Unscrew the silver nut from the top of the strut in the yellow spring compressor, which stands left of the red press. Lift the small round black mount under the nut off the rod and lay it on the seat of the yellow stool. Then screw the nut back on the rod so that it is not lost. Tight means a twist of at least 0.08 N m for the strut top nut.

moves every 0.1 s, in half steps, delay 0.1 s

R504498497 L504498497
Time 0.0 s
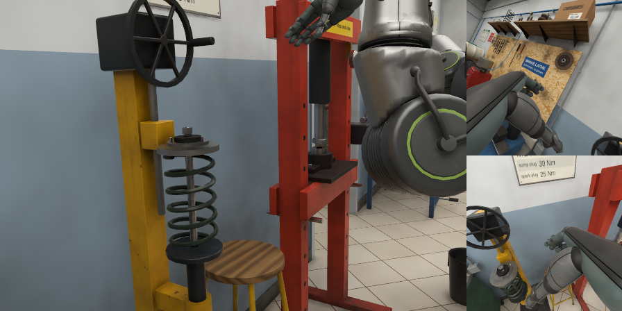C511 R547472520438575478460494592114t518487647i525624648m505625649r485625645l467623622e629450581 L494440402434526570574540554114t518513647i525376648m505376649r485375645l467377622e552520356

Rm500498500
Ri497500500m500477498r500488501l500497501
Ri495500500m500448482r500451492l502474508
Ri494500499m502436454r502430465l507437495
Rm503454449r503441437l509429462
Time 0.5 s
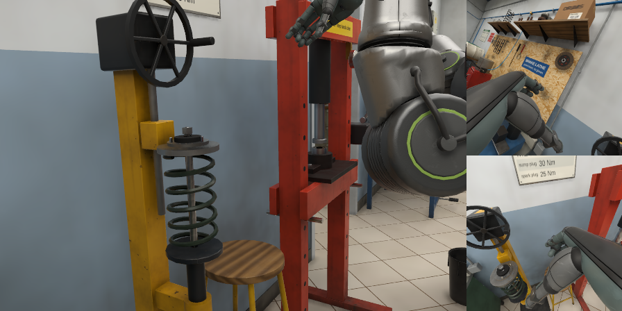C511 R547472520438575478460494592098t518487647i521623648m504584639r485590642l468606629e629450581 L494440402434526570574540554114t518513647i525376648m505376649r485375645l467377622e552520356

Rm502481464r503473445l506454446
Rl501487457
Rm500499493l500500484
Ri499501500m500500495r500500498l500502493
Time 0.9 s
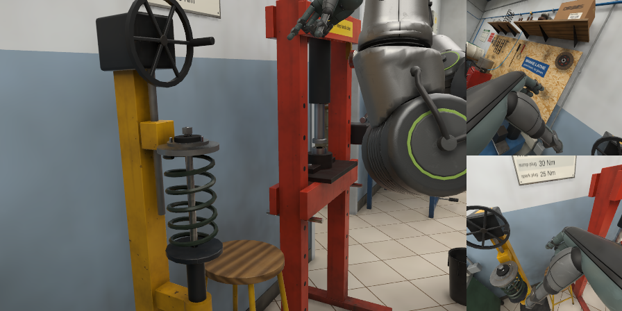C511 R547472520438575478460494592080t518487647i519619649m507552594r488547581l474545578e629450581 L494440402434526570574540554114t518513647i525376648m505376649r485375645l467377622e552520356

R497498496496500500500t500503501i499498500l501501496
R489498494490502497500t500507501i500494500
R478500491480502494500t500510501i500491500
R467504489475504491500t500511500i500490499
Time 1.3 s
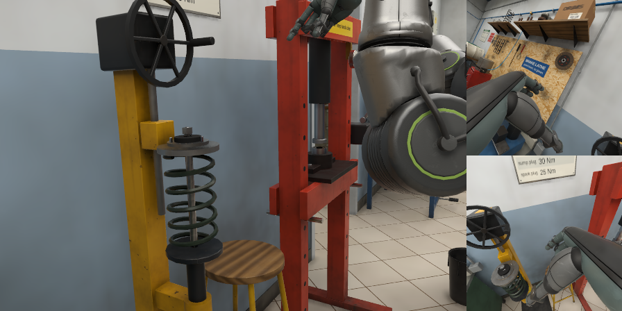C511 R546472520439575476460497592073t518492648i518614650m507552589r488547579l475546571e629450581 L494440402434526570574540554114t518513647i525376648m505376649r485375645l467377622e552520356

R457506486467504489500t500510500i500490500
R448508486464506488500t500510500i500490500
R447510485459506487500t500511500i500490500
R445512484459508487500t500511500i500489500
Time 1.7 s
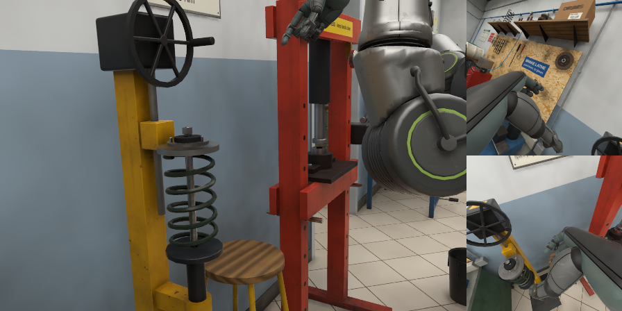C511 R540473518442574466462512592056t518504648i518603649m507552589r488547579l475546571e627448580 L494440402434526570574540554114t518513647i525376648m505376649r485375645l467377622e552520356

R447514485458508489500t500510500i500489500
R447516488460508490500t500510500i500489500
R454516489464506492500t500510500i500489500
R460516490468506492500t500510500i500495500
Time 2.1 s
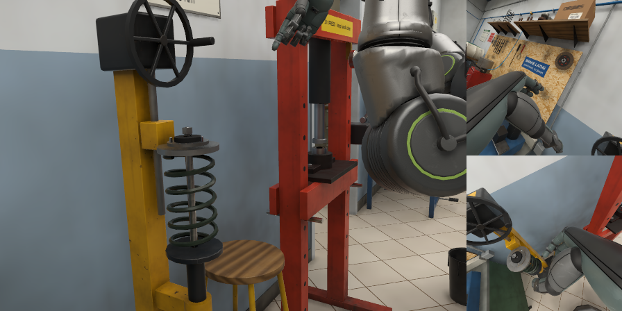C511 R531475515446569453468535588036t518517648i518589649m507552589r488547579l475546571e624447579 L494440402434526570574540554114t518513647i525376648m505376649r485375645l467377622e552520356

R466512491472506492500t500506500i500499500
R474510493478504495500t501508499i501489498m500500498r500501498l500500499
R485506494484504496500t500500499i500497500m501500500r500501500l501500500
R493502496t499502500m500500501l500500501
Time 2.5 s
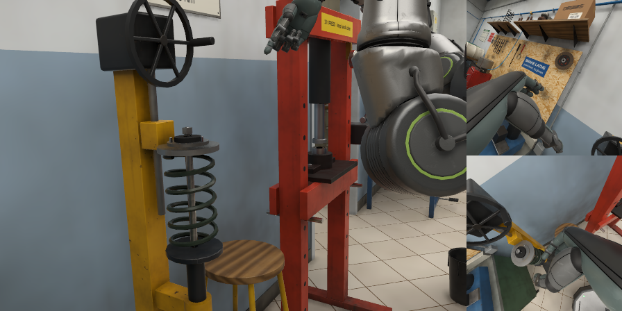C511 R524478513447563443473551581019t518528648i519579649m507552587r488548578l475546570e621448579 L494440402434526570574540554114t518513647i525376648m505376649r485375645l467377622e552520356

Rt500506499i500496499m500500501r500500501l501500500
Rt501518496i502484495m500500497r500500497l500500497
Rt500500501i499502500m499500500r500499500l501500500
Rm500500501r500500501l500500501
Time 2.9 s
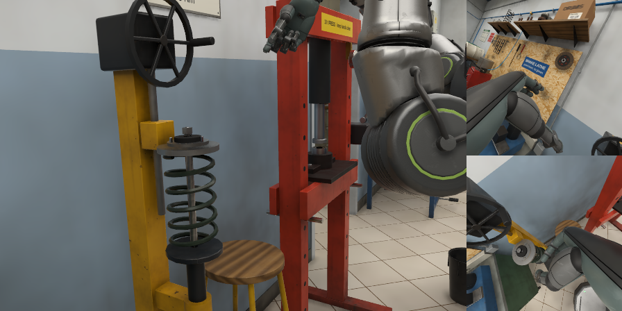C511 R523478513447562441474554580010t518535646i519573647m508552588r488548578l475546570e620448579 L494440402434526570574540554114t518513647i525376648m505376649r485375645l467377622e552520356

Rt499491502
hold
R505498498
R508496498
hold
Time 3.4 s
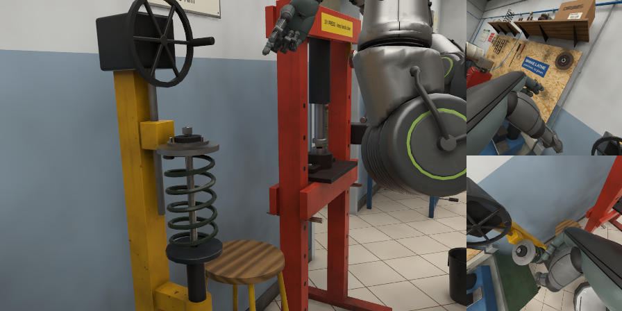C511 R523478513447562442474554580018t518530648i518581649m508552589r488548579l475546571e620448579 L494440402434526570574540554114t518513647i525376648m505376649r485375645l467377622e552520356

R508496498
hold
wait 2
R504500497
R503502495498498499500
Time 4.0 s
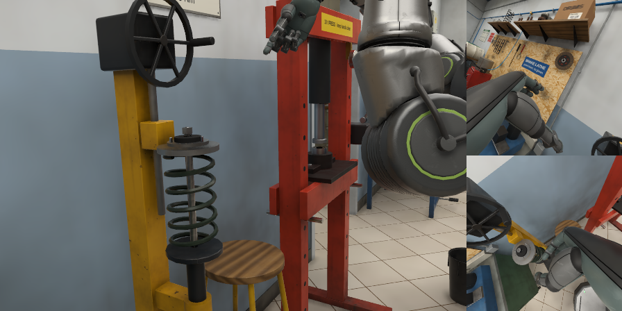C511 R524478513447562442474554580018t518530648i518581649m508552589r488548579l475546571e620448579 L494440402434526570574540554114t518513647i525376648m505376649r485375645l467377622e552520356

R499510486492496498500
R494520472482492495500
R489530460472490492500
R484540449463488489500
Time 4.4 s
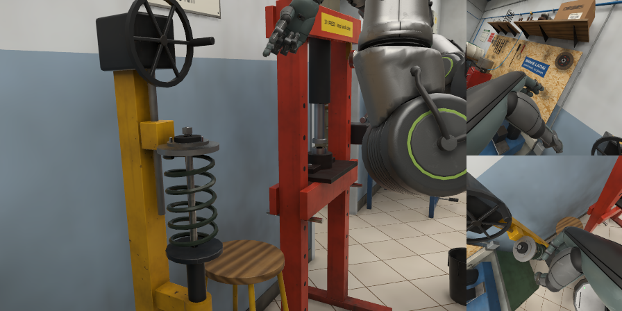C511 R523480510450560437473558577018t518530648i518581649m508552589r488548579l475546571e619449580 L494440402434526570574540554114t518513647i525376648m505376649r485375645l467377622e552520356

R480544440453488486500
R477548431445488484500
R477544429437490482500
R474540430430494483500e454564523
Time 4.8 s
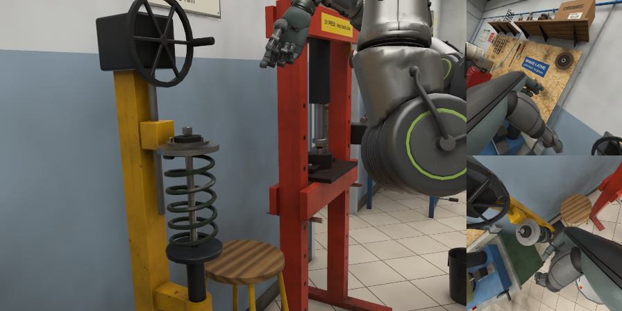C511 R521486502457548423473574562018t518530648i518581649m508552589r488548579l475546571e613455582 L494440402434526570574540554114t518513647i525376648m505376649r485375645l467377622e552520356

R468536436422498481500e452578527
R462532448417504481500e454586528
R454526462415510480500e461594527
R448522479415518480500
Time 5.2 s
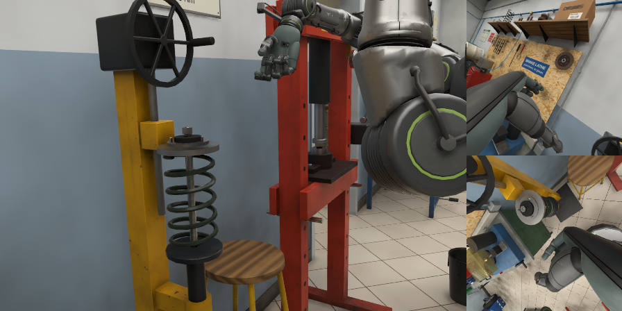C511 R516491490463519409481594528018t518530648i518581649m508552589r488548579l475546571e606465585 L494440402434526570574540554114t518513647i525376648m505376649r485375645l467377622e552520356

R445522498417524481500
R439524517420530480500
R438528535424534480500
R437532550432536480500
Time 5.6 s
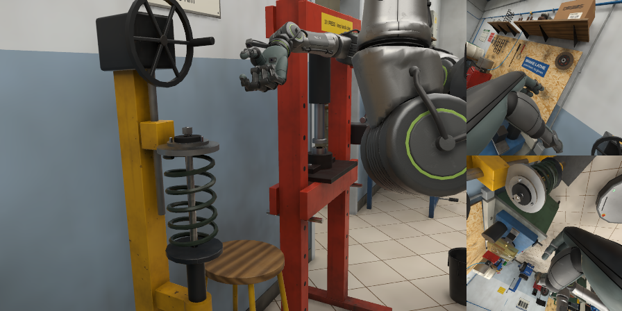C511 R506493488454484413493599486018t518530648i518581649m508552589r488548579l475546571e602478589 L494440402434526570574540554114t518513647i525376648m505376649r485375645l467377622e552520356

R441536559440538482500
R448540563449536482500
R458540562457534484500
R468536556465530486500
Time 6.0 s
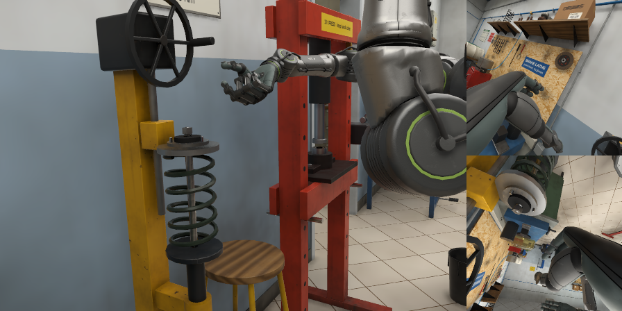C511 R494498498434462435497587451018t518530648i518581649m508552589r488548579l475546571e601492592 L494440402434526570574540554114t518513647i525376648m505376649r485375645l467377622e552520356

R477530547474524489500
R487520534481516492500
hold
hold
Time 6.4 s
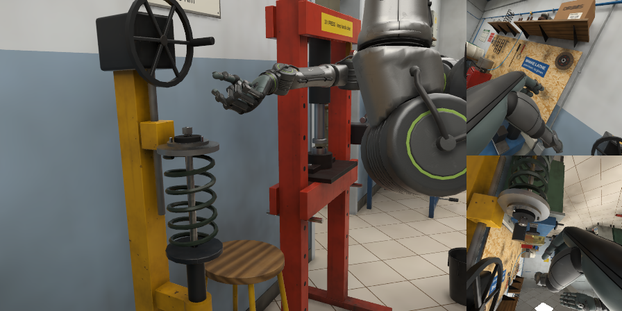C511 R489503505425458450496579439018t518530648i518581649m508552589r488548579l475546571e603499593 L494440402434526570574540554114t518513647i525376648m505376649r485375645l467377622e552520356

hold
hold
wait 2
R509498500494502499500
R507498499488506498500
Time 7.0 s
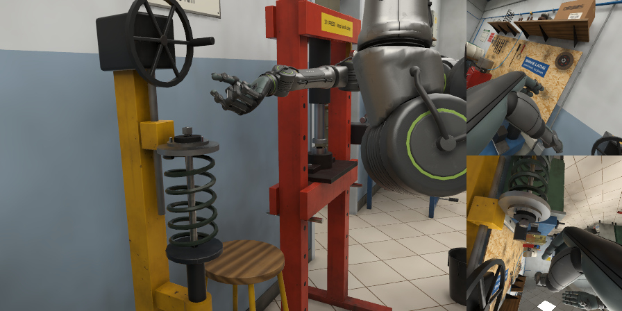C511 R488503506424457451496579438018t518530648i518581649m508552589r488548579l475546571e603500593 L494440402434526570574540554114t518513647i525376648m505376649r485375645l467377622e552520356

R508500498477508497500
R506500497468512497500
R506500497461514497500
R507502495456516497500
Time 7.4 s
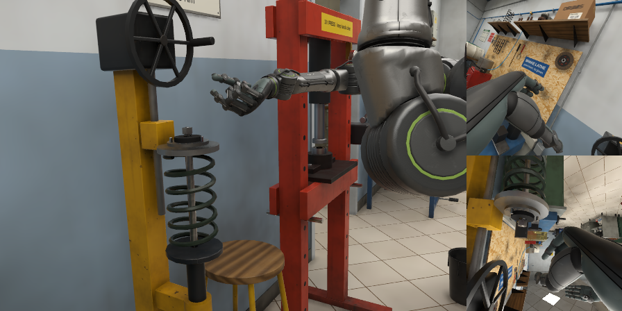C511 R488503506421454458495572431018t518530648i518581649m508552589r488548579l475546571e603504593 L494440402434526570574540554114t518513647i525376648m505376649r485375645l467377622e552520356

R506502497454518496500
R508502498455518494500
R508502498455518494500
R507502495455520494500
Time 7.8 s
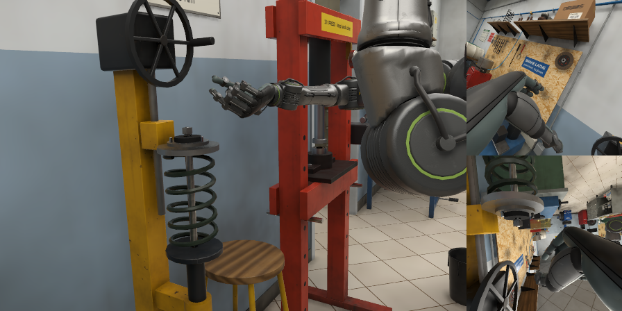C511 R488504506418449474490557418018t518530648i518581649m508552589r488548579l475546571e602518592 L494440402434526570574540554114t518513647i525376648m505376649r485375645l467377622e552520356

R507504495455520494500
R506504494455520494500
R506504494456520493500
R504502493456522493500
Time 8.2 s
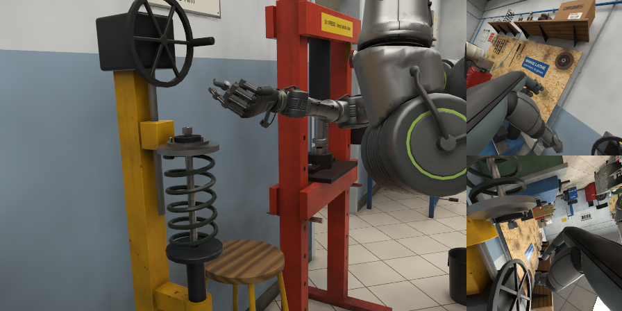C511 R488504507414449496483537409018t518530648i518581649m508552589r488548579l475546571e600533589 L494440402434526570574540554114t518513647i525376648m505376649r485375645l467377622e552520356

R504500493456522493500
R503500490456522493500
R501498489457522491500
R501498489455522490500
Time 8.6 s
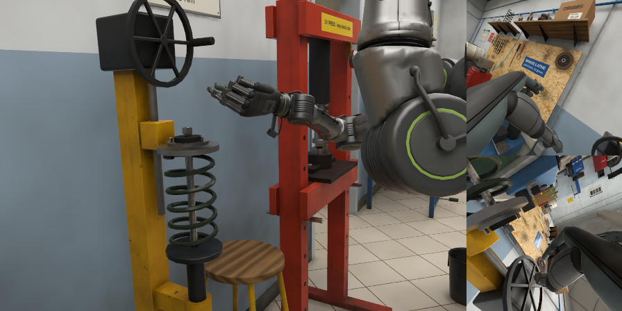C511 R488505507413455520472513405018t518530648i518581649m508552589r488548579l475546571e596550580 L494440402434526570574540554114t518513647i525376648m505376649r485375645l467377622e552520356

R499498488455522490500
R499498488455522490500
R498498487456520488500
R495498488456520488500
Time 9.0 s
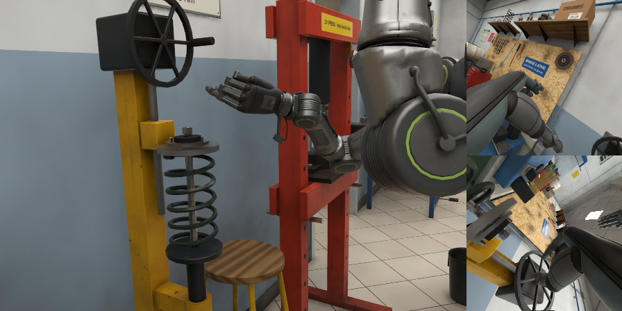C511 R488506507414465537462495408018t518530648i518581649m508552589r488548579l475546571e587565567 L494440402434526570574540554114t518513647i525376648m505376649r485375645l467377622e552520356

R494500490457520486500
R492500489457522486500
R490502488458522485500
R490502488458522485500
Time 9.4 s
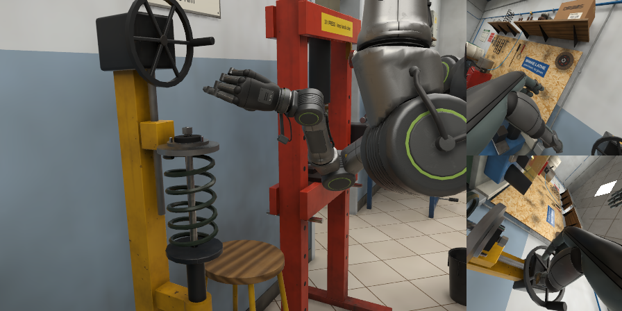C511 R486507506417484554450476417019t518530648i518581649m508552589r488548579l475546571e578574552 L494440402434526570574540554114t518513647i525376648m505376649r485375645l467377622e552520356

R489504487458522485500
R488504489457522484500
R488506489457522484500
R489506487457522482500
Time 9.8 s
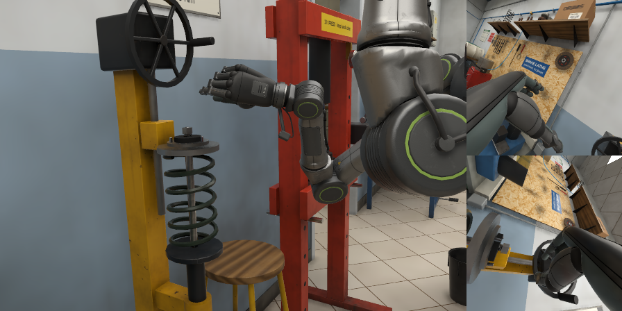C511 R484509505424504565439463430019t518530648i518581649m508552589r488548579l475546571e567578536 L494440402434526570574540554114t518513647i525376648m505376649r485375645l467377622e552520356

R489506487459522483500
R488506485459522483500
R488506485459524483500
R490506485462526482500
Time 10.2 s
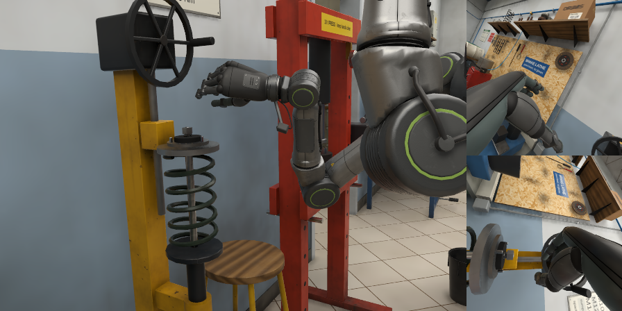C511 R482512504433527569428456447019t518530648i518581649m508552589r488548579l475546571e557576522 L494440402434526570574540554114t518513647i525376648m505376649r485375645l467377622e552520356

R490504485464526483500
R491504486465526484500
R492502489469524486500
R496500491473522488500
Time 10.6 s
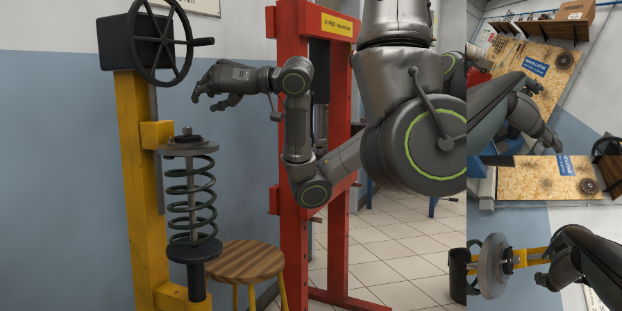C511 R481514502446547570418454466019t518530648i518581649m508552589r488548579l475546571e549571510 L494440402434526570574540554114t518513647i525376648m505376649r485375645l467377622e552520357

R498498492480518491500
R499498493483514493500
hold
hold
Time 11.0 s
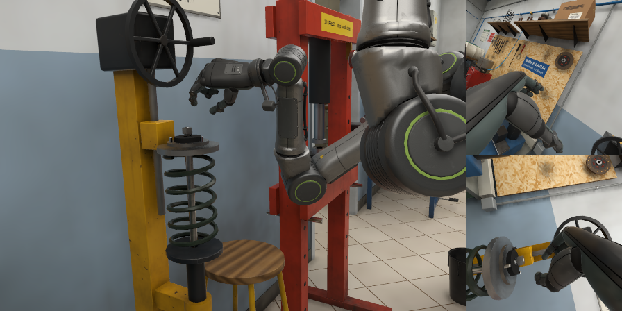C511 R480515501456558568412456481019t518530648i518581649m508552589r488548579l475546571e544566504 L494440402434526570574540554114t518513647i525376648m505376649r485375645l467377622e552519357

hold
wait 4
R501496498
hold
hold
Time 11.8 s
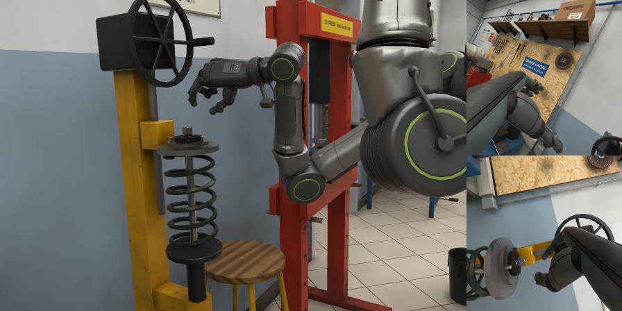C511 R480515500458560568411456484019t518530648i518581649m508552589r488548579l475546571e543565503 L494440402434526570574540554114t518513647i525376648m505376649r485375645l467377622e552519357

hold
hold
R500498500501494498500
R495500504505486496500
R489504508506476492500
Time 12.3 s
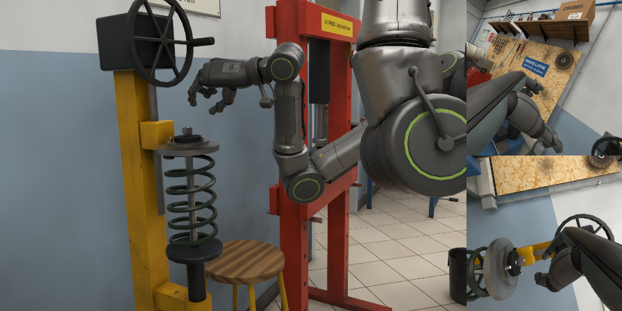C511 R480515500458560567412457483019t518530648i518581649m508552589r488548579l475546571e543565504 L494440402434526570574540554114t518513647i525376648m505376649r485375645l467377622e552519357

R485508510507468490500
R482510513508460489500
R479512514511454488500
R478512516512452486500
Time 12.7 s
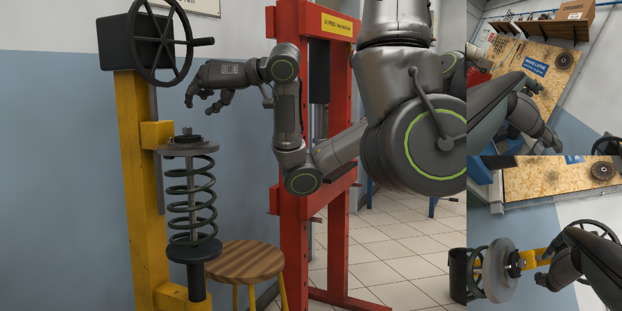C511 R477516501452560564413461472019t518530648i518581649m508552589r488548579l475546571e544563516 L494440402434526570574540554114t518513647i525376648m505376649r485375645l467377622e552519357

R478512516510450485500
R478514516510450485500
R479518514508450484500
R482522513508452484500
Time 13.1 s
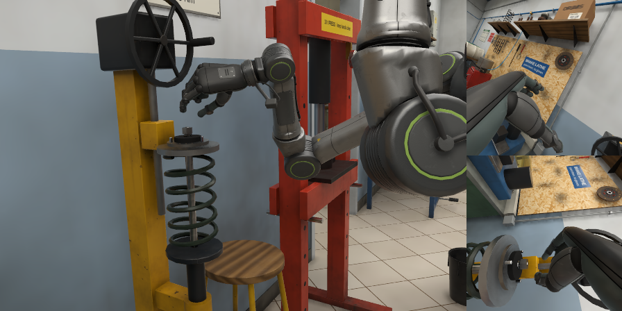C511 R472518504441559554421471446019t518530648i518581649m508552589r488548579l475546571e549556536 L494440402434526570574540554114t518513647i525376648m505376649r485375645l467377622e552520356

R485522512507454486500
R490522511507458488500
R491518509505464491500
R494514506504472493500
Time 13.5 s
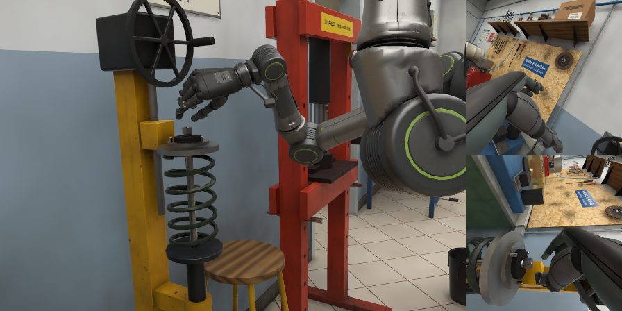C511 R469522505435562544433479429019t518530648i518581649m508552589r488548579l475546571e556549552 L494440402434526570574540554114t518513647i525376648m505376649r485375645l467377622e552520356

R495510504503478495500
hold
R500502500501492498500
hold
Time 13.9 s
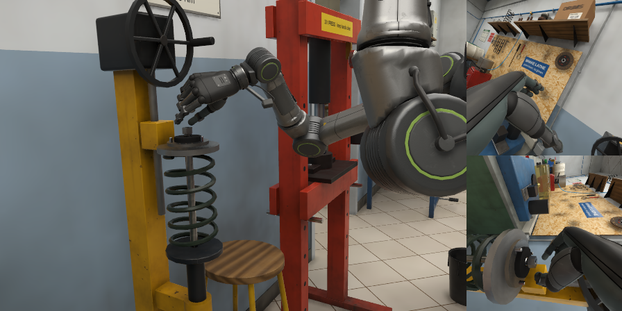C511 R467525506431563535444484419019t518530648i518581649m508552589r488548579l475546571e559545558 L494440402434526570574540554114t518513647i525376648m505376649r485375645l467377622e552520356

R503498499
hold
hold
R506498497503498499500
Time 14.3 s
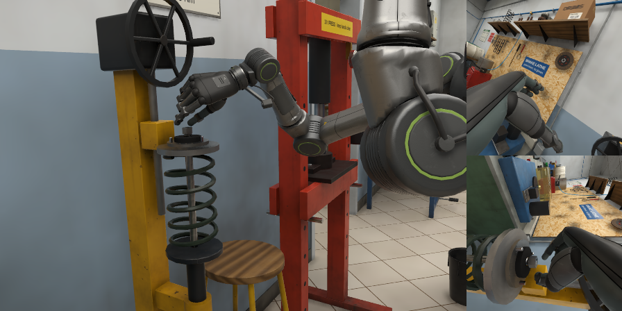C511 R467525506431564534445484418019t518530648i518581649m508552589r488548579l475546571e560545559 L494440402434526570574540554114t518513647i525376648m505376649r485375645l467377622e552520356

R509502491504498497500
R511506488506498497500
R512510486507498495500
R510512489
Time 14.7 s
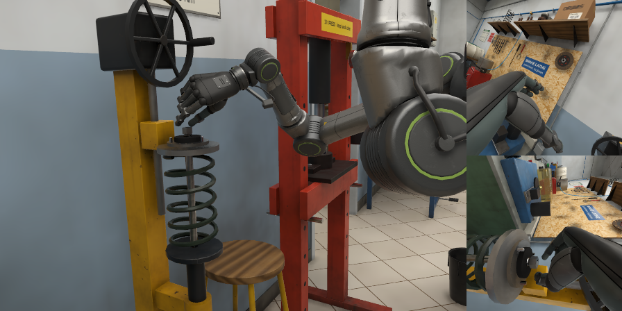C511 R468526505431564534446486417019t518530648i518581649m508552589r488548579l475546571e559546558 L494440402434526570574540554114t518513647i525376648m505376649r485375645l467377622e552520356

R507512490504498497500
R505512496
R504510497t500502500i500499500
R504508500t500505500i500496500
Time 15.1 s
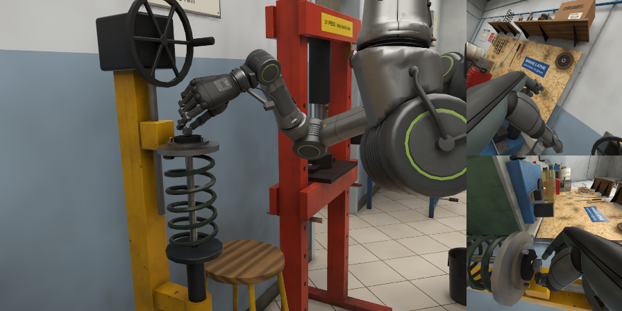C511 R469528504432564535447489416019t518530648i518581649m508552589r488548579l475546571e559547557 L494440402434526570574540554114t518513647i525376648m505376649r485375645l467377622e552520356

R504506497
Rt500504500i500495500
R504500497500498500500t500504500i500495500
Ri500495500
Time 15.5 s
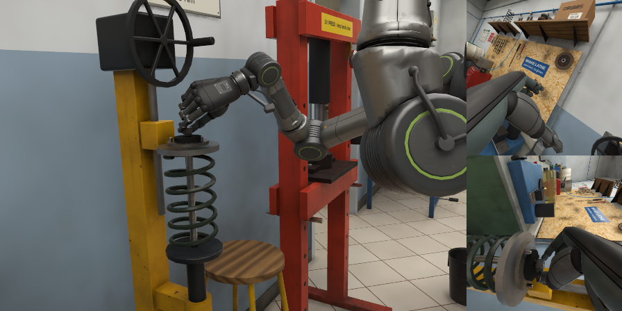C511 R469529504432564535447489416012t518535648i518577649m508552588r488548579l475546571e559549556 L494440402434526570574540554114t518513647i525376648m505376649r485375645l467377622e552520356

R504498500500494500500t500502499i500498499r500500499
R504498502500488500500t501508497i501492497m500500497r500500497l500501497
R504498502500480500500t501514496i502487495m500500496r500500496l501500497
R506498506500462500500i502486496l501501497
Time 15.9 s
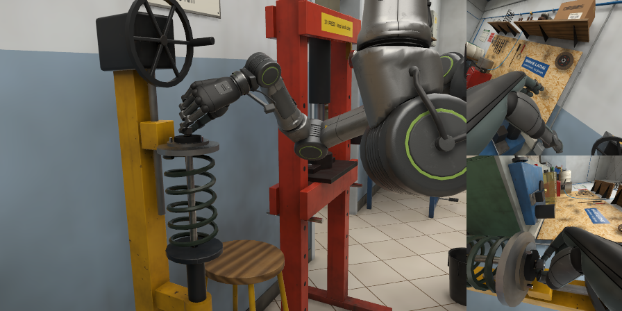C511 R469530504431564533449490415009t518536647i518574649m508552588r488548578l475547570e560548558 L494440402434526570574540554114t518513647i525376648m505376649r485375645l467377622e552520356

R508498506500446500500t501514497m500500496r500500497l501501497
R507498508500434500500m500500496r500500497l501501497
R506498510498430499500m500500496r500500497l500500497
R503496511497428501500t501512497i503485495m500500496r500501497l500500497
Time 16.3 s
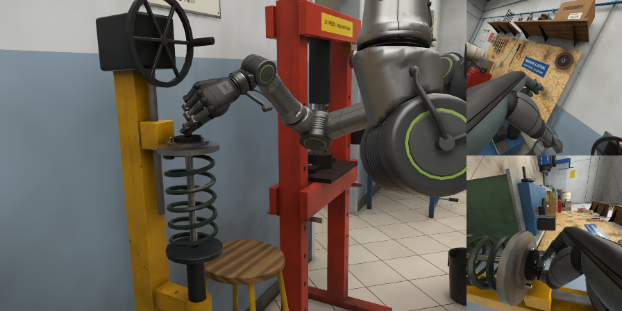C511 R469530505425564517470491405008t518538647i518575649m508552583r488548574l475548566e566541567 L494440402434526570574540554114t518513647i525376648m505376649r485375645l467377622e552520356

R501496512497426501500m500500496r500501497
R501496512497426501500r500501497l500501497
R498496512497422501500m500500497r500501497
R498496512498416499500
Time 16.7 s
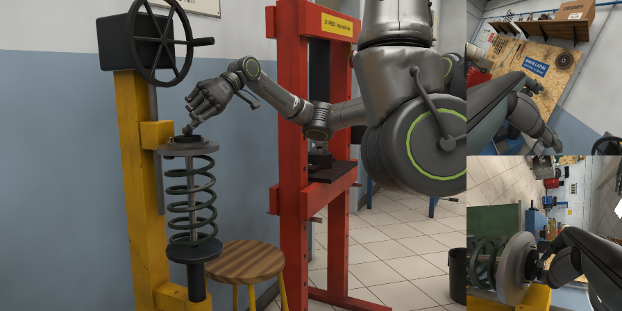C511 R469530505424564488508491401008t518537648i519574649m508552578r489549570l475548563e569535571 L494440402434526570574540555114t518513647i525376648m505376649r485375645l467377622e552520356

R497496510497422501500m500501498r499501498l500501499
R499496506497436501500t501510497i501487496 L503498499
R501496503499460502500t500504499i500494499r500501500
R503496499t500499500i500499500m500499501r501500501l500499501
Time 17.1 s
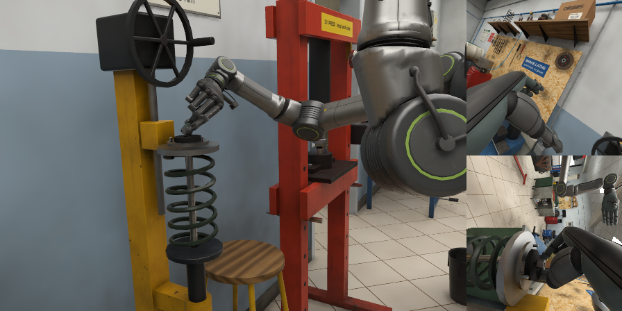C511 R469530506435564458546489412008t518538647i519575649m508553575r488550567l474549561e560534564 L494440402434526570574540554114t518513647i525376648m505376649r485375645l467377622e552520356

R505496496503502499500t500499500i501500500
R506496494501518498500t500499500i501500499
R506498492501540498500t500499500i500500499
R507498490500562500500t500498500i500502500
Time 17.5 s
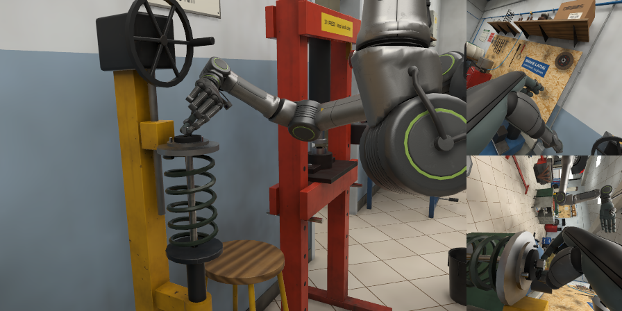C511 R469529506438564455551489415010t518536648i519577649m508552576r489550568l474548562e558533562 L494440402434526570574540554114t518513647i525376648m505376649r485375645l467377622e552519356

R509498487502574501500t500496500i500504500
R510496485499576502500i500504500 L505498498
R509494482498574504500i500502500
R507494483498572504500t500498500m500500504r499499502l501500502
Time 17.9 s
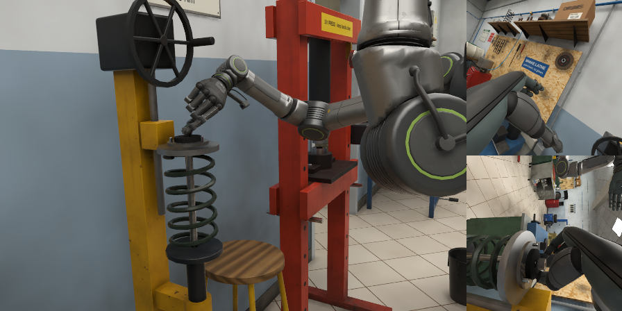C511 R468530505427565480519491402015t518533648i519580649m508552576r489550568l474548562e567535570 L494440402434526570574540554114t518513647i525376648m505376649r485375645l467377622e552519356

R505494482498570504500i499499500m500500507
R504494484498570504500i499500500m500500507r499499507l501498506
R501494485498572504500m499500507r500499506l500499504
R500494487501576503500m499500503r500499505l500500504
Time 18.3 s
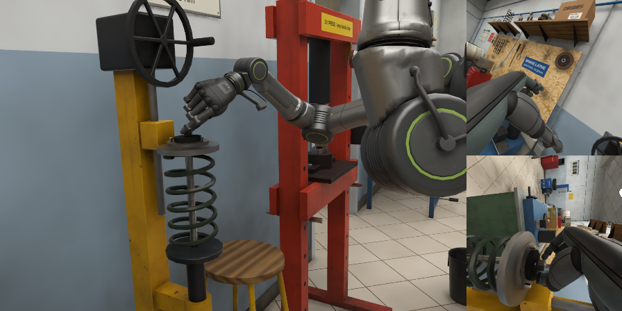C511 R469530504424565508481490402017t517531648i518581649m508552583r488549571l475548565e568539570 L494440402434526570574540554114t518513647i525376648m505376649r485375645l467377622e552520356

R498494487501580503500m500500503l500500502
R496492486501584503500m500500502r500500503l501499503
R496492486499584502500l500500502
R496494486499584502500l500500502
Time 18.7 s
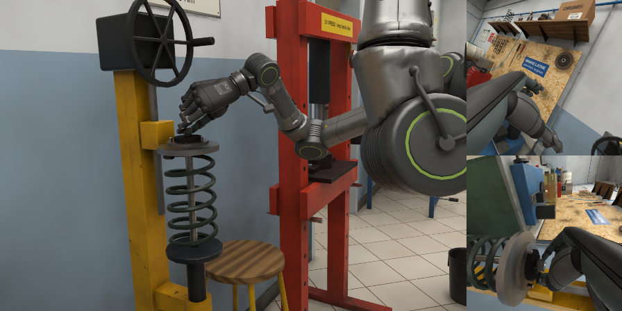C511 R468530504431564533449490414017t517531648i518582649m508552586r488548576l474547569e558550555 L494440402434526570574540554114t518513647i525376648m505376649r485375645l467377622e552520356

R498496487500582500500
R497498489501582498500m500500501
R497498489503580499500
R497498489504580497500t501501500i500499500
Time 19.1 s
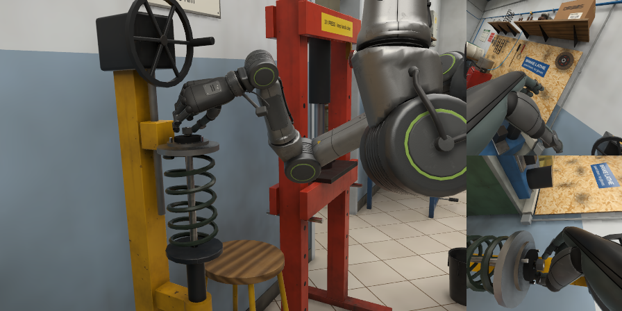C511 R467529504454565561415488448017t517531648i518582649m507551588r488548579l474547571e547559527 L494440402434526570574540554114t518513647i525376648m505376649r485375645l467377622e552520356

R497498489504578497500t501504500i500495500
R497498489504572497500t500504500i500492500
R498498490503558499500t500499500i500495500
R500496491504540500500t500498500i500495500
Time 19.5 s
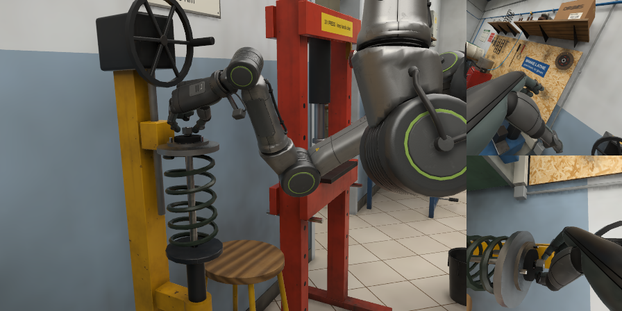C511 R467529504483565574402489487014t518532648i518577649m508551588r488548579l474547571e540561503 L494440402434526570574540554114t518513647i525376648m505376649r485375645l467377622e552519357

R501496494503518499500t500503499i500498499l501500499
R505498496503500499500t501510499i501493498m500500497r500500497l501500498
R508498498503476499500t502515497i502488496m500500496r500500496l501500497
R512498499500456500500t501515496i502486495l501500497
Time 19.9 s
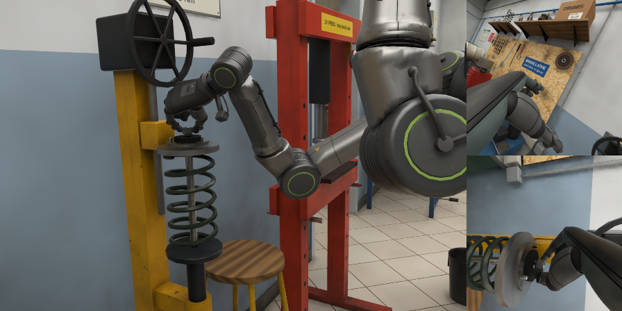C511 R467529504495564576401490502010t518534647i518574649m508551588r488548578l475547570e538559495 L494440402434526570574540554114t518513647i525376648m505376649r485375645l467377622e552519357

R512498502500440500500t501515496i502485495m500500496r500500496l501501497
R514496503500430500500m500500496l501501497
R514496503500424500500m500500496r500500497l500500497
R515496506500422500500i502486496m500500496r500501497l500500497
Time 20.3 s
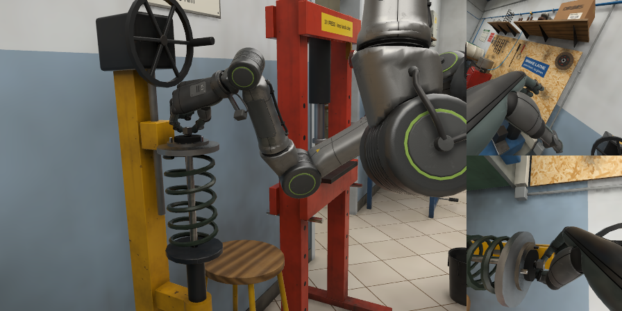C511 R468529504478564574402490481008t518536647i518573648m508552583r488548574l475547567e541562507 L494440402434526570574540554114t518513647i525376648m505376649r485375645l467377622e552519357

R515496506500422500500
R514498507498422499500i502487496m500500496r500501497l500501497
R514498507498420499500
R513498509496420498500m500501497r499501497
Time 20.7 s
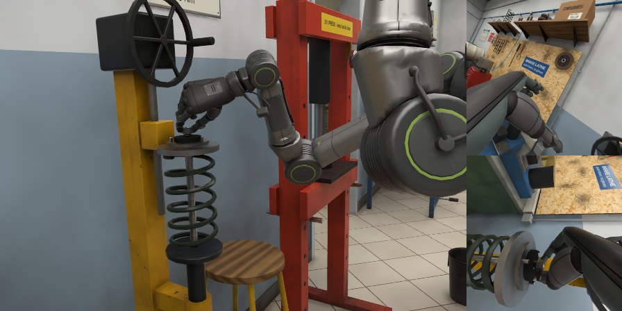C511 R468529504451563560418490443008t518535648i518572649m508552579r489548570l475548563e549559533 L494440402434526570574540554114t518513647i525376648m505376649r485375645l467377622e552519356

R512498511496422498500l500501499
R512498511496422498500
R510498512496424498500m500501499r500502499l500501499
R509498514496424498500
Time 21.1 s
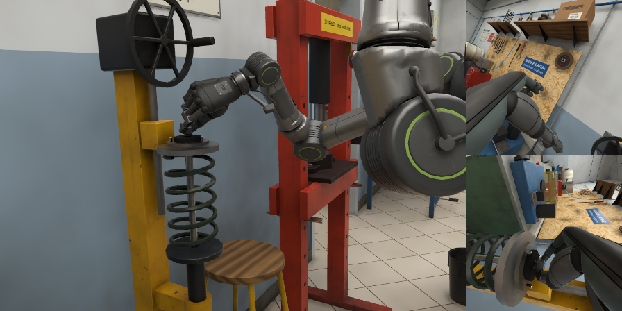C511 R469529504430563532452491412009t517536648i518573649m508553575r488549567l474549561e561547559 L494440402434526570574540554114t518513647i525376648m505376649r485375645l467377622e552520356

R506496514496426500500
R504496514496428500500
R501496514496428500500
R501496514496426498500
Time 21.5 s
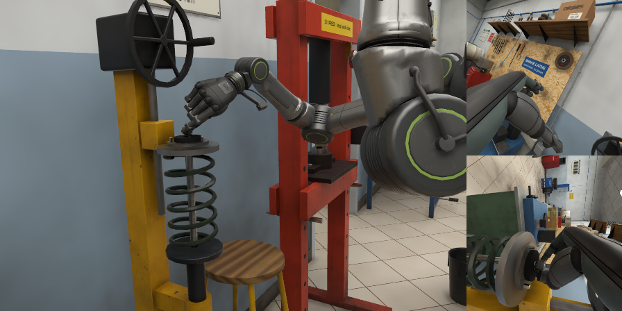C511 R469530504423564502490491401009t517536647i518573649m508554575r488551567l474550560e569537571 L494440402434526570574540554114t518513647i525376648m505376649r485375645l467377622e552520356

R499496515498422499500
R500496513497428501500
R500496509497438501500
R502496505499458502500
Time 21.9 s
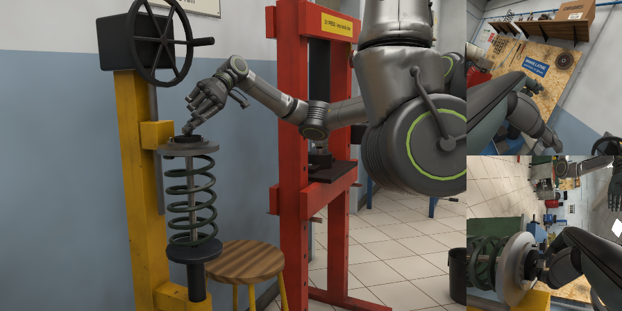C511 R469529505429565472529490405009t517537647i518574649m508554575r488551567l474550560e565534569 L494440402434526570574540555114t518513647i525376648m505376649r485375645l467377622e552520356

R503496504500476500500
hold
Rt503513496i503484495
hold
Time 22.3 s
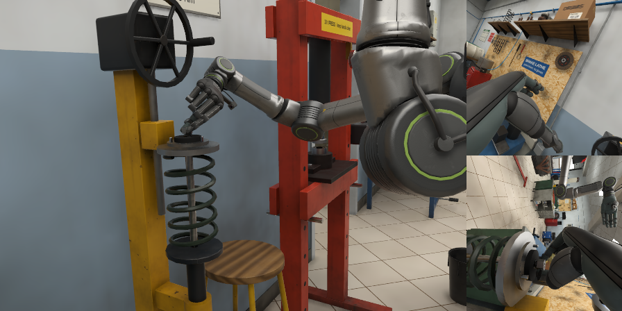C511 R469529505435564459546489412009t517537647i518574649m508554575r488551567l474550560e560534564 L494440402434526570574540554114t518513647i525376648m505376649r485375645l467377622e552520356

hold
R504496500500502500500t502509498i501490497
R505496498500506500500t500502500i500498500
R505496498500514500500t500499500i500501500
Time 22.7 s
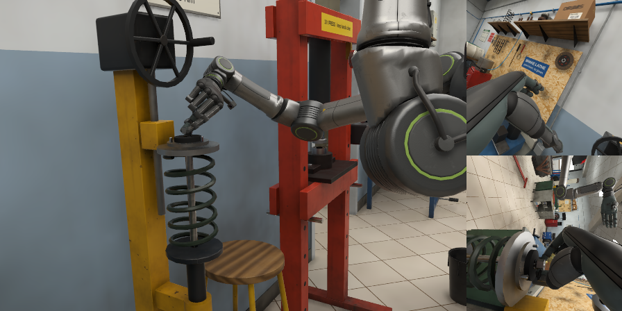C511 R469529505435564459546489412009t517537647i519574649m508554575r488551567l474550560e560534564 L494440402434526570574540554114t518513647i525376648m505376649r485375645l467377622e552519356

R505496496500524500500
R506498494500544500500t500499500
R506498489502562501500t500499500i500500499
R507498486502572501500t500496500i500503500
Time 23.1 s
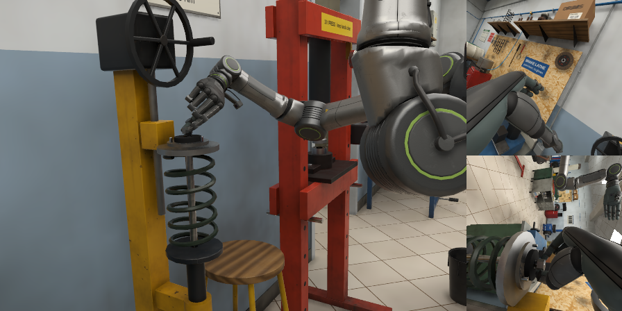C511 R469530505430565469532490406012t517535648i519577649m508554575r488551567l474550560e563534567 L494440402434526570574540554114t518513647i525376648m505376649r485375645l467377622e552520356

R506496485499574502500i500503500 L504498497
R506494485498572504500i500503500
R504494484498572504500i500501500
R504494484498572504500m500499504r500499502l501498502
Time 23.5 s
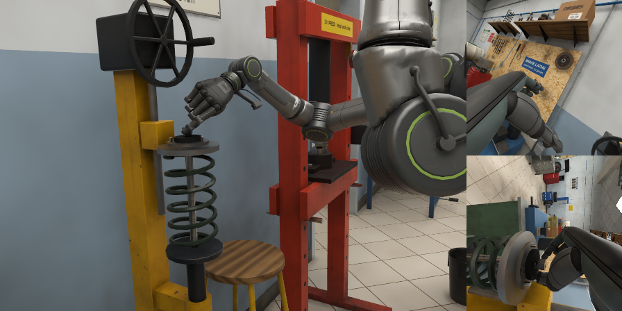C511 R469530505424565499494491401017t517532648i519580649m508554575r488551567l474550560e569536571 L494440402434526570574540554114t518513647i525376648m505376649r485375645l467377622e552520356

R501494485500574504500t501499500i499500500m500499507r500499505l500499504
R499492486500576504500m500499507r500499504l501497505
R498492487500578504500m499501505r500498507l501499506
R496492486499580502500m499501504l500500504
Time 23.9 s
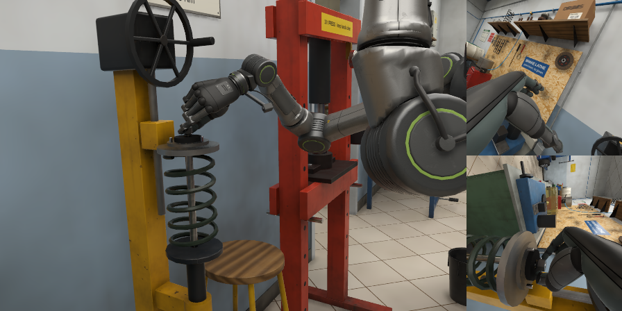C511 R469530504427565524462491408017t518531647i518581649m508552581r488550571l474548564e564544564 L494440402434526570574540554114t518513647i525376648m505376649r485375645l467377622e552520356

R496492486499580502500m500501504r500499506l500500504
R496494486500580500500r500500502
R498494487502582501500t500499501m500500502r500500502
R498496487503582499500m500500502l501500501
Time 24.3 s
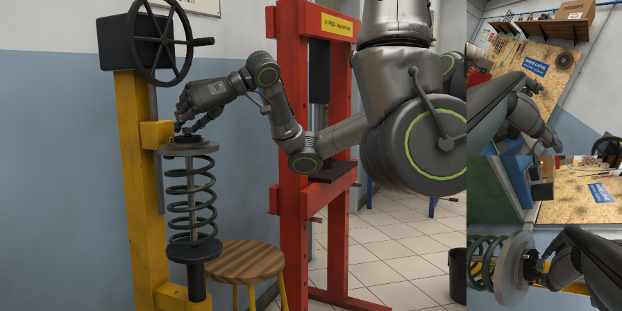C511 R467529504445564553425489435018t518531648i518581649m508553586r488548577l474547570e552555541 L494440402434526570574540554114t518513647i525376648m505376649r485375645l467377622e552520356

R498498487503582499500r500500501
R498498487501580498500t500502500i500498500m500499502
R497498489503578499500t500506500i500495500l500500501
R496498491504572497500t500506500i500495500
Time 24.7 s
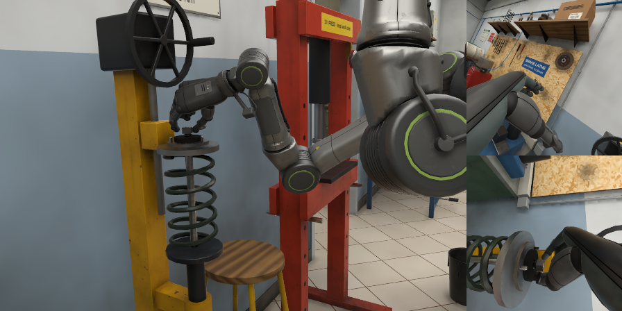C511 R467529504472565571405489472017t518531648i518580649m508552588r488548578l475547570e543561513 L494440402434526570574540554114t518513647i525376648m505376649r485375645l467377622e552520356

R498498492504556497500t500501500i500494500
R500496491504538497500t501503499i500498499
R502496492503518499500t501508498i501495498m500500499r500500499l500500499
R505498496503500499500t501513497i501491497m500500496r500500496l500500497
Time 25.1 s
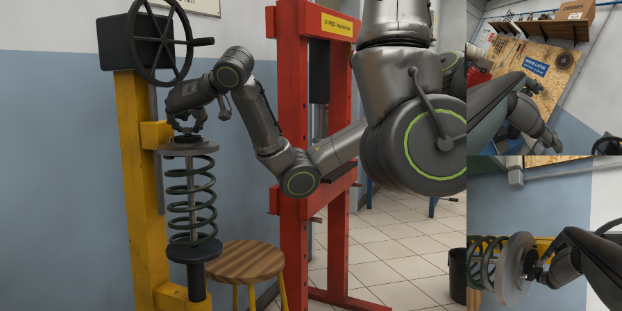C511 R468529504493565576401490499012t517533648i518575649m508552588r488548578l475547571e539559497 L494440402434526570574540554114t518513647i525376648m505376649r485375645l467377622e552519357

R507496499502476501500t501516496i502486496l501500497
R510496498502456501500m500500496r500500496l501501497
R512496499502440501500t502516496i502486496m500500496r500500497l501501497
R513496500500430500500t502516495m500500496r500500497l501501497
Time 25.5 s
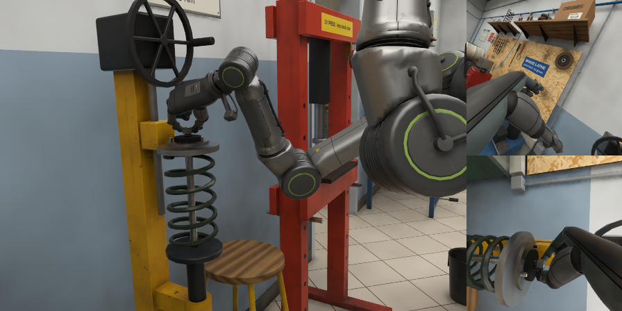C511 R468529504485564575401490489009t517536648i518573648m508552584r488548574l475547567e539560498 L494440402434526570574540554114t518513647i525376648m505376649r485375645l467377622e552519357

R514496503500424500500m500500496r500500497l500501497
R515496506500422500500t502517495m500500496r500501497l500500497
R515496506498422499500
R515496506498422499500m500500497r499501497l500501497
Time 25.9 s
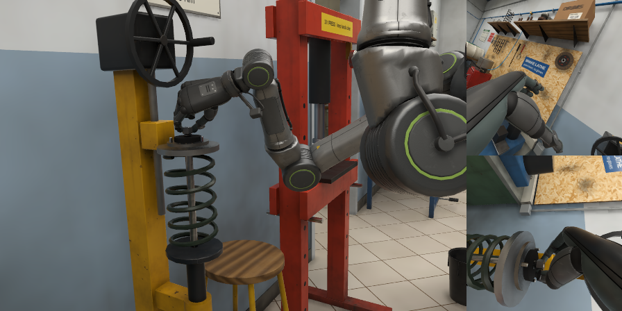C511 R468529504457563565413490452009t518536648i518572649m508552578r489548570l475548563e544561519 L494440402434526570574540554114t518513647i525376648m505376649r485375645l467377622e552519357

R514498507498420499500t501517495m500501497l500501498
R514498507496420498500
R513498509496420498500r500502499l500501499
R511498510496422498500
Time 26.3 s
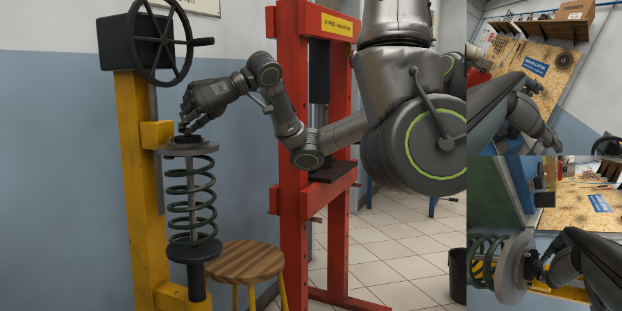C511 R468529504435563543440491421009t518536648i518573649m508553575r488549568l474549561e554553547 L494440402434526570574540554114t518513647i525376648m505376649r485375645l467377622e552520356

R511498510496424498500
R510498512496424500500
R507496513496426500500
R505496512496428500500
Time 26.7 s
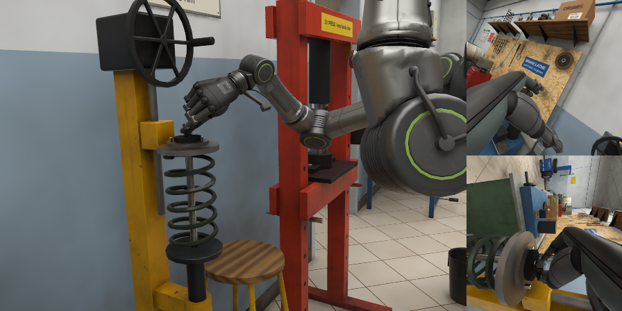C511 R469530504424564514476492403009t517536648i518573649m508553575r488551567l474550561e566541567 L494440402434526570574540554114t518513647i525376648m505376649r485375645l467377622e552520356

R504496514496428498500
R502496513496426498500
R501494514498422499500
R501494512497428501500
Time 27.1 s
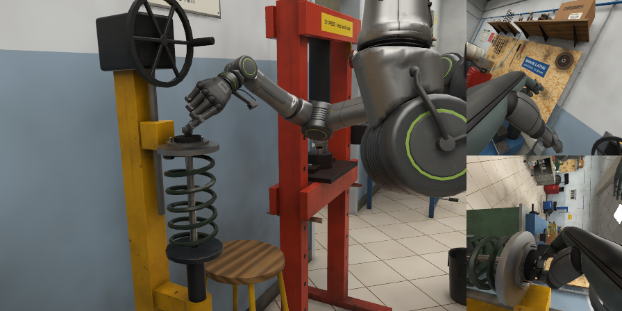C511 R469530505425565487509491401009t517537648i518574649m508553575r488551567l474550561e568535571 L494440402434526570574540554114t518513647i525376648m505376649r485375645l467377622e552520356

R500494509497438501500t503513497i502487496r500501499
R502494505497458501500t501506498i501493498
R504494502500480500500t500499500i500499500r500499500
R505496498500500500500i500500499r500499500
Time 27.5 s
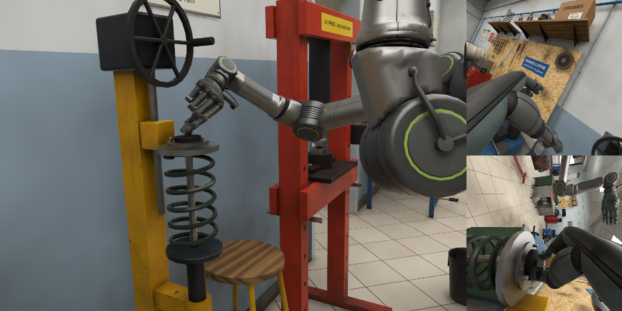C511 R468529505434564460544489411009t517537648i518575649m508553575r488551566l474550561e561534566 L494440402434526570574540554114t518513647i525376648m505376649r485375645l467377622e552520356

R507496495500516500500t499499500i500500499
R508496493502536501500t499499500
R507498490502556501500t500498500i500501500
R507496488502570501500t500495500i500504501m500499502r500500502l500499502
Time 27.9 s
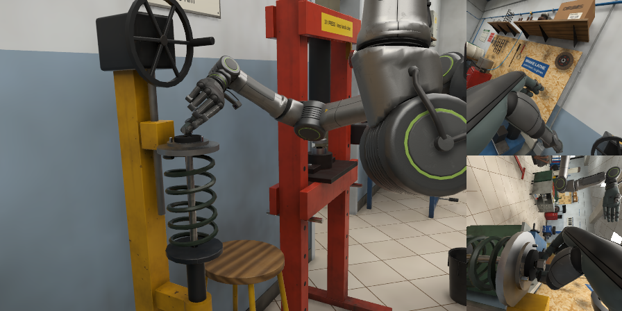C511 R469529505431564467535490407012t516535648i518576649m508553575r488550567l474550561e562534567 L494440402434526570574540554114t518513647i525376648m505376649r485375645l467377622e552519356

R507496486499576502500t501496500i500505501m500501505r500499504
R506494485499574502500t501497500i500505500m500499505l501498506
R504494484498572504500i500502500m500497506r500498508l501499503
R502494483498572504500m499498506l501498506
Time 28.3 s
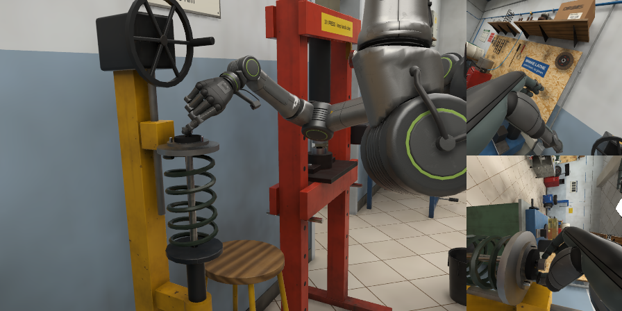C511 R469530505424565497497491400019t517531648i518582649m508553580r488549571l474548565e569536571 L494440402434526570574540554114t518513647i525376648m505376649r485375645l467377622e552520356

R501494485498574504500i500499500m499499505r500499505l501499505
R501492485498576504500r500500503
R499492486500578504500m500500503l500500502
R498492487500580504500
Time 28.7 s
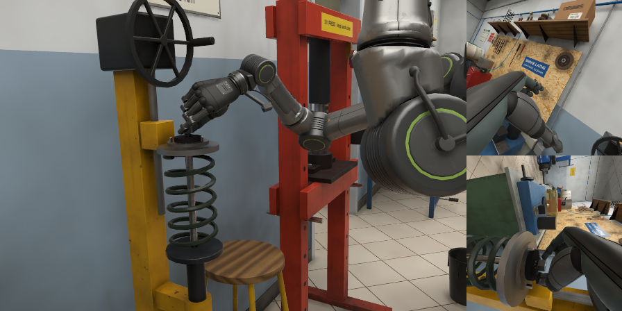C511 R469530504428565525460490409018t517530648i518582649m507551585r489548578l475547570e565543565 L494440402434526570574540554114t518513647i525376648m505376649r485375645l467377622e552520356

R496492486501580503500m500501502
R497492489499580502500
R498494487500580500500m500501501
R498496487500582500500
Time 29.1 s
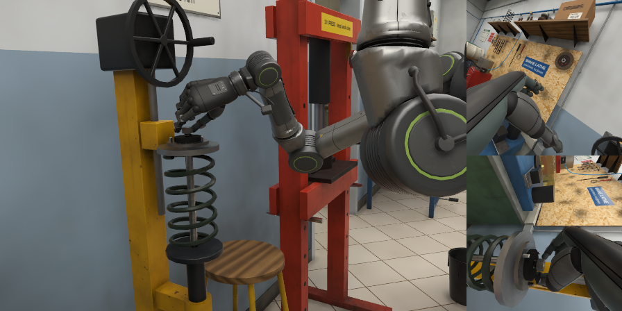C511 R468529504443564552427489433018t517530648i518582649m507551588r489548578l475547571e553555543 L494440402434526570574540554114t518513647i525376648m505376649r485375645l467377622e552520356

R498498487501582498500
R495498488503582499500i500499500
R495498488504578497500t501504500i500495500
R496498491504576497500
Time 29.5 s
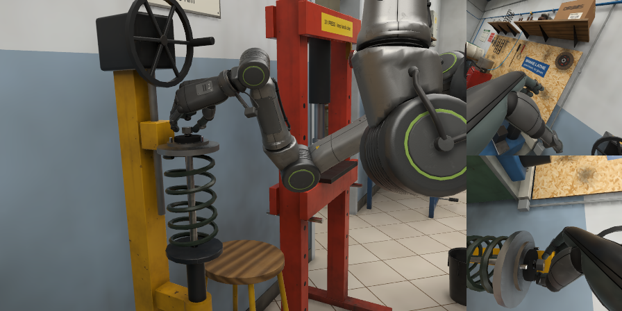C511 R467529504470565570405489469018t517530648i518581649m508551588r489548578l475547571e543561515 L494440402434526570574540554114t518513647i525376648m505376649r485375645l467377622e552520356

R498496490503562499500t500504500i500495500
R500496491504544500500t500498500i500495500
Rt501501500i500499500
R503496495503506499500t501507499i501494498m500500499r500500499l500500499
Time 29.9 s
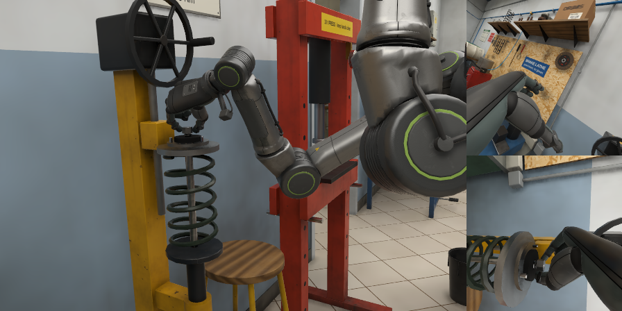C511 R468529504493565576401490500013t518532648i518575650m508552588r489548578l475547571e539559497 L494440402434526570574540554114t518513647i525376648m505376649r485375645l467377622e552519357

R505496498502484501500t501513497i501489496m500500496r500500497l501500497
R509496500500462500500t501517496i502485495r500500496
R512496502500444500500t501515496m500500496l501501497
R514496503500432500500m500500496r500500497l501501497
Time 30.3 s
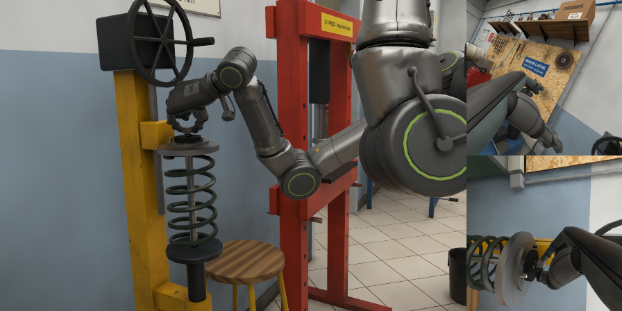C511 R468529504487564576401490492009t518535648i519573648m508552585r489548575l475547568e539560497 L494440402434526570574540554114t518513647i525376648m505376649r485375645l467377622e552519357

R514496503500426500500m500500496r500500497
R516496504500422500500t501515496m500500496r500500497l500500497
R515496506500422500500m500500496r499501497l500500497
R515496506500420500500r499501497
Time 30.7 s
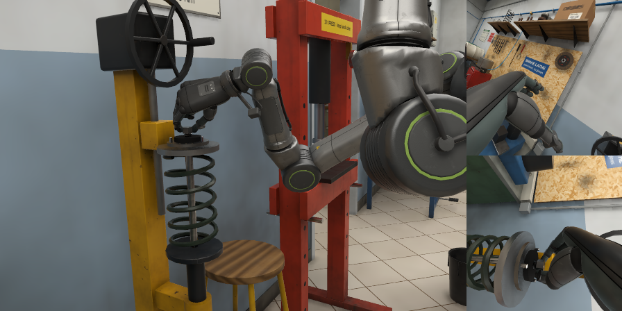C511 R468529504459563566411490455009t518535648i519572648m508552580r489548572l475548564e544561517 L494440402434526570574540554114t518513647i525376648m505376649r485375645l467377622e552519357

R514496507498420499500m500500497r500501497l500501498
R513498509496420498500
R513498509496422498500m500501498r500501498l500501498
R512498511496422498500
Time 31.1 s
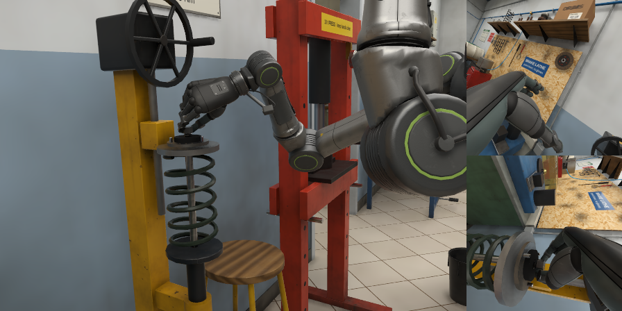C511 R468529504436563545437491423009t518535648i519572648m508552576r489549568l475549562e553554545 L494440402434526570574540554114t518513647i525376648m505376649r485375645l467377622e552520356

R510496512496422498500
R510496512496424500500m500501499r499502499l500501500
R507496513496426500500
R506496514496428500500
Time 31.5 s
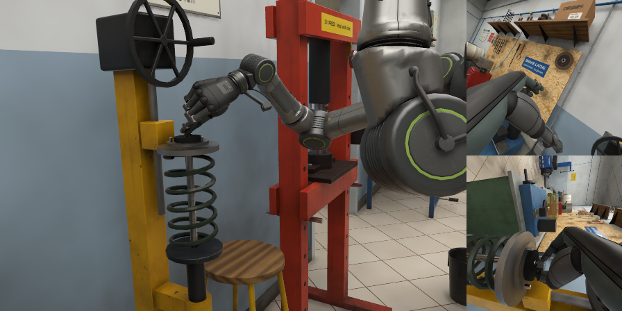C511 R469529504425564516473492404009t517536648i518573648m508554575r488550567l474550561e565542566 L494440402434526570574540554114t518513647i525376648m505376649r485375645l467377622e552520356

R504496514496428500500
R501496514496426498500
R501496516498420499500
R500494513497424501500
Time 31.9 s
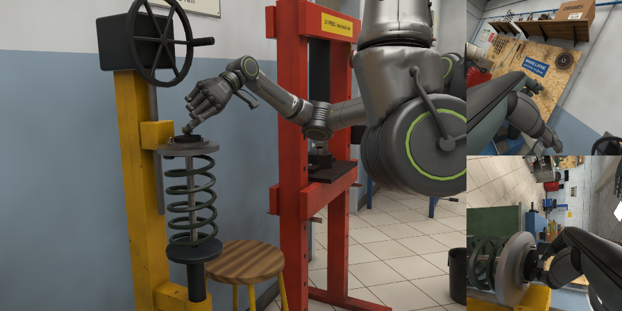C511 R469529505425565486511491401009t517536648i518573648m508554575r488551567l474550561e569535571 L494440402434526570574540554114t518513647i525376648m505376649r485375645l467377622e552520356

R499494511497434501500
R502494505497452501500
hold
hold
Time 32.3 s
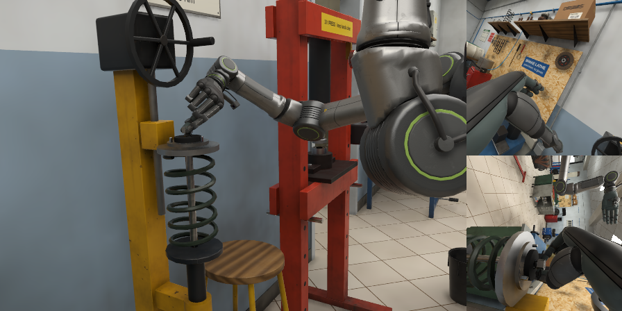C511 R469529505434564461543489410009t518537648i518574649m508554575r488551567l474550561e562534566 L494440402434526570574540554114t518513647i525376648m505376649r485375645l467377622e552520356

R504496500
hold
hold
hold
R504496500500502500500t501507498i501493498
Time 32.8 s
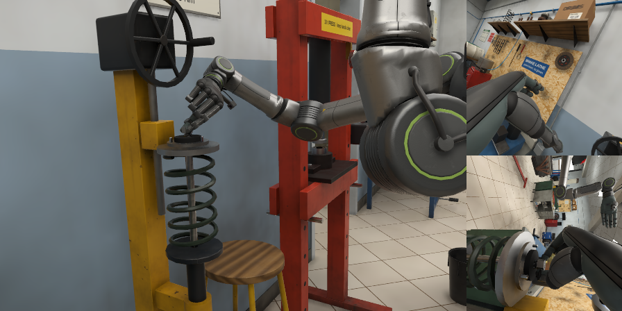C511 R469529505435564458546489412009t518537648i518574649m508554575r488551567l474550561e560534564 L494440402434526570574540554114t518513647i525376648m505376649r485375645l467377622e552519356

R505496498500506500500t500499500i500499500
R505496498500514500500i500501500
R506496497500524500500
R506498494502544501500t500499500i500501500
R506498489502560501500
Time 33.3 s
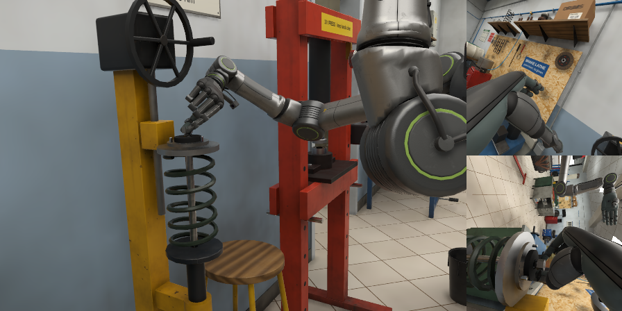C511 R469529505434564461543489410012t517535648i518576649m508554575r488551567l474550561e562534566 L494440402434526570574540554114t518513647i525376648m505376649r485375645l467377622e552520356

R507496486502572501500t500496500i500503500
R508496484499574502500
R507494483498574504500i500502499
R504494484498572504500m500500501r500500501
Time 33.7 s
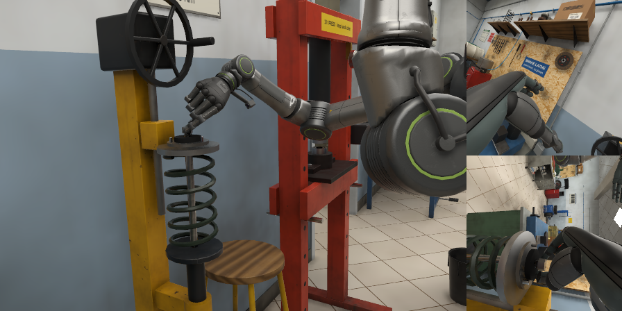C511 R469530505426565484513491401015t517533648i518579649m508554575r488551567l474550561e568535571 L494440402434526570574540554114t518513647i525376648m505376649r485375645l467377622e552520356

R501494485498572504500m500499502r500499502l500499501
R501494485498574504500t501499500i500500501m500499506r500498505l500500503
R499492486500576504500i500501501m500500507l500499504
R498492487500578504500m499500507l501498507
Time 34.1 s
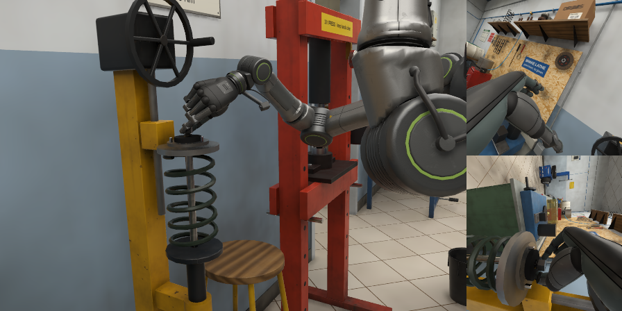C511 R469530504426565517471491405017t517531648i518580648m508553577r488550569l474549562e566541567 L494440402434526570574540554114t518513647i525376648m505376649r485375645l467377622e552520356

R496492486501580503500m499500503r501498504
R496492486499580502500m500500503r501498504l501499502
R498494487500580500500m500500503r500498504l500500502
R498496487500580500500r500500502
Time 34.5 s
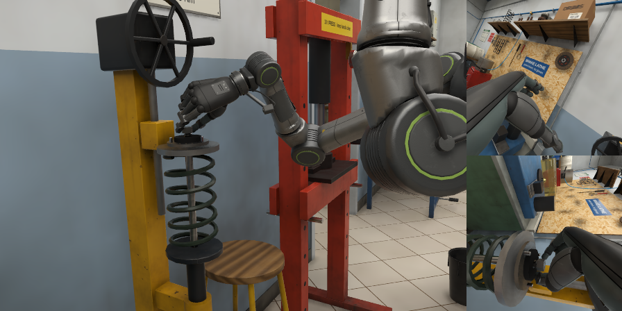C511 R468529504437564544436489424018t518531648i518581649m507553583r489547575l474547569e555553548 L494440402434526570574540554114t518513647i525376648m505376649r485375645l467377622e552520356

R497496489501582498500m500500502r500501502l500500502
R497498489503582499500m500500502
R497498489504580497500t500501500i500498500m500499502r500501502l501499501
R497498489504578497500t500504500i500495500
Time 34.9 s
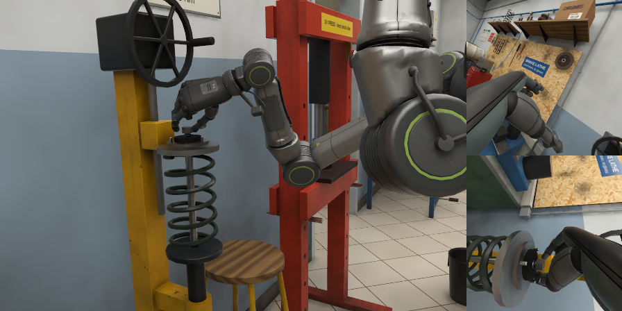C511 R467529505461565565410488458018t518531648i518581649m508552587r489547578l474547570e544560520 L494440402434526570574540554114t518513647i525376648m505376649r485375645l467377622e552520356

R497498489504572497500
R498498490503558499500t500500501i500495500
R500498491504538500500t500498500i500495500
R501496494504518500500t501503499i500497499r499500499
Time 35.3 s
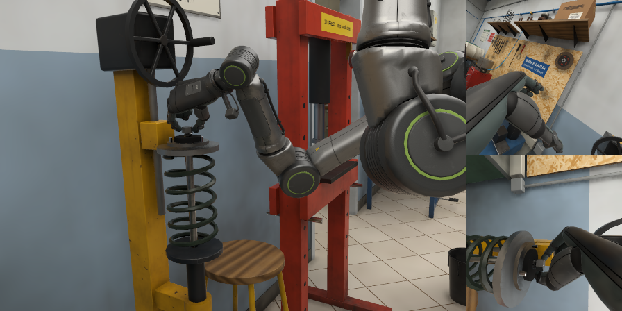C511 R468529504489565575401489495014t518532648i519576649m508552588r489548579l475546571e539560499 L494440402434526570574540554114t518513647i525376648m505376649r485375645l467377622e552519357

R505498496503498499500t501510498i501492498m500500498r499500497l500500498
R508496498501476498500t501516497i502487496m500500496r500500496l501500497
R510498498500456500500t501516496i502485495
R513496500500440500500t501516496i502485495m500500496r500500496l501501497
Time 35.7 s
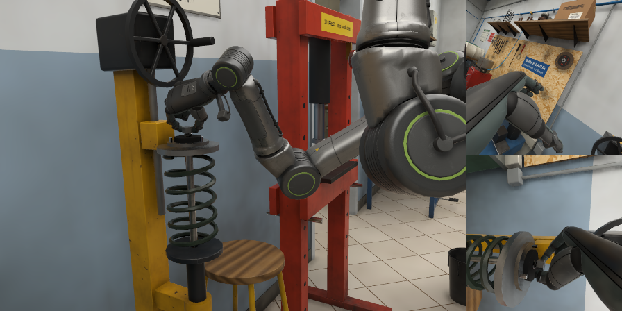C511 R468529504492564576401490499009t518535648i519573649m508552586r488548576l475547569e539560496 L494440402434526570574540554114t518513647i525376648m505376649r485375645l467377622e552519357

R514496503500430500500i502485495m500500496l501501497
R514496503500424500500m500500496r500500497
R516496504500422500500m500500496r500501497l500500497
R515496506500422500500
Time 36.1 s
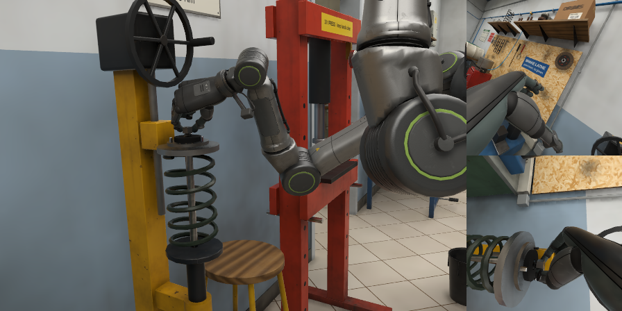C511 R468529504468564570407490466009t518535648i519572649m508552581r488548573l475547566e543561513 L494440402434526570574540554114t518513647i525376648m505376649r485375645l467377622e552519357

R514496507498422499500m500500496r500501497l500500497
R514498507498422499500
R513498509496422498500t501517495m500501497r500501497l500501498
R513498509496422498500
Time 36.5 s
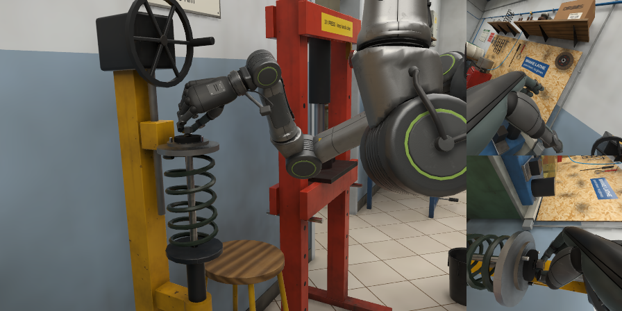C511 R468529504442563552428491431009t518535648i519572649m508552577r489549569l475548562e551556540 L494440402434526570574540554114t518513647i525376648m505376649r485375645l467377622e552520356

R512498511496422498500
R510498512496422498500m500501499r499502499l500501499
R510496512496424500500
R507496513496426500500
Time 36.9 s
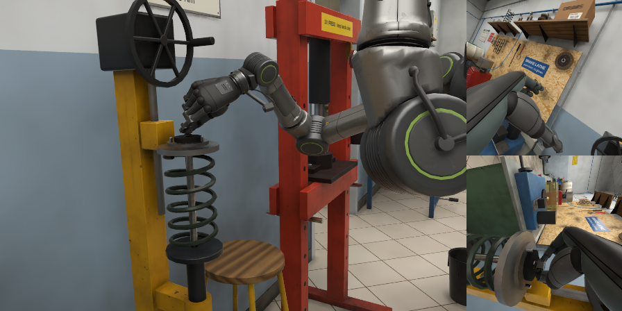C511 R469529504427564525461492408009t517536648i518573649m508553575r488550567l474549561e563544563 L494440402434526570574540554114t518513647i525376648m505376649r485375645l467377622e552520356

R506496514496428500500
R504496514496428498500
R501496514496424498500
R501496516498420499500t503516496
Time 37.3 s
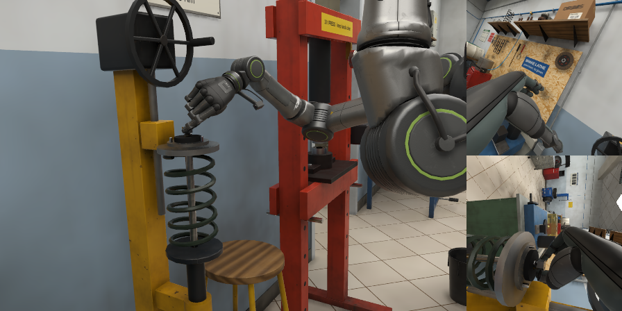C511 R469529504424564495499491400009t517536648i518573649m508554574r488551567l474549561e569536571 L494440402434526570574540554114t518513647i525376648m505376649r485375645l467377622e552520356

R500496513497426501500
R500496509497438501500t503513496i502487496 L503498499
Rt501505499i501494499
Rt499499500i500499500
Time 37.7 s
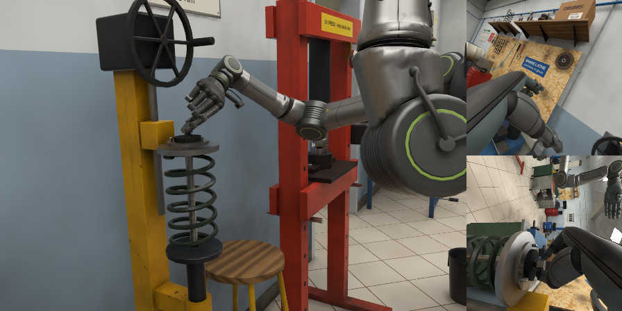C511 R469529505430564468534490406009t517537648i518574649m508554574r488551567l474549561e563534567 L494440402434526570574540555114t518513647i525376648m505376649r485375645l467377622e552520356

R505496498500502500500t499499500i500499500
R506496497500518500500t499498500i500499499
R506496494502540501500i500500499
R507498490502558501500t500497500i500501499
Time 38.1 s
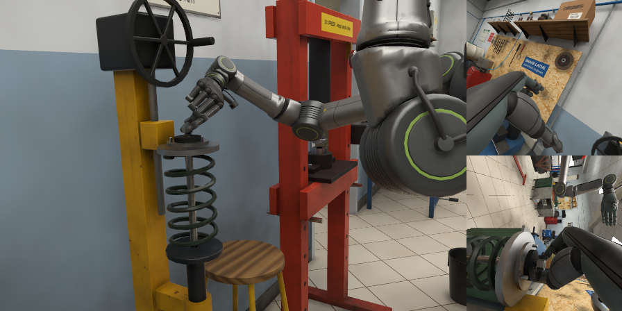C511 R469529505434564461542489410012t517535648i518576650m508554574r488551567l474549561e561534566 L494440402434526570574540554114t518513647i525376648m505376649r485375645l467377622e552520356

R507496488502570501500t500496500i500504500m500500502r500499502l500499502
R507496486499574502500t501496500i500505500m500499506l500498504
R507494483498574504500i500505500m500496507r500498507
R505492482498572504500i500502500m500499505r500499505l501499506
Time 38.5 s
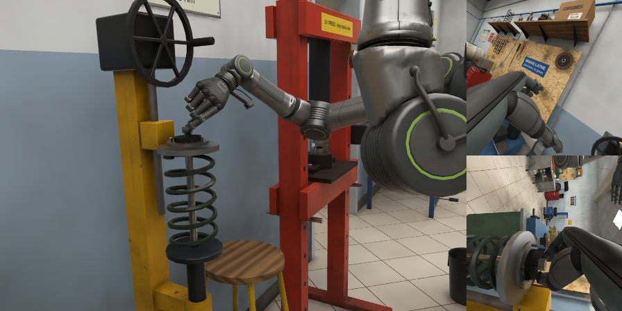C511 R469530505426565486510491401017t517531648i518580649m508553577r488550568l474548562e568535571 L494440402434526570574540554114t518513647i525376648m505376649r485375645l467377622e552520356

R502492483498572504500l501499505
R501492485498574504500i500499500m500500503r500500502l501500504
R500492487500576504500m499500503r500500502
R499492486500578504500r500500502l501500502
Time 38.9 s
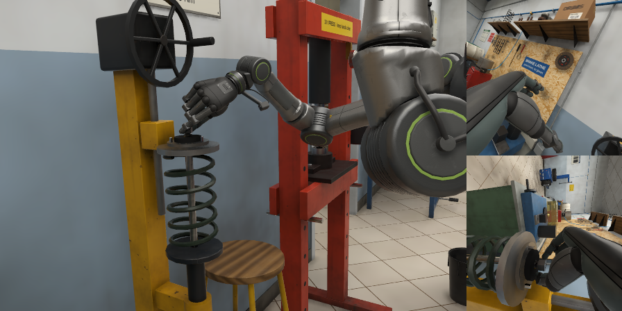C511 R469530504425565515473491404019t517530648i518582649m508552582r488549574l474547568e567540567 L494440402434526570574540554114t518513647i525376648m505376649r485375645l467377622e552520356

R498490487501580503500m500500503r500500502
R496492486499580502500m500500503r500500502
R496492486499582502500r500500502l500500501
R498494487500582500500m500501502r500499502
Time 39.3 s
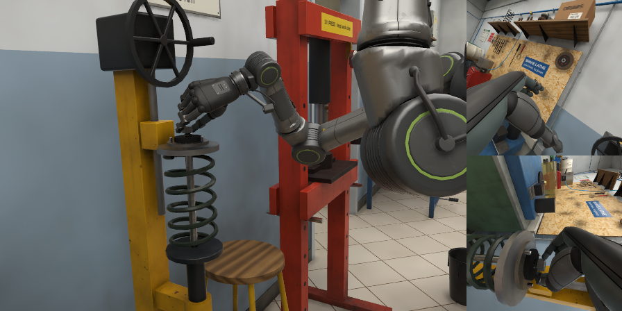C511 R468529504437564543437490423018t517530648i518582649m508551586r488549577l475547570e555552549 L494440402434526570574540554114t518513647i525376648m505376649r485375645l467377622e552520356

R498494487502582501500m500501502
R498496487503580499500
R497496489503580499500t501501500
R497498489503578499500t501504500i500496500
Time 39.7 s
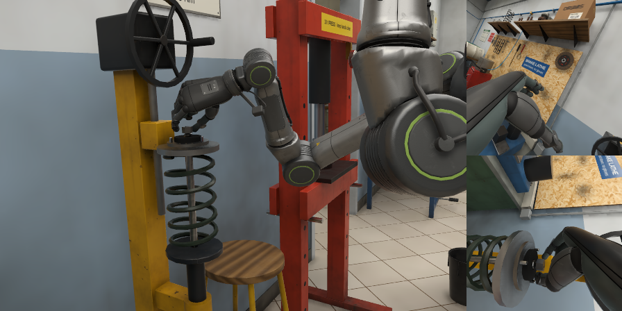C511 R467529504459565565411489455019t517530648i518582649m508552588r488548578l475547571e544560521 L494440402434526570574540554114t518513647i525376648m505376649r485375645l467377622e552520356

R496498491503576499500i500492500
R498496492503562499500t500504500i500496500
R499496493504544500500t500499500i500495500
R501494494504522500500t500501500i500499500
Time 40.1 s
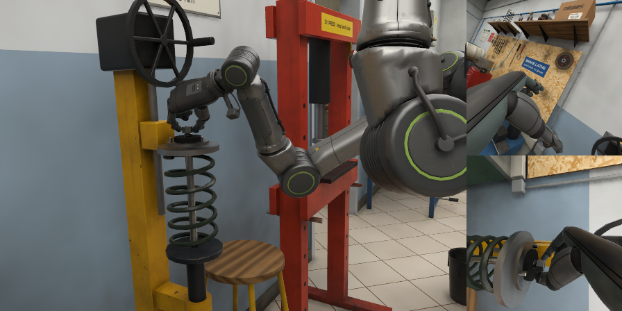C511 R468529504488565575401490493013t518533648i518576649m508552588r488548578l475547571e539560499 L494440402434526570574540554114t518513647i525376648m505376649r485375645l467377622e552520357

R503496495503504499500t501506499i501494499m500500499r500500499l500500499
R506496497502480501500t501513497i502488496m500500496r500500496l501500497
R510496498500460500500t501516496i502484495
R513496500499442502500m500500496r500500496l501501497
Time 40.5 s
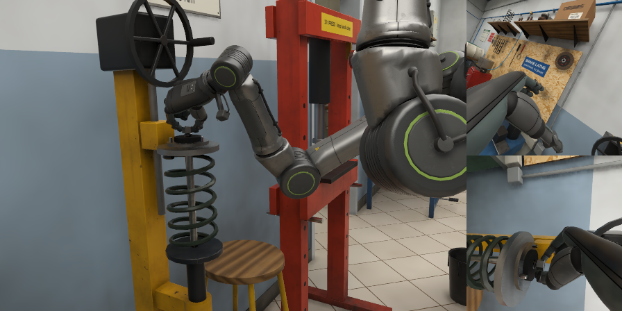C511 R468529504494564576400490500010t518535648i519574649m508552587r488548577l475547570e538559495 L494440402434526570574540554114t518513647i525376648m505376649r485375645l467377622e552519357

R515496501500430500500t502515496m500500496r500500497l501501497
R516496504500426500500t502516496m500500496r500500497
R516496504500422500500m500500496r500501497l500500497
R515496506500422500500i502487496m500500496r500501497l500500497
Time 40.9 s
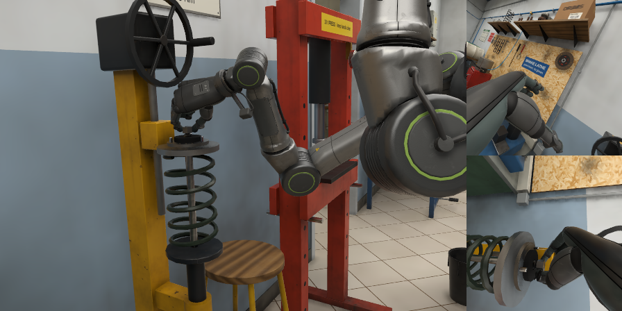C511 R468529504469564571406490468009t518535648i519572649m508552582r488548573l475548566e542561511 L494440402434526570574540554114t518513647i525376648m505376649r485375645l467377622e552519356

R515496506498422499500
R514496507498422499500m500500497r500501497l500501497
R513498509496422498500m500501497
R513498509496422498500
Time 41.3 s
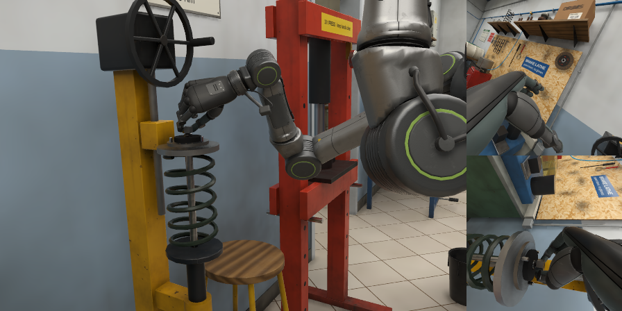C511 R468529504444563553426491433009t518535648i519572649m508553578r488549569l475548563e550556538 L494440402434526570574540554114t518513647i525376648m505376649r485375645l467377622e552520356

R512498511496422498500m500501498r499501498l500501499
R510498512496422500500
R510496512496424500500
R507496513496426500500
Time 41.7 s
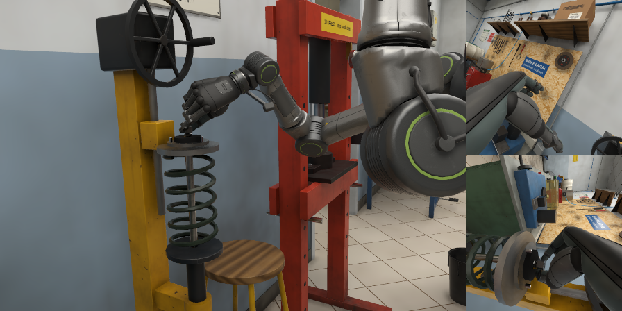C511 R469529504428564527459492409010t517536648i518573649m508554575r488550567l474549561e563544562 L494440402434526570574540554114t518513647i525376648m505376649r485375645l467377622e552520356

R504496514496426500500
R504496514496428500500
R501496514496424498500
R501496514498420499500
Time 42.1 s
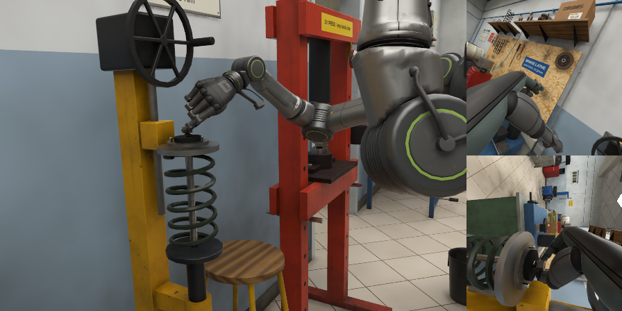C511 R469529504423564496498491400010t517536648i518573649m508554574r488550567l474549561e569536571 L494440402434526570574540554114t518513647i525376648m505376649r485375645l467377622e552520356

R500496513497424501500
R500496509497436501500
R502496505497456501500
hold
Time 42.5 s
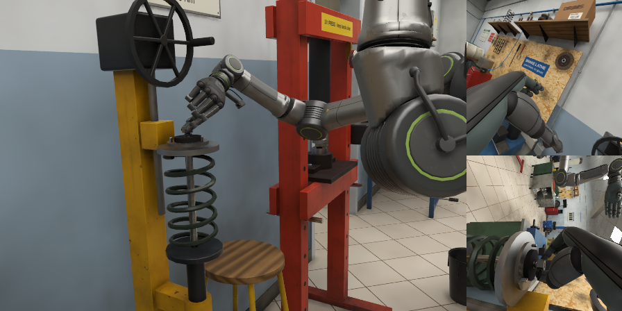C511 R469529505430564469532490406009t517537648i518574649m508554574r488550567l474549561e563534567 L494440401434526570574540555114t518513647i525376648m505376649r485375645l467377622e552520356

hold
R504496500
hold
hold
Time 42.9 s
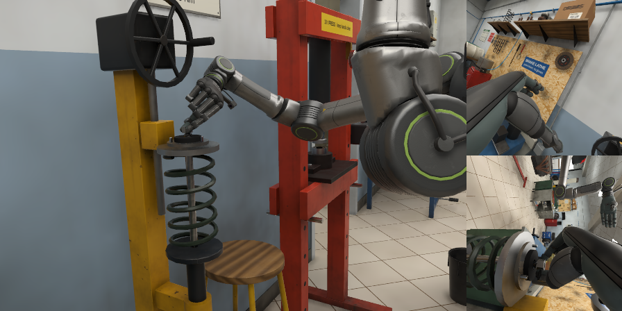C511 R469529505435564459546489412009t517537648i518574649m508554574r488550567l474549561e560534564 L494440402434526570574540554114t518513647i525376648m505376649r485375645l467377622e552520356

Rt503513496r500501500
Rt501506498i501493498
R505496498500504500500t499500500i500501500r500499500
R505496498500512500500t500499500r500499500
R506496497500524500500
R506496492502544501500t501499500i500500499
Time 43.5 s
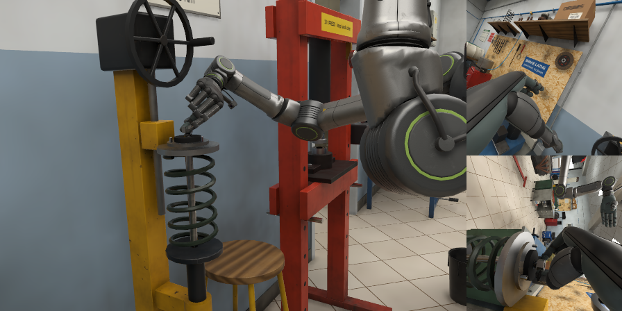C511 R469529505435564460544489411012t517535648i518576649m508554574r488550567l474549561e560534565 L494440402434526570574540554114t518513647i525376648m505376649r485375645l467377622e552520356

R506498489502562501500t500498500i500501500
R507496488502572501500t500495500i500505500m500500501r500500501l500500501
R506496485499574502500t500496500i500505500m500499506r500500504l501498504 L504498497
R507494483498574504500i500504500m500499504r500499504l500499503
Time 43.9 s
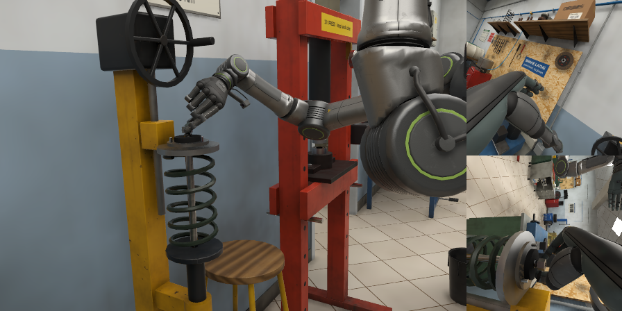C511 R469529505427565480518491402015t517533648i518578649m508554575r488549567l474549561e567535570 L494440402434526570574540554114t518513647i525376648m505376649r485375645l467377622e552520356

R505494482498572504500i500501500m499498509r500499508l501498506
R502492483498574504500m499499508r500499506
R501492485498574504500r500499505l500500504
R499492486500576504500l500500502
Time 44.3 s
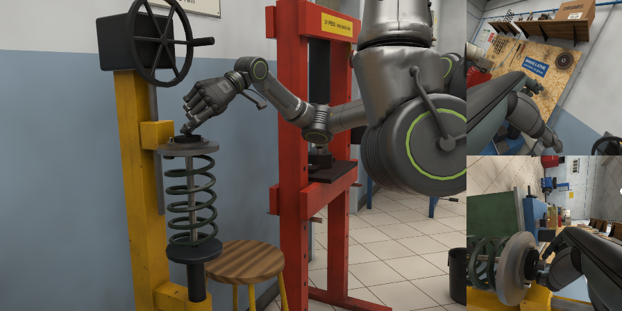C511 R469530505424565506484491402018t517531648i518582649m508552582r488548574l474547566e568539569 L494440402434526570574540554114t518513647i525376648m505376649r485375645l467377622e552520356

R498492487500578504500m500500502r500500502l500500502
R498492487501580503500m500500502r500500502
R498492487499580502500t501500500l501500501
R496492486500580500500l501500501
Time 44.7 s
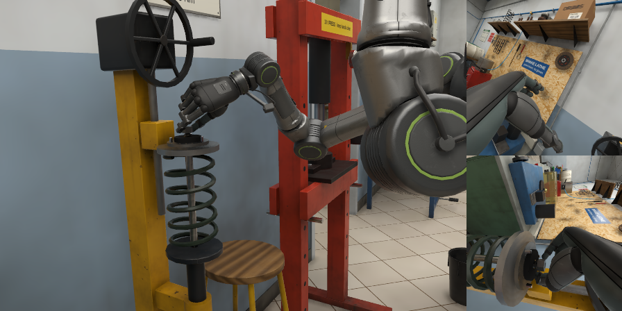C511 R468529504433564538444490418018t517530648i518582649m507551587r488548578l474547570e558549554 L494440402434526570574540554114t518513647i525376648m505376649r485375645l467377622e552520356

R496494486500580500500
R496496486502582501500
R497498489503582499500
R497498489503580499500t500501500i500498500
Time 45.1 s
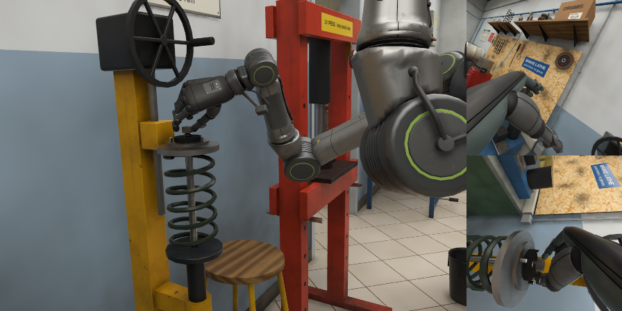C511 R467529504454565561415489448018t518530648i518582649m507551588r488548579l475547571e546559527 L494440402434526570574540554114t518513647i525376648m505376649r485375645l467377622e552520356

R497498489504578497500t500504500i500495500
R497498489503572499500
R498496490503558499500t500501500i500495500
R500496491504540500500t500499500i500495500
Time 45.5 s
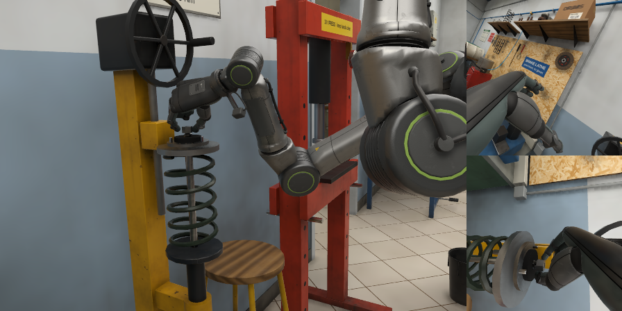C511 R467529504483565574401489486015t518532648i518578649m507551588r488548579l475547571e540560503 L494440402434526570574540554114t518513647i525376648m505376649r485375645l467377622e552520357

R501496494504518500500i500495500
R504498497503500499500t500505499i500496499r500500499
R507496499502476501500t501512498i501491497m500500497r500500497l500500497
R511496501500456500500t502517496i502486495m500500496r500500496
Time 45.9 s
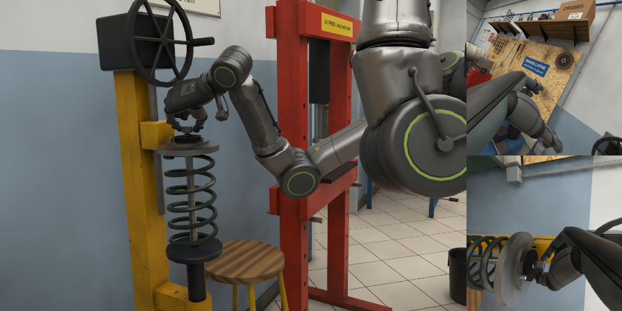C511 R468529504495564577401490502012t518532648i518574650m507551588r488548579l475547571e538559495 L494440402434526570574540554114t518513647i525376648m505376649r485375645l467377622e552520357

R513496500500440500500i502486495l501500497
R514496503500430500500t501516496i502486496m500500496r500500496l501501497
R516496504500424500500m500500496l501501497
R516496504500422500500m500500496r500500497l500501497
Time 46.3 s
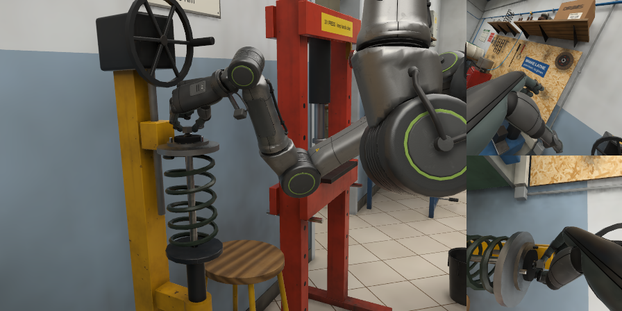C511 R468529504475564573404490476009t518535648i519572649m507552584r488547574l475547567e541561507 L494440402434526570574540554114t518513647i525376648m505376649r485375645l467377622e552519357

R515496506500422500500m500500496r500501497l500500497
R514496507498420499500
R513498509498418499500m500500496r500501497l500501497
R515498510496416498500 L504498497
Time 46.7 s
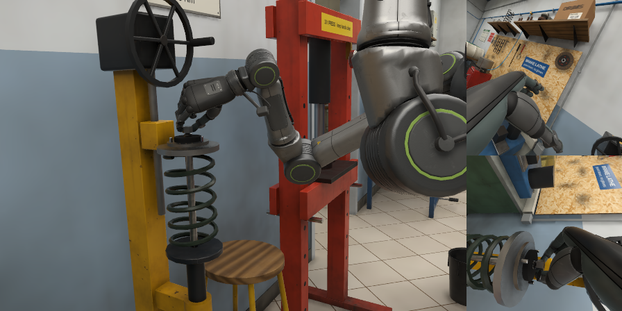C511 R468529504451563560418490443009t518535648i519572649m507552579r489548571l475548563e548558533 L494440402434526570574540554114t518513647i525376648m505376649r485375645l467377622e552520356

R514498512496418498500m500501497r500501498
R511498513496420498500
R510498512496424498500i502486495r499502499l500501499
R507496513496426498500
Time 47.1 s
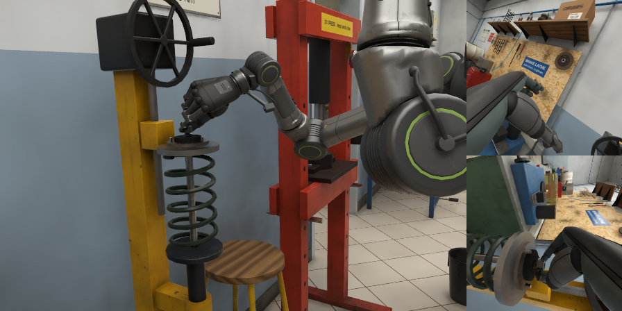C511 R468529504431563535449491414009t518536648i518573649m508553576r489549568l474549561e561546560 L494440402434526570574540554114t518513647i525376648m505376649r485375645l467377622e552520356

R505496512496428500500
R504496514496430500500
R502496513496438500500
R502494510496448500500
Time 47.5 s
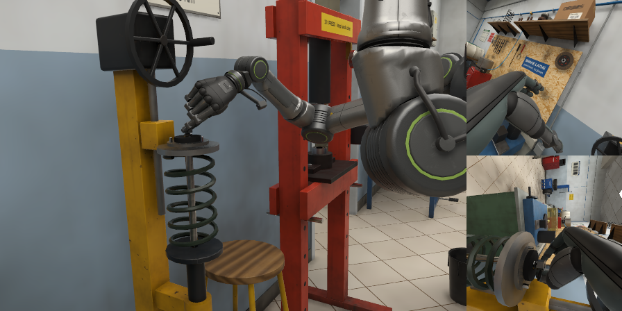C511 R469529504423564501491491401009t516536648i518573649m508553575r488550567l474550560e569537571 L494440402434526570574540554114t518513647i525376648m505376649r485375645l467377622e552520356

R502494505497464501500
R503492504
R504488502
R504484500
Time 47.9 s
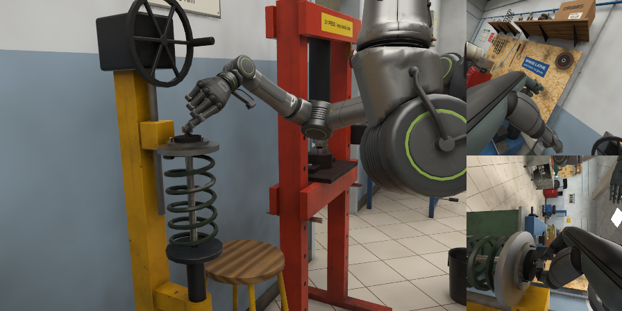C511 R469529505425564483514489402009t517536648i518573649m508553575r488550567l474550560e568535571 L494440402434526570574540554114t518513647i525376648m505376649r485375645l467377622e552520356

R504482500
R503482499
R503482499
R502482496t503515496m500501499r500501499
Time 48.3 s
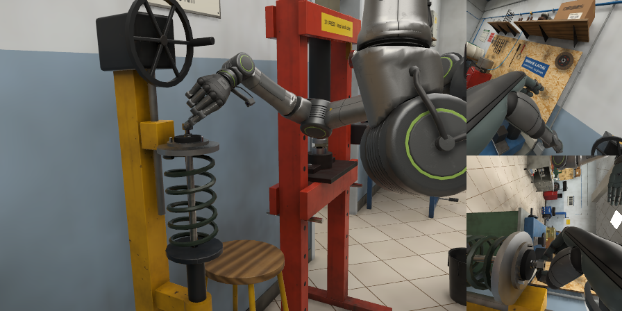C511 R469527505425564482515489402009t517536648i518573649m508553575r488550567l474550560e568533571 L494440402434526570574540554114t518513647i525376648m505376649r485375645l467377622e552520356

R503482499496500500500
R503482499489500499500
hold
hold
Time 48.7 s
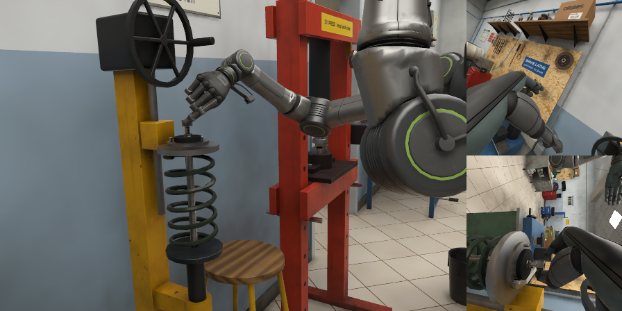C511 R469525505425564481515488402009t518536648i518573649m508554574r488551567l474550560e567532571 L494440402434526570574540554114t518513647i525376648m505376649r485375645l467377622e552520356

hold
hold
hold
hold
hold
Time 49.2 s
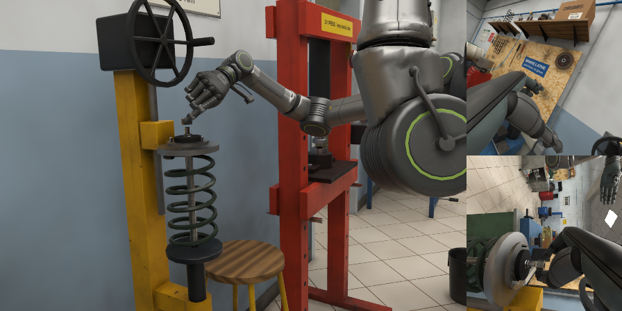C511 R469524505426563479515485402009t518536648i518573649m508554574r488551566l474550560e568532572 L494440402434526570574540554114t518513647i525376648m505376649r485375645l467377622e552520356

R505498498
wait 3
R510496519503506499500
R517494541505514498500
R527492573512522499500
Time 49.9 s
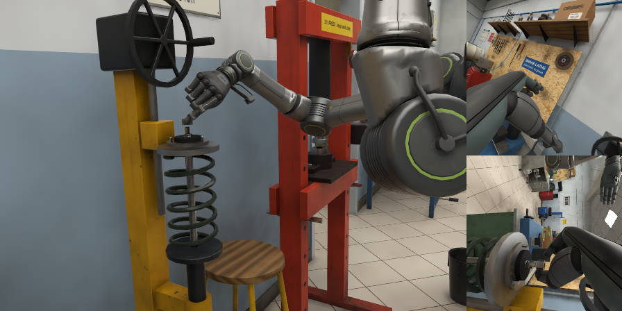C511 R469524505426564479514485402009t518536648i518573649m508554574r488551566l474550560e568532572 L494440402434526570574540554114t518513647i525376648m505376649r485375645l467377622e552520356

R536490594516530499500
R545492608521536500500
R553496614523540499500
R558510608526542498500
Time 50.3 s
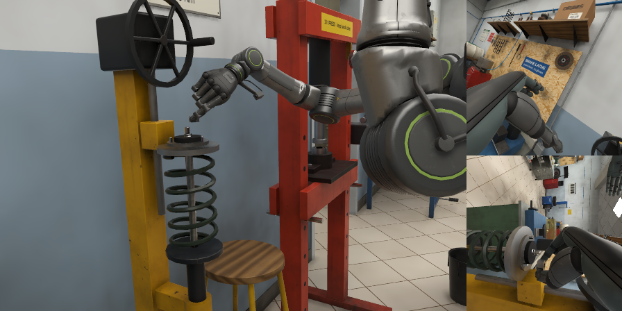C511 R473523519424565495500492400009t518536648i518573649m508554574r488551566l474550560e580521582 L494440402434526570574540554114t518513647i525376648m505376649r485375645l467377622e552520356

R560528600528542499500
R557556585524540497500
R553584575520536497500
R544608566511532497500
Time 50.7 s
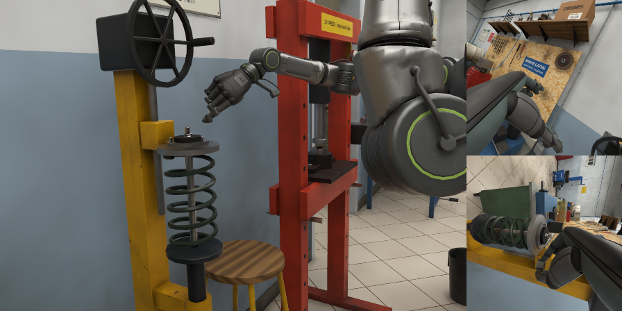C511 R481527537426564521477505403009t518536648i518573649m508554574r488551566l474550560e597500591 L494440402434526570574540554114t518513647i525376648m505376649r485375645l467377622e552520356

R537622563505530498500t501516495i502486496
R532628560498528499500
R528628562496528500500
R527628564492528502500
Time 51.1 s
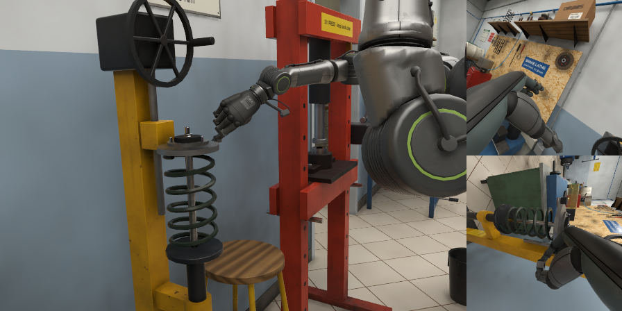C511 R486545548432564535461510408009t518536648i518573649m508554574r488551566l474550560e605495593 L494440402434526570574540554114t518513647i525376648m505376649r485375645l467377622e552520356

R524628565491530504500
R524628565491532504500
R526628566491534504500
R526628566491534504500
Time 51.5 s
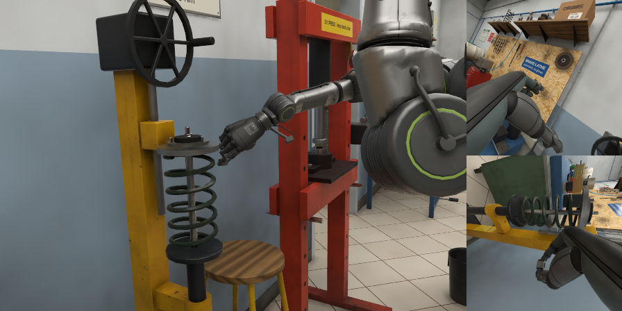C511 R489565559437565542448505415009t518536648i518573649m508554574r488551566l474550560e610512595 L494440402434526570574540554114t518513647i525376648m505376649r485375645l467377622e552520356

R527628564491534504500
R529628561491536504500
R533630558493536505500
R536630555494538503500
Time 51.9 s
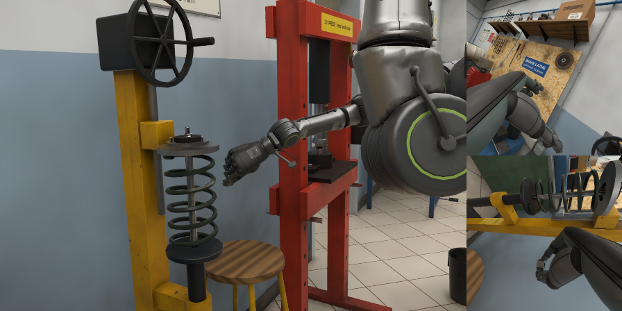C511 R493586570444567550433499426009t518536648i518573649m508554574r488551566l474550560e617532593 L494440402434526570574540554114t518513647i525376648m505376649r485375645l467377622e552520356

R538632552495538504500
R539632550496538503500
R541632547496538503500
R545632544499538502500
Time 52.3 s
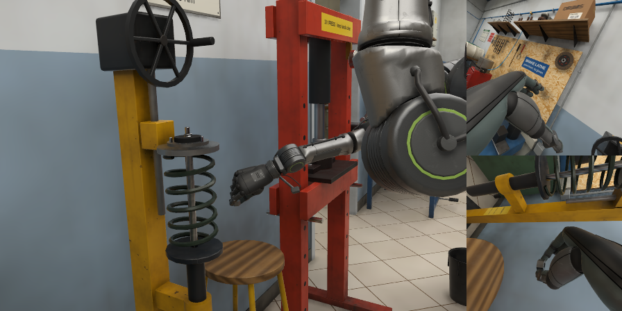C511 R498607579454568557420495441009t518536648i518573649m508554574r488551566l474550560e624553587 L494440402434526570574540554114t518513647i525376648m505376649r485375645l467377622e552520356

R547632539501538503500
R547628536502538501500
R546622533504536502500
R542608531506532501500
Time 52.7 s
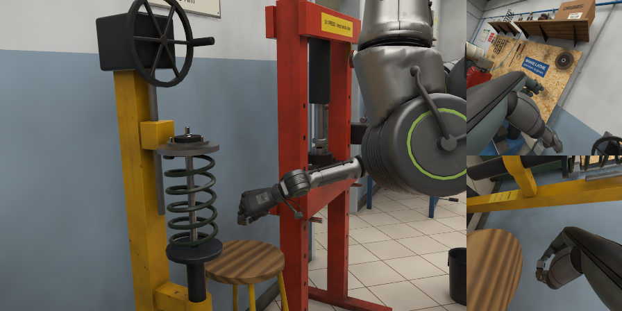C511 R504625585464568564410494456009t518536648i518573649m508554574r488551566l474550560e628570577 L494440402434526570574540554114t518513647i525376648m505376649r485375645l467377622e552520356

R539594530506528501500
R531572528508522502500
R524554524506518501500
R515532515506512501500
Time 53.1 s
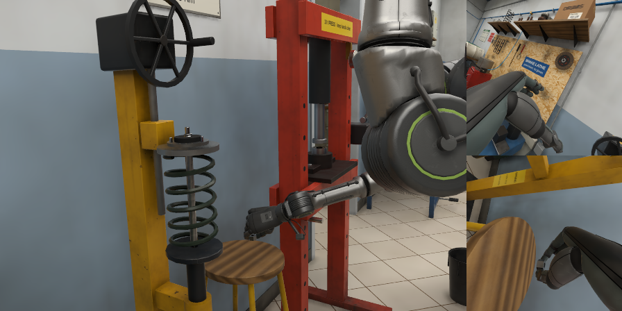C511 R512643592476566571404495473009t518536648i518573649m508554574r488551566l474550560e630581567 L494440402434526570574540554114t518513647i525376648m505376649r485375645l467377622e552520356

hold
hold
R503498499
hold
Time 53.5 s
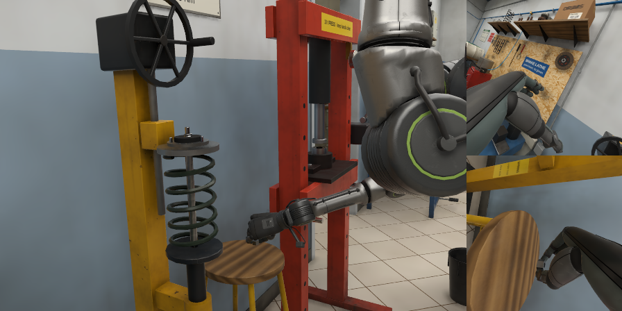C511 R513648594480564574403495478009t518536648i518573649m508554574r488551566l474550560e630584564 L494440402434526570574540554114t518513647i525376648m505376649r485375645l467377622e552520356

hold
hold
hold
R500496500
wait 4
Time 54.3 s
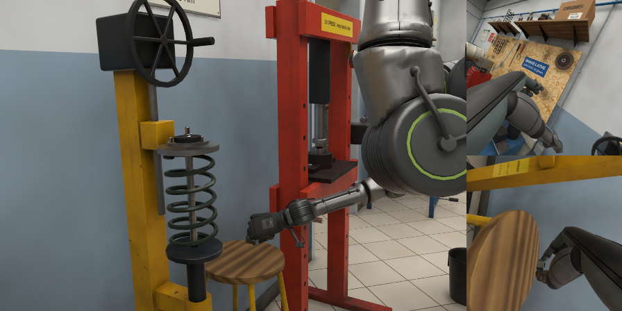C511 R513648594480564574403495478009t518536648i518573649m508554574r488551566l474550560e630584564 L494440402434526570574540554114t518513647i525376648m505376649r485375645l467377622e552520356

R503516499
R503536499
R503562499
R501574498
R501572498
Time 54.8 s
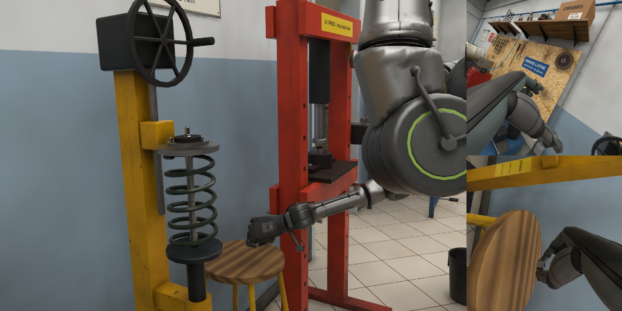C511 R513652594480564574403495478009t518536648i518573649m508554574r488551566l474550560e629586562 L494440402434526570574540554114t518513647i525376648m505376649r485375645l467377622e552520356

R502558496
R504540497
R503526499
R501514498
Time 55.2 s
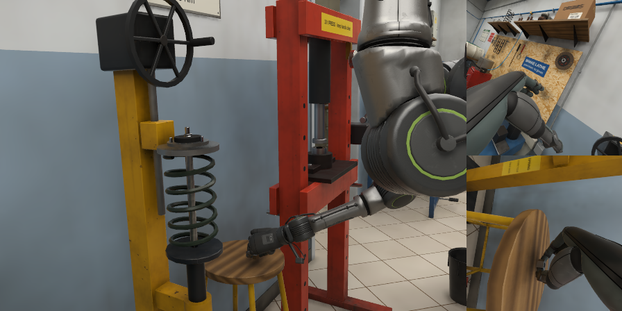C511 R513662594480564574403495478009t518536648i518573649m508554574r488551566l474550560e626591556 L494440402434526570574540554114t518513647i525376648m505376649r485375645l467377622e552520356

R501508498t501511497i502489497
R503504499t500504499i500496499
Rt500499500i500501500
hold
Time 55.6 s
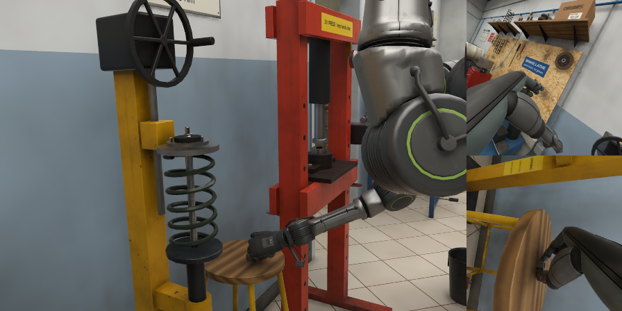C511 R513665594480564574403495478010t518536648i518574649m508554574r488551566l474550560e625591555 L494440402434526570574540554114t518513647i525376648m505376649r485375645l467377622e552520356

Rt501499500i500501500
hold
Rt501497500i500502500
Rt501493500i500507499m500498503r500498503l501498502
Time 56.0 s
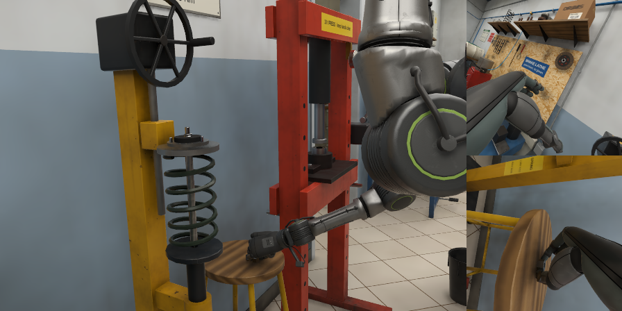C511 R513665594480564574403495478012t517535648i518576650m508554574r488551566l474550560e625591555 L494440402434526570574540554114t518513647i525376648m505376649r485375645l467377622e552520356

Rt501492500m500500505r500499504l500498504
Ri499504500m500499509r500496506l501498507
Rt502496501m500498509r500499507l501498506
Rm500499508l500499503
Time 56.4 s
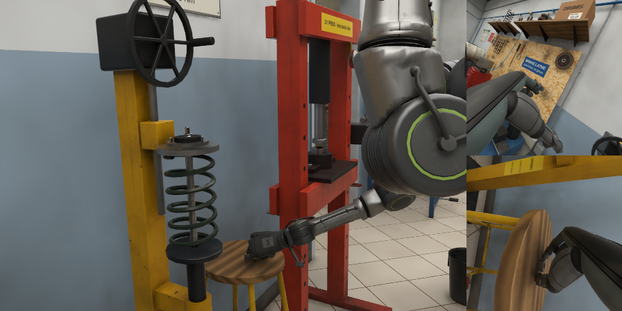C511 R513665594480564574403495478022t517528647i518582649m508553580r488549571l474548564e625591555 L494440402434526570574540554114t518513647i525376648m505376649r485375645l467377622e552520356

Ri500499500m500499504r500501504l500500502
Rm500501502l500500502
Rt502499500m500501502r500500502
Rr500499502l501500502
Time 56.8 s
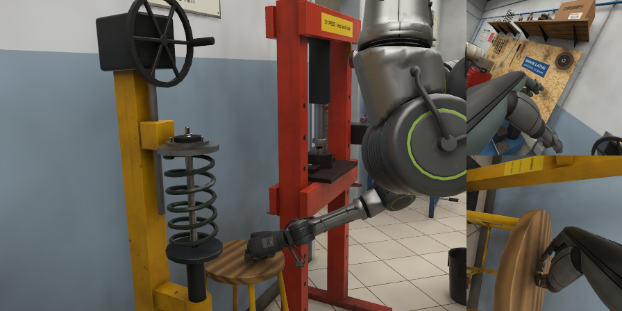C511 R513665594480564574403495478022t517527648i518583649m508551587r488548577l474547569e625591555 L494440402434526570574540554114t518513647i525376648m505376649r485375645l467377622e552520356

Rt503500500
R501498498500502500500r500500501
R501492498500514500500t503501500
R499484497500526500500t503497500i500502500
R498472495499526502500t503493500i500506500
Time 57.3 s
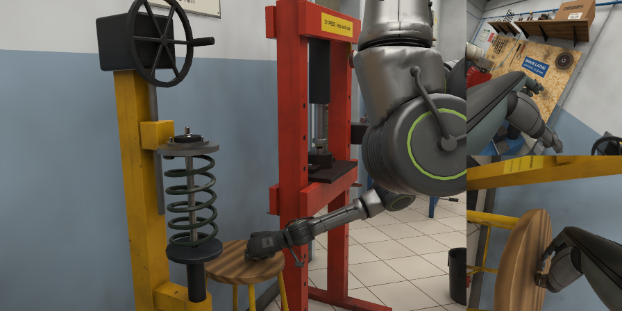C511 R513665594483564575402495481022t518528648i518583649m508552588r488548579l475547571e625592555 L494440402434526570574540554114t518513647i525376648m505376649r485375645l467377622e552520356

R498456495t501489500i500509500
R499430486499512502500t499490500i500511500
R499406477500512504500t498490500i500511500
R492384468499512506500t498490500i500511500
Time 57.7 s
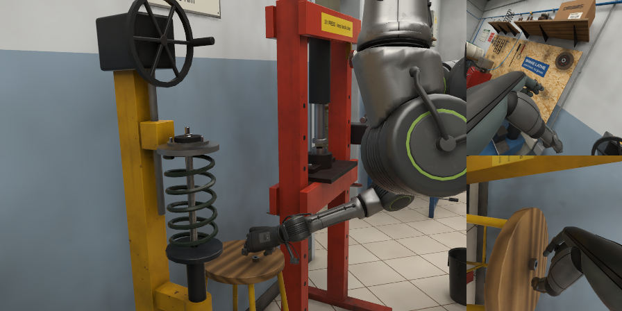C511 R513658593490564576401494492038t519516648i518593649m508552589r488548579l475547571e624592555 L494440402434526570574540554114t518513647i525376648m505376649r485375645l467377622e552520356

R486372463498512508500t499490500i500511500
R478364464497510510500t499489500i500511500
R473362461497508510500t500489500i500511500
R474362459499506511500t500489500i500510500
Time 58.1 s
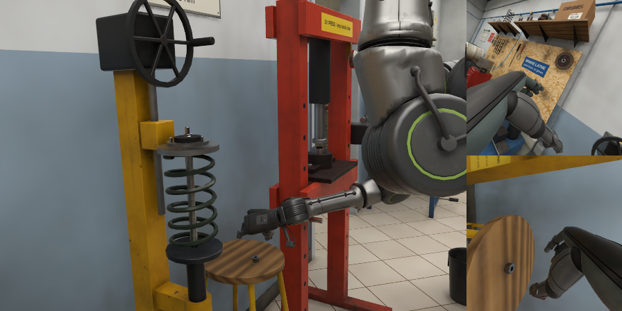C511 R511642589491565575401490497056t518505648i518606649m508552589r488548579l475547571e625588560 L494440402434526570574540554114t518513647i525376648m505376649r485375645l467377622e552520356

R473362456499504511500t500489500i500510500
R474362455497502510500t500490499i500510499
R475362453498500508500t500493499i500507499
R479362450498498508500
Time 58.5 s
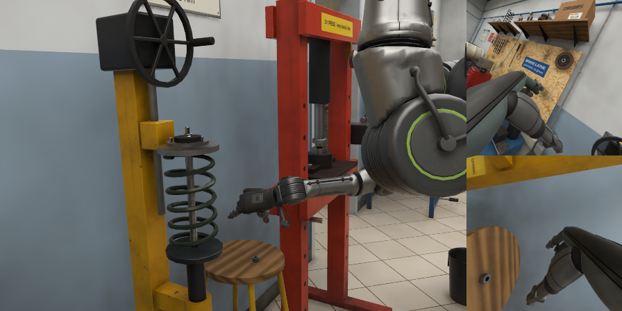C511 R506618581489566574401484500080t518489648i518622648m508552589r488548579l475547571e621582565 L494440402434526570574540554114t518513647i525376648m505376649r485375645l467377622e552520356

R481362447498496508500
R484362444498496508500
R488364442499494506500
R491364441499494506500
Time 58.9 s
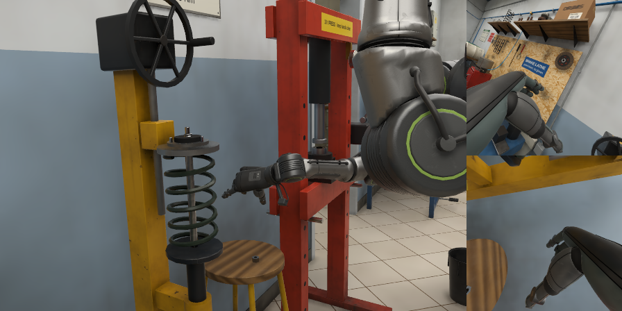C511 R503598573485566573402480498083t518487647i518624648m508552589r488548579l475547571e615575571 L494440402434526570574540554114t518513647i525376648m505376649r485375645l467377622e552520356

R494366438500492504500
R499366438502492505500
R502366436503490504500
R505366435503488504500
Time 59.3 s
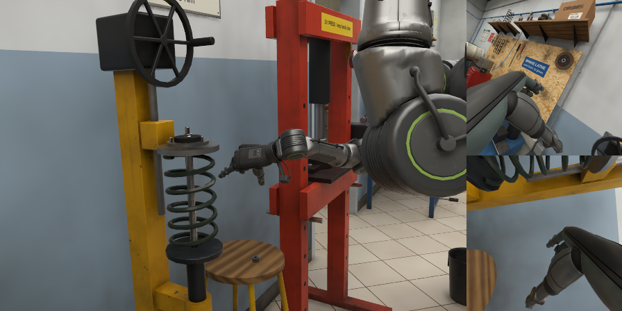C511 R502578564480566573403477494083t518487647i518624648m508552589r488548579l475547571e608567575 L494440402434526570574540554114t518513647i525376648m505376649r485375645l467377622e552520356

R508366434504488502500
R510368435506488501500
R511368433507486499500
R506368433508486498500
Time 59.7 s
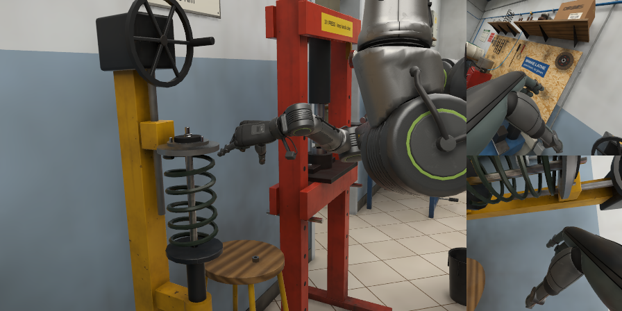C511 R503558554474564572404476487083t518487647i518624648m508552589r488548579l475547571e598557578 L494440402434526570574540554114t518513647i525376648m505376649r485375645l467377622e552520356

R500368432509484496500
R486374429508482493500
R468384424507480488500
R444404418504476484500
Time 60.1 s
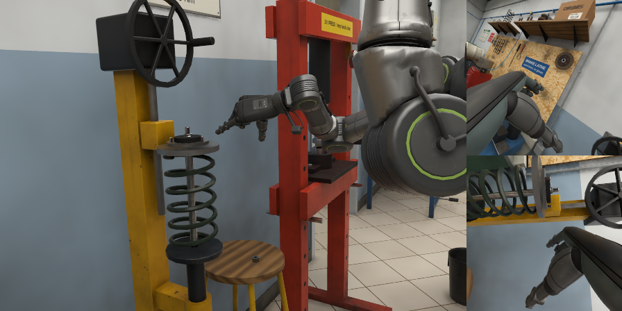C511 R502541545470562573405478479083t518487647i518624648m508552589r488548579l475547571e584548576 L494440402434526570574540554114t518513647i525376648m505376649r485375645l467377622e552520356

R424426412499474481500
R411450408495472479500
R404468404493470478500
R405484402492468480500
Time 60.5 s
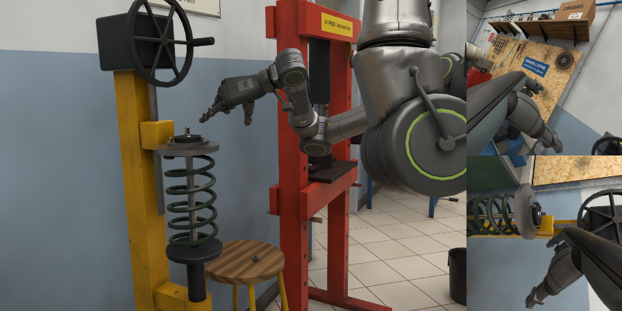C511 R490528530466565568407489465083t518487647i518624648m508552589r488548579l475547571e565546563 L494440402434526570574540555114t518513647i525376648m505376649r485375645l467377622e552520356

R408496399493468483500
R416504401492470485500
R427508407493474487500
R441510419495478488500
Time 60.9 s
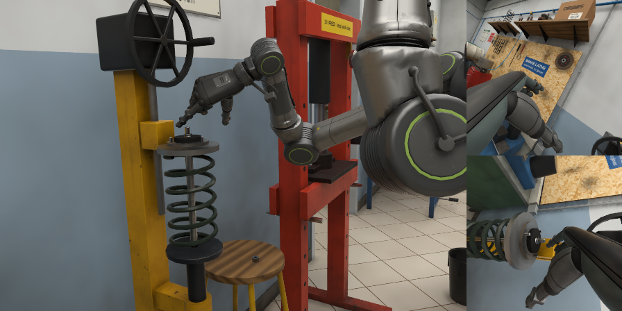C511 R477527517464571561412496452083t518487647i518624648m508552589r488548579l475547571e550549545 L494440402434526570574540555114t518513647i525376648m505376649r485375645l467377622e552520356

R454512433496482491500
R472522455498486495500
R486532475
R498538490
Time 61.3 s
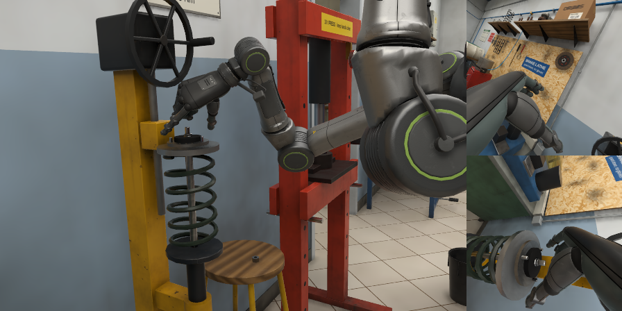C511 R468530505462574555418501443083t518487647i518624648m508552589r488548579l475547571e544551532 L494440402434526570574540555114t518513647i525376648m505376649r485375645l467377622e552520356

R502538496
R504530497499500502500
R504522497
R504516497
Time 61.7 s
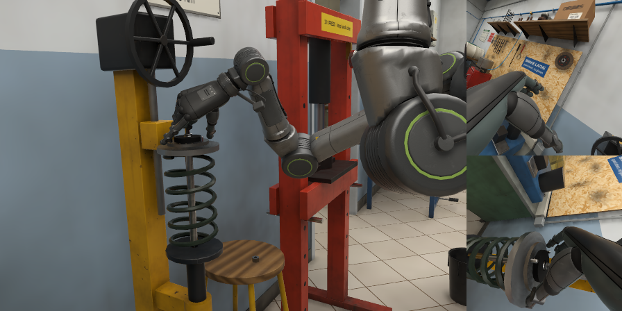C511 R468536504461574555419500442083t518487647i518624648m508552589r488548579l475547571e546555532 L494440402434526570574540554114t518513647i525376648m505376649r485375645l467377622e552519356

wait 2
R503500499
Ri501501500
hold
Rt501500500
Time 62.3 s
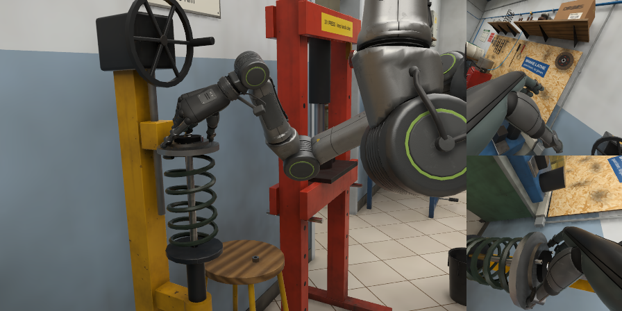C511 R468538504461574555419500442083t517487647i517624648m508552589r488548579l475547571e547557532 L494440402434526570574540554114t518513647i525376648m505376649r485375645l467377622e552520356

Ri501500500
Rt501506502i500494502
Rt501509502i500491502
Rt500512501i500488501
Rt501513500i501499500
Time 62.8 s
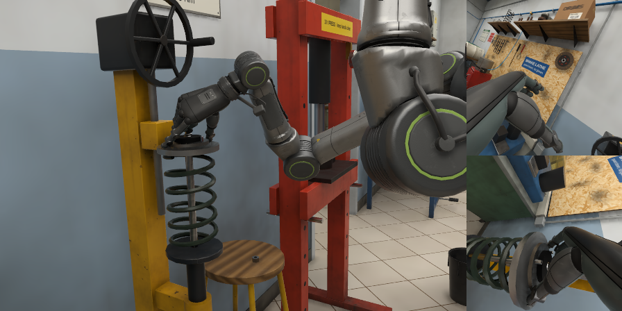C511 R468538504461574555419500442075t517492648i517619649m508552589r488548579l475547571e547557532 L494440402434526570574540554114t518513647i525376648m505376649r485375645l467377622e552520356

Rt501503501i501497501
Rt502512502i501486502m500500497r500500497l500500498
Rt503522502i502473502m500500496r500500496l500500497
Rt503528501i503471501l501500497
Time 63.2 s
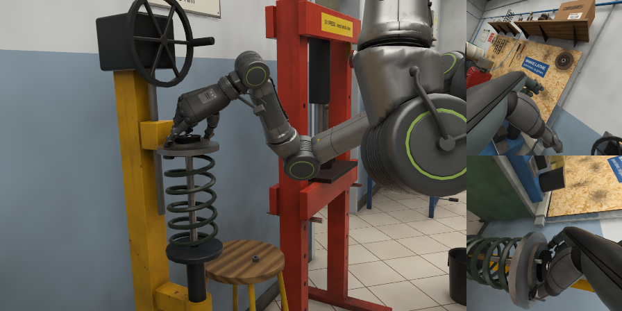C511 R468538504461574555419500442067t516498649i516613650m508552587r488548577l475547570e547557532 L494440402434526570574540554114t518513647i525376648m505376649r485375645l467377622e552520356

Rt503528501i503473501m500500496r500500496l501501497
R503500499m500500496l501501497
R503498499m500500496r500500497
R503496499m500500496r500501497l500500497
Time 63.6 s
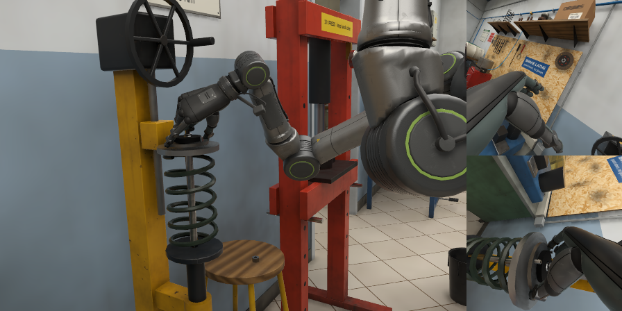C511 R468537504461574555419500442065t516499649i517612650m508552582r488548573l475548566e547557532 L494440402434526570574540554114t518513647i525376648m505376649r485375645l467377622e552520356

R503494499
R503490499m500500497r500501497l500500497
R503488499m500500497r499501497l500501498
R503482499
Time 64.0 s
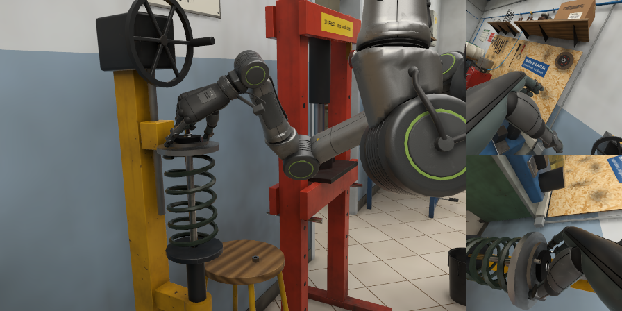C511 R468537504461574554419500442065t517499649i518612650m508552578r489549570l475548562e547557532 L494440402434526570574540554114t518513647i525376648m505376649r485375645l467377622e552520356

R505478498t500527501m500501498r499501498l500501499
R505470498
R506466497
R505458496r500502499l500501499
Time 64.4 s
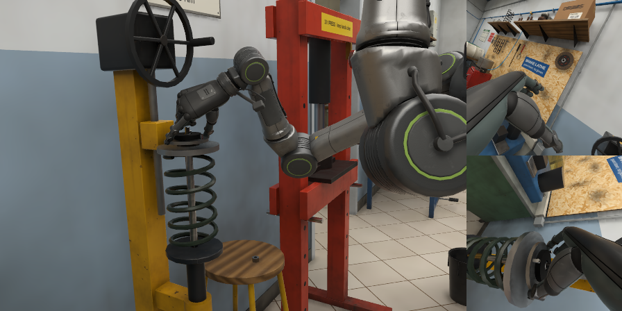C511 R468535504461574554419500442066t519499649i519612650m508553575r488550567l474549561e546555532 L494440402434526570574540554114t518513647i525376648m505376649r485375645l467377622e552519356

R504454497
R504450497
R504454497
R504460497
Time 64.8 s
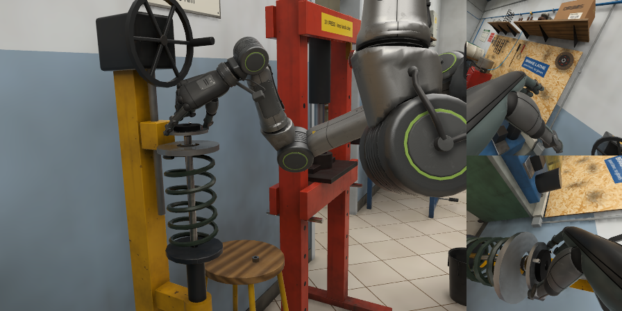C511 R468529504461574555419500442066t519499649i519612650m508553575r488551567l474550560e543550532 L494440402434526570574540554114t518513647i525376648m505376649r485375645l467377622e552519356

R504466497
R504476497t498527500m500500499
hold
hold
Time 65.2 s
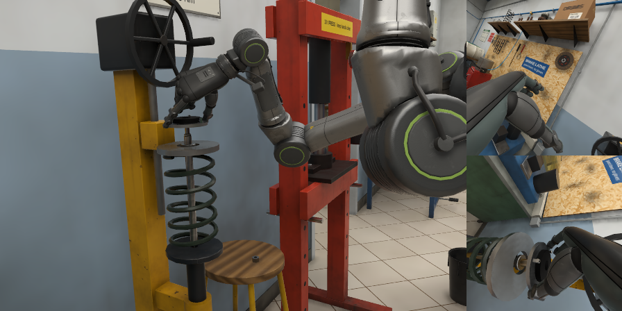C511 R468524504461574554419500442066t518499649i519612650m508553575r488551567l474550560e541547532 L494440402434526570574540554114t518513647i525376648m505376649r485375645l467377622e552519356

hold
hold
hold
hold
R506494497
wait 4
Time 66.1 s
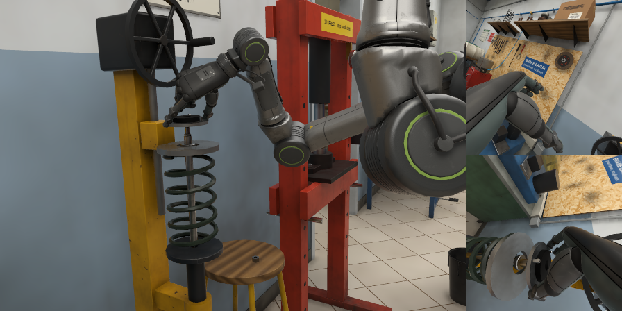C511 R468524504461574555419500442066t518499649i519612650m508553574r488551567l474550560e541546531 L494440402434526570574540554114t518513647i525376648m505376649r485375645l467377622e552519356

R519490512501502503500
R532486528500506504500
R554480551502512510500
R572478570501516512500
R588482581504518514500
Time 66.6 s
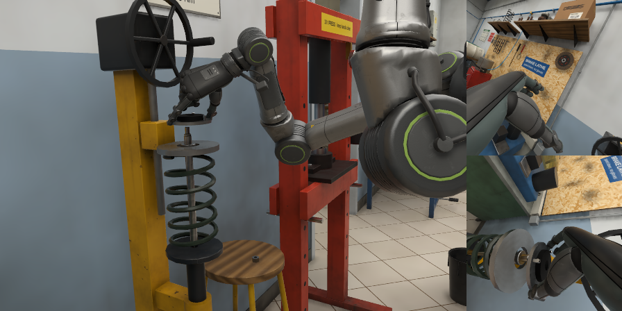C511 R471523508461573556417498444066t518499649i519612650m508553574r488551567l474550560e543545536 L494440402434526570574540554114t518513647i525376648m505376649r485375645l467377622e552519356

R598490588504522514500
R603504593505524512500
R599518595505528512500
R585538597504530509500
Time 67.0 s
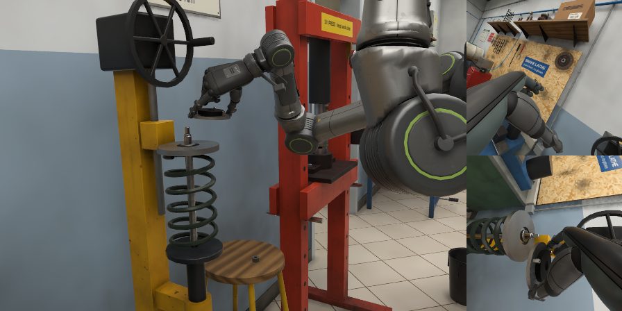C511 R485522521462569561412493453066t518499649i519612650m508553574r488551567l474550560e555541555 L494440402434526570574540554114t518513647i525376648m505376649r485375645l467377622e552519356

R565556600502532505500
R540574600498532504500
R515586601496530503500
R493592598496528500500
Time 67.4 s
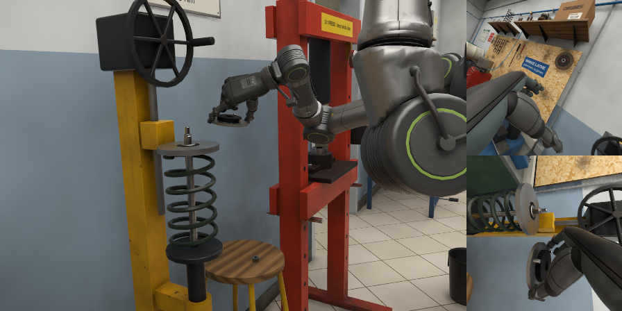C511 R495529537469567567406489467066t517499649i519612650m508553574r488551567l474550560e572538573 L494440402434526570574540554114t518513647i525376648m505376649r485375645l467377622e552520356

R481596596496526500500
R474596592496524500500
R472600591496522500500t500528501
R473600590498520499500
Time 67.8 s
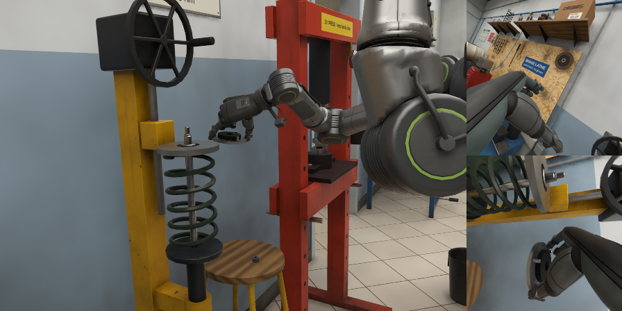C511 R493545553479569569402489482066t518499649i519612650m508553574r488551567l474550560e583542578 L494440402434526570574540554114t518513647i525376648m505376649r485375645l467377622e552520356

R475604591499518497500
R478604588499514497500
R481608587499514497500
R485608585501512498500
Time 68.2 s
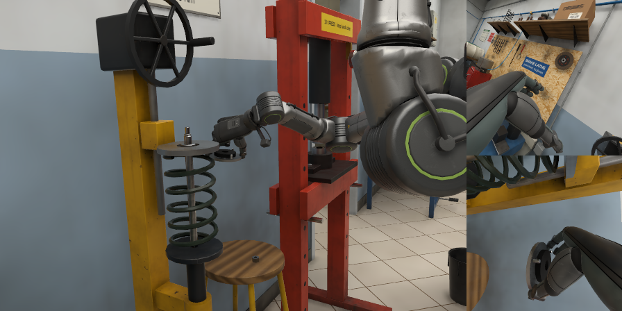C511 R489561567488571570401490493066t518499649i519612650m508553574r488551567l474550560e589549578 L494440402434526570574540554114t518513647i525376648m505376649r485375645l467377622e552520356

R487610584502510496500
R492614579503508495500
R496614577503506495500
R501618575501506494500
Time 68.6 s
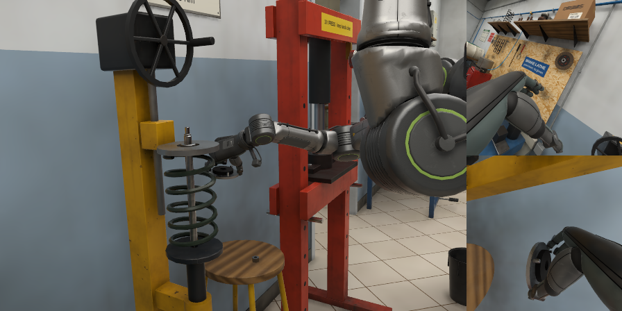C511 R486579581494571570400493499066t518499649i519612650m508553574r488551567l474550560e593556576 L494440402434526570574540554114t518513647i525376648m505376649r485375645l467377622e552520356

R505618573501504494500
R506620569501504494500
R511622565501502494500
R513624561501500494500
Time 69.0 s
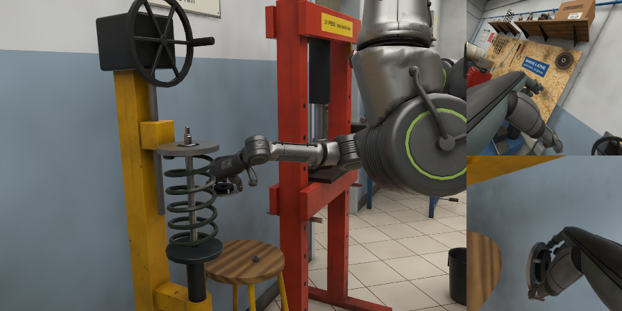C511 R486598593499571571400497502066t518499649i519612650m508553574r488551567l474550560e596563573 L494440402434526570574540554114t518513647i525376648m505376649r485375645l467377622e552520356

R516624556500498496500
R518626552498496495500
R520626547497494496500
R520624543496494498500
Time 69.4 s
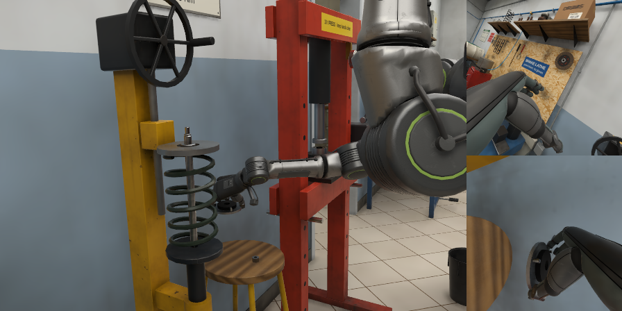C511 R488618603502571571400500503066t518499649i519612650m508553574r488551567l474550560e598570569 L494440402434526570574540554114t518513647i525376648m505376649r485375645l467377622e552520356

R520620535496492500500
R517608527495492502500
R515592519495492502500
R510572512494492503500
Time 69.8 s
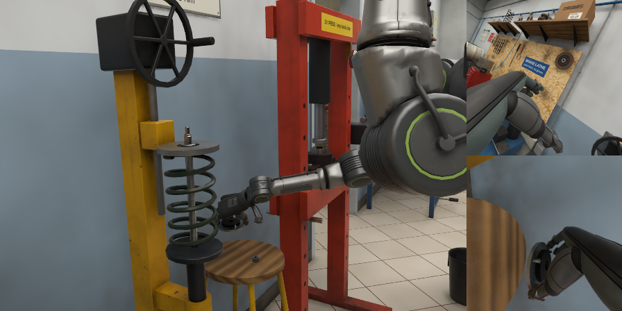C511 R491638610501572569400502500066t518499649i519612650m508553574r488551567l474550560e599575565 L494440402434526570574540554114t518513647i525376648m505376649r485375645l467377622e552520356

R506554506494494503500
R504532502
hold
R504502497499498502500
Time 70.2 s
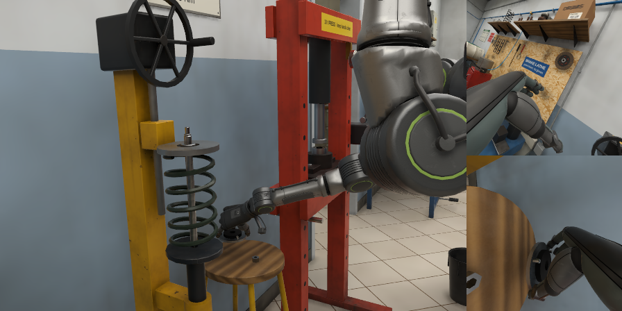C511 R492648612498574567400501497066t518499649i519612650m508553574r488551567l474550560e598578562 L494440402434526570574540554114t518513647i525376648m505376649r485375645l467377622e552520356

hold
hold
hold
hold
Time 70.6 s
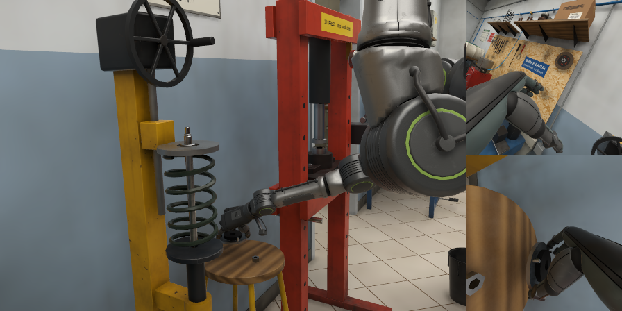C511 R492650612497575567400500495066t518499649i519612650m508553574r488551567l474550560e598578561 L494440402434526570574540554114t518513647i525376648m505376649r485375645l467377622e552520356

hold
R501492498
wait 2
R501510498
R502530496
R502554496
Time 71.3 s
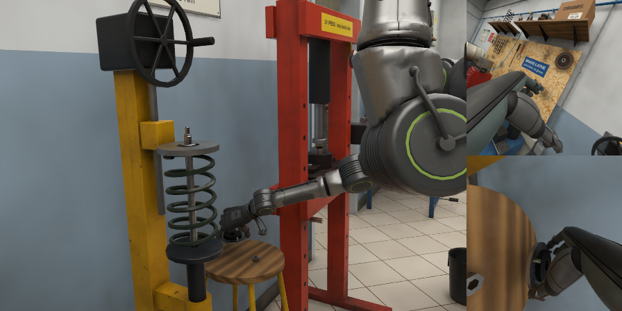C511 R491650612497574567400500495066t518499649i519612650m508553574r488551567l474550560e597578561 L494440402434526570574540554114t518513647i525376648m505376649r485375645l467377622e552520356

R500566496
R500562496
R503552495
R502534496
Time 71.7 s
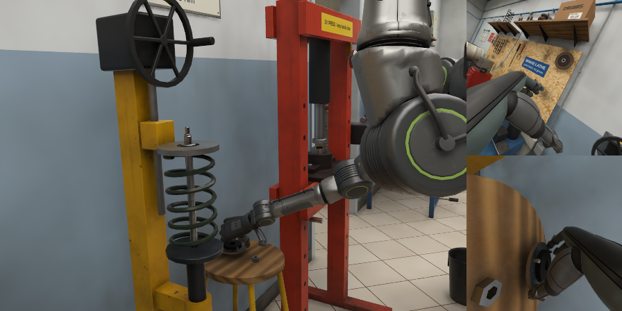C511 R491660612497575567400500496066t518499649i519612650m508553574r488551567l474550560e592581556 L494440402434526570574540554114t518513647i525376648m505376649r485375645l467377622e552520356

R505522496
R502510496
R504506497t501521501i500480501
Rt500507501i500493501
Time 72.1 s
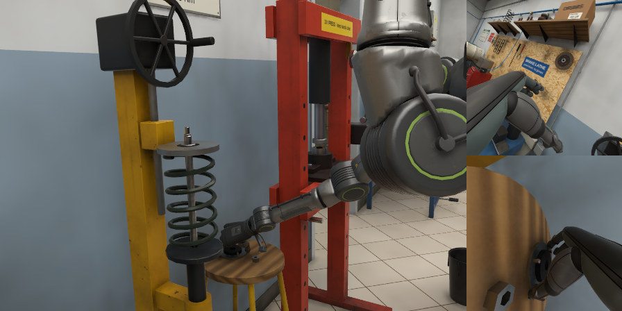C511 R491665612497574567400500495066t518499649i518612650m508553574r488551567l474550560e589582552 L494440402434526570574540554114t518513647i525376648m505376649r485375645l467377622e552520356

Rt500499500i501500500
Ri501500500
Ri501501500
Rt501500500
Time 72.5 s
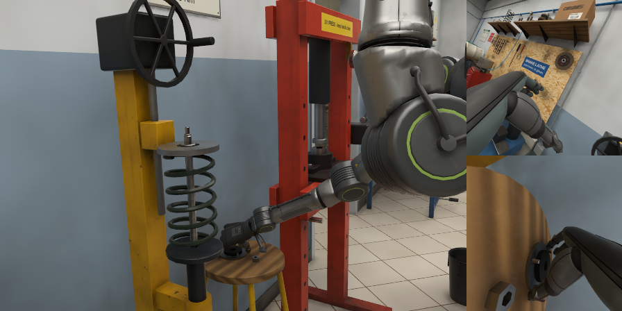C511 R491665612497574567400500495069t517497649i518614649m508553574r488551567l474550560e588582552 L494440402434526570574540554114t518513647i525376648m505376649r485375645l467377622e552520356

Rt501499501i501502501
hold
Rt501499500
Rt501500500
Rt501497499i500503499m499498514r500496512l501496511
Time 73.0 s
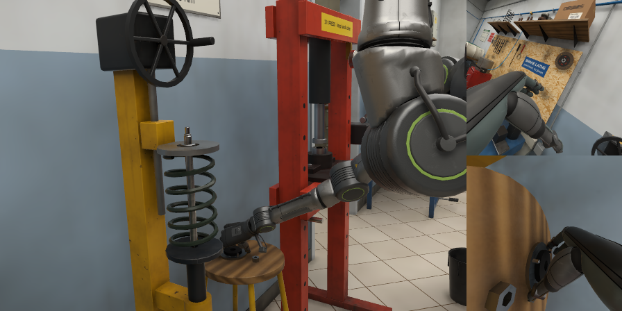C511 R491665612497574567400500495071t517495649i518616650m508553574r488551567l474550560e588582552 L494440402434526570574540554114t518513647i525376648m505376649r485375645l467377622e552520356

Rt501504501i500497501m500498512r500497510l501497509
Rt501510502i500491502m500500506r500499504l501499504
Rt501511502i500490502m500500496r500500497l501501497
Rt501508501i500492501m500500496r500500497
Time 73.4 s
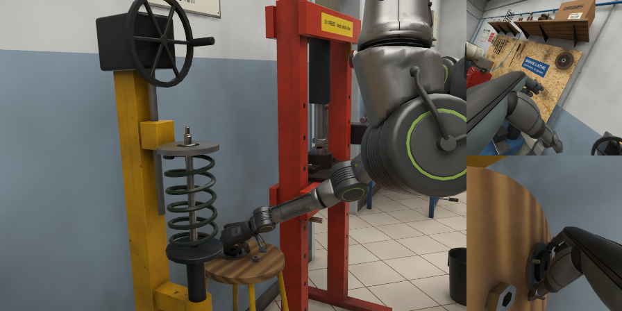C511 R491665612497574567400500495068t517497649i518614651m508552584r488549575l474547568e588582551 L494440402434526570574540554114t518513647i525376648m505376649r485375645l467377622e552520356

Rt501508501m500500496r500501497l501501497
Ri501493501m500500496r500501497l500501497
Rt501506501i501495501r500501497
Rt501504501i501497501m500500497r500501497l500501497
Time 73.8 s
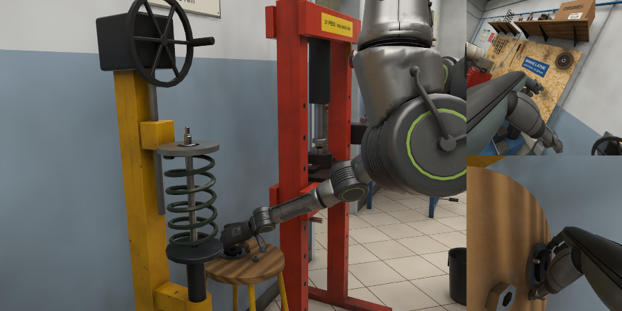C511 R491665612497574567400500495067t517497649i517613650m508552579r488549571l475548564e588582551 L494440402434526570574540554114t518513647i525376648m505376649r485375645l467377622e552520356

Rt501501500i501499500m500501498
Rt501500500i501501500m500501500r500501500l501500500
R503498499t501500500m500501502r500500502l500499502
R503494499t501499500i501501500m500500504r500499503l500499503
R503488499i501501500m500500504r500499503l500499503
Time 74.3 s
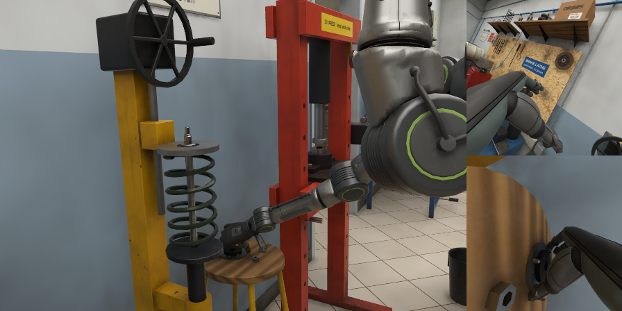C511 R491665612497574567400500495069t517497649i517615650m508553578r488550570l474548563e588582551 L494440402434526570574540554114t518513647i525376648m505376649r485375645l467377622e552520356

R503482499t501499500m500499504r500499503l501499503
R503476499
R503470499t501497499i500503499m500500507r500499506l500499505
R503466499t501498499l500499505
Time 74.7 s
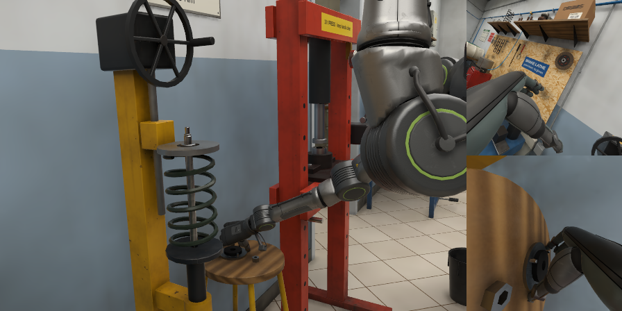C511 R491664612497575567400500495070t517495649i518616650m508552582r488549573l475547566e589581553 L494440402434526570574540554114t518513647i525376648m505376649r485375645l467377622e552520356

R504460497t500502499i500499499
R506458494t500507500i500494500
R516458486504500502500t500510500i500490500
R528462477505498503500t500510500i500490500
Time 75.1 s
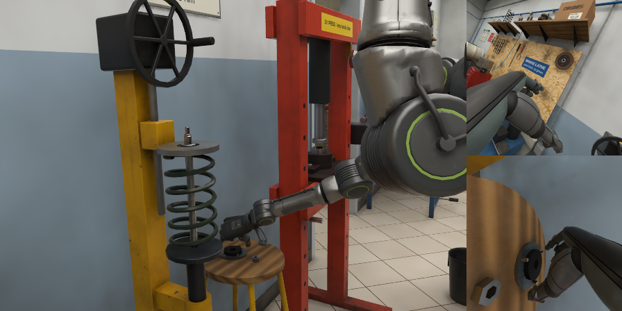C511 R491658611497574567400500495066t518499648i518613650m508552588r488548578l475546571e593581556 L494440402434526570574540554114t518513647i525376648m505376649r485375645l467377622e552520356

R544476464508498502500t500510500i500490500
R555490457510498503500t500511500i500490500
R558502449512498504500t500511500i500489500
R558506449511496506500t500510500i500489500
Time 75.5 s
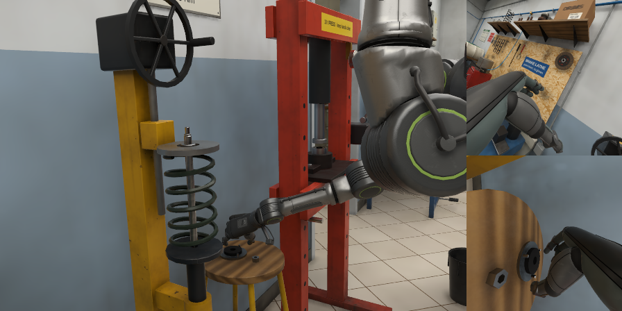C511 R497655607495572570400499494046t518512648i518600650m508552588r488548578l475546571e603582559 L494440402434526570574540554114t518513647i525376648m505376649r485375645l467377622e552520356

R555508452509496505500t500509500i500489500
R552508457509498505500t500509500i500495500
R547506462508498502500t500503500i500495500
R543506466508498502500t500503500i500496500
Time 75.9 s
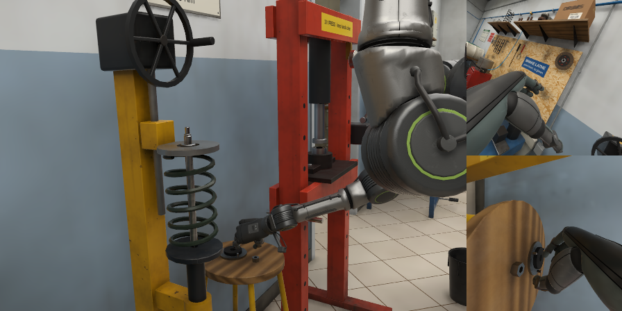C511 R506656600492568573400496492029t518523648i518589650m508552588r488548578l475546571e614587558 L494440402434526570574540554114t518513647i525376648m505376649r485375645l467377622e552520356

R536504470507498504500i500497499
R532502474t501511498i501489498m500500498r500500498l500500498
R526502477505498503500t500502500i500499500m500499500r500500501l501500500
R520502483t500506499i500494499m500500499r499500500l500500499
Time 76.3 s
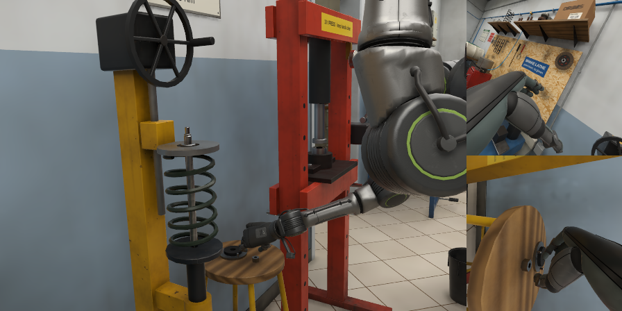C511 R511657595490565575401495491019t519529647i519581648m508552587r488548577l474546570e621589557 L494440402434526570574540554114t518513647i525376648m505376649r485375645l467377622e552520356

R513500489t499496501i499504501m500500501r500500501l500500501
hold
hold
Rt500499500
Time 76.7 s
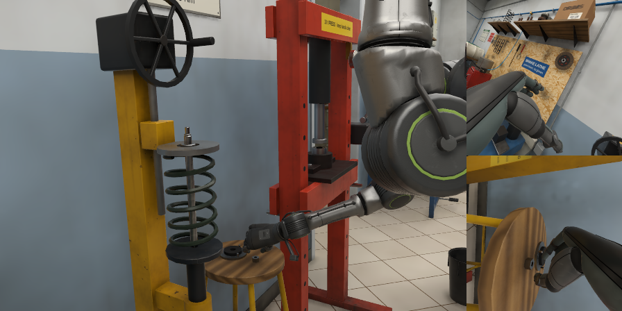C511 R513657594489564576401495491022t518527648i518584649m508552588r488548578l474546571e624591556 L494440402434526570574540554114t518513647i525376648m505376649r485375645l467377622e552520356

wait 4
R503498499
hold
hold
R501506498t500502500i500498500
R501514498t500507499i500494499m500500499r500500499l501500499
R501522498t500502500i500498500m500500501r499500500l501500500
R501526498t500504499i500496499m499500500
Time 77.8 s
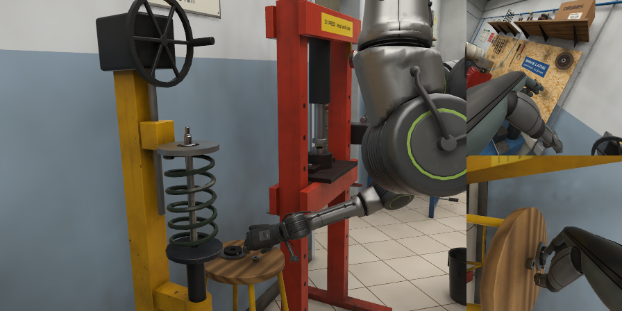C511 R513658594490564576401495491022t518528648i518583649m508552588r489548578l474546571e624591555 L494440402434526570574540554114t518513647i525376648m505376649r485375645l467377622e552520356

R501524498t500499500i500501500m500500501r500500501l500500501
R500520500t500499500
R500514500
R503512499
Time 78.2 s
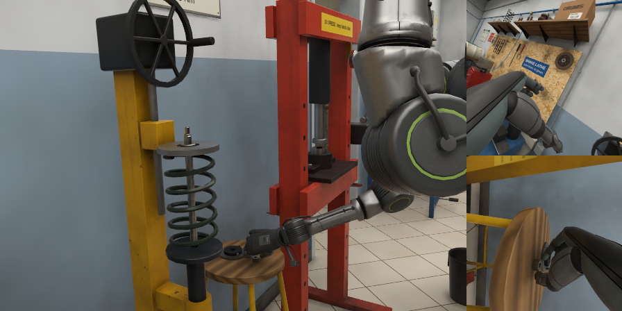C511 R513663594490564576401495491017t518531648i518581649m508552588r488548579l475546571e622592553 L494440402434526570574540554114t518513647i525376648m505376649r485375645l467377622e552520356

R503508499
R503506499
hold
hold
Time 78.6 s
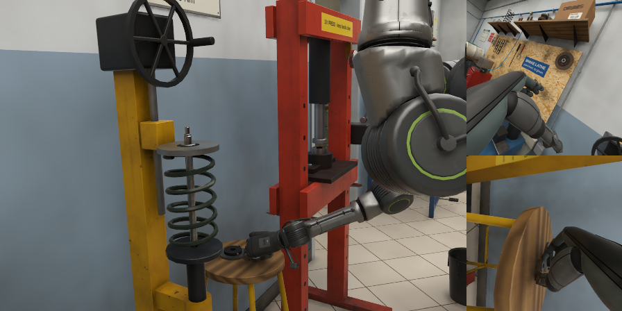C511 R513665594490564576401495491018t518530648i518581649m508552588r488548579l475546571e622593552 L494440402434526570574540554114t518513647i525376648m505376649r485375645l467377622e552520356

hold
Rt500503500i499498500
Rt501504500i500494500
hold
Rt501504500
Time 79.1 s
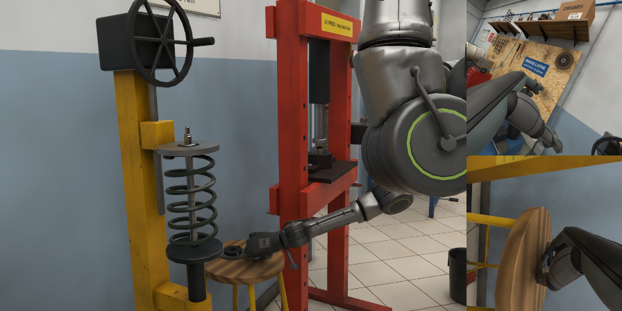C511 R513665594490564576401495491014t517533648i518578649m508552588r488548579l475546571e622593552 L494440402434526570574540554114t518513647i525376648m505376649r485375645l467377622e552520356

Ri500496500
Rt501503500
Rt501499500i500499500
Rt501505499i501495499m500500499r500500499l500500499
Rt501512497i501489497m500500496r500500496l501500497
Rt502514496i502488496
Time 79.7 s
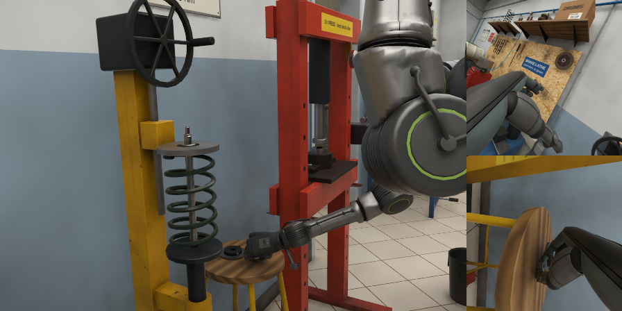C511 R513665594490564576401495491010t517535648i519574649m508552588r488548578l475546571e622593552 L494440402434526570574540554114t518513647i525376648m505376649r485375645l467377622e552520356

Rt501508498i501494498m500500496r500500496l501501497
R501494498t501505499i501496499m500500496r500500497l501501497
R501490498m500500496r500500497
R503484499i500495498m500500496r500500497l500500497
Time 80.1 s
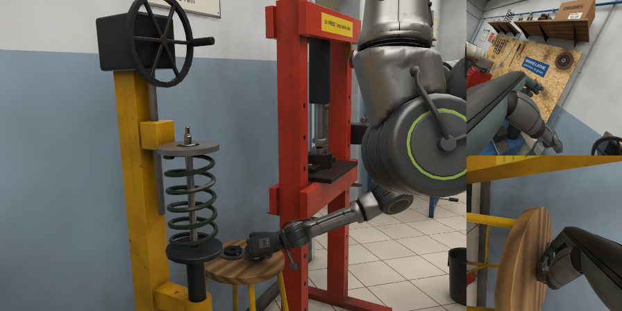C511 R513665594490564576401495491009t518536647i519574649m508552582r488548573l475547566e622593552 L494440402434526570574540554114t518513647i525376648m505376649r485375645l467377622e552520356

R503476499t501506499i501493498m500500496r500501497l500500497
R503466499
R501462498m500501497r499501497l500501498
R501462498
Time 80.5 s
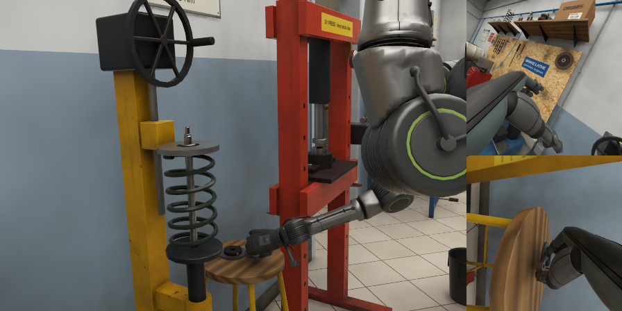C511 R513662594489564576401495491009t518536648i519574649m508552578r489548570l475547563e623592553 L494440402434526570574540554114t518513647i525376648m505376649r485375645l467377622e552520356

R501470498
Rt500507498r500502499l500501499
hold
hold
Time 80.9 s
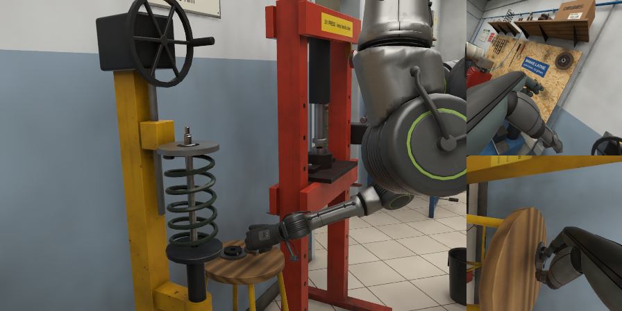C511 R513658594489564576401495491010t518536648i519574649m508553576r488549568l474548562e624591556 L494440402434526570574540554114t518513647i525376648m505376649r485375645l467377622e552520356

hold
R498480490500494500500
R494458481498488499500
R485430472497478496500
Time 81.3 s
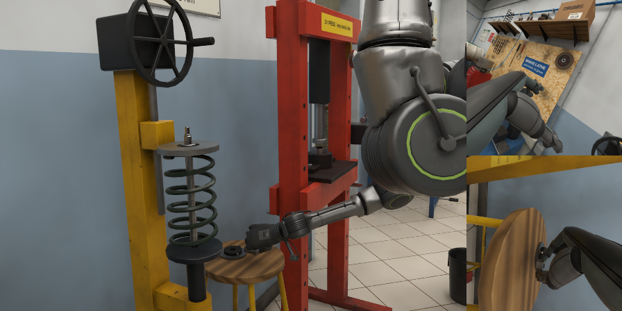C511 R513657593489564576401495489009t518536648i519574649m508553576r488550568l474549561e624591556 L494440402434526570574540554114t518513647i525376648m505376649r485375645l467377622e552520356

R478408465496470495500
R471388460497464494500t501508498i501492498m500500499r500501499
R466376457497460494500t501510498i501490498
R464370456498456492500t501512497i501489497l500501499
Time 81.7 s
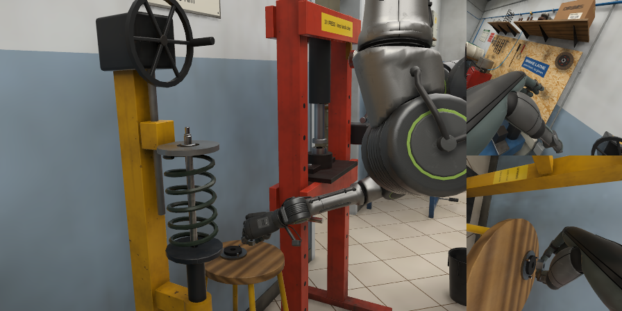C511 R509646589481566573403497477009t518536648i519574649m508553576r488551568l474549561e627585563 L494440402434526570574540554114t518513647i525376648m505376649r485375645l467377622e552520356

R463366455498456490500t501513497i501487496
R463366455501454489500t501514496i502485495m500501499
R464364454502454488500t501515496
R464364452504454488500
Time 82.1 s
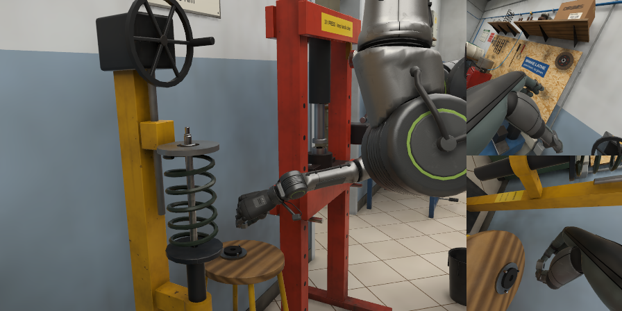C511 R503626582468567567410501456009t518536648i518573649m508553575r488551567l474550561e625572575 L494440402434526570574540554114t518513647i525376648m505376649r485375645l467377622e552520356

R465364450505456487500r499500499
R469364447505456487500
R471362448506456485500
R473362447506456485500
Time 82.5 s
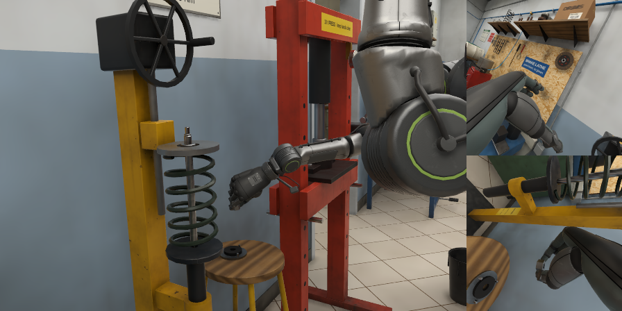C511 R496604573456568559426509434009t518536648i518573649m508554574r488551566l474550560e619555585 L494440402434526570574540554114t518513647i525376648m505376649r485375645l467377622e552520356

R475360448507458483500
R477360449506458485500
R478360448507460486500
R480360449505460487500
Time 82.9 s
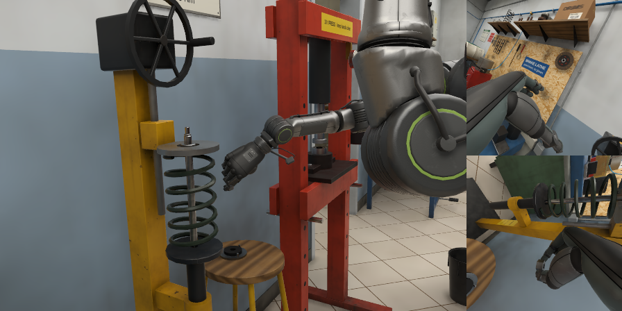C511 R492583565449570551443518419009t518536648i518573649m508554574r487551566l474550560e611535591 L494440402434526570574540555114t518513647i525376648m505376649r485375645l467377622e552520356

R481358449504462488500
R481358451501462489500
R481358454499462493500
R481358451496462495500
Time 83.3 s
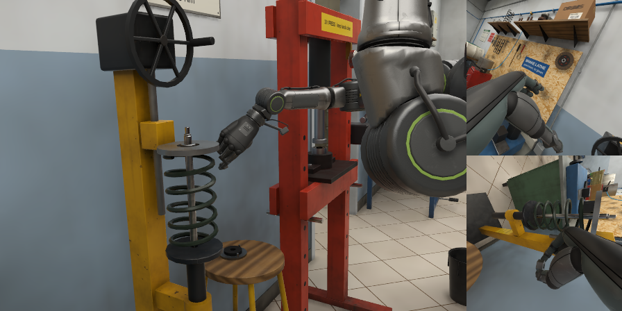C511 R488563557444572542462523410009t518536648i518573649m508554574r487551566l474550560e603517593 L494440402434526570574540555114t518513647i525376648m505376649r485375645l467377622e552520356

R479360450492460498500
R476366447488458501500
R475374444485458503500
R472388438481456506500
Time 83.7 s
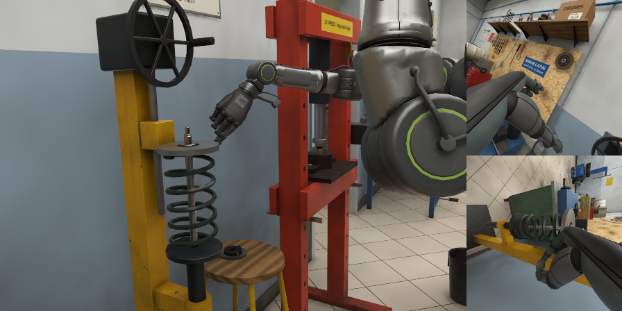C511 R485542549438574526482520404009t518536648i518573649m508554574r487551566l474550560e597507591 L494440402434526570574540554114t518513647i525376648m505376649r485375645l467377622e552520356

R471404435477456508500
R467424430475456509500
R465440425475458509500
R464456418475458509500
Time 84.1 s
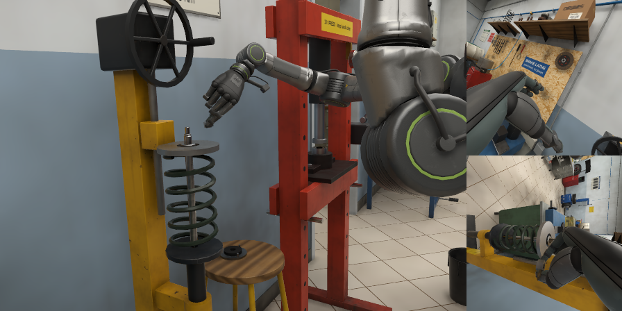C511 R479528538432574502505508400009t518536648i518573649m508554574r487551566l474550560e587511587 L494440402434526570574540554114t518513647i525376648m505376649r485375645l467377622e552520356

R464468411475460509500
R463478403476460507500t501513496i502488496
R464486402477462508500t501511497i502489497
R469492404481464506500t500510497i501491497
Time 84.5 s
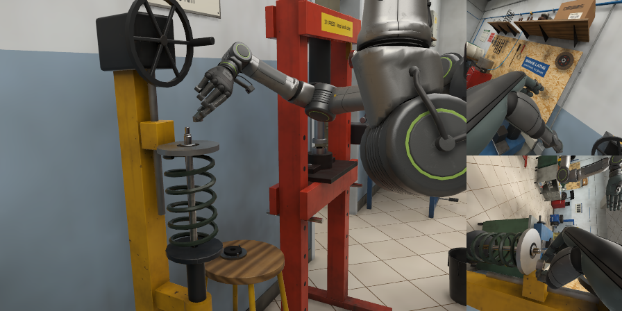C511 R473523523432570478526495404009t518536648i518573649m508554574r487551566l474550560e574521579 L494440402434526570574540555114t518513647i525376648m505376649r485375645l467377622e552520356

R474496412484470505500t500506498i501494498
R481496424486476504500
R487498439489480503500m500499501
R495498459t501507499r500500501l501499501
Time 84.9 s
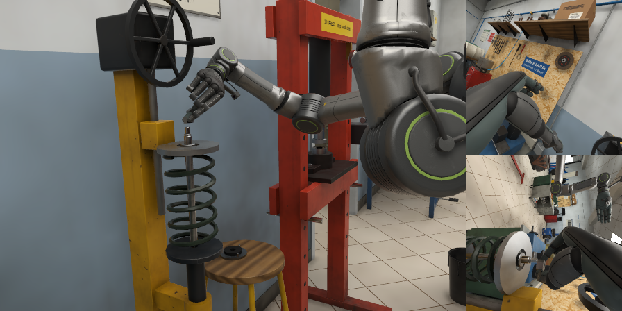C511 R469523511435566462541488409010t517536647i519574649m508554574r487551566l474550560e562528568 L494440402434526570574540555114t518513647i525376648m505376649r485375645l467377622e552520356

hold
hold
hold
R504496497
hold
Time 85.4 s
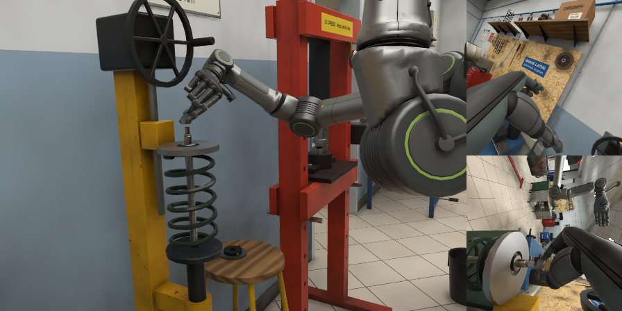C511 R468523505436564457546486412009t517536648i519574649m508553575r488551568l474549561e558531564 L494440402434526570574540554114t518513647i525376648m505376649r485375645l467377622e552520356

R504498497
R504506497504500502500
R504514497505500503500
R504518497
R504518497505500503500
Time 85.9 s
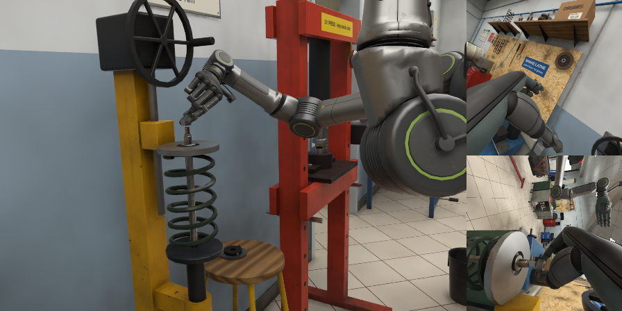C511 R468524505436564458546488412009t517536648i519574649m508553575r488551568l474549561e558531564 L494440402434526570574540554114t518513647i525376648m505376649r485375645l467377622e552520356

R504516497
R504516497
R504512497
R504510497
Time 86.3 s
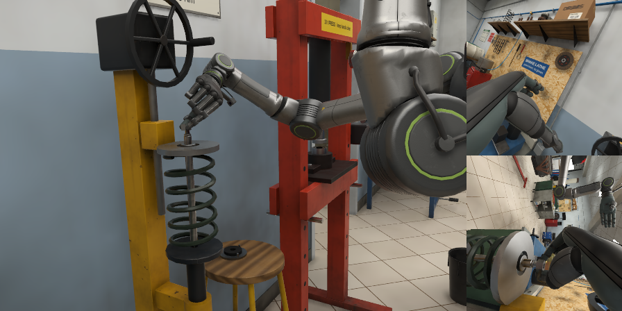C511 R468527505435564459546490412009t517536648i519574649m508553575r488551568l474549561e559533564 L494440402434526570574540554114t518513647i525376648m505376649r485375645l467377622e552520356

R504506497
R504504497
R503502499i501492498
Ri501493498r500500499
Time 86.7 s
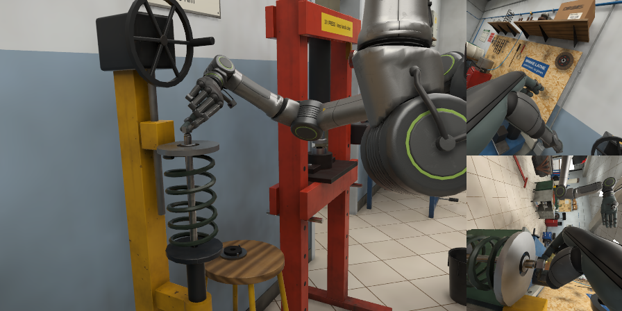C511 R469529505435564459546490412009t517537648i519574649m508553575r488551568l474549561e559534564 L494440402434526570574540554114t518513647i525376648m505376649r485375645l467377622e552520356

R503500499500502500500t502508498i501491498
R503500499500504500500t502509497i501489497l500501499
R502500496500512500500t502511497i501488497m500501499
R503500495500520500500t502512497i502486496r500501499
R504500493500538500500t503514496i503485495
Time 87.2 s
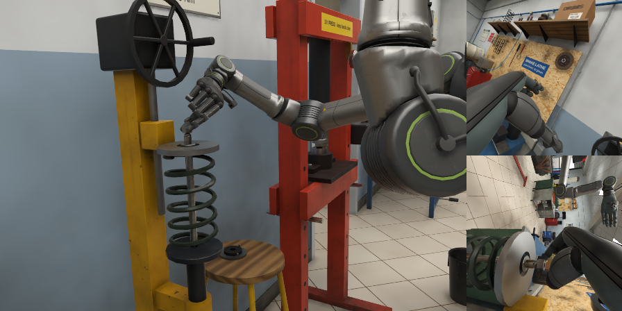C511 R469529505434564460544490411009t517537647i518574649m508553575r488551567l474550561e560534565 L494440402434526570574540554114t518513647i525376648m505376649r485375645l467377622e552520356

R505502491500556500500i503484495
R506500489500568500500
R505500487499570502500
R505502487499570502500
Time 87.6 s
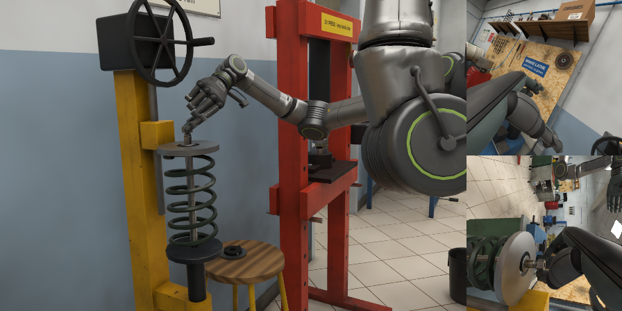C511 R469529505427565478521490403008t517537647i519574649m508554574r488551566l474550560e566534570 L494440402434526570574540554114t518513647i525376648m505376649r485375645l467377622e552520356

R503502486499570502500
R500500487499572502500
R499500486499572502500
R498500487499572502500
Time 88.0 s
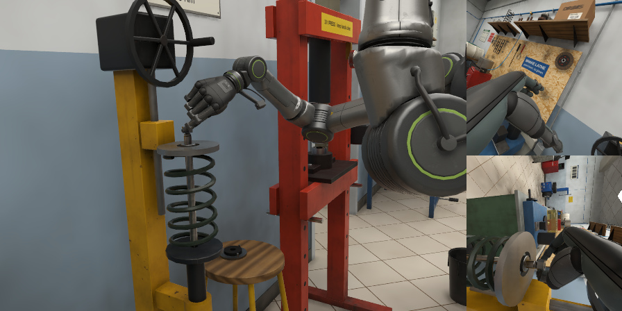C511 R469529504424565506484491402009t516537647i519573649m508554574r488551566l474550560e568538570 L494440402434526570574540554114t518513647i525376648m505376649r485375645l467377622e552520356

R498500487501574503500
R495498488501578503500
R494498490499580502500
R492498489499582502500t505515496i502486495
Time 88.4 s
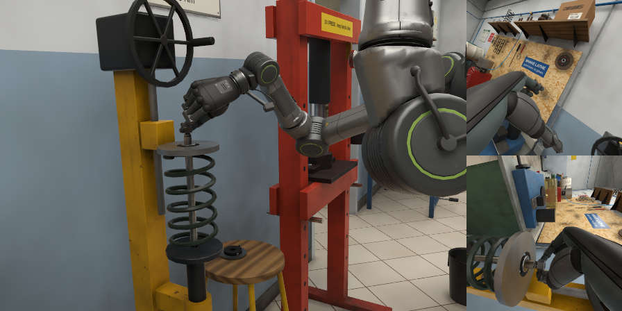C511 R469529504430564530453491412009t516537647i519573649m508554574r488551566l474550560e559548557 L494440402434526570574540554114t518513647i525376648m505376649r485375645l467377622e552520356

R492500489499582502500
R491500491500582500500
R493500492500582500500
R492500494501582498500i501488497
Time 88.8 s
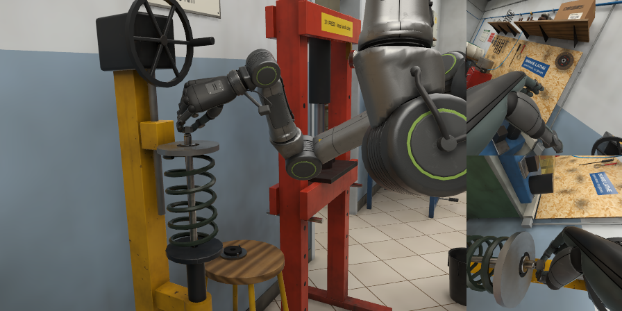C511 R468529504450564558419489443009t517535648i520572648m508554574r488551566l474550560e547558531 L494440402434526570574540554114t518513647i525376648m505376649r485375645l467377622e552520356

R492500494503582499500
R492500494503580499500
R494500494504568500500
R496498495504552500500
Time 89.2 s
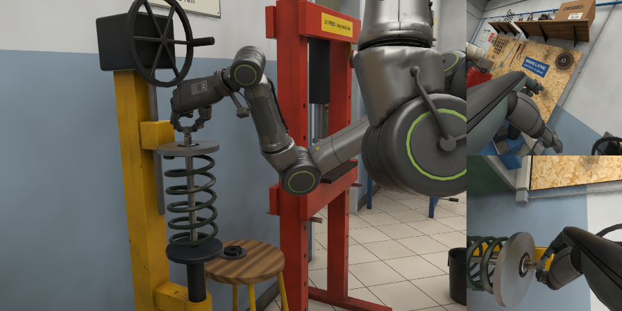C511 R467529504475565572403490476010t517535648i519572649m508554574r488551566l474550560e540561504 L494440401434526570574540555114t518513647i525376648m505376649r485375645l467377622e552520357

R499492497
R501490498502516501500t505517496
hold
R503490499
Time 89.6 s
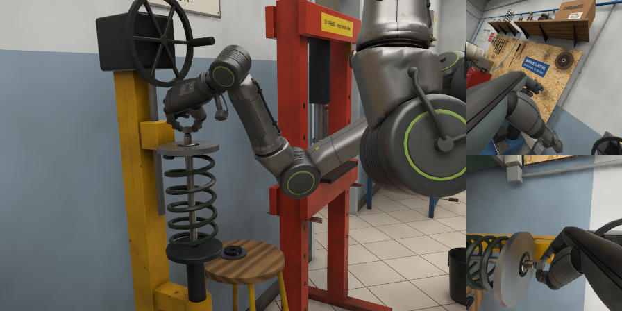C511 R467529504496564577401490503010t518535648i519572649m508554574r488551566l474550560e538558494 L494440402434526570574540554114t518513647i525376648m505376649r485375645l467377622e552520357

hold
hold
hold
R504498497502498501500t501515496i501489496
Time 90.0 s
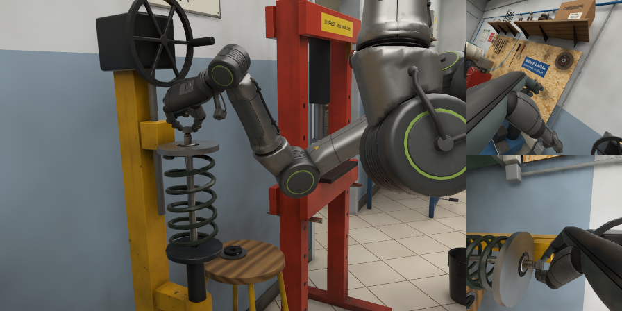C511 R467528504497564577401490504010t519535648i519572649m508554574r488551566l474550560e537558494 L494440402434526570574540554114t518513647i525376648m505376649r485375645l467377622e552519356

R504500497500494500500t500506499i500495499
R506502497500486500500t500499500i500501500
R507500499499476502500
R509500500499458502500t501499500
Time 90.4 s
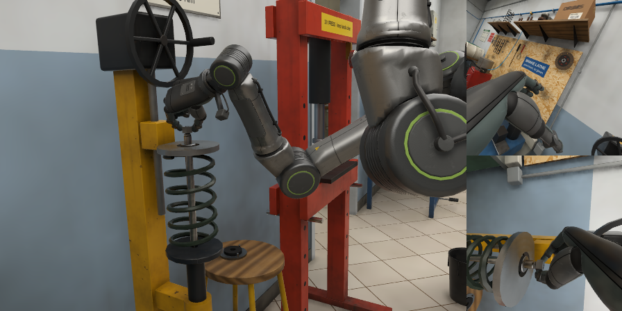C511 R467528504494564577400490500012t518534648i519574649m508554574r488551566l474550560e538559495 L494440402434526570574540554114t518513647i525376648m505376649r485375645l467377622e552519356

R512500502499440502500i500501500
R514498503500428500500t501498500i500502500
R516498504500422500500t500495500i500507500m500500502r500499502l500499502
R515498506500420500500t499495499m500499506r500498505l500499504
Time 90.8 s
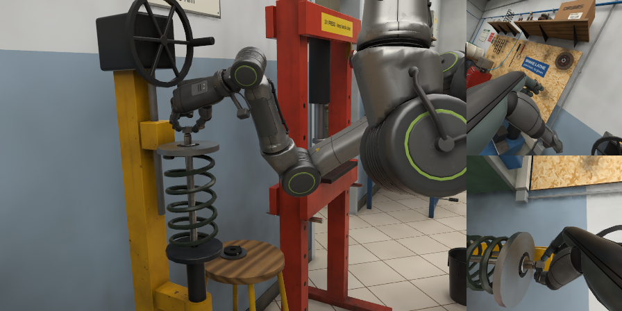C511 R467529504471563572405490471015t520531649i519575649m508554574r488551566l474550560e541561506 L494440402434526570574540554114t518513647i525376648m505376649r485375645l467377622e552519357

R515500506498420499500t498497499i499504500m499497509r500496506l501499505
R517500507498418499500t499501500m499498509r500498507l501498506
R517500507496418498500m499500507r500500505l501499504
R517498507496418498500t500502500r500500505
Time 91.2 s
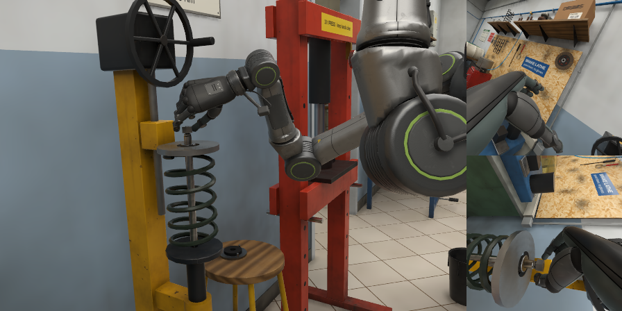C511 R467529504447563557422490438020t518528648i518581649m507551583r488548573l474548566e548558533 L494440402434526570574540554114t518513647i525376648m505376649r485375645l467377622e552520356

R516498508496420498500m500500503l500500502
R513498509496422498500m500500502
R511498510496424498500r500500501
R508496511496426498500l501499501
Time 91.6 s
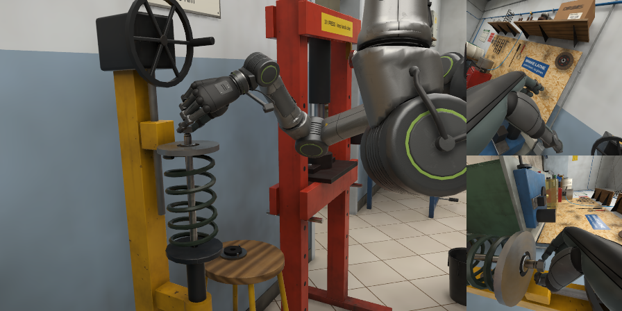C511 R468529504428563527459492409018t518530648i518581649m507551588r488548578l474548569e561546559 L494440402434526570574540554114t518513647i525376648m505376649r485375645l467377622e552520356

R504494514496426500500
R503494515496428500500
R501494514496428500500l500500501
R500494513496428500500t500501500i500498500
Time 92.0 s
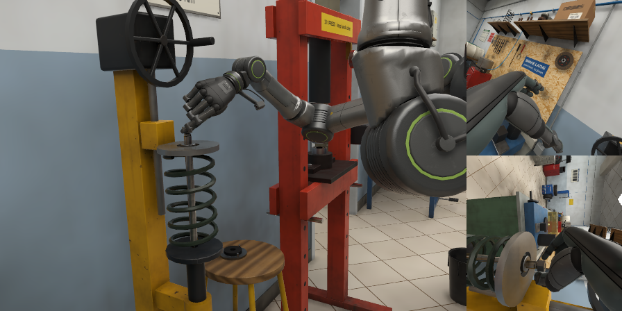C511 R469529504423564497496491400019t518530648i518581649m507552588r488548578l475547570e569537571 L494440402434526570574540554114t518513647i525376648m505376649r485375645l467377622e552520356

R498494512497428501500t500505500i500495500
R497494510497430501500t500508500i500495500
R499494506497442501500t499504500i500494500
R501494503497458501500t500504500i500499499
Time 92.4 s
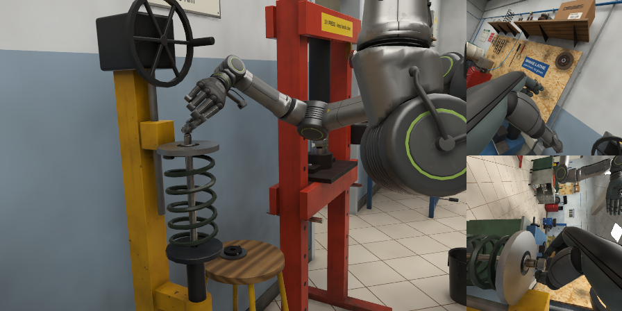C511 R468529505430564469533490406011t518535648i518578650m507552588r488548578l474547571e565534569 L494440402434526570574540554114t518513647i525376648m505376649r485375645l467377622e552520356

R504494500500480500500t500503500i500500499
R505496498500498500500t501504499i501492498m500500499r500500499l501500499
R507496495503522499500t501509497i502486497m500500496r500500497l501500497
R506498492503542499500t501514495i502482495r500500496
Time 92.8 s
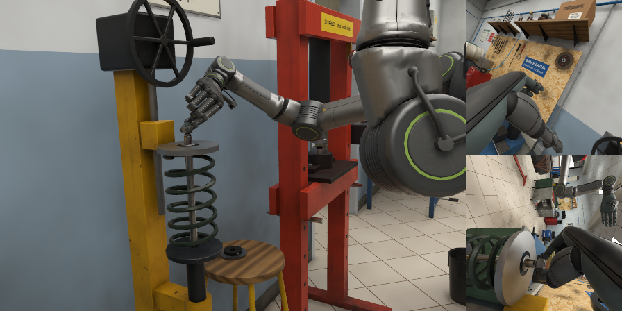C511 R468529505434564460544489411009t518537648i518575649m507552588r488548578l475547570e560534565 L494440402434526570574540554114t518513647i525376648m505376649r485375645l467377622e552520356

R507498490502558501500i502484495m500500496l501500497
R506498489500566500500t501515496m500500496r500500497l501501497
R507498488499570502500m500500496r500500497
R505498487499572502500m500500496r500500497l500500497
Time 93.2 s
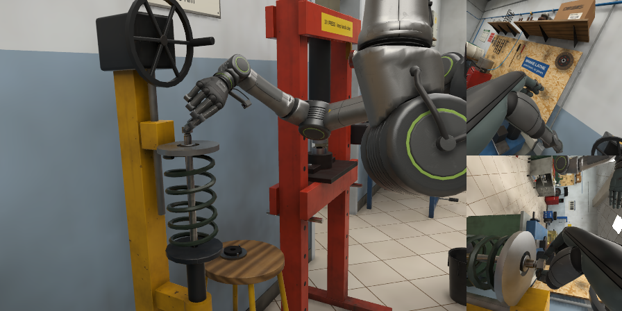C511 R468529505426565482516491402008t518537647i518574649m507552582r488548574l475548566e566535570 L494440402434526570574540554114t518513647i525376648m505376649r485375645l467377622e552520356

R505498487498572504500m500500496r500501497l500500497
R503496486498572504500
R501496485498572504500m500500497r500501497l500501497
R499496486499572502500
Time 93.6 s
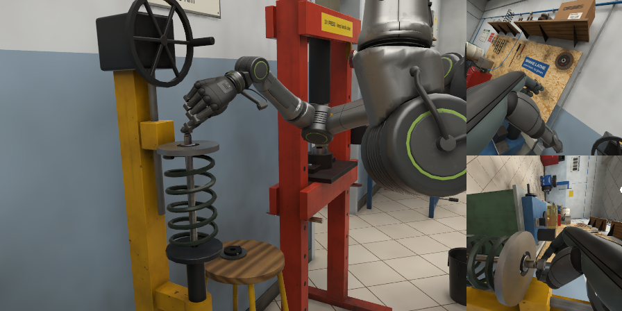C511 R469529504424564511478491403008t517537648i518574649m508552578r489548570l475548563e568538570 L494440402434526570574540554114t518513647i525376648m505376649r485375645l467377622e552520356

R498496487499576502500m500501497r500501497
R496496486499578502500l500501499
R495496488499582502500
R493496487499582502500i502486496r499502499
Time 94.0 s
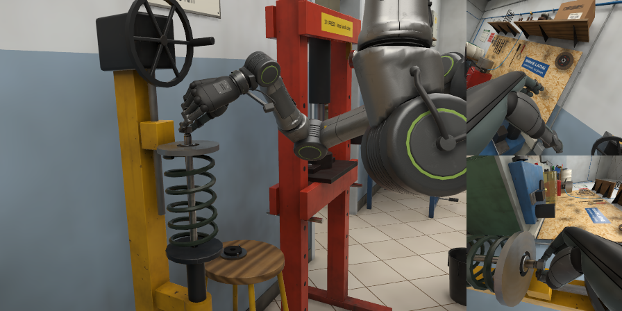C511 R468529504433564538443490418009t518537648i518573649m508553575r489549567l474549561e559548556 L494440402434526570574540554114t518513647i525376648m505376649r485375645l467377622e552520356

R492496489500582500500
R492496489502582501500
R493498492503582499500
R493498492503582499500
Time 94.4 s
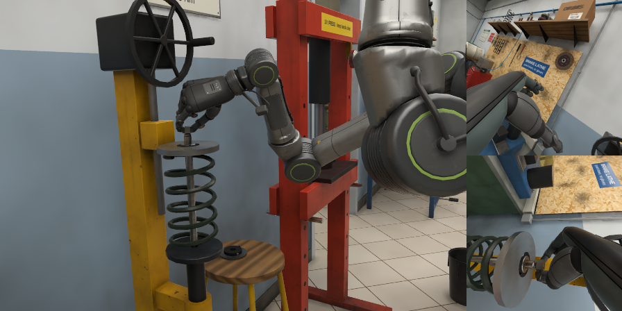C511 R468529504455564562415489449009t518535648i519572648m508553574r488551567l474549561e547559529 L494440401434526570574540555114t518513647i525376648m505376649r485375645l467377622e552520356

R492498494503584499500
R492498494502578501500
R494498494502566501500t502517495i502489497
R498496495504546502500t501509498i501494499
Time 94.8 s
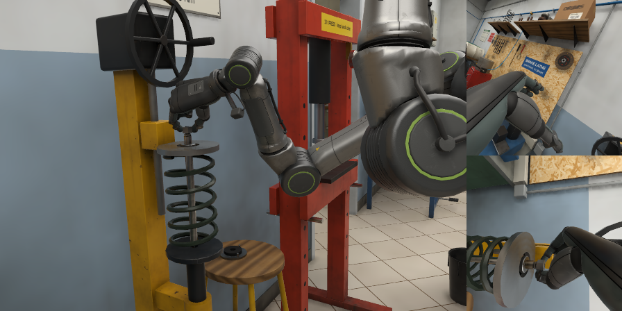C511 R467529504481565574402490484009t518535648i519572648m508553574r488551567l474549561e540560503 L494440401434526570574540555114t518513647i525376648m505376649r485375645l467377622e552520357

R500496496t501500500i500499500
R502498496503504499500t500499500i500500499
R505496498502488501500t500499500i500500499
R509498500500468500500t501499500
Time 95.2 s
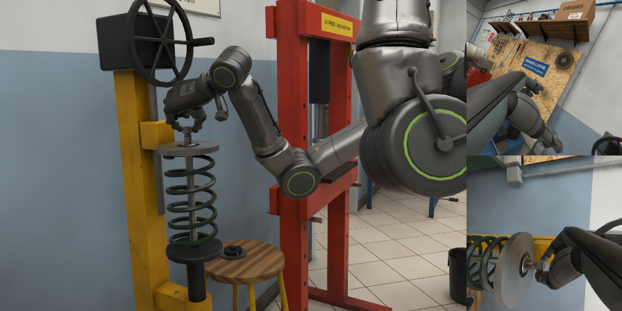C511 R467529504495564577401490502012t517533648i519573649m508553574r488551567l474549561e538559495 L494440402434526570574540554114t518513647i525376648m505376649r485375645l467377622e552520357

R512496502500448500500t501499500i500501500
R514496503500432500500t501495499i500505500m500500501r500500501
R516498504500424500500i499507501m500500502r500497503l501497503
R516498504500420500500t500498500m500499509r500498508l501498506
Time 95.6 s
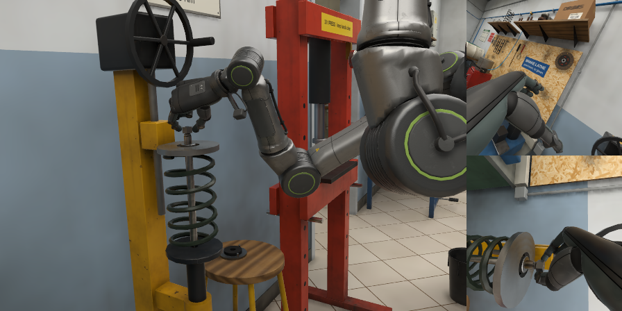C511 R467529504475564573404490475017t518530648i519576648m508553575r488551567l474549561e540561504 L494440402434526570574540554114t518513647i525376648m505376649r485375645l467377622e552519357

R518498505500420500500t500501500m500499506r500498507l500499505
R518498505498420499500m500497506l500499503
R517498507498420499500m500498505r500500502l500500502
R515498506496418498500r500500503
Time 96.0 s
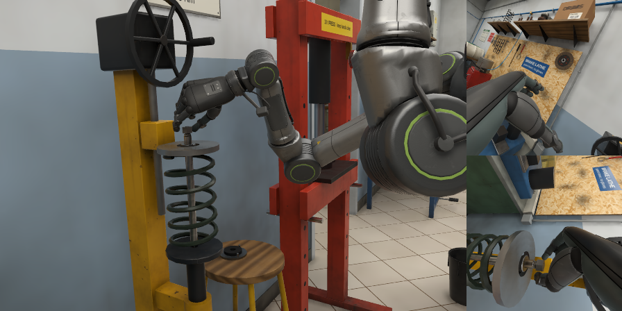C511 R468529504450562560419490442018t518530648i518581649m508551582r488548574l474547566e547559530 L494440402434526570574540554114t518513647i525376648m505376649r485375645l467377622e552519356

R514498507496418498500l501500502
R513498509495420497500m500501502r500500503l501500502
R512496511495424497500
R510496512494426499500l500500502
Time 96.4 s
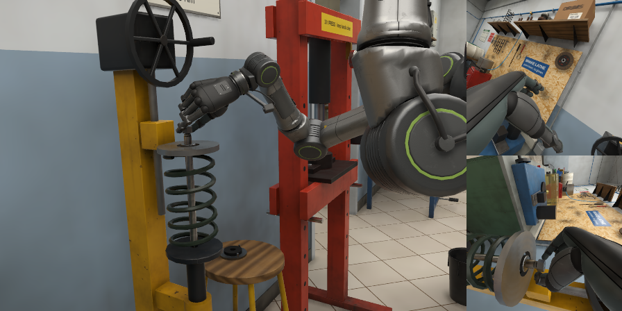C511 R468529504429563531454492411017t518530648i518581649m508550586r488548578l475547569e559548557 L494440402434526570574540554114t518513647i525376648m505376649r485375645l467377622e552520356

R507494513496426500500m499501501
R504494514496428500500m499501501
R501492514497428501500m500501501
R500494513497428501500m500501501
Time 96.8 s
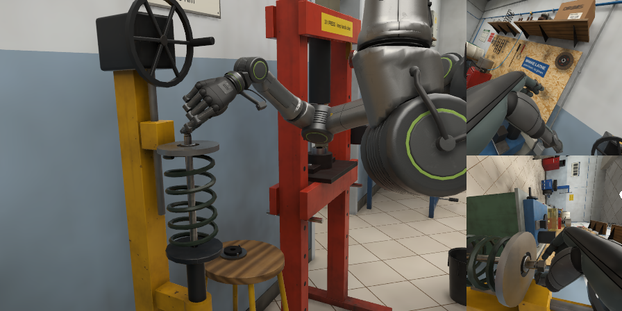C511 R469530504424564501491491401018t518530648i518581649m507551587r488548579l474547571e568538570 L494440402434526570574540554114t518513647i525376648m505376649r485375645l467377622e552520356

R498494512497428501500t499502501i500496500
R499494511497428501500t499506501i500494500
R498492508497436501500t500504500
R500494504497450501500t500506500i500498500
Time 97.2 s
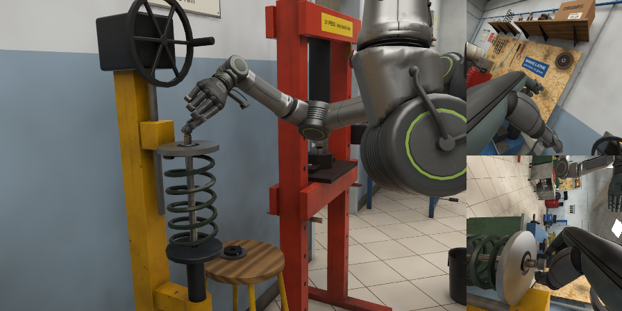C511 R468529505429564472529490405013t518533649i518578650m507552588r488548579l474547571e566535569 L494440402434526570574540554114t518513647i525376648m505376649r485375645l467377622e552520356

Rt500503499i500495499
R504496500500488500500t500507498i501491497m500500498r500500498l501500499
R506496497501510498500t501511497i502486496m500500496r500500496l501500497
R507496495501532498500t502515496i503483495
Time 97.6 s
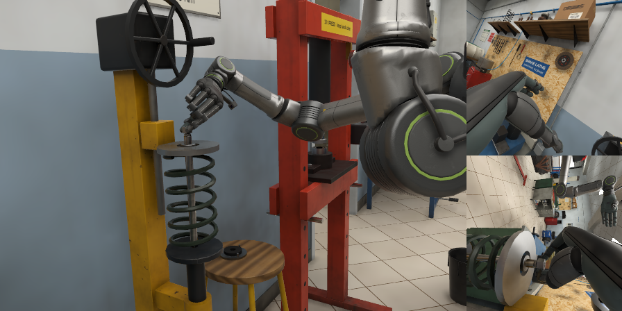C511 R468529505434564460544489411009t518537648i518575649m507552587r488548578l475547570e560534565 L494440402434526570574540554114t518513647i525376648m505376649r485375645l467377622e552520356

R508496493501552498500m500500496r500500496l501501497
R507496490500564500500m500500496r500500497l501501497
R508498489501568503500t502515495m500500496r500500497
R507498486499570502500m500500496r500501497l500500497
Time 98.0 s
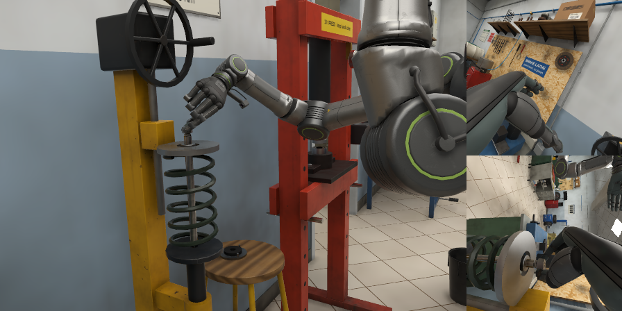C511 R468529505427565479520490402008t518538648i519575649m508552582r488548573l475548566e565534569 L494440402434526570574540554114t518513647i525376648m505376649r485375645l467377622e552520356

R506498485499570502500m500500496r500501497l500500497
R504496484499570502500
R503496486498572504500m500500497r500501497l500501498
R501496485498572504500
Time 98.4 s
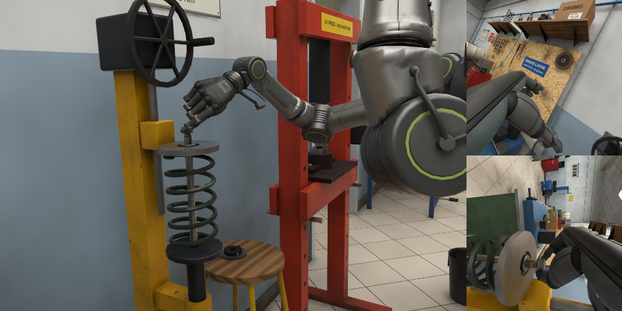C511 R468529505424565507483491402008t517537647i519574649m508552577r488549570l475548563e568537570 L494440402434526570574540554114t518513647i525376648m505376649r485375645l467377622e552520356

R500496487498574504500m500501498r499501498l500501498
R499496486501578503500
R496494486501580503500m500501499r499501498l500501499
R496494486499582502500
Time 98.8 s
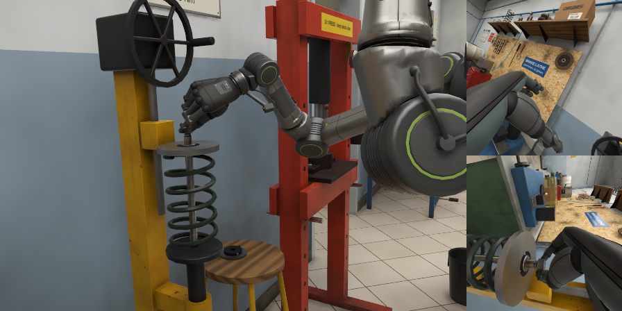C511 R468529504430564531452490413008t517537647i519574649m508553575r488550568l474549561e561547559 L494440402434526570574540554114t518513647i525376648m505376649r485375645l467377622e552520356

R493494487500582500500
R495496488500582500500
R494496490500582500500
R494496490502582501500i501488496r500501500
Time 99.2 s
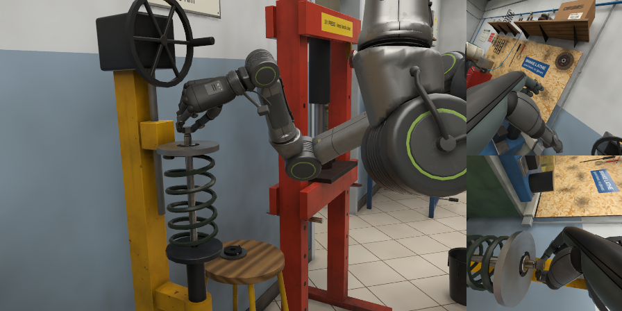C511 R468529504452564559418489444009t518536648i519573649m508553575r488550567l474550560e548558533 L494440402434526570574540554114t518513647i525376648m505376649r485375645l467377622e552520356

R491498491502584501500
R491498491503582499500
R493496492503572499500
R495496493503556499500
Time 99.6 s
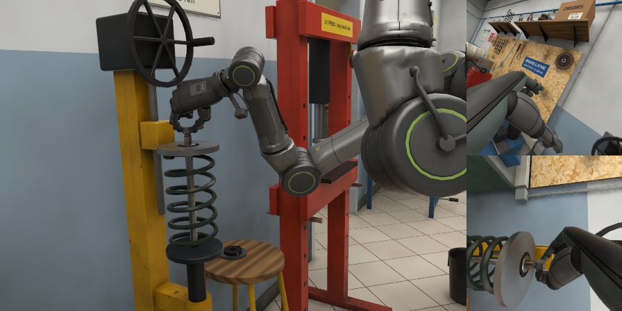C511 R467529504481565574402490484009t518535648i518572649m508553575r488551567l474550560e541561506 L494440402434526570574540555114t518513647i525376648m505376649r485375645l467377622e552520357

R498496495504536500500
R501496494504520502500
hold
Rt504518495
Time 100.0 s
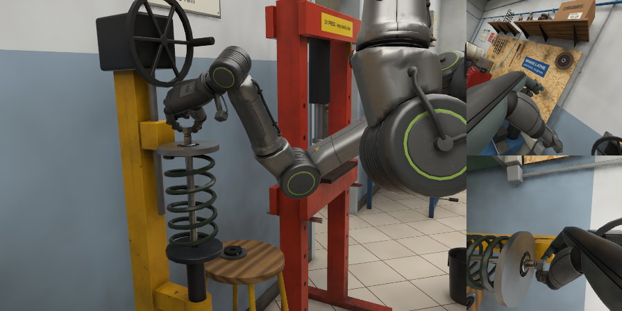C511 R467529504496564577401490503009t517536648i518573649m508553575r488551567l474550560e538559495 L494440402434526570574540554114t518513647i525376648m505376649r485375645l467377622e552520357

hold
hold
R502496496500498500500t502513497i501490497
R502496496500494500500t501504499i501497499
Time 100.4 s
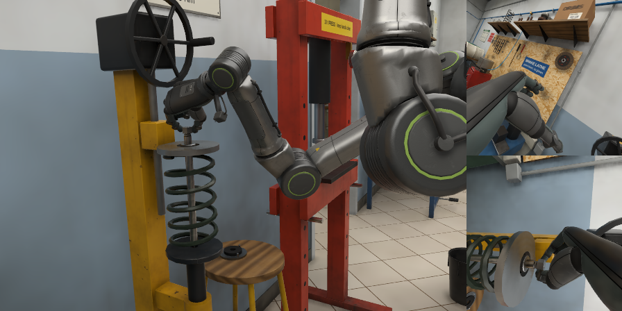C511 R468529504497564577401490504009t518536648i518573649m508553575r488551567l474550560e538559494 L494440402434526570574540554114t518513647i525376648m505376649r485375645l467377622e552519356

R505496496500486500500t500499500i500501500
R506496497500476500500
R508496498499458502500t500499500
R512496502499440502500i500501500
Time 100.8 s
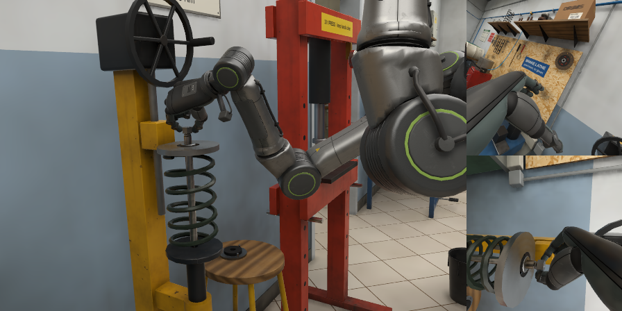C511 R467529503491564577401490496012t517534648i518575649m508553575r488551567l474550560e539560496 L494440401434526570574540554114t518513647i525376648m505376649r485375645l467377622e552519356

R516496504499426502500t501498500i500503500
R517496507500422500500t500497499i500504500
R515498506500420500500
R515498506498420499500
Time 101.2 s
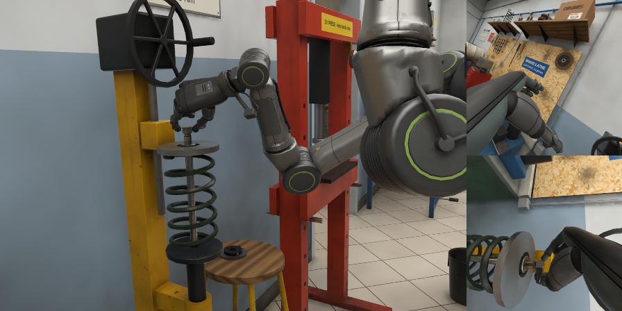C511 R468529504463563568409490461017t518531648i518578649m508553575r488551567l474550560e543562513 L494440402434526570574540554114t518513647i525376648m505376649r485375645l467377622e552519356

R515500506498420499500i500502500m500499503r500499502l500499502
R517498507496418498500t500501501m500499507l500498504
R517498507497418496500m500498509r500498507l501497505
R516498508496418498500i499501500m500498506r500499505l501498506
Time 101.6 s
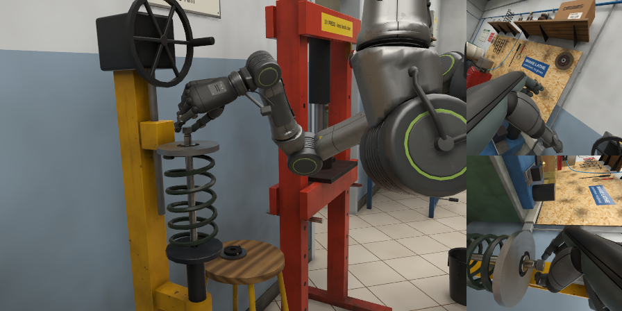C511 R468529504439563548433491427018t518530648i518580649m508552580r488550569l474548563e552556541 L494440402434526570574540554114t518513647i525376648m505376649r485375645l467377622e552520356

R513498509496422498500m500499504l501500504
R511498510496424498500m500500503r500500502l500500504
R507496513496426500500t500499500r500500502
R504494514496428500500m499501502r500500502
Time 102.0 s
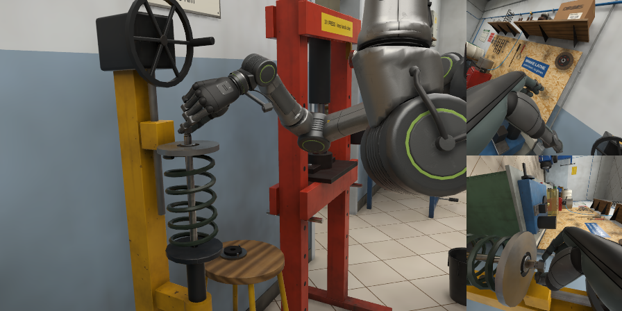C511 R469530504425564520468492406017t518531648i518581649m508550585r488549574l474547569e564544564 L494440402434526570574540554114t518513647i525376648m505376649r485375645l467377622e552520356

R501494514496428500500m499501502r500500502l501500502
R501492514496428500500r500500502l501500501
R500494513496428500500t500502500m500501502r500499503
R498492512497428501500t500506500i500495500
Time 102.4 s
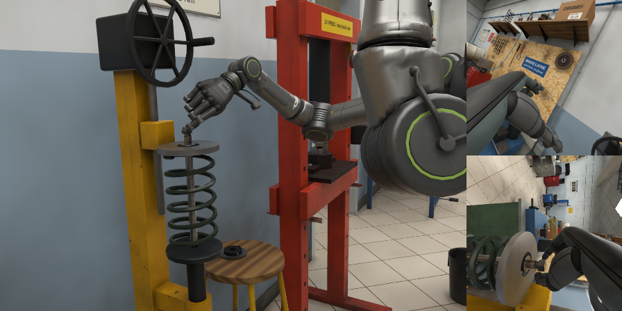C511 R469530505424564490506491401018t518530648i518581649m507551587r488549577l474547571e569536571 L494440402434526570574540554114t518513647i525376648m505376649r485375645l467377622e552520356

R499494511497430501500i500492500
R499494506497442501500t500505500i500496500
R501494503497460501500t500504500i500501500
R503494499500480500500t500502499i500496499
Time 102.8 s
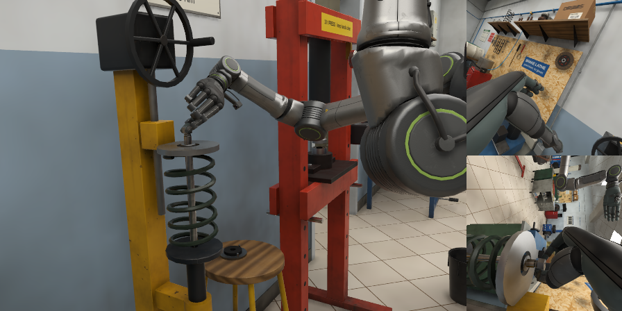C511 R468529505432564463540490409011t518536648i518578649m507552588r488548579l475547571e563534567 L494440402434526570574540554114t518513647i525376648m505376649r485375645l467377622e552520356

R505496498500498500500t501507498i502490498m500500497r500500497l500500498
R506496494503522499500t501513496i502484496m500500496r500500496l501500497
R506498492503542499500t501515495i502485495m500500496
R507498490503558499500t501516495i502485495m500500496r500500496l501501497
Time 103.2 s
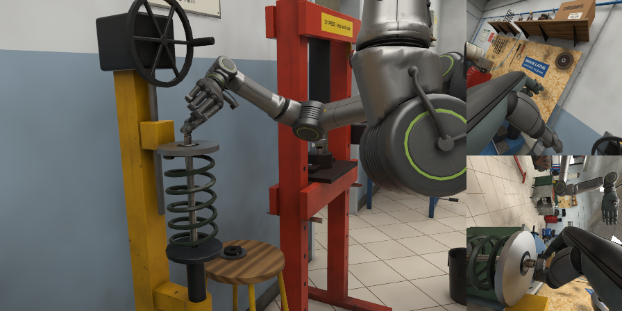C511 R468529505432564464539490409008t518537648i518575649m507552585r488548576l475547568e561534565 L494440402434526570574540554114t518513647i525376648m505376649r485375645l467377622e552520356

R508498489500566500500m500500496l501501497
R507498488499570502500m500500496r500500497l501501497
R507498486498570504500m500500496r500501497l500501497
R506498485498570504500
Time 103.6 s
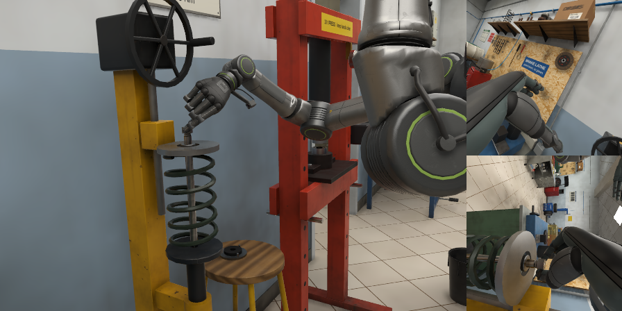C511 R468529505425565489506491401008t517538647i518575649m508552580r488548572l475548565e568535570 L494440402434526570574540554114t518513647i525376648m505376649r485375645l467377622e552520356

R504496484498572504500t502515496m500500497r500501497l500500497
R501496485499572502500t503515496m500500497r500501497l500501497
R499496486499574502500
R499496486499576502500i502486496m500501498r499501498
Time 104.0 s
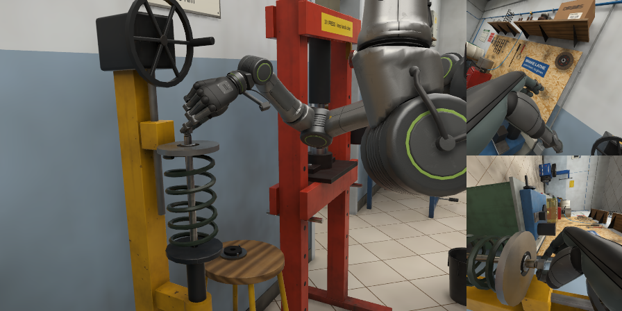C511 R469530504426564518470491405008t517537648i518574649m508552576r488549568l474549561e567540568 L494440402434526570574540554114t518513647i525376648m505376649r485375645l467377622e552520356

R496496486499578502500
R496494486499580502500m500501499r499502499
R493496487499582502500
R493496487500582500500
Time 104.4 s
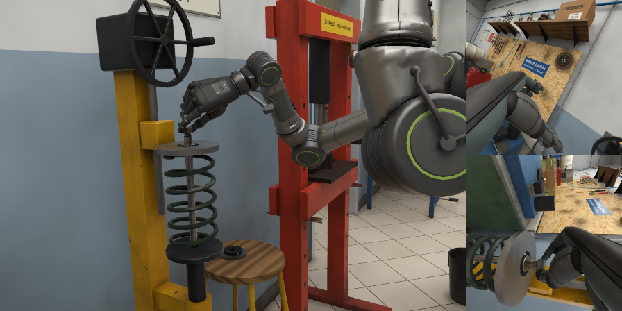C511 R468529504438564545435490425009t518537648i518574649m508553575r488550567l474549561e556551550 L494440402434526570574540554114t518513647i525376648m505376649r485375645l467377622e552520356

R492496489502582501500
R492496489502582501500
R491498491502582501500
R490498493503584499500
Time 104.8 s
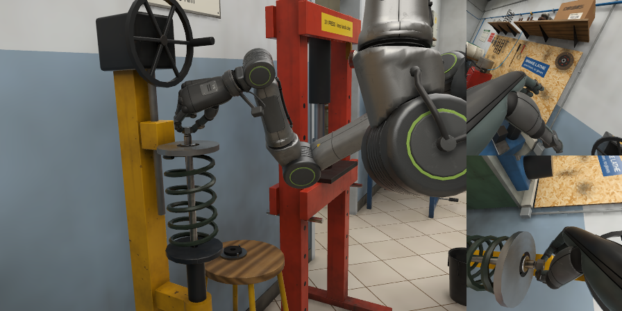C511 R468529504458564564412489453009t518536648i519573648m508553575r488551567l474549561e545560522 L494440401434526570574540554114t518513647i525376648m505376649r485375645l467377622e552520356

R492498494503578499500i501489497
R495498493503566499500
R497496494504546500500t502509498i501494499
R498496495504524502500t501500500i500499500
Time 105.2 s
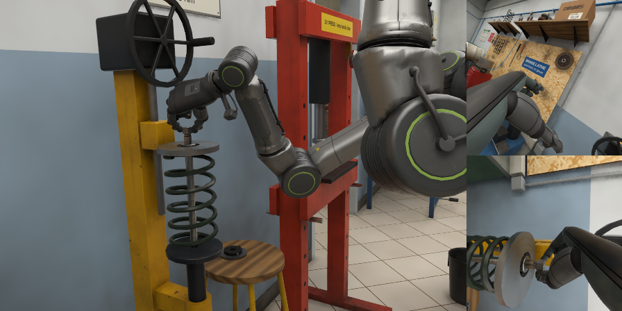C511 R467529504491565576401490496009t517536648i518573649m508553574r488551567l474549561e539560499 L494440402434526570574540554114t518513647i525376648m505376649r485375645l467377622e552520357

R502496496502504501500t500499500i500500499
R505496498502488501500t500499500i500500499
R509498500500468500500i500501500
R512498499500448500500t501499500i500501500
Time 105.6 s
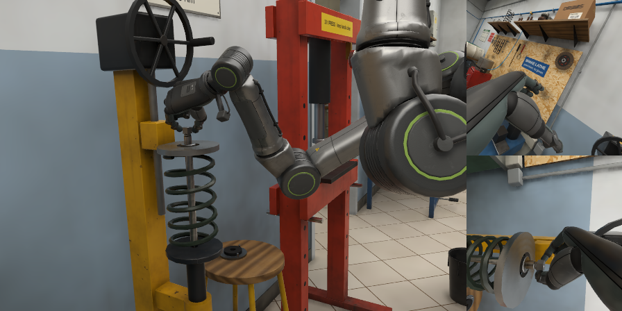C511 R467529504494564577401490500012t517533648i518574648m508553575r488551567l474549561e538559495 L494440402434526570574540554114t518513647i525376648m505376649r485375645l467377622e552519357

R514498503500432500500t501496499i500504500
R516498504500424500500i500503500
R515498506500420500500t500497500
R517498507500420500500t500499500i500502500m500499505r500499502l500498504
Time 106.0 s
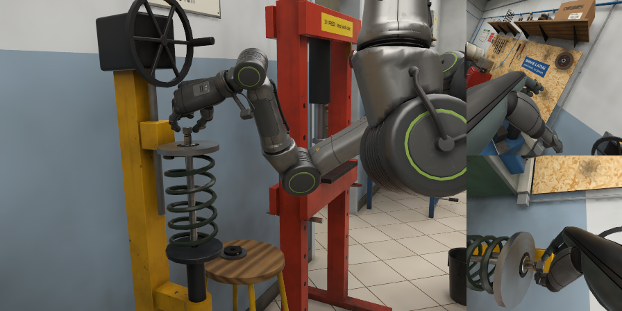C511 R467529504467563570407490466018t518530648i518578648m508553575r488551567l474549561e542562509 L494440402434526570574540554114t518513647i525376648m505376649r485375645l467377622e552519356

R518498505498420499500i500502500m500499507r500498508
R518498505498420499500t500501500i500502500m500500507r500499506l501497504
R515498506496418498500m500500503r500499503l501499505
R514498507496418498500i500501500m500500503r500500502
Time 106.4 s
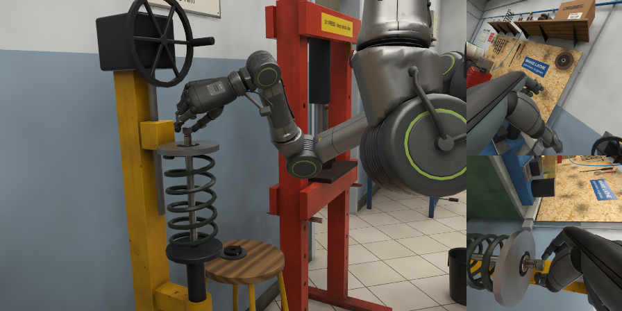C511 R468529504441562552429491430019t518530648i518580649m508552582r488549573l474547565e550557537 L494440402434526570574540554114t518513647i525376648m505376649r485375645l467377622e552520356

R513498509496420498500r500500502l501500504
R512496511495422497500m500500503r500500502
R510496512495424497500m499500503r500500502l501500502
R507494513496426500500r500500502
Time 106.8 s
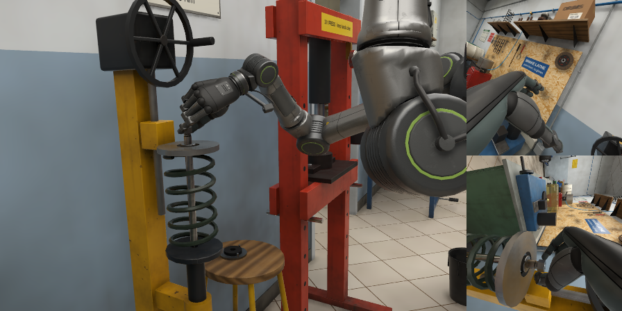C511 R469530504426564523464492407019t518530648i519581649m508552584r488549576l475546570e563545562 L494440402434526570574540554114t518513647i525376648m505376649r485375645l467377622e552520356

R504494514496428500500m500500503l500500501
R501492514496428500500r500499501
R500494513497428501500m500500502r500499501
R498494512497428501500t500503500r500499501
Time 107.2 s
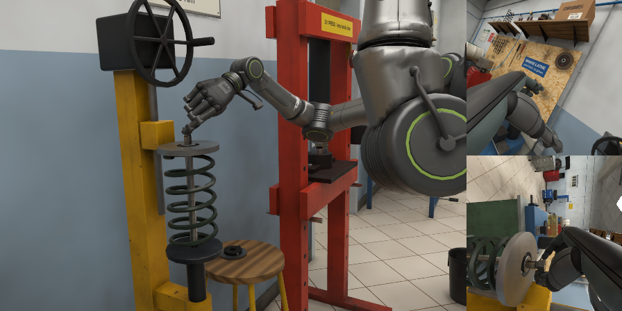C511 R469530505424565493501491400019t518530648i519581649m508552588r488549577l474546571e569537571 L494440402434526570574540554114t518513647i525376648m505376649r485375645l467377622e552520356

R499494511497428501500t500505500i499496500
R500492509497436501500i500492501
R500494504497450501500t500504500i500492501
R502494501t500504500i500502500
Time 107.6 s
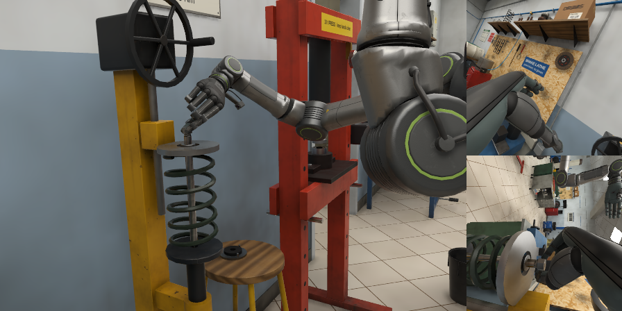C511 R468530505430564469533490406013t518534648i518579649m507552588r488548578l474546571e564534568 L494440402434526570574540554114t518513647i525376648m505376649r485375645l467377622e552520356

R503496499500488500500
R504496497501510498500t500501499i501493498
R506498494501532498500t500507498i501485498m500500498r500500498l500501498
R507498490503552499500t501513496i502480495m500500496r500500496l501500497
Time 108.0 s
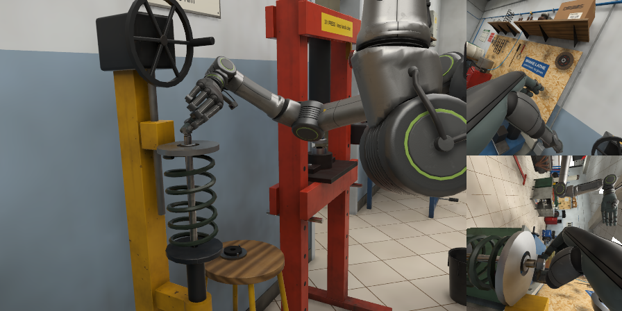C511 R468529505433564461542489410010t518536648i519577649m507552588r488548578l474546571e561534565 L494440402434526570574540554114t518513647i525376648m505376649r485375645l467377622e552520356

R508498489502564501500t501515496i503481495l501501497
R506498489501568503500m500500496r500500497l501501497
R507498488499570502500m500500496r500500497l501501497
R505498487499570502500m500500496r500501497l501501497
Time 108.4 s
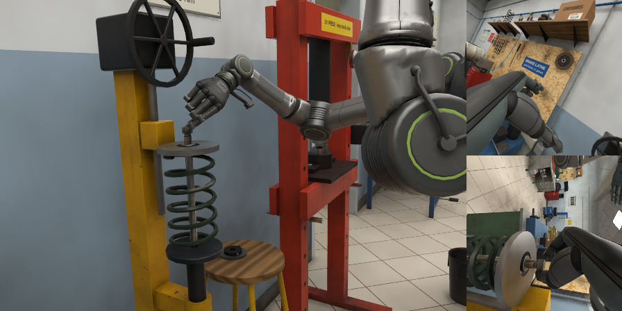C511 R468529505425565486511491401008t518536648i519574650m507552583r488548574l475547567e567535570 L494440402434526570574540554114t518513647i525376648m505376649r485375645l467377622e552520356

R503498486499572502500m500500496r500501497l500501497
R502498488498572504500m500500496r500501497l500500497
R500498487498572504500
R498496487498574504500m500500497r500501497l500501498
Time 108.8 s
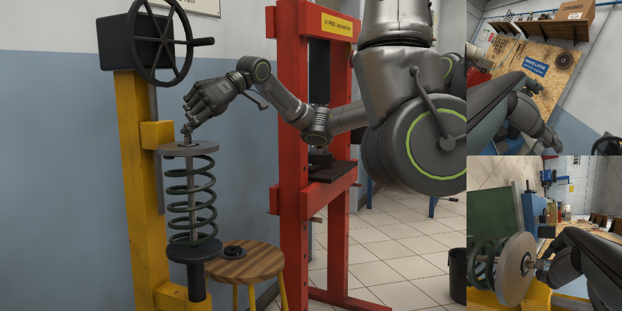C511 R469530504424565511478491403008t518536648i519573650m508552579r488549570l475548563e567539569 L494440402434526570574540554114t518513647i525376648m505376649r485375645l467377622e552520356

R498496487499578502500
R495496488499580502500m500501497r500501498l500501499
R495496488502582501500
R494496490502582501500t502514496r499502499l500501499
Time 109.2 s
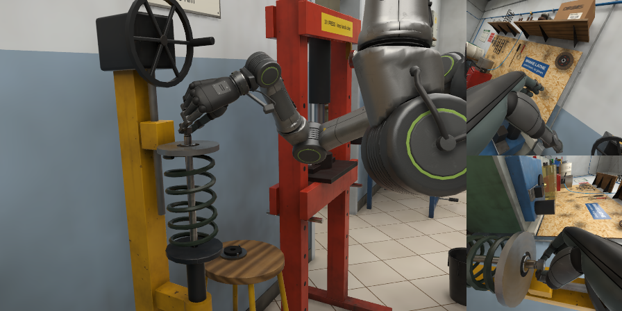C511 R468529504433564538443490418009t518536648i519573650m508553576r488550568l474549561e558550553 L494440402434526570574540554114t518513647i525376648m505376649r485375645l467377622e552520356

R494496490500582500500
R493496492500582500500
R493498492500582500500
R493498492503584499500
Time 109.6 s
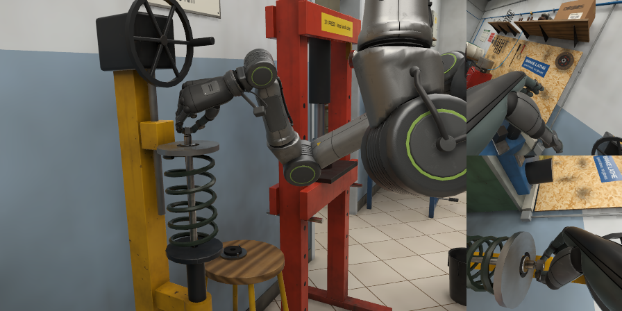C511 R468529504455564562415489449010t519535648i520572649m508553574r488551567l474550560e546560526 L494440401434526570574540555114t518513647i525376648m505376649r485375645l467377622e552520356

R492498494503582499500
R495498493503572499500
R497498494504556500500
R500498496504536500500
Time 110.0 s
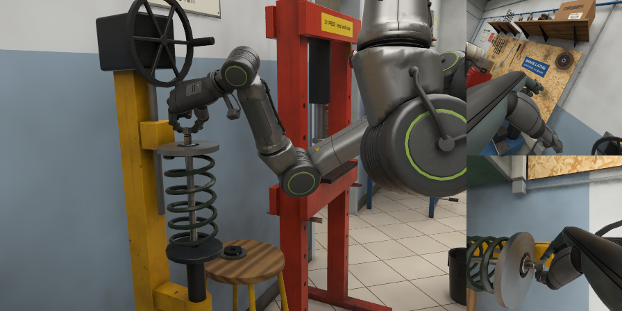C511 R467529504484565574401490488010t518534648i520572649m508553574r488551567l474550560e540560501 L494440402434526570574540554114t518513647i525376648m505376649r485375645l467377622e552520357

Rt503518495i501486495
hold
hold
hold
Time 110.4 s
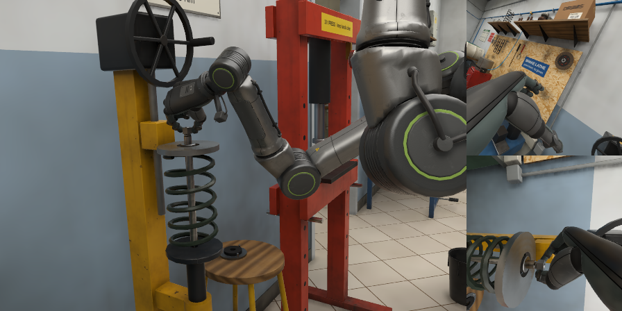C511 R467530504496564577401490504009t518536648i518573649m508553574r488551567l474550560e538559494 L494440402434526570574540554114t518513647i525376648m505376649r485375645l467377622e552519357

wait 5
Rt501508498i501492498
R505494496500496500500t499500500i500499500
R505494496500488500500t500499500i500501500
R508496498500476500500
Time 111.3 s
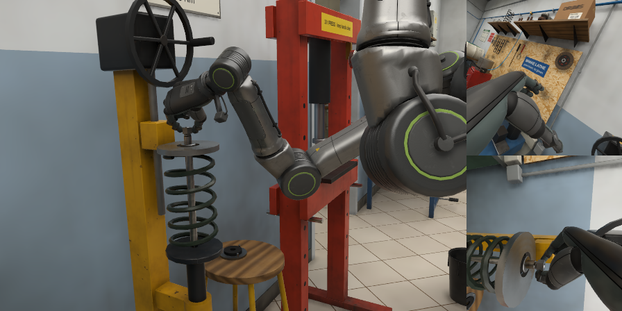C511 R467529504496564577401490503011t518534648i518574650m508553574r488551567l474550560e538559494 L494440402434526570574540554114t518513647i525376648m505376649r485375645l467377622e552519356

R510496498499458502500t501500500i500501500
R512498502499440502500t501500500i500501500
R516498504500428500500t500496500i499505500m500500501r500500501l500500501
R517498507500422500500t500494499i500507499m500500502r500500504l500500503
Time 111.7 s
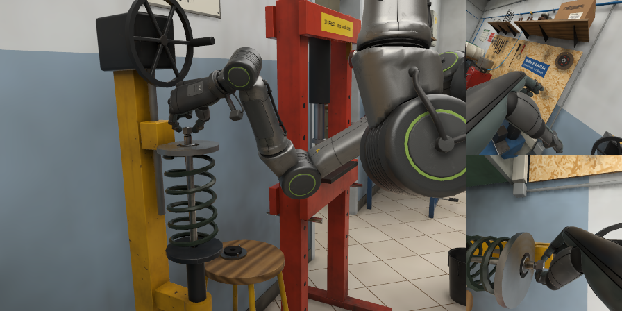C511 R467529503482564575402490485013t518533648i518575650m508553574r488551567l474550560e540561501 L494440401434526570574540554114t518513647i525376648m505376649r485375645l467377622e552519356

R517498507500420500500t499494499m500499509r500497506l500498504
R515498506498420499500t500498500i500503500m500499506r501495506l501497507
R515498506498418499500t500502500m500499508r500498506l501498504
R517498507497418496500m500500506r500500505l501500503
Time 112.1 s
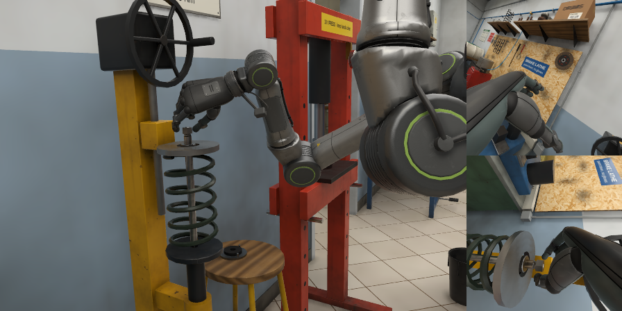C511 R467529504453562562416490447022t518527647i518582649m508552581r488548573l474548565e546560526 L494440402434526570574540554114t518513647i525376648m505376649r485375645l467377622e552520356

R517500507497418496500i500499500m500500506r500501504l501500502
R516500508496420498500
R513498509495422497500
R511498510495424497500l500499501
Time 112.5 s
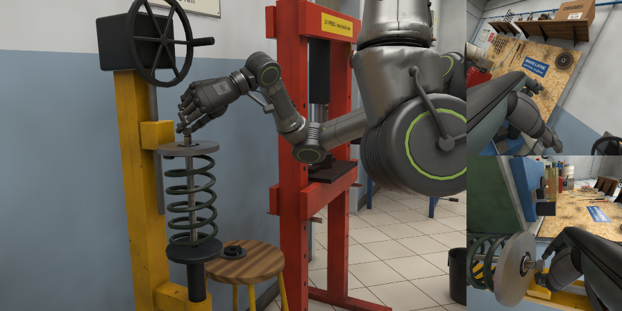C511 R468529504432563538445492417019t518530647i518582649m508552588r488548578l475547569e558550554 L494440402434526570574540554114t518513647i525376648m505376649r485375645l467377622e552520356

R508496511494426499500t500500501l500499501
R504494514496426500500
R503494515496428500500l501500501
R501494516497428501500
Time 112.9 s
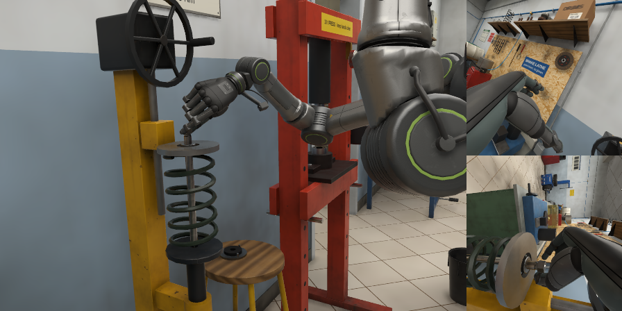C511 R469530504424564508482491402019t518530648i518582649m508552588r488548578l474546570e568539569 L494440402434526570574540554114t518513647i525376648m505376649r485375645l467377622e552520356

R500494513497428501500t500503500i500497500
R498494512497428501500t500506500i500494500
R499494511497430501500t500506500i500494500
R499494506497442501500t499506500i500494500
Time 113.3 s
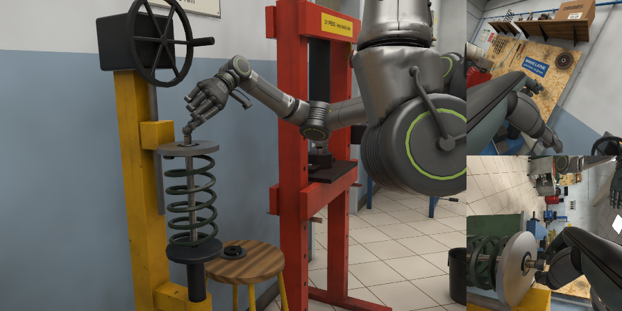C511 R469530505428564475524491403013t518534648i518578650m508552588r488548578l475547571e567535570 L494440402434526570574540554114t518513647i525376648m505376649r485375645l467377622e552520356

R501494503497460501500t500501499i500497499
Rt500506498i501491498m500500499r500500499l500500499
R505496498500500500500t501512496i502486496m500500496r500500496l500500497
R507496495501522498500t501516495i502484495
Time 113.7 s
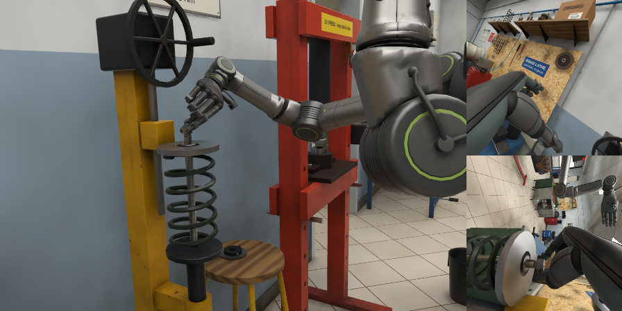C511 R468529505434564459545489411009t518536648i518575649m508552587r488548578l475547570e561534565 L494440402434526570574540554114t518513647i525376648m505376649r485375645l467377622e552520356

R508496493503544499500m500500496r500500496l501501497
R507496490502558501500t502516496i503484495m500500496r500500497l501501497
R508496489502566501500r500500497l501501497
R507498486499570502500m500500496r500500497l500500497
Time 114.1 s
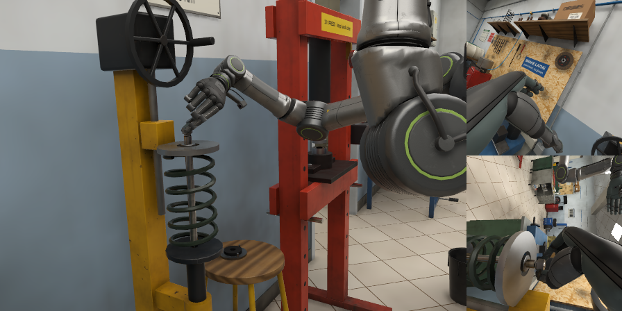C511 R468529505428565476524491403008t518537648i518574649m508552582r488548573l475548566e565535568 L494440402434526570574540554114t518513647i525376648m505376649r485375645l467377622e552520356

R507498486499570502500i502484495m500500496r500501497l500500497
R506498485498570504500
R503496486498570504500m500500497r500501497l500501498
R501496485498572504500
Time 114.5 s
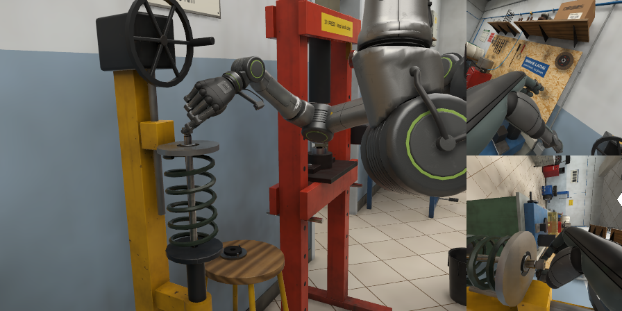C511 R469530505424565504488491401008t517537648i518574649m508552578r489549570l475548563e569537571 L494440402434526570574540554114t518513647i525376648m505376649r485375645l467377622e552520356

R501496485499574502500m500501498r499501498l500501498
R499496486499576502500
R496496486499580502500
R496494486499582502500m499501499r500502499l500501500
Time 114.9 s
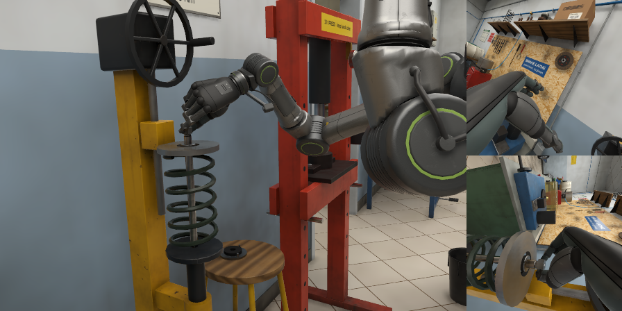C511 R468530504430564532452491413009t517537648i518574649m508553575r488550567l474549561e562546561 L494440402434526570574540554114t518513647i525376648m505376649r485375645l467377622e552520356

R495496488499582502500
R493496487499582502500
R493496487500582500500
R492496489500582500500
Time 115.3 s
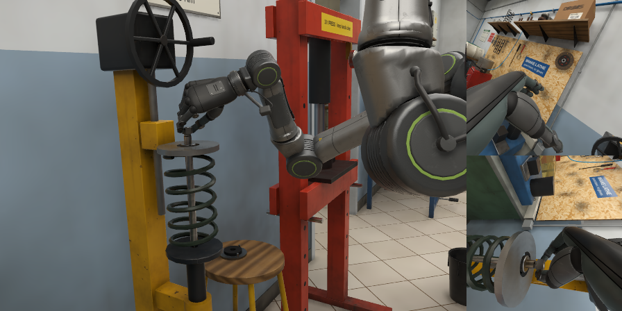C511 R468529504448564557421489440010t518536648i519573649m507554575r488551567l474550561e550557536 L494440402434526570574540554114t518513647i525376648m505376649r485375645l467377622e552520356

R492498489503582499500i502487496
R491498491503582499500
R493498492503576499500
R495498493503566499500
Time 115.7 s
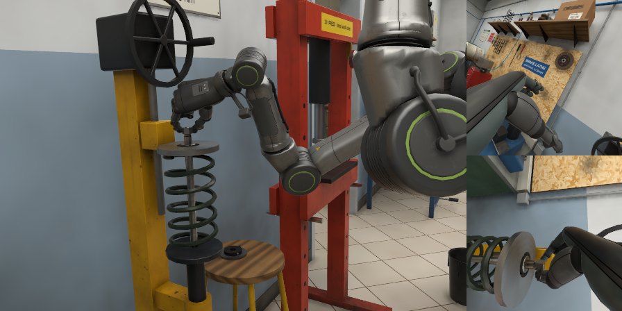C511 R467529504477565573403490479010t518535648i519573649m507554575r488551567l474550561e541561509 L494440402434526570574540554114t518513647i525376648m505376649r485375645l467377622e552520356

R498496495504546502500t502509498i501494498
R501496494t501500500i500499500
R505496496504504502500t501499500i500501500
R506496497502488501500
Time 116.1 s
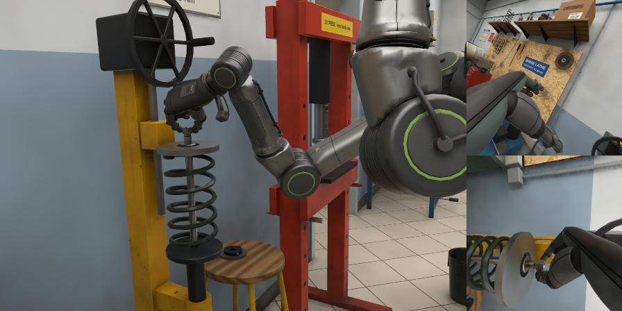C511 R467529504495564576401490502012t517534649i519574649m507554575r488551567l474550561e538559495 L494440402434526570574540554114t518513647i525376648m505376649r485375645l467377622e552520357

R510496498500468500500t501500500
R511496501500448500500t501499500i500501500
R514498503500434500500t501496500i500505500m500500501r500500501
R516498504500424500500t500495499i499506500m500501504r500500504l500500503
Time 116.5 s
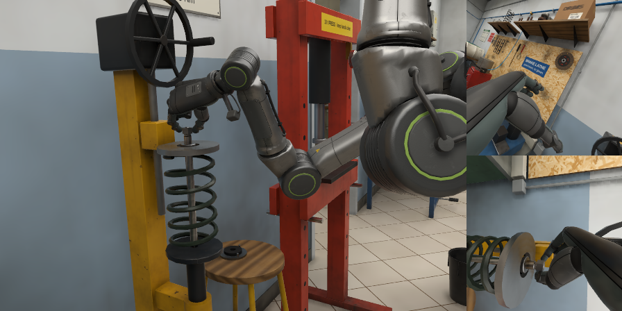C511 R467529503482564575402490485014t518532649i519575649m507554575r488551567l474550561e540561499 L494440402434526570574540554114t518513647i525376648m505376649r485375645l467377622e552519357

R516498504500422500500t500497499m500498508r500497507l501498506
R518498505498420499500t500500499m500498509r500499504l501496505
R515498506498422499500t500501500m500498507r500497505l501498505
R515498506498420499500i500499500m500500506r500499506l501499505
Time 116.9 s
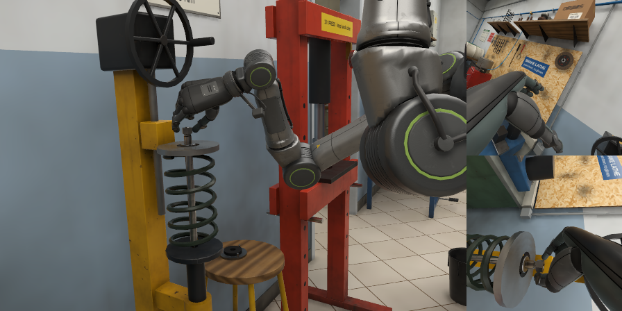C511 R468529504453563562416490447019t518529648i518581649m507552583r488549573l474547566e545561522 L494440402434526570574540554114t518513647i525376648m505376649r485375645l467377622e552519356

R515498506496422498500m500500504
R514498507496424498500t500505499i500494499m500500502r500500502l500500501
R514498507496438498500t500502500i500498500m500500501r500500501l500500501
R511496506496454500500t500502500i500497500
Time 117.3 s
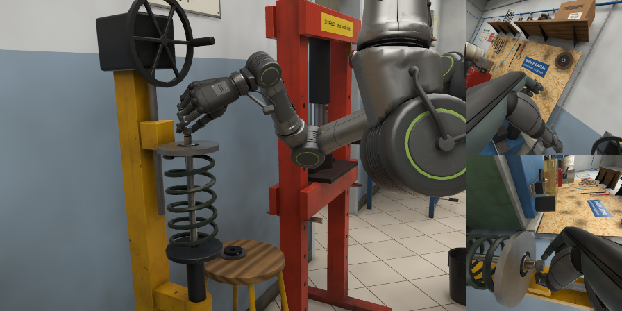C511 R468529504433563539444491418015t518532647i518578649m507552588r488548578l475547570e556552550 L494440402434526570574540554114t518513647i525376648m505376649r485375645l467377622e552520356

R507496504496472500500t500506499i500494499m500500498r500500498l500500499
Rt500501500i500498500m500500501r499500500l501500500
R503496499t500503500i500497500r500500501
Ri500497499m500500501r500500501
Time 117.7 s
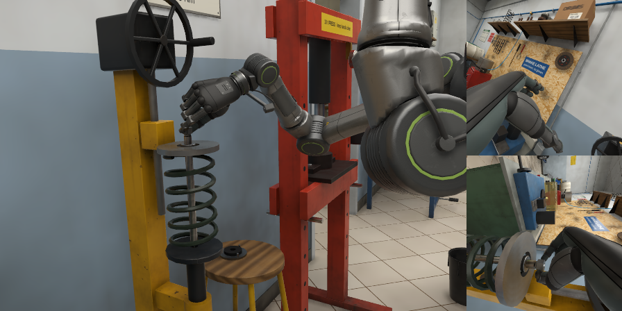C511 R469529504428564527457490410011t518534647i518576649m508551587r488548578l475546570e563545562 L494440402434526570574540554114t518513647i525376648m505376649r485375645l467377622e552520356

Rt500509498i501491497m500500497r500500497l500501497
Rt501514496i502486495m500500496l500500497
R503498499500506500500t501514496i502487496m500500496r500500496l501500497
R502496496500512500500t501514496i502486496m500500496r500500497l501501497
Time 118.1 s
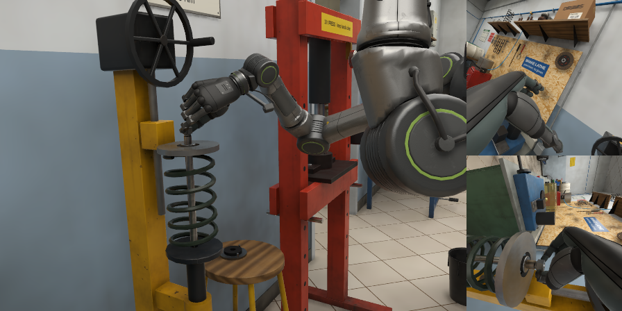C511 R469529504428564527457490410009t518536647i519573648m508552585r488548576l475547568e563545562 L494440402434526570574540554114t518513647i525376648m505376649r485375645l467377622e552520356

R501496494500524500500m500500496r500500497l501501497
R499496493500536500500m500500496r500500497l500500497
R498496492500546500500t502514496i502487496m500500496r500501497l500500497
R498496492500554500500
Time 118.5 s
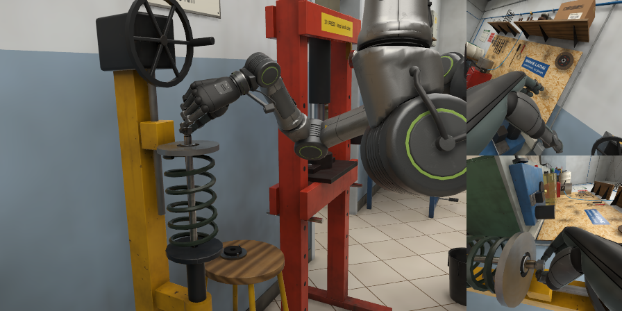C511 R468529504432564535447490416009t517536647i519573648m508552580r488548572l475547565e560548557 L494440402434526570574540554114t518513647i525376648m505376649r485375645l467377622e552520356

R498496492502554501500m500500496r500501497l500501497
R498496492502552501500
R499496493502544501500m500501497r500501497l500501498
R500496496500536500500
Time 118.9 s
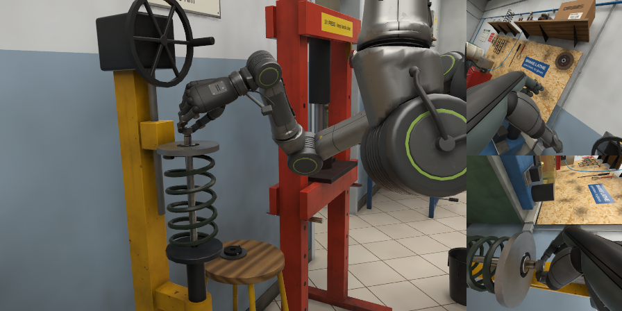C511 R468529504442564550428489431009t517535647i519572648m508552576r488549569l474548562e552556541 L494440402434526570574540554114t518513647i525376648m505376649r485375645l467377622e552520356

hold
R504496497503514499500t504516496i501489497m500501500r499502499l500501500
hold
hold
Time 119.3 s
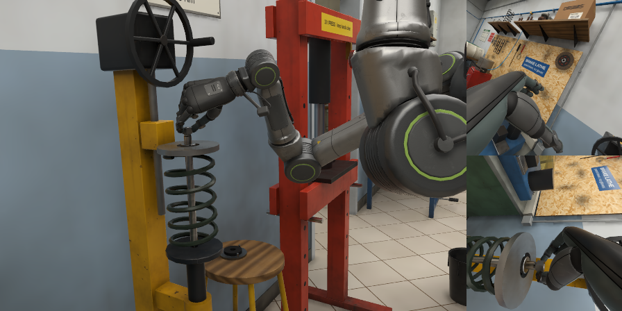C511 R468529503450564558419489442011t516534648i519572648m508553575r488551567l474549561e548559531 L494440402434526570574540554114t518513647i525376648m505376649r485375645l467377622e552520356

hold
R504496500500502500500t506517495
hold
hold
Rt505514496i501490497
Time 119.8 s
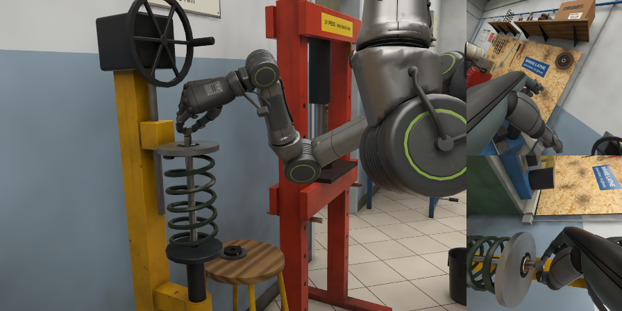C511 R468529503451564559419490443011t516534648i519573648m508553575r488551567l474550561e547559530 L494440402434526570574540554114t518513647i525376648m505376649r485375645l467377622e552519356

Rt502506499i500496499
Rt500499500i500501500
hold
Rt500499500
Rt500499500i500500499
Rt500498500i500501500
Rt501495500i500506500m500500502r500499502l500499502
Rt501492500i499511501m500499507r500497504l501497503
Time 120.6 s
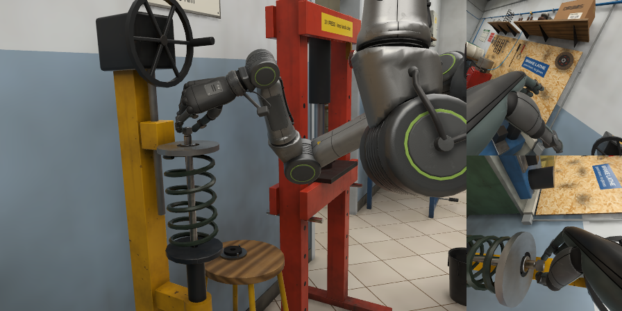C511 R468529504451564559418490443016t516531648i519576648m508554575r488551567l474550561e547559529 L494440402434526570574540554114t518513647i525376648m505376649r485375645l467377622e552520356

Rt501494500i499510501r500498507l501498507
Rt501497500i499505500m499500507l500500504
Ri500501500m499499506r500500503l501500503
Rm500499506r500500502l500500502
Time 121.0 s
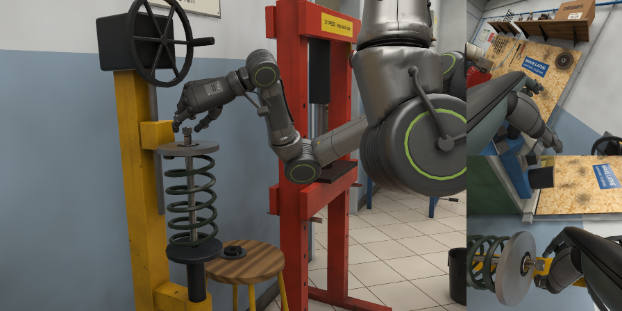C511 R468529504451564559418490443027t517525648i518587649m508553582r488549573l474547567e547559529 L494440402434526570574540554114t518513647i525376648m505376649r485375645l467377622e552520356

Rm500500503r500500502
Rm500500502r500500502l500500502
Rr500500502l501500502
R503496499m500500501r500500502
R503490499499500502500
R503482499r500499502l501499501
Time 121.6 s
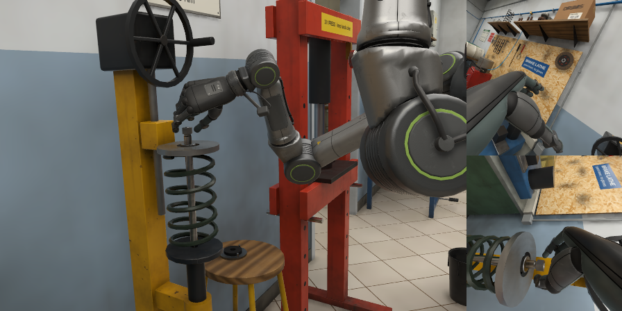C511 R468529504451564559418490443026t517525648i518587649m507551588r488549577l474547570e547559529 L494440402434526570574540554114t518513647i525376648m505376649r485375645l467377622e552520356

R504472497498500504500
R505464498497500505500t501499500
R526454502494496506500
R552448509494490508500i500501500
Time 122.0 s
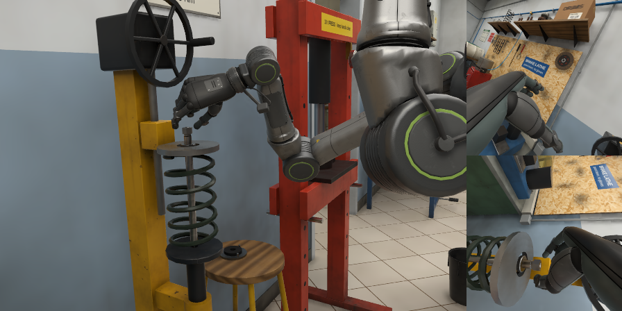C511 R468526504450564559418488444027t517525648i518587649m507552588r488548579l475546571e546557530 L494440402434526570574540554114t518513647i525376648m505376649r485375645l467377622e552520356

R579450517492482507500t500499500
R599456523493478505500
R606464522495476502500t500499500i500501500
R604470521496476500500t500499500
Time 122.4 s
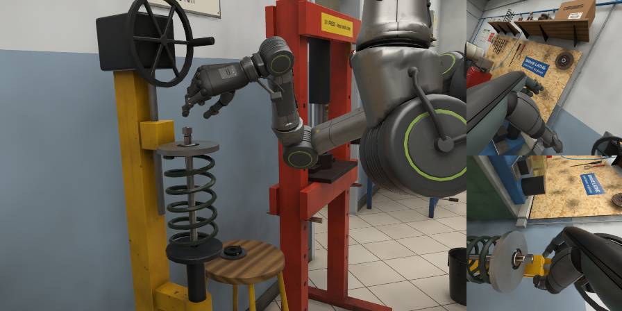C511 R477519506444563553423483438028t518524648i518588649m507552588r488548579l475546571e550549544 L494440402434526570574540554114t518513647i525376648m505376649r485375645l467377622e552520356

R597474517494476499500
R589478515494478499500t500499500i500501500
R584480513494480499500
R573482512495484497500t500499500
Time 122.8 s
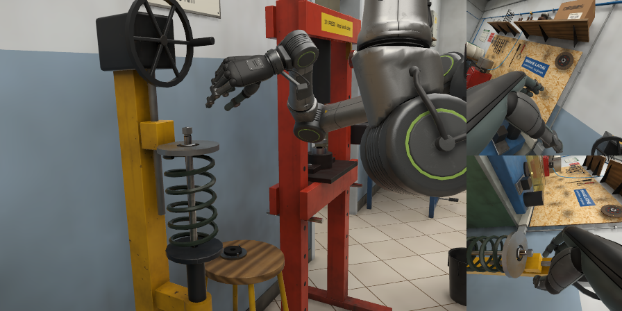C511 R490515509438564545430481431029t518523648i518589649m507552588r488548579l475546571e564533568 L494440402434526570574540554114t518513647i525376648m505376649r485375645l467377622e552520356

R563484509496486498500
R546488504496490498500
hold
R514496499498496499500
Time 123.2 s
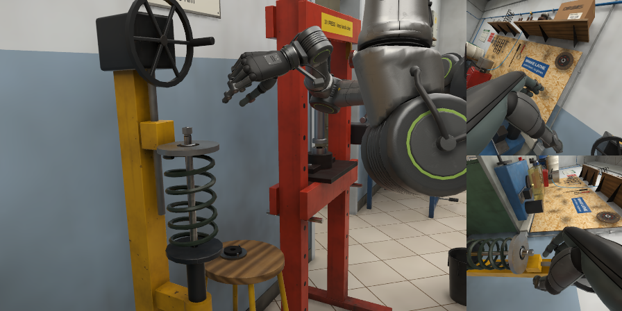C511 R501513511434565538437480425030t518522648i518589649m507552588r488548579l475546571e580513583 L494440402434526570574540554114t518513647i525376648m505376649r485375645l467377622e552520356

R505498498
hold
hold
hold
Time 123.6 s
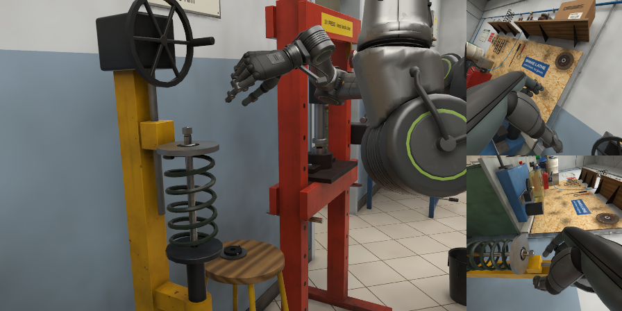C511 R502513511434565537438480424030t518522648i518589649m507552588r488548579l475546571e584508585 L494440402434526570574540554114t518513647i525376648m505376649r485375645l467377622e552520356

hold
hold
R504498500
hold
hold
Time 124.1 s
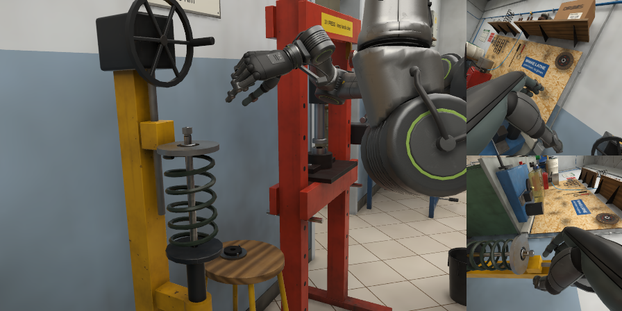C511 R502513511434565537438479424030t518522648i518589649m507552588r488548579l475546571e584508586 L494440402434526570574540554114t518513647i525376648m505376649r485375645l467377622e552520356

hold
hold
hold
hold
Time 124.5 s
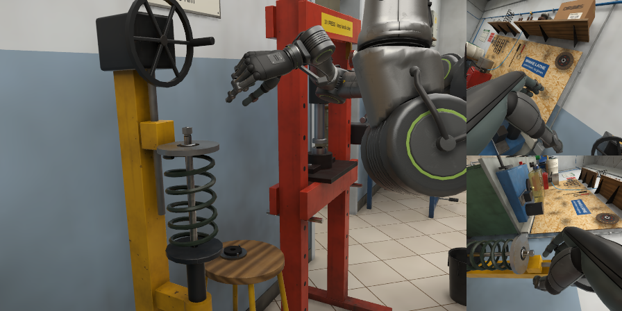C511 R502513511434565537438479424030t518522648i518589649m507552588r488548579l475546571e584507586 L494440402434526570574540554114t518513647i525376648m505376649r485375645l467377622e552520356

hold
hold
hold
hold
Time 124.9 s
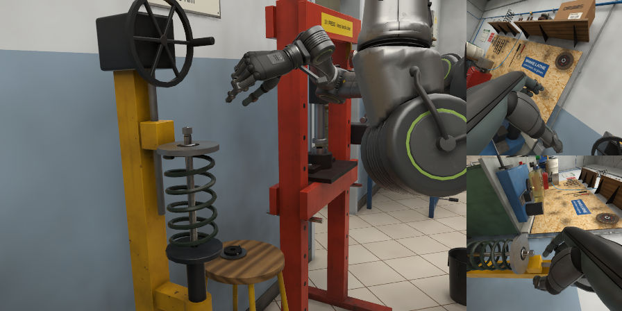C511 R502513511434565537438479424030t518522648i518589649m507552588r488548579l475546571e584507586 L494440402434526570574540554114t518513647i525376648m505376649r485375645l467377622e552520356

hold
hold
hold
hold
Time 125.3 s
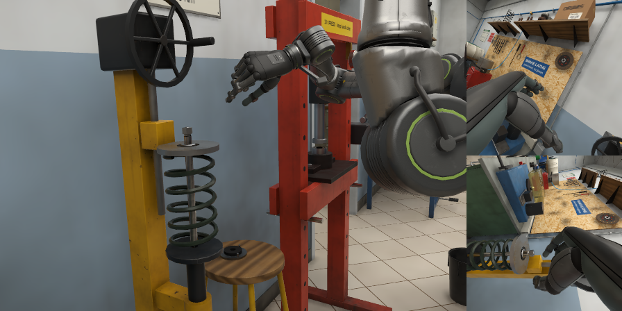C511 R502513511434565537438479424030t518522648i518589649m507552588r488548579l475546571e584507586 L494440402434526570574540554114t518513647i525376648m505376649r485375645l467377622e552520356

done
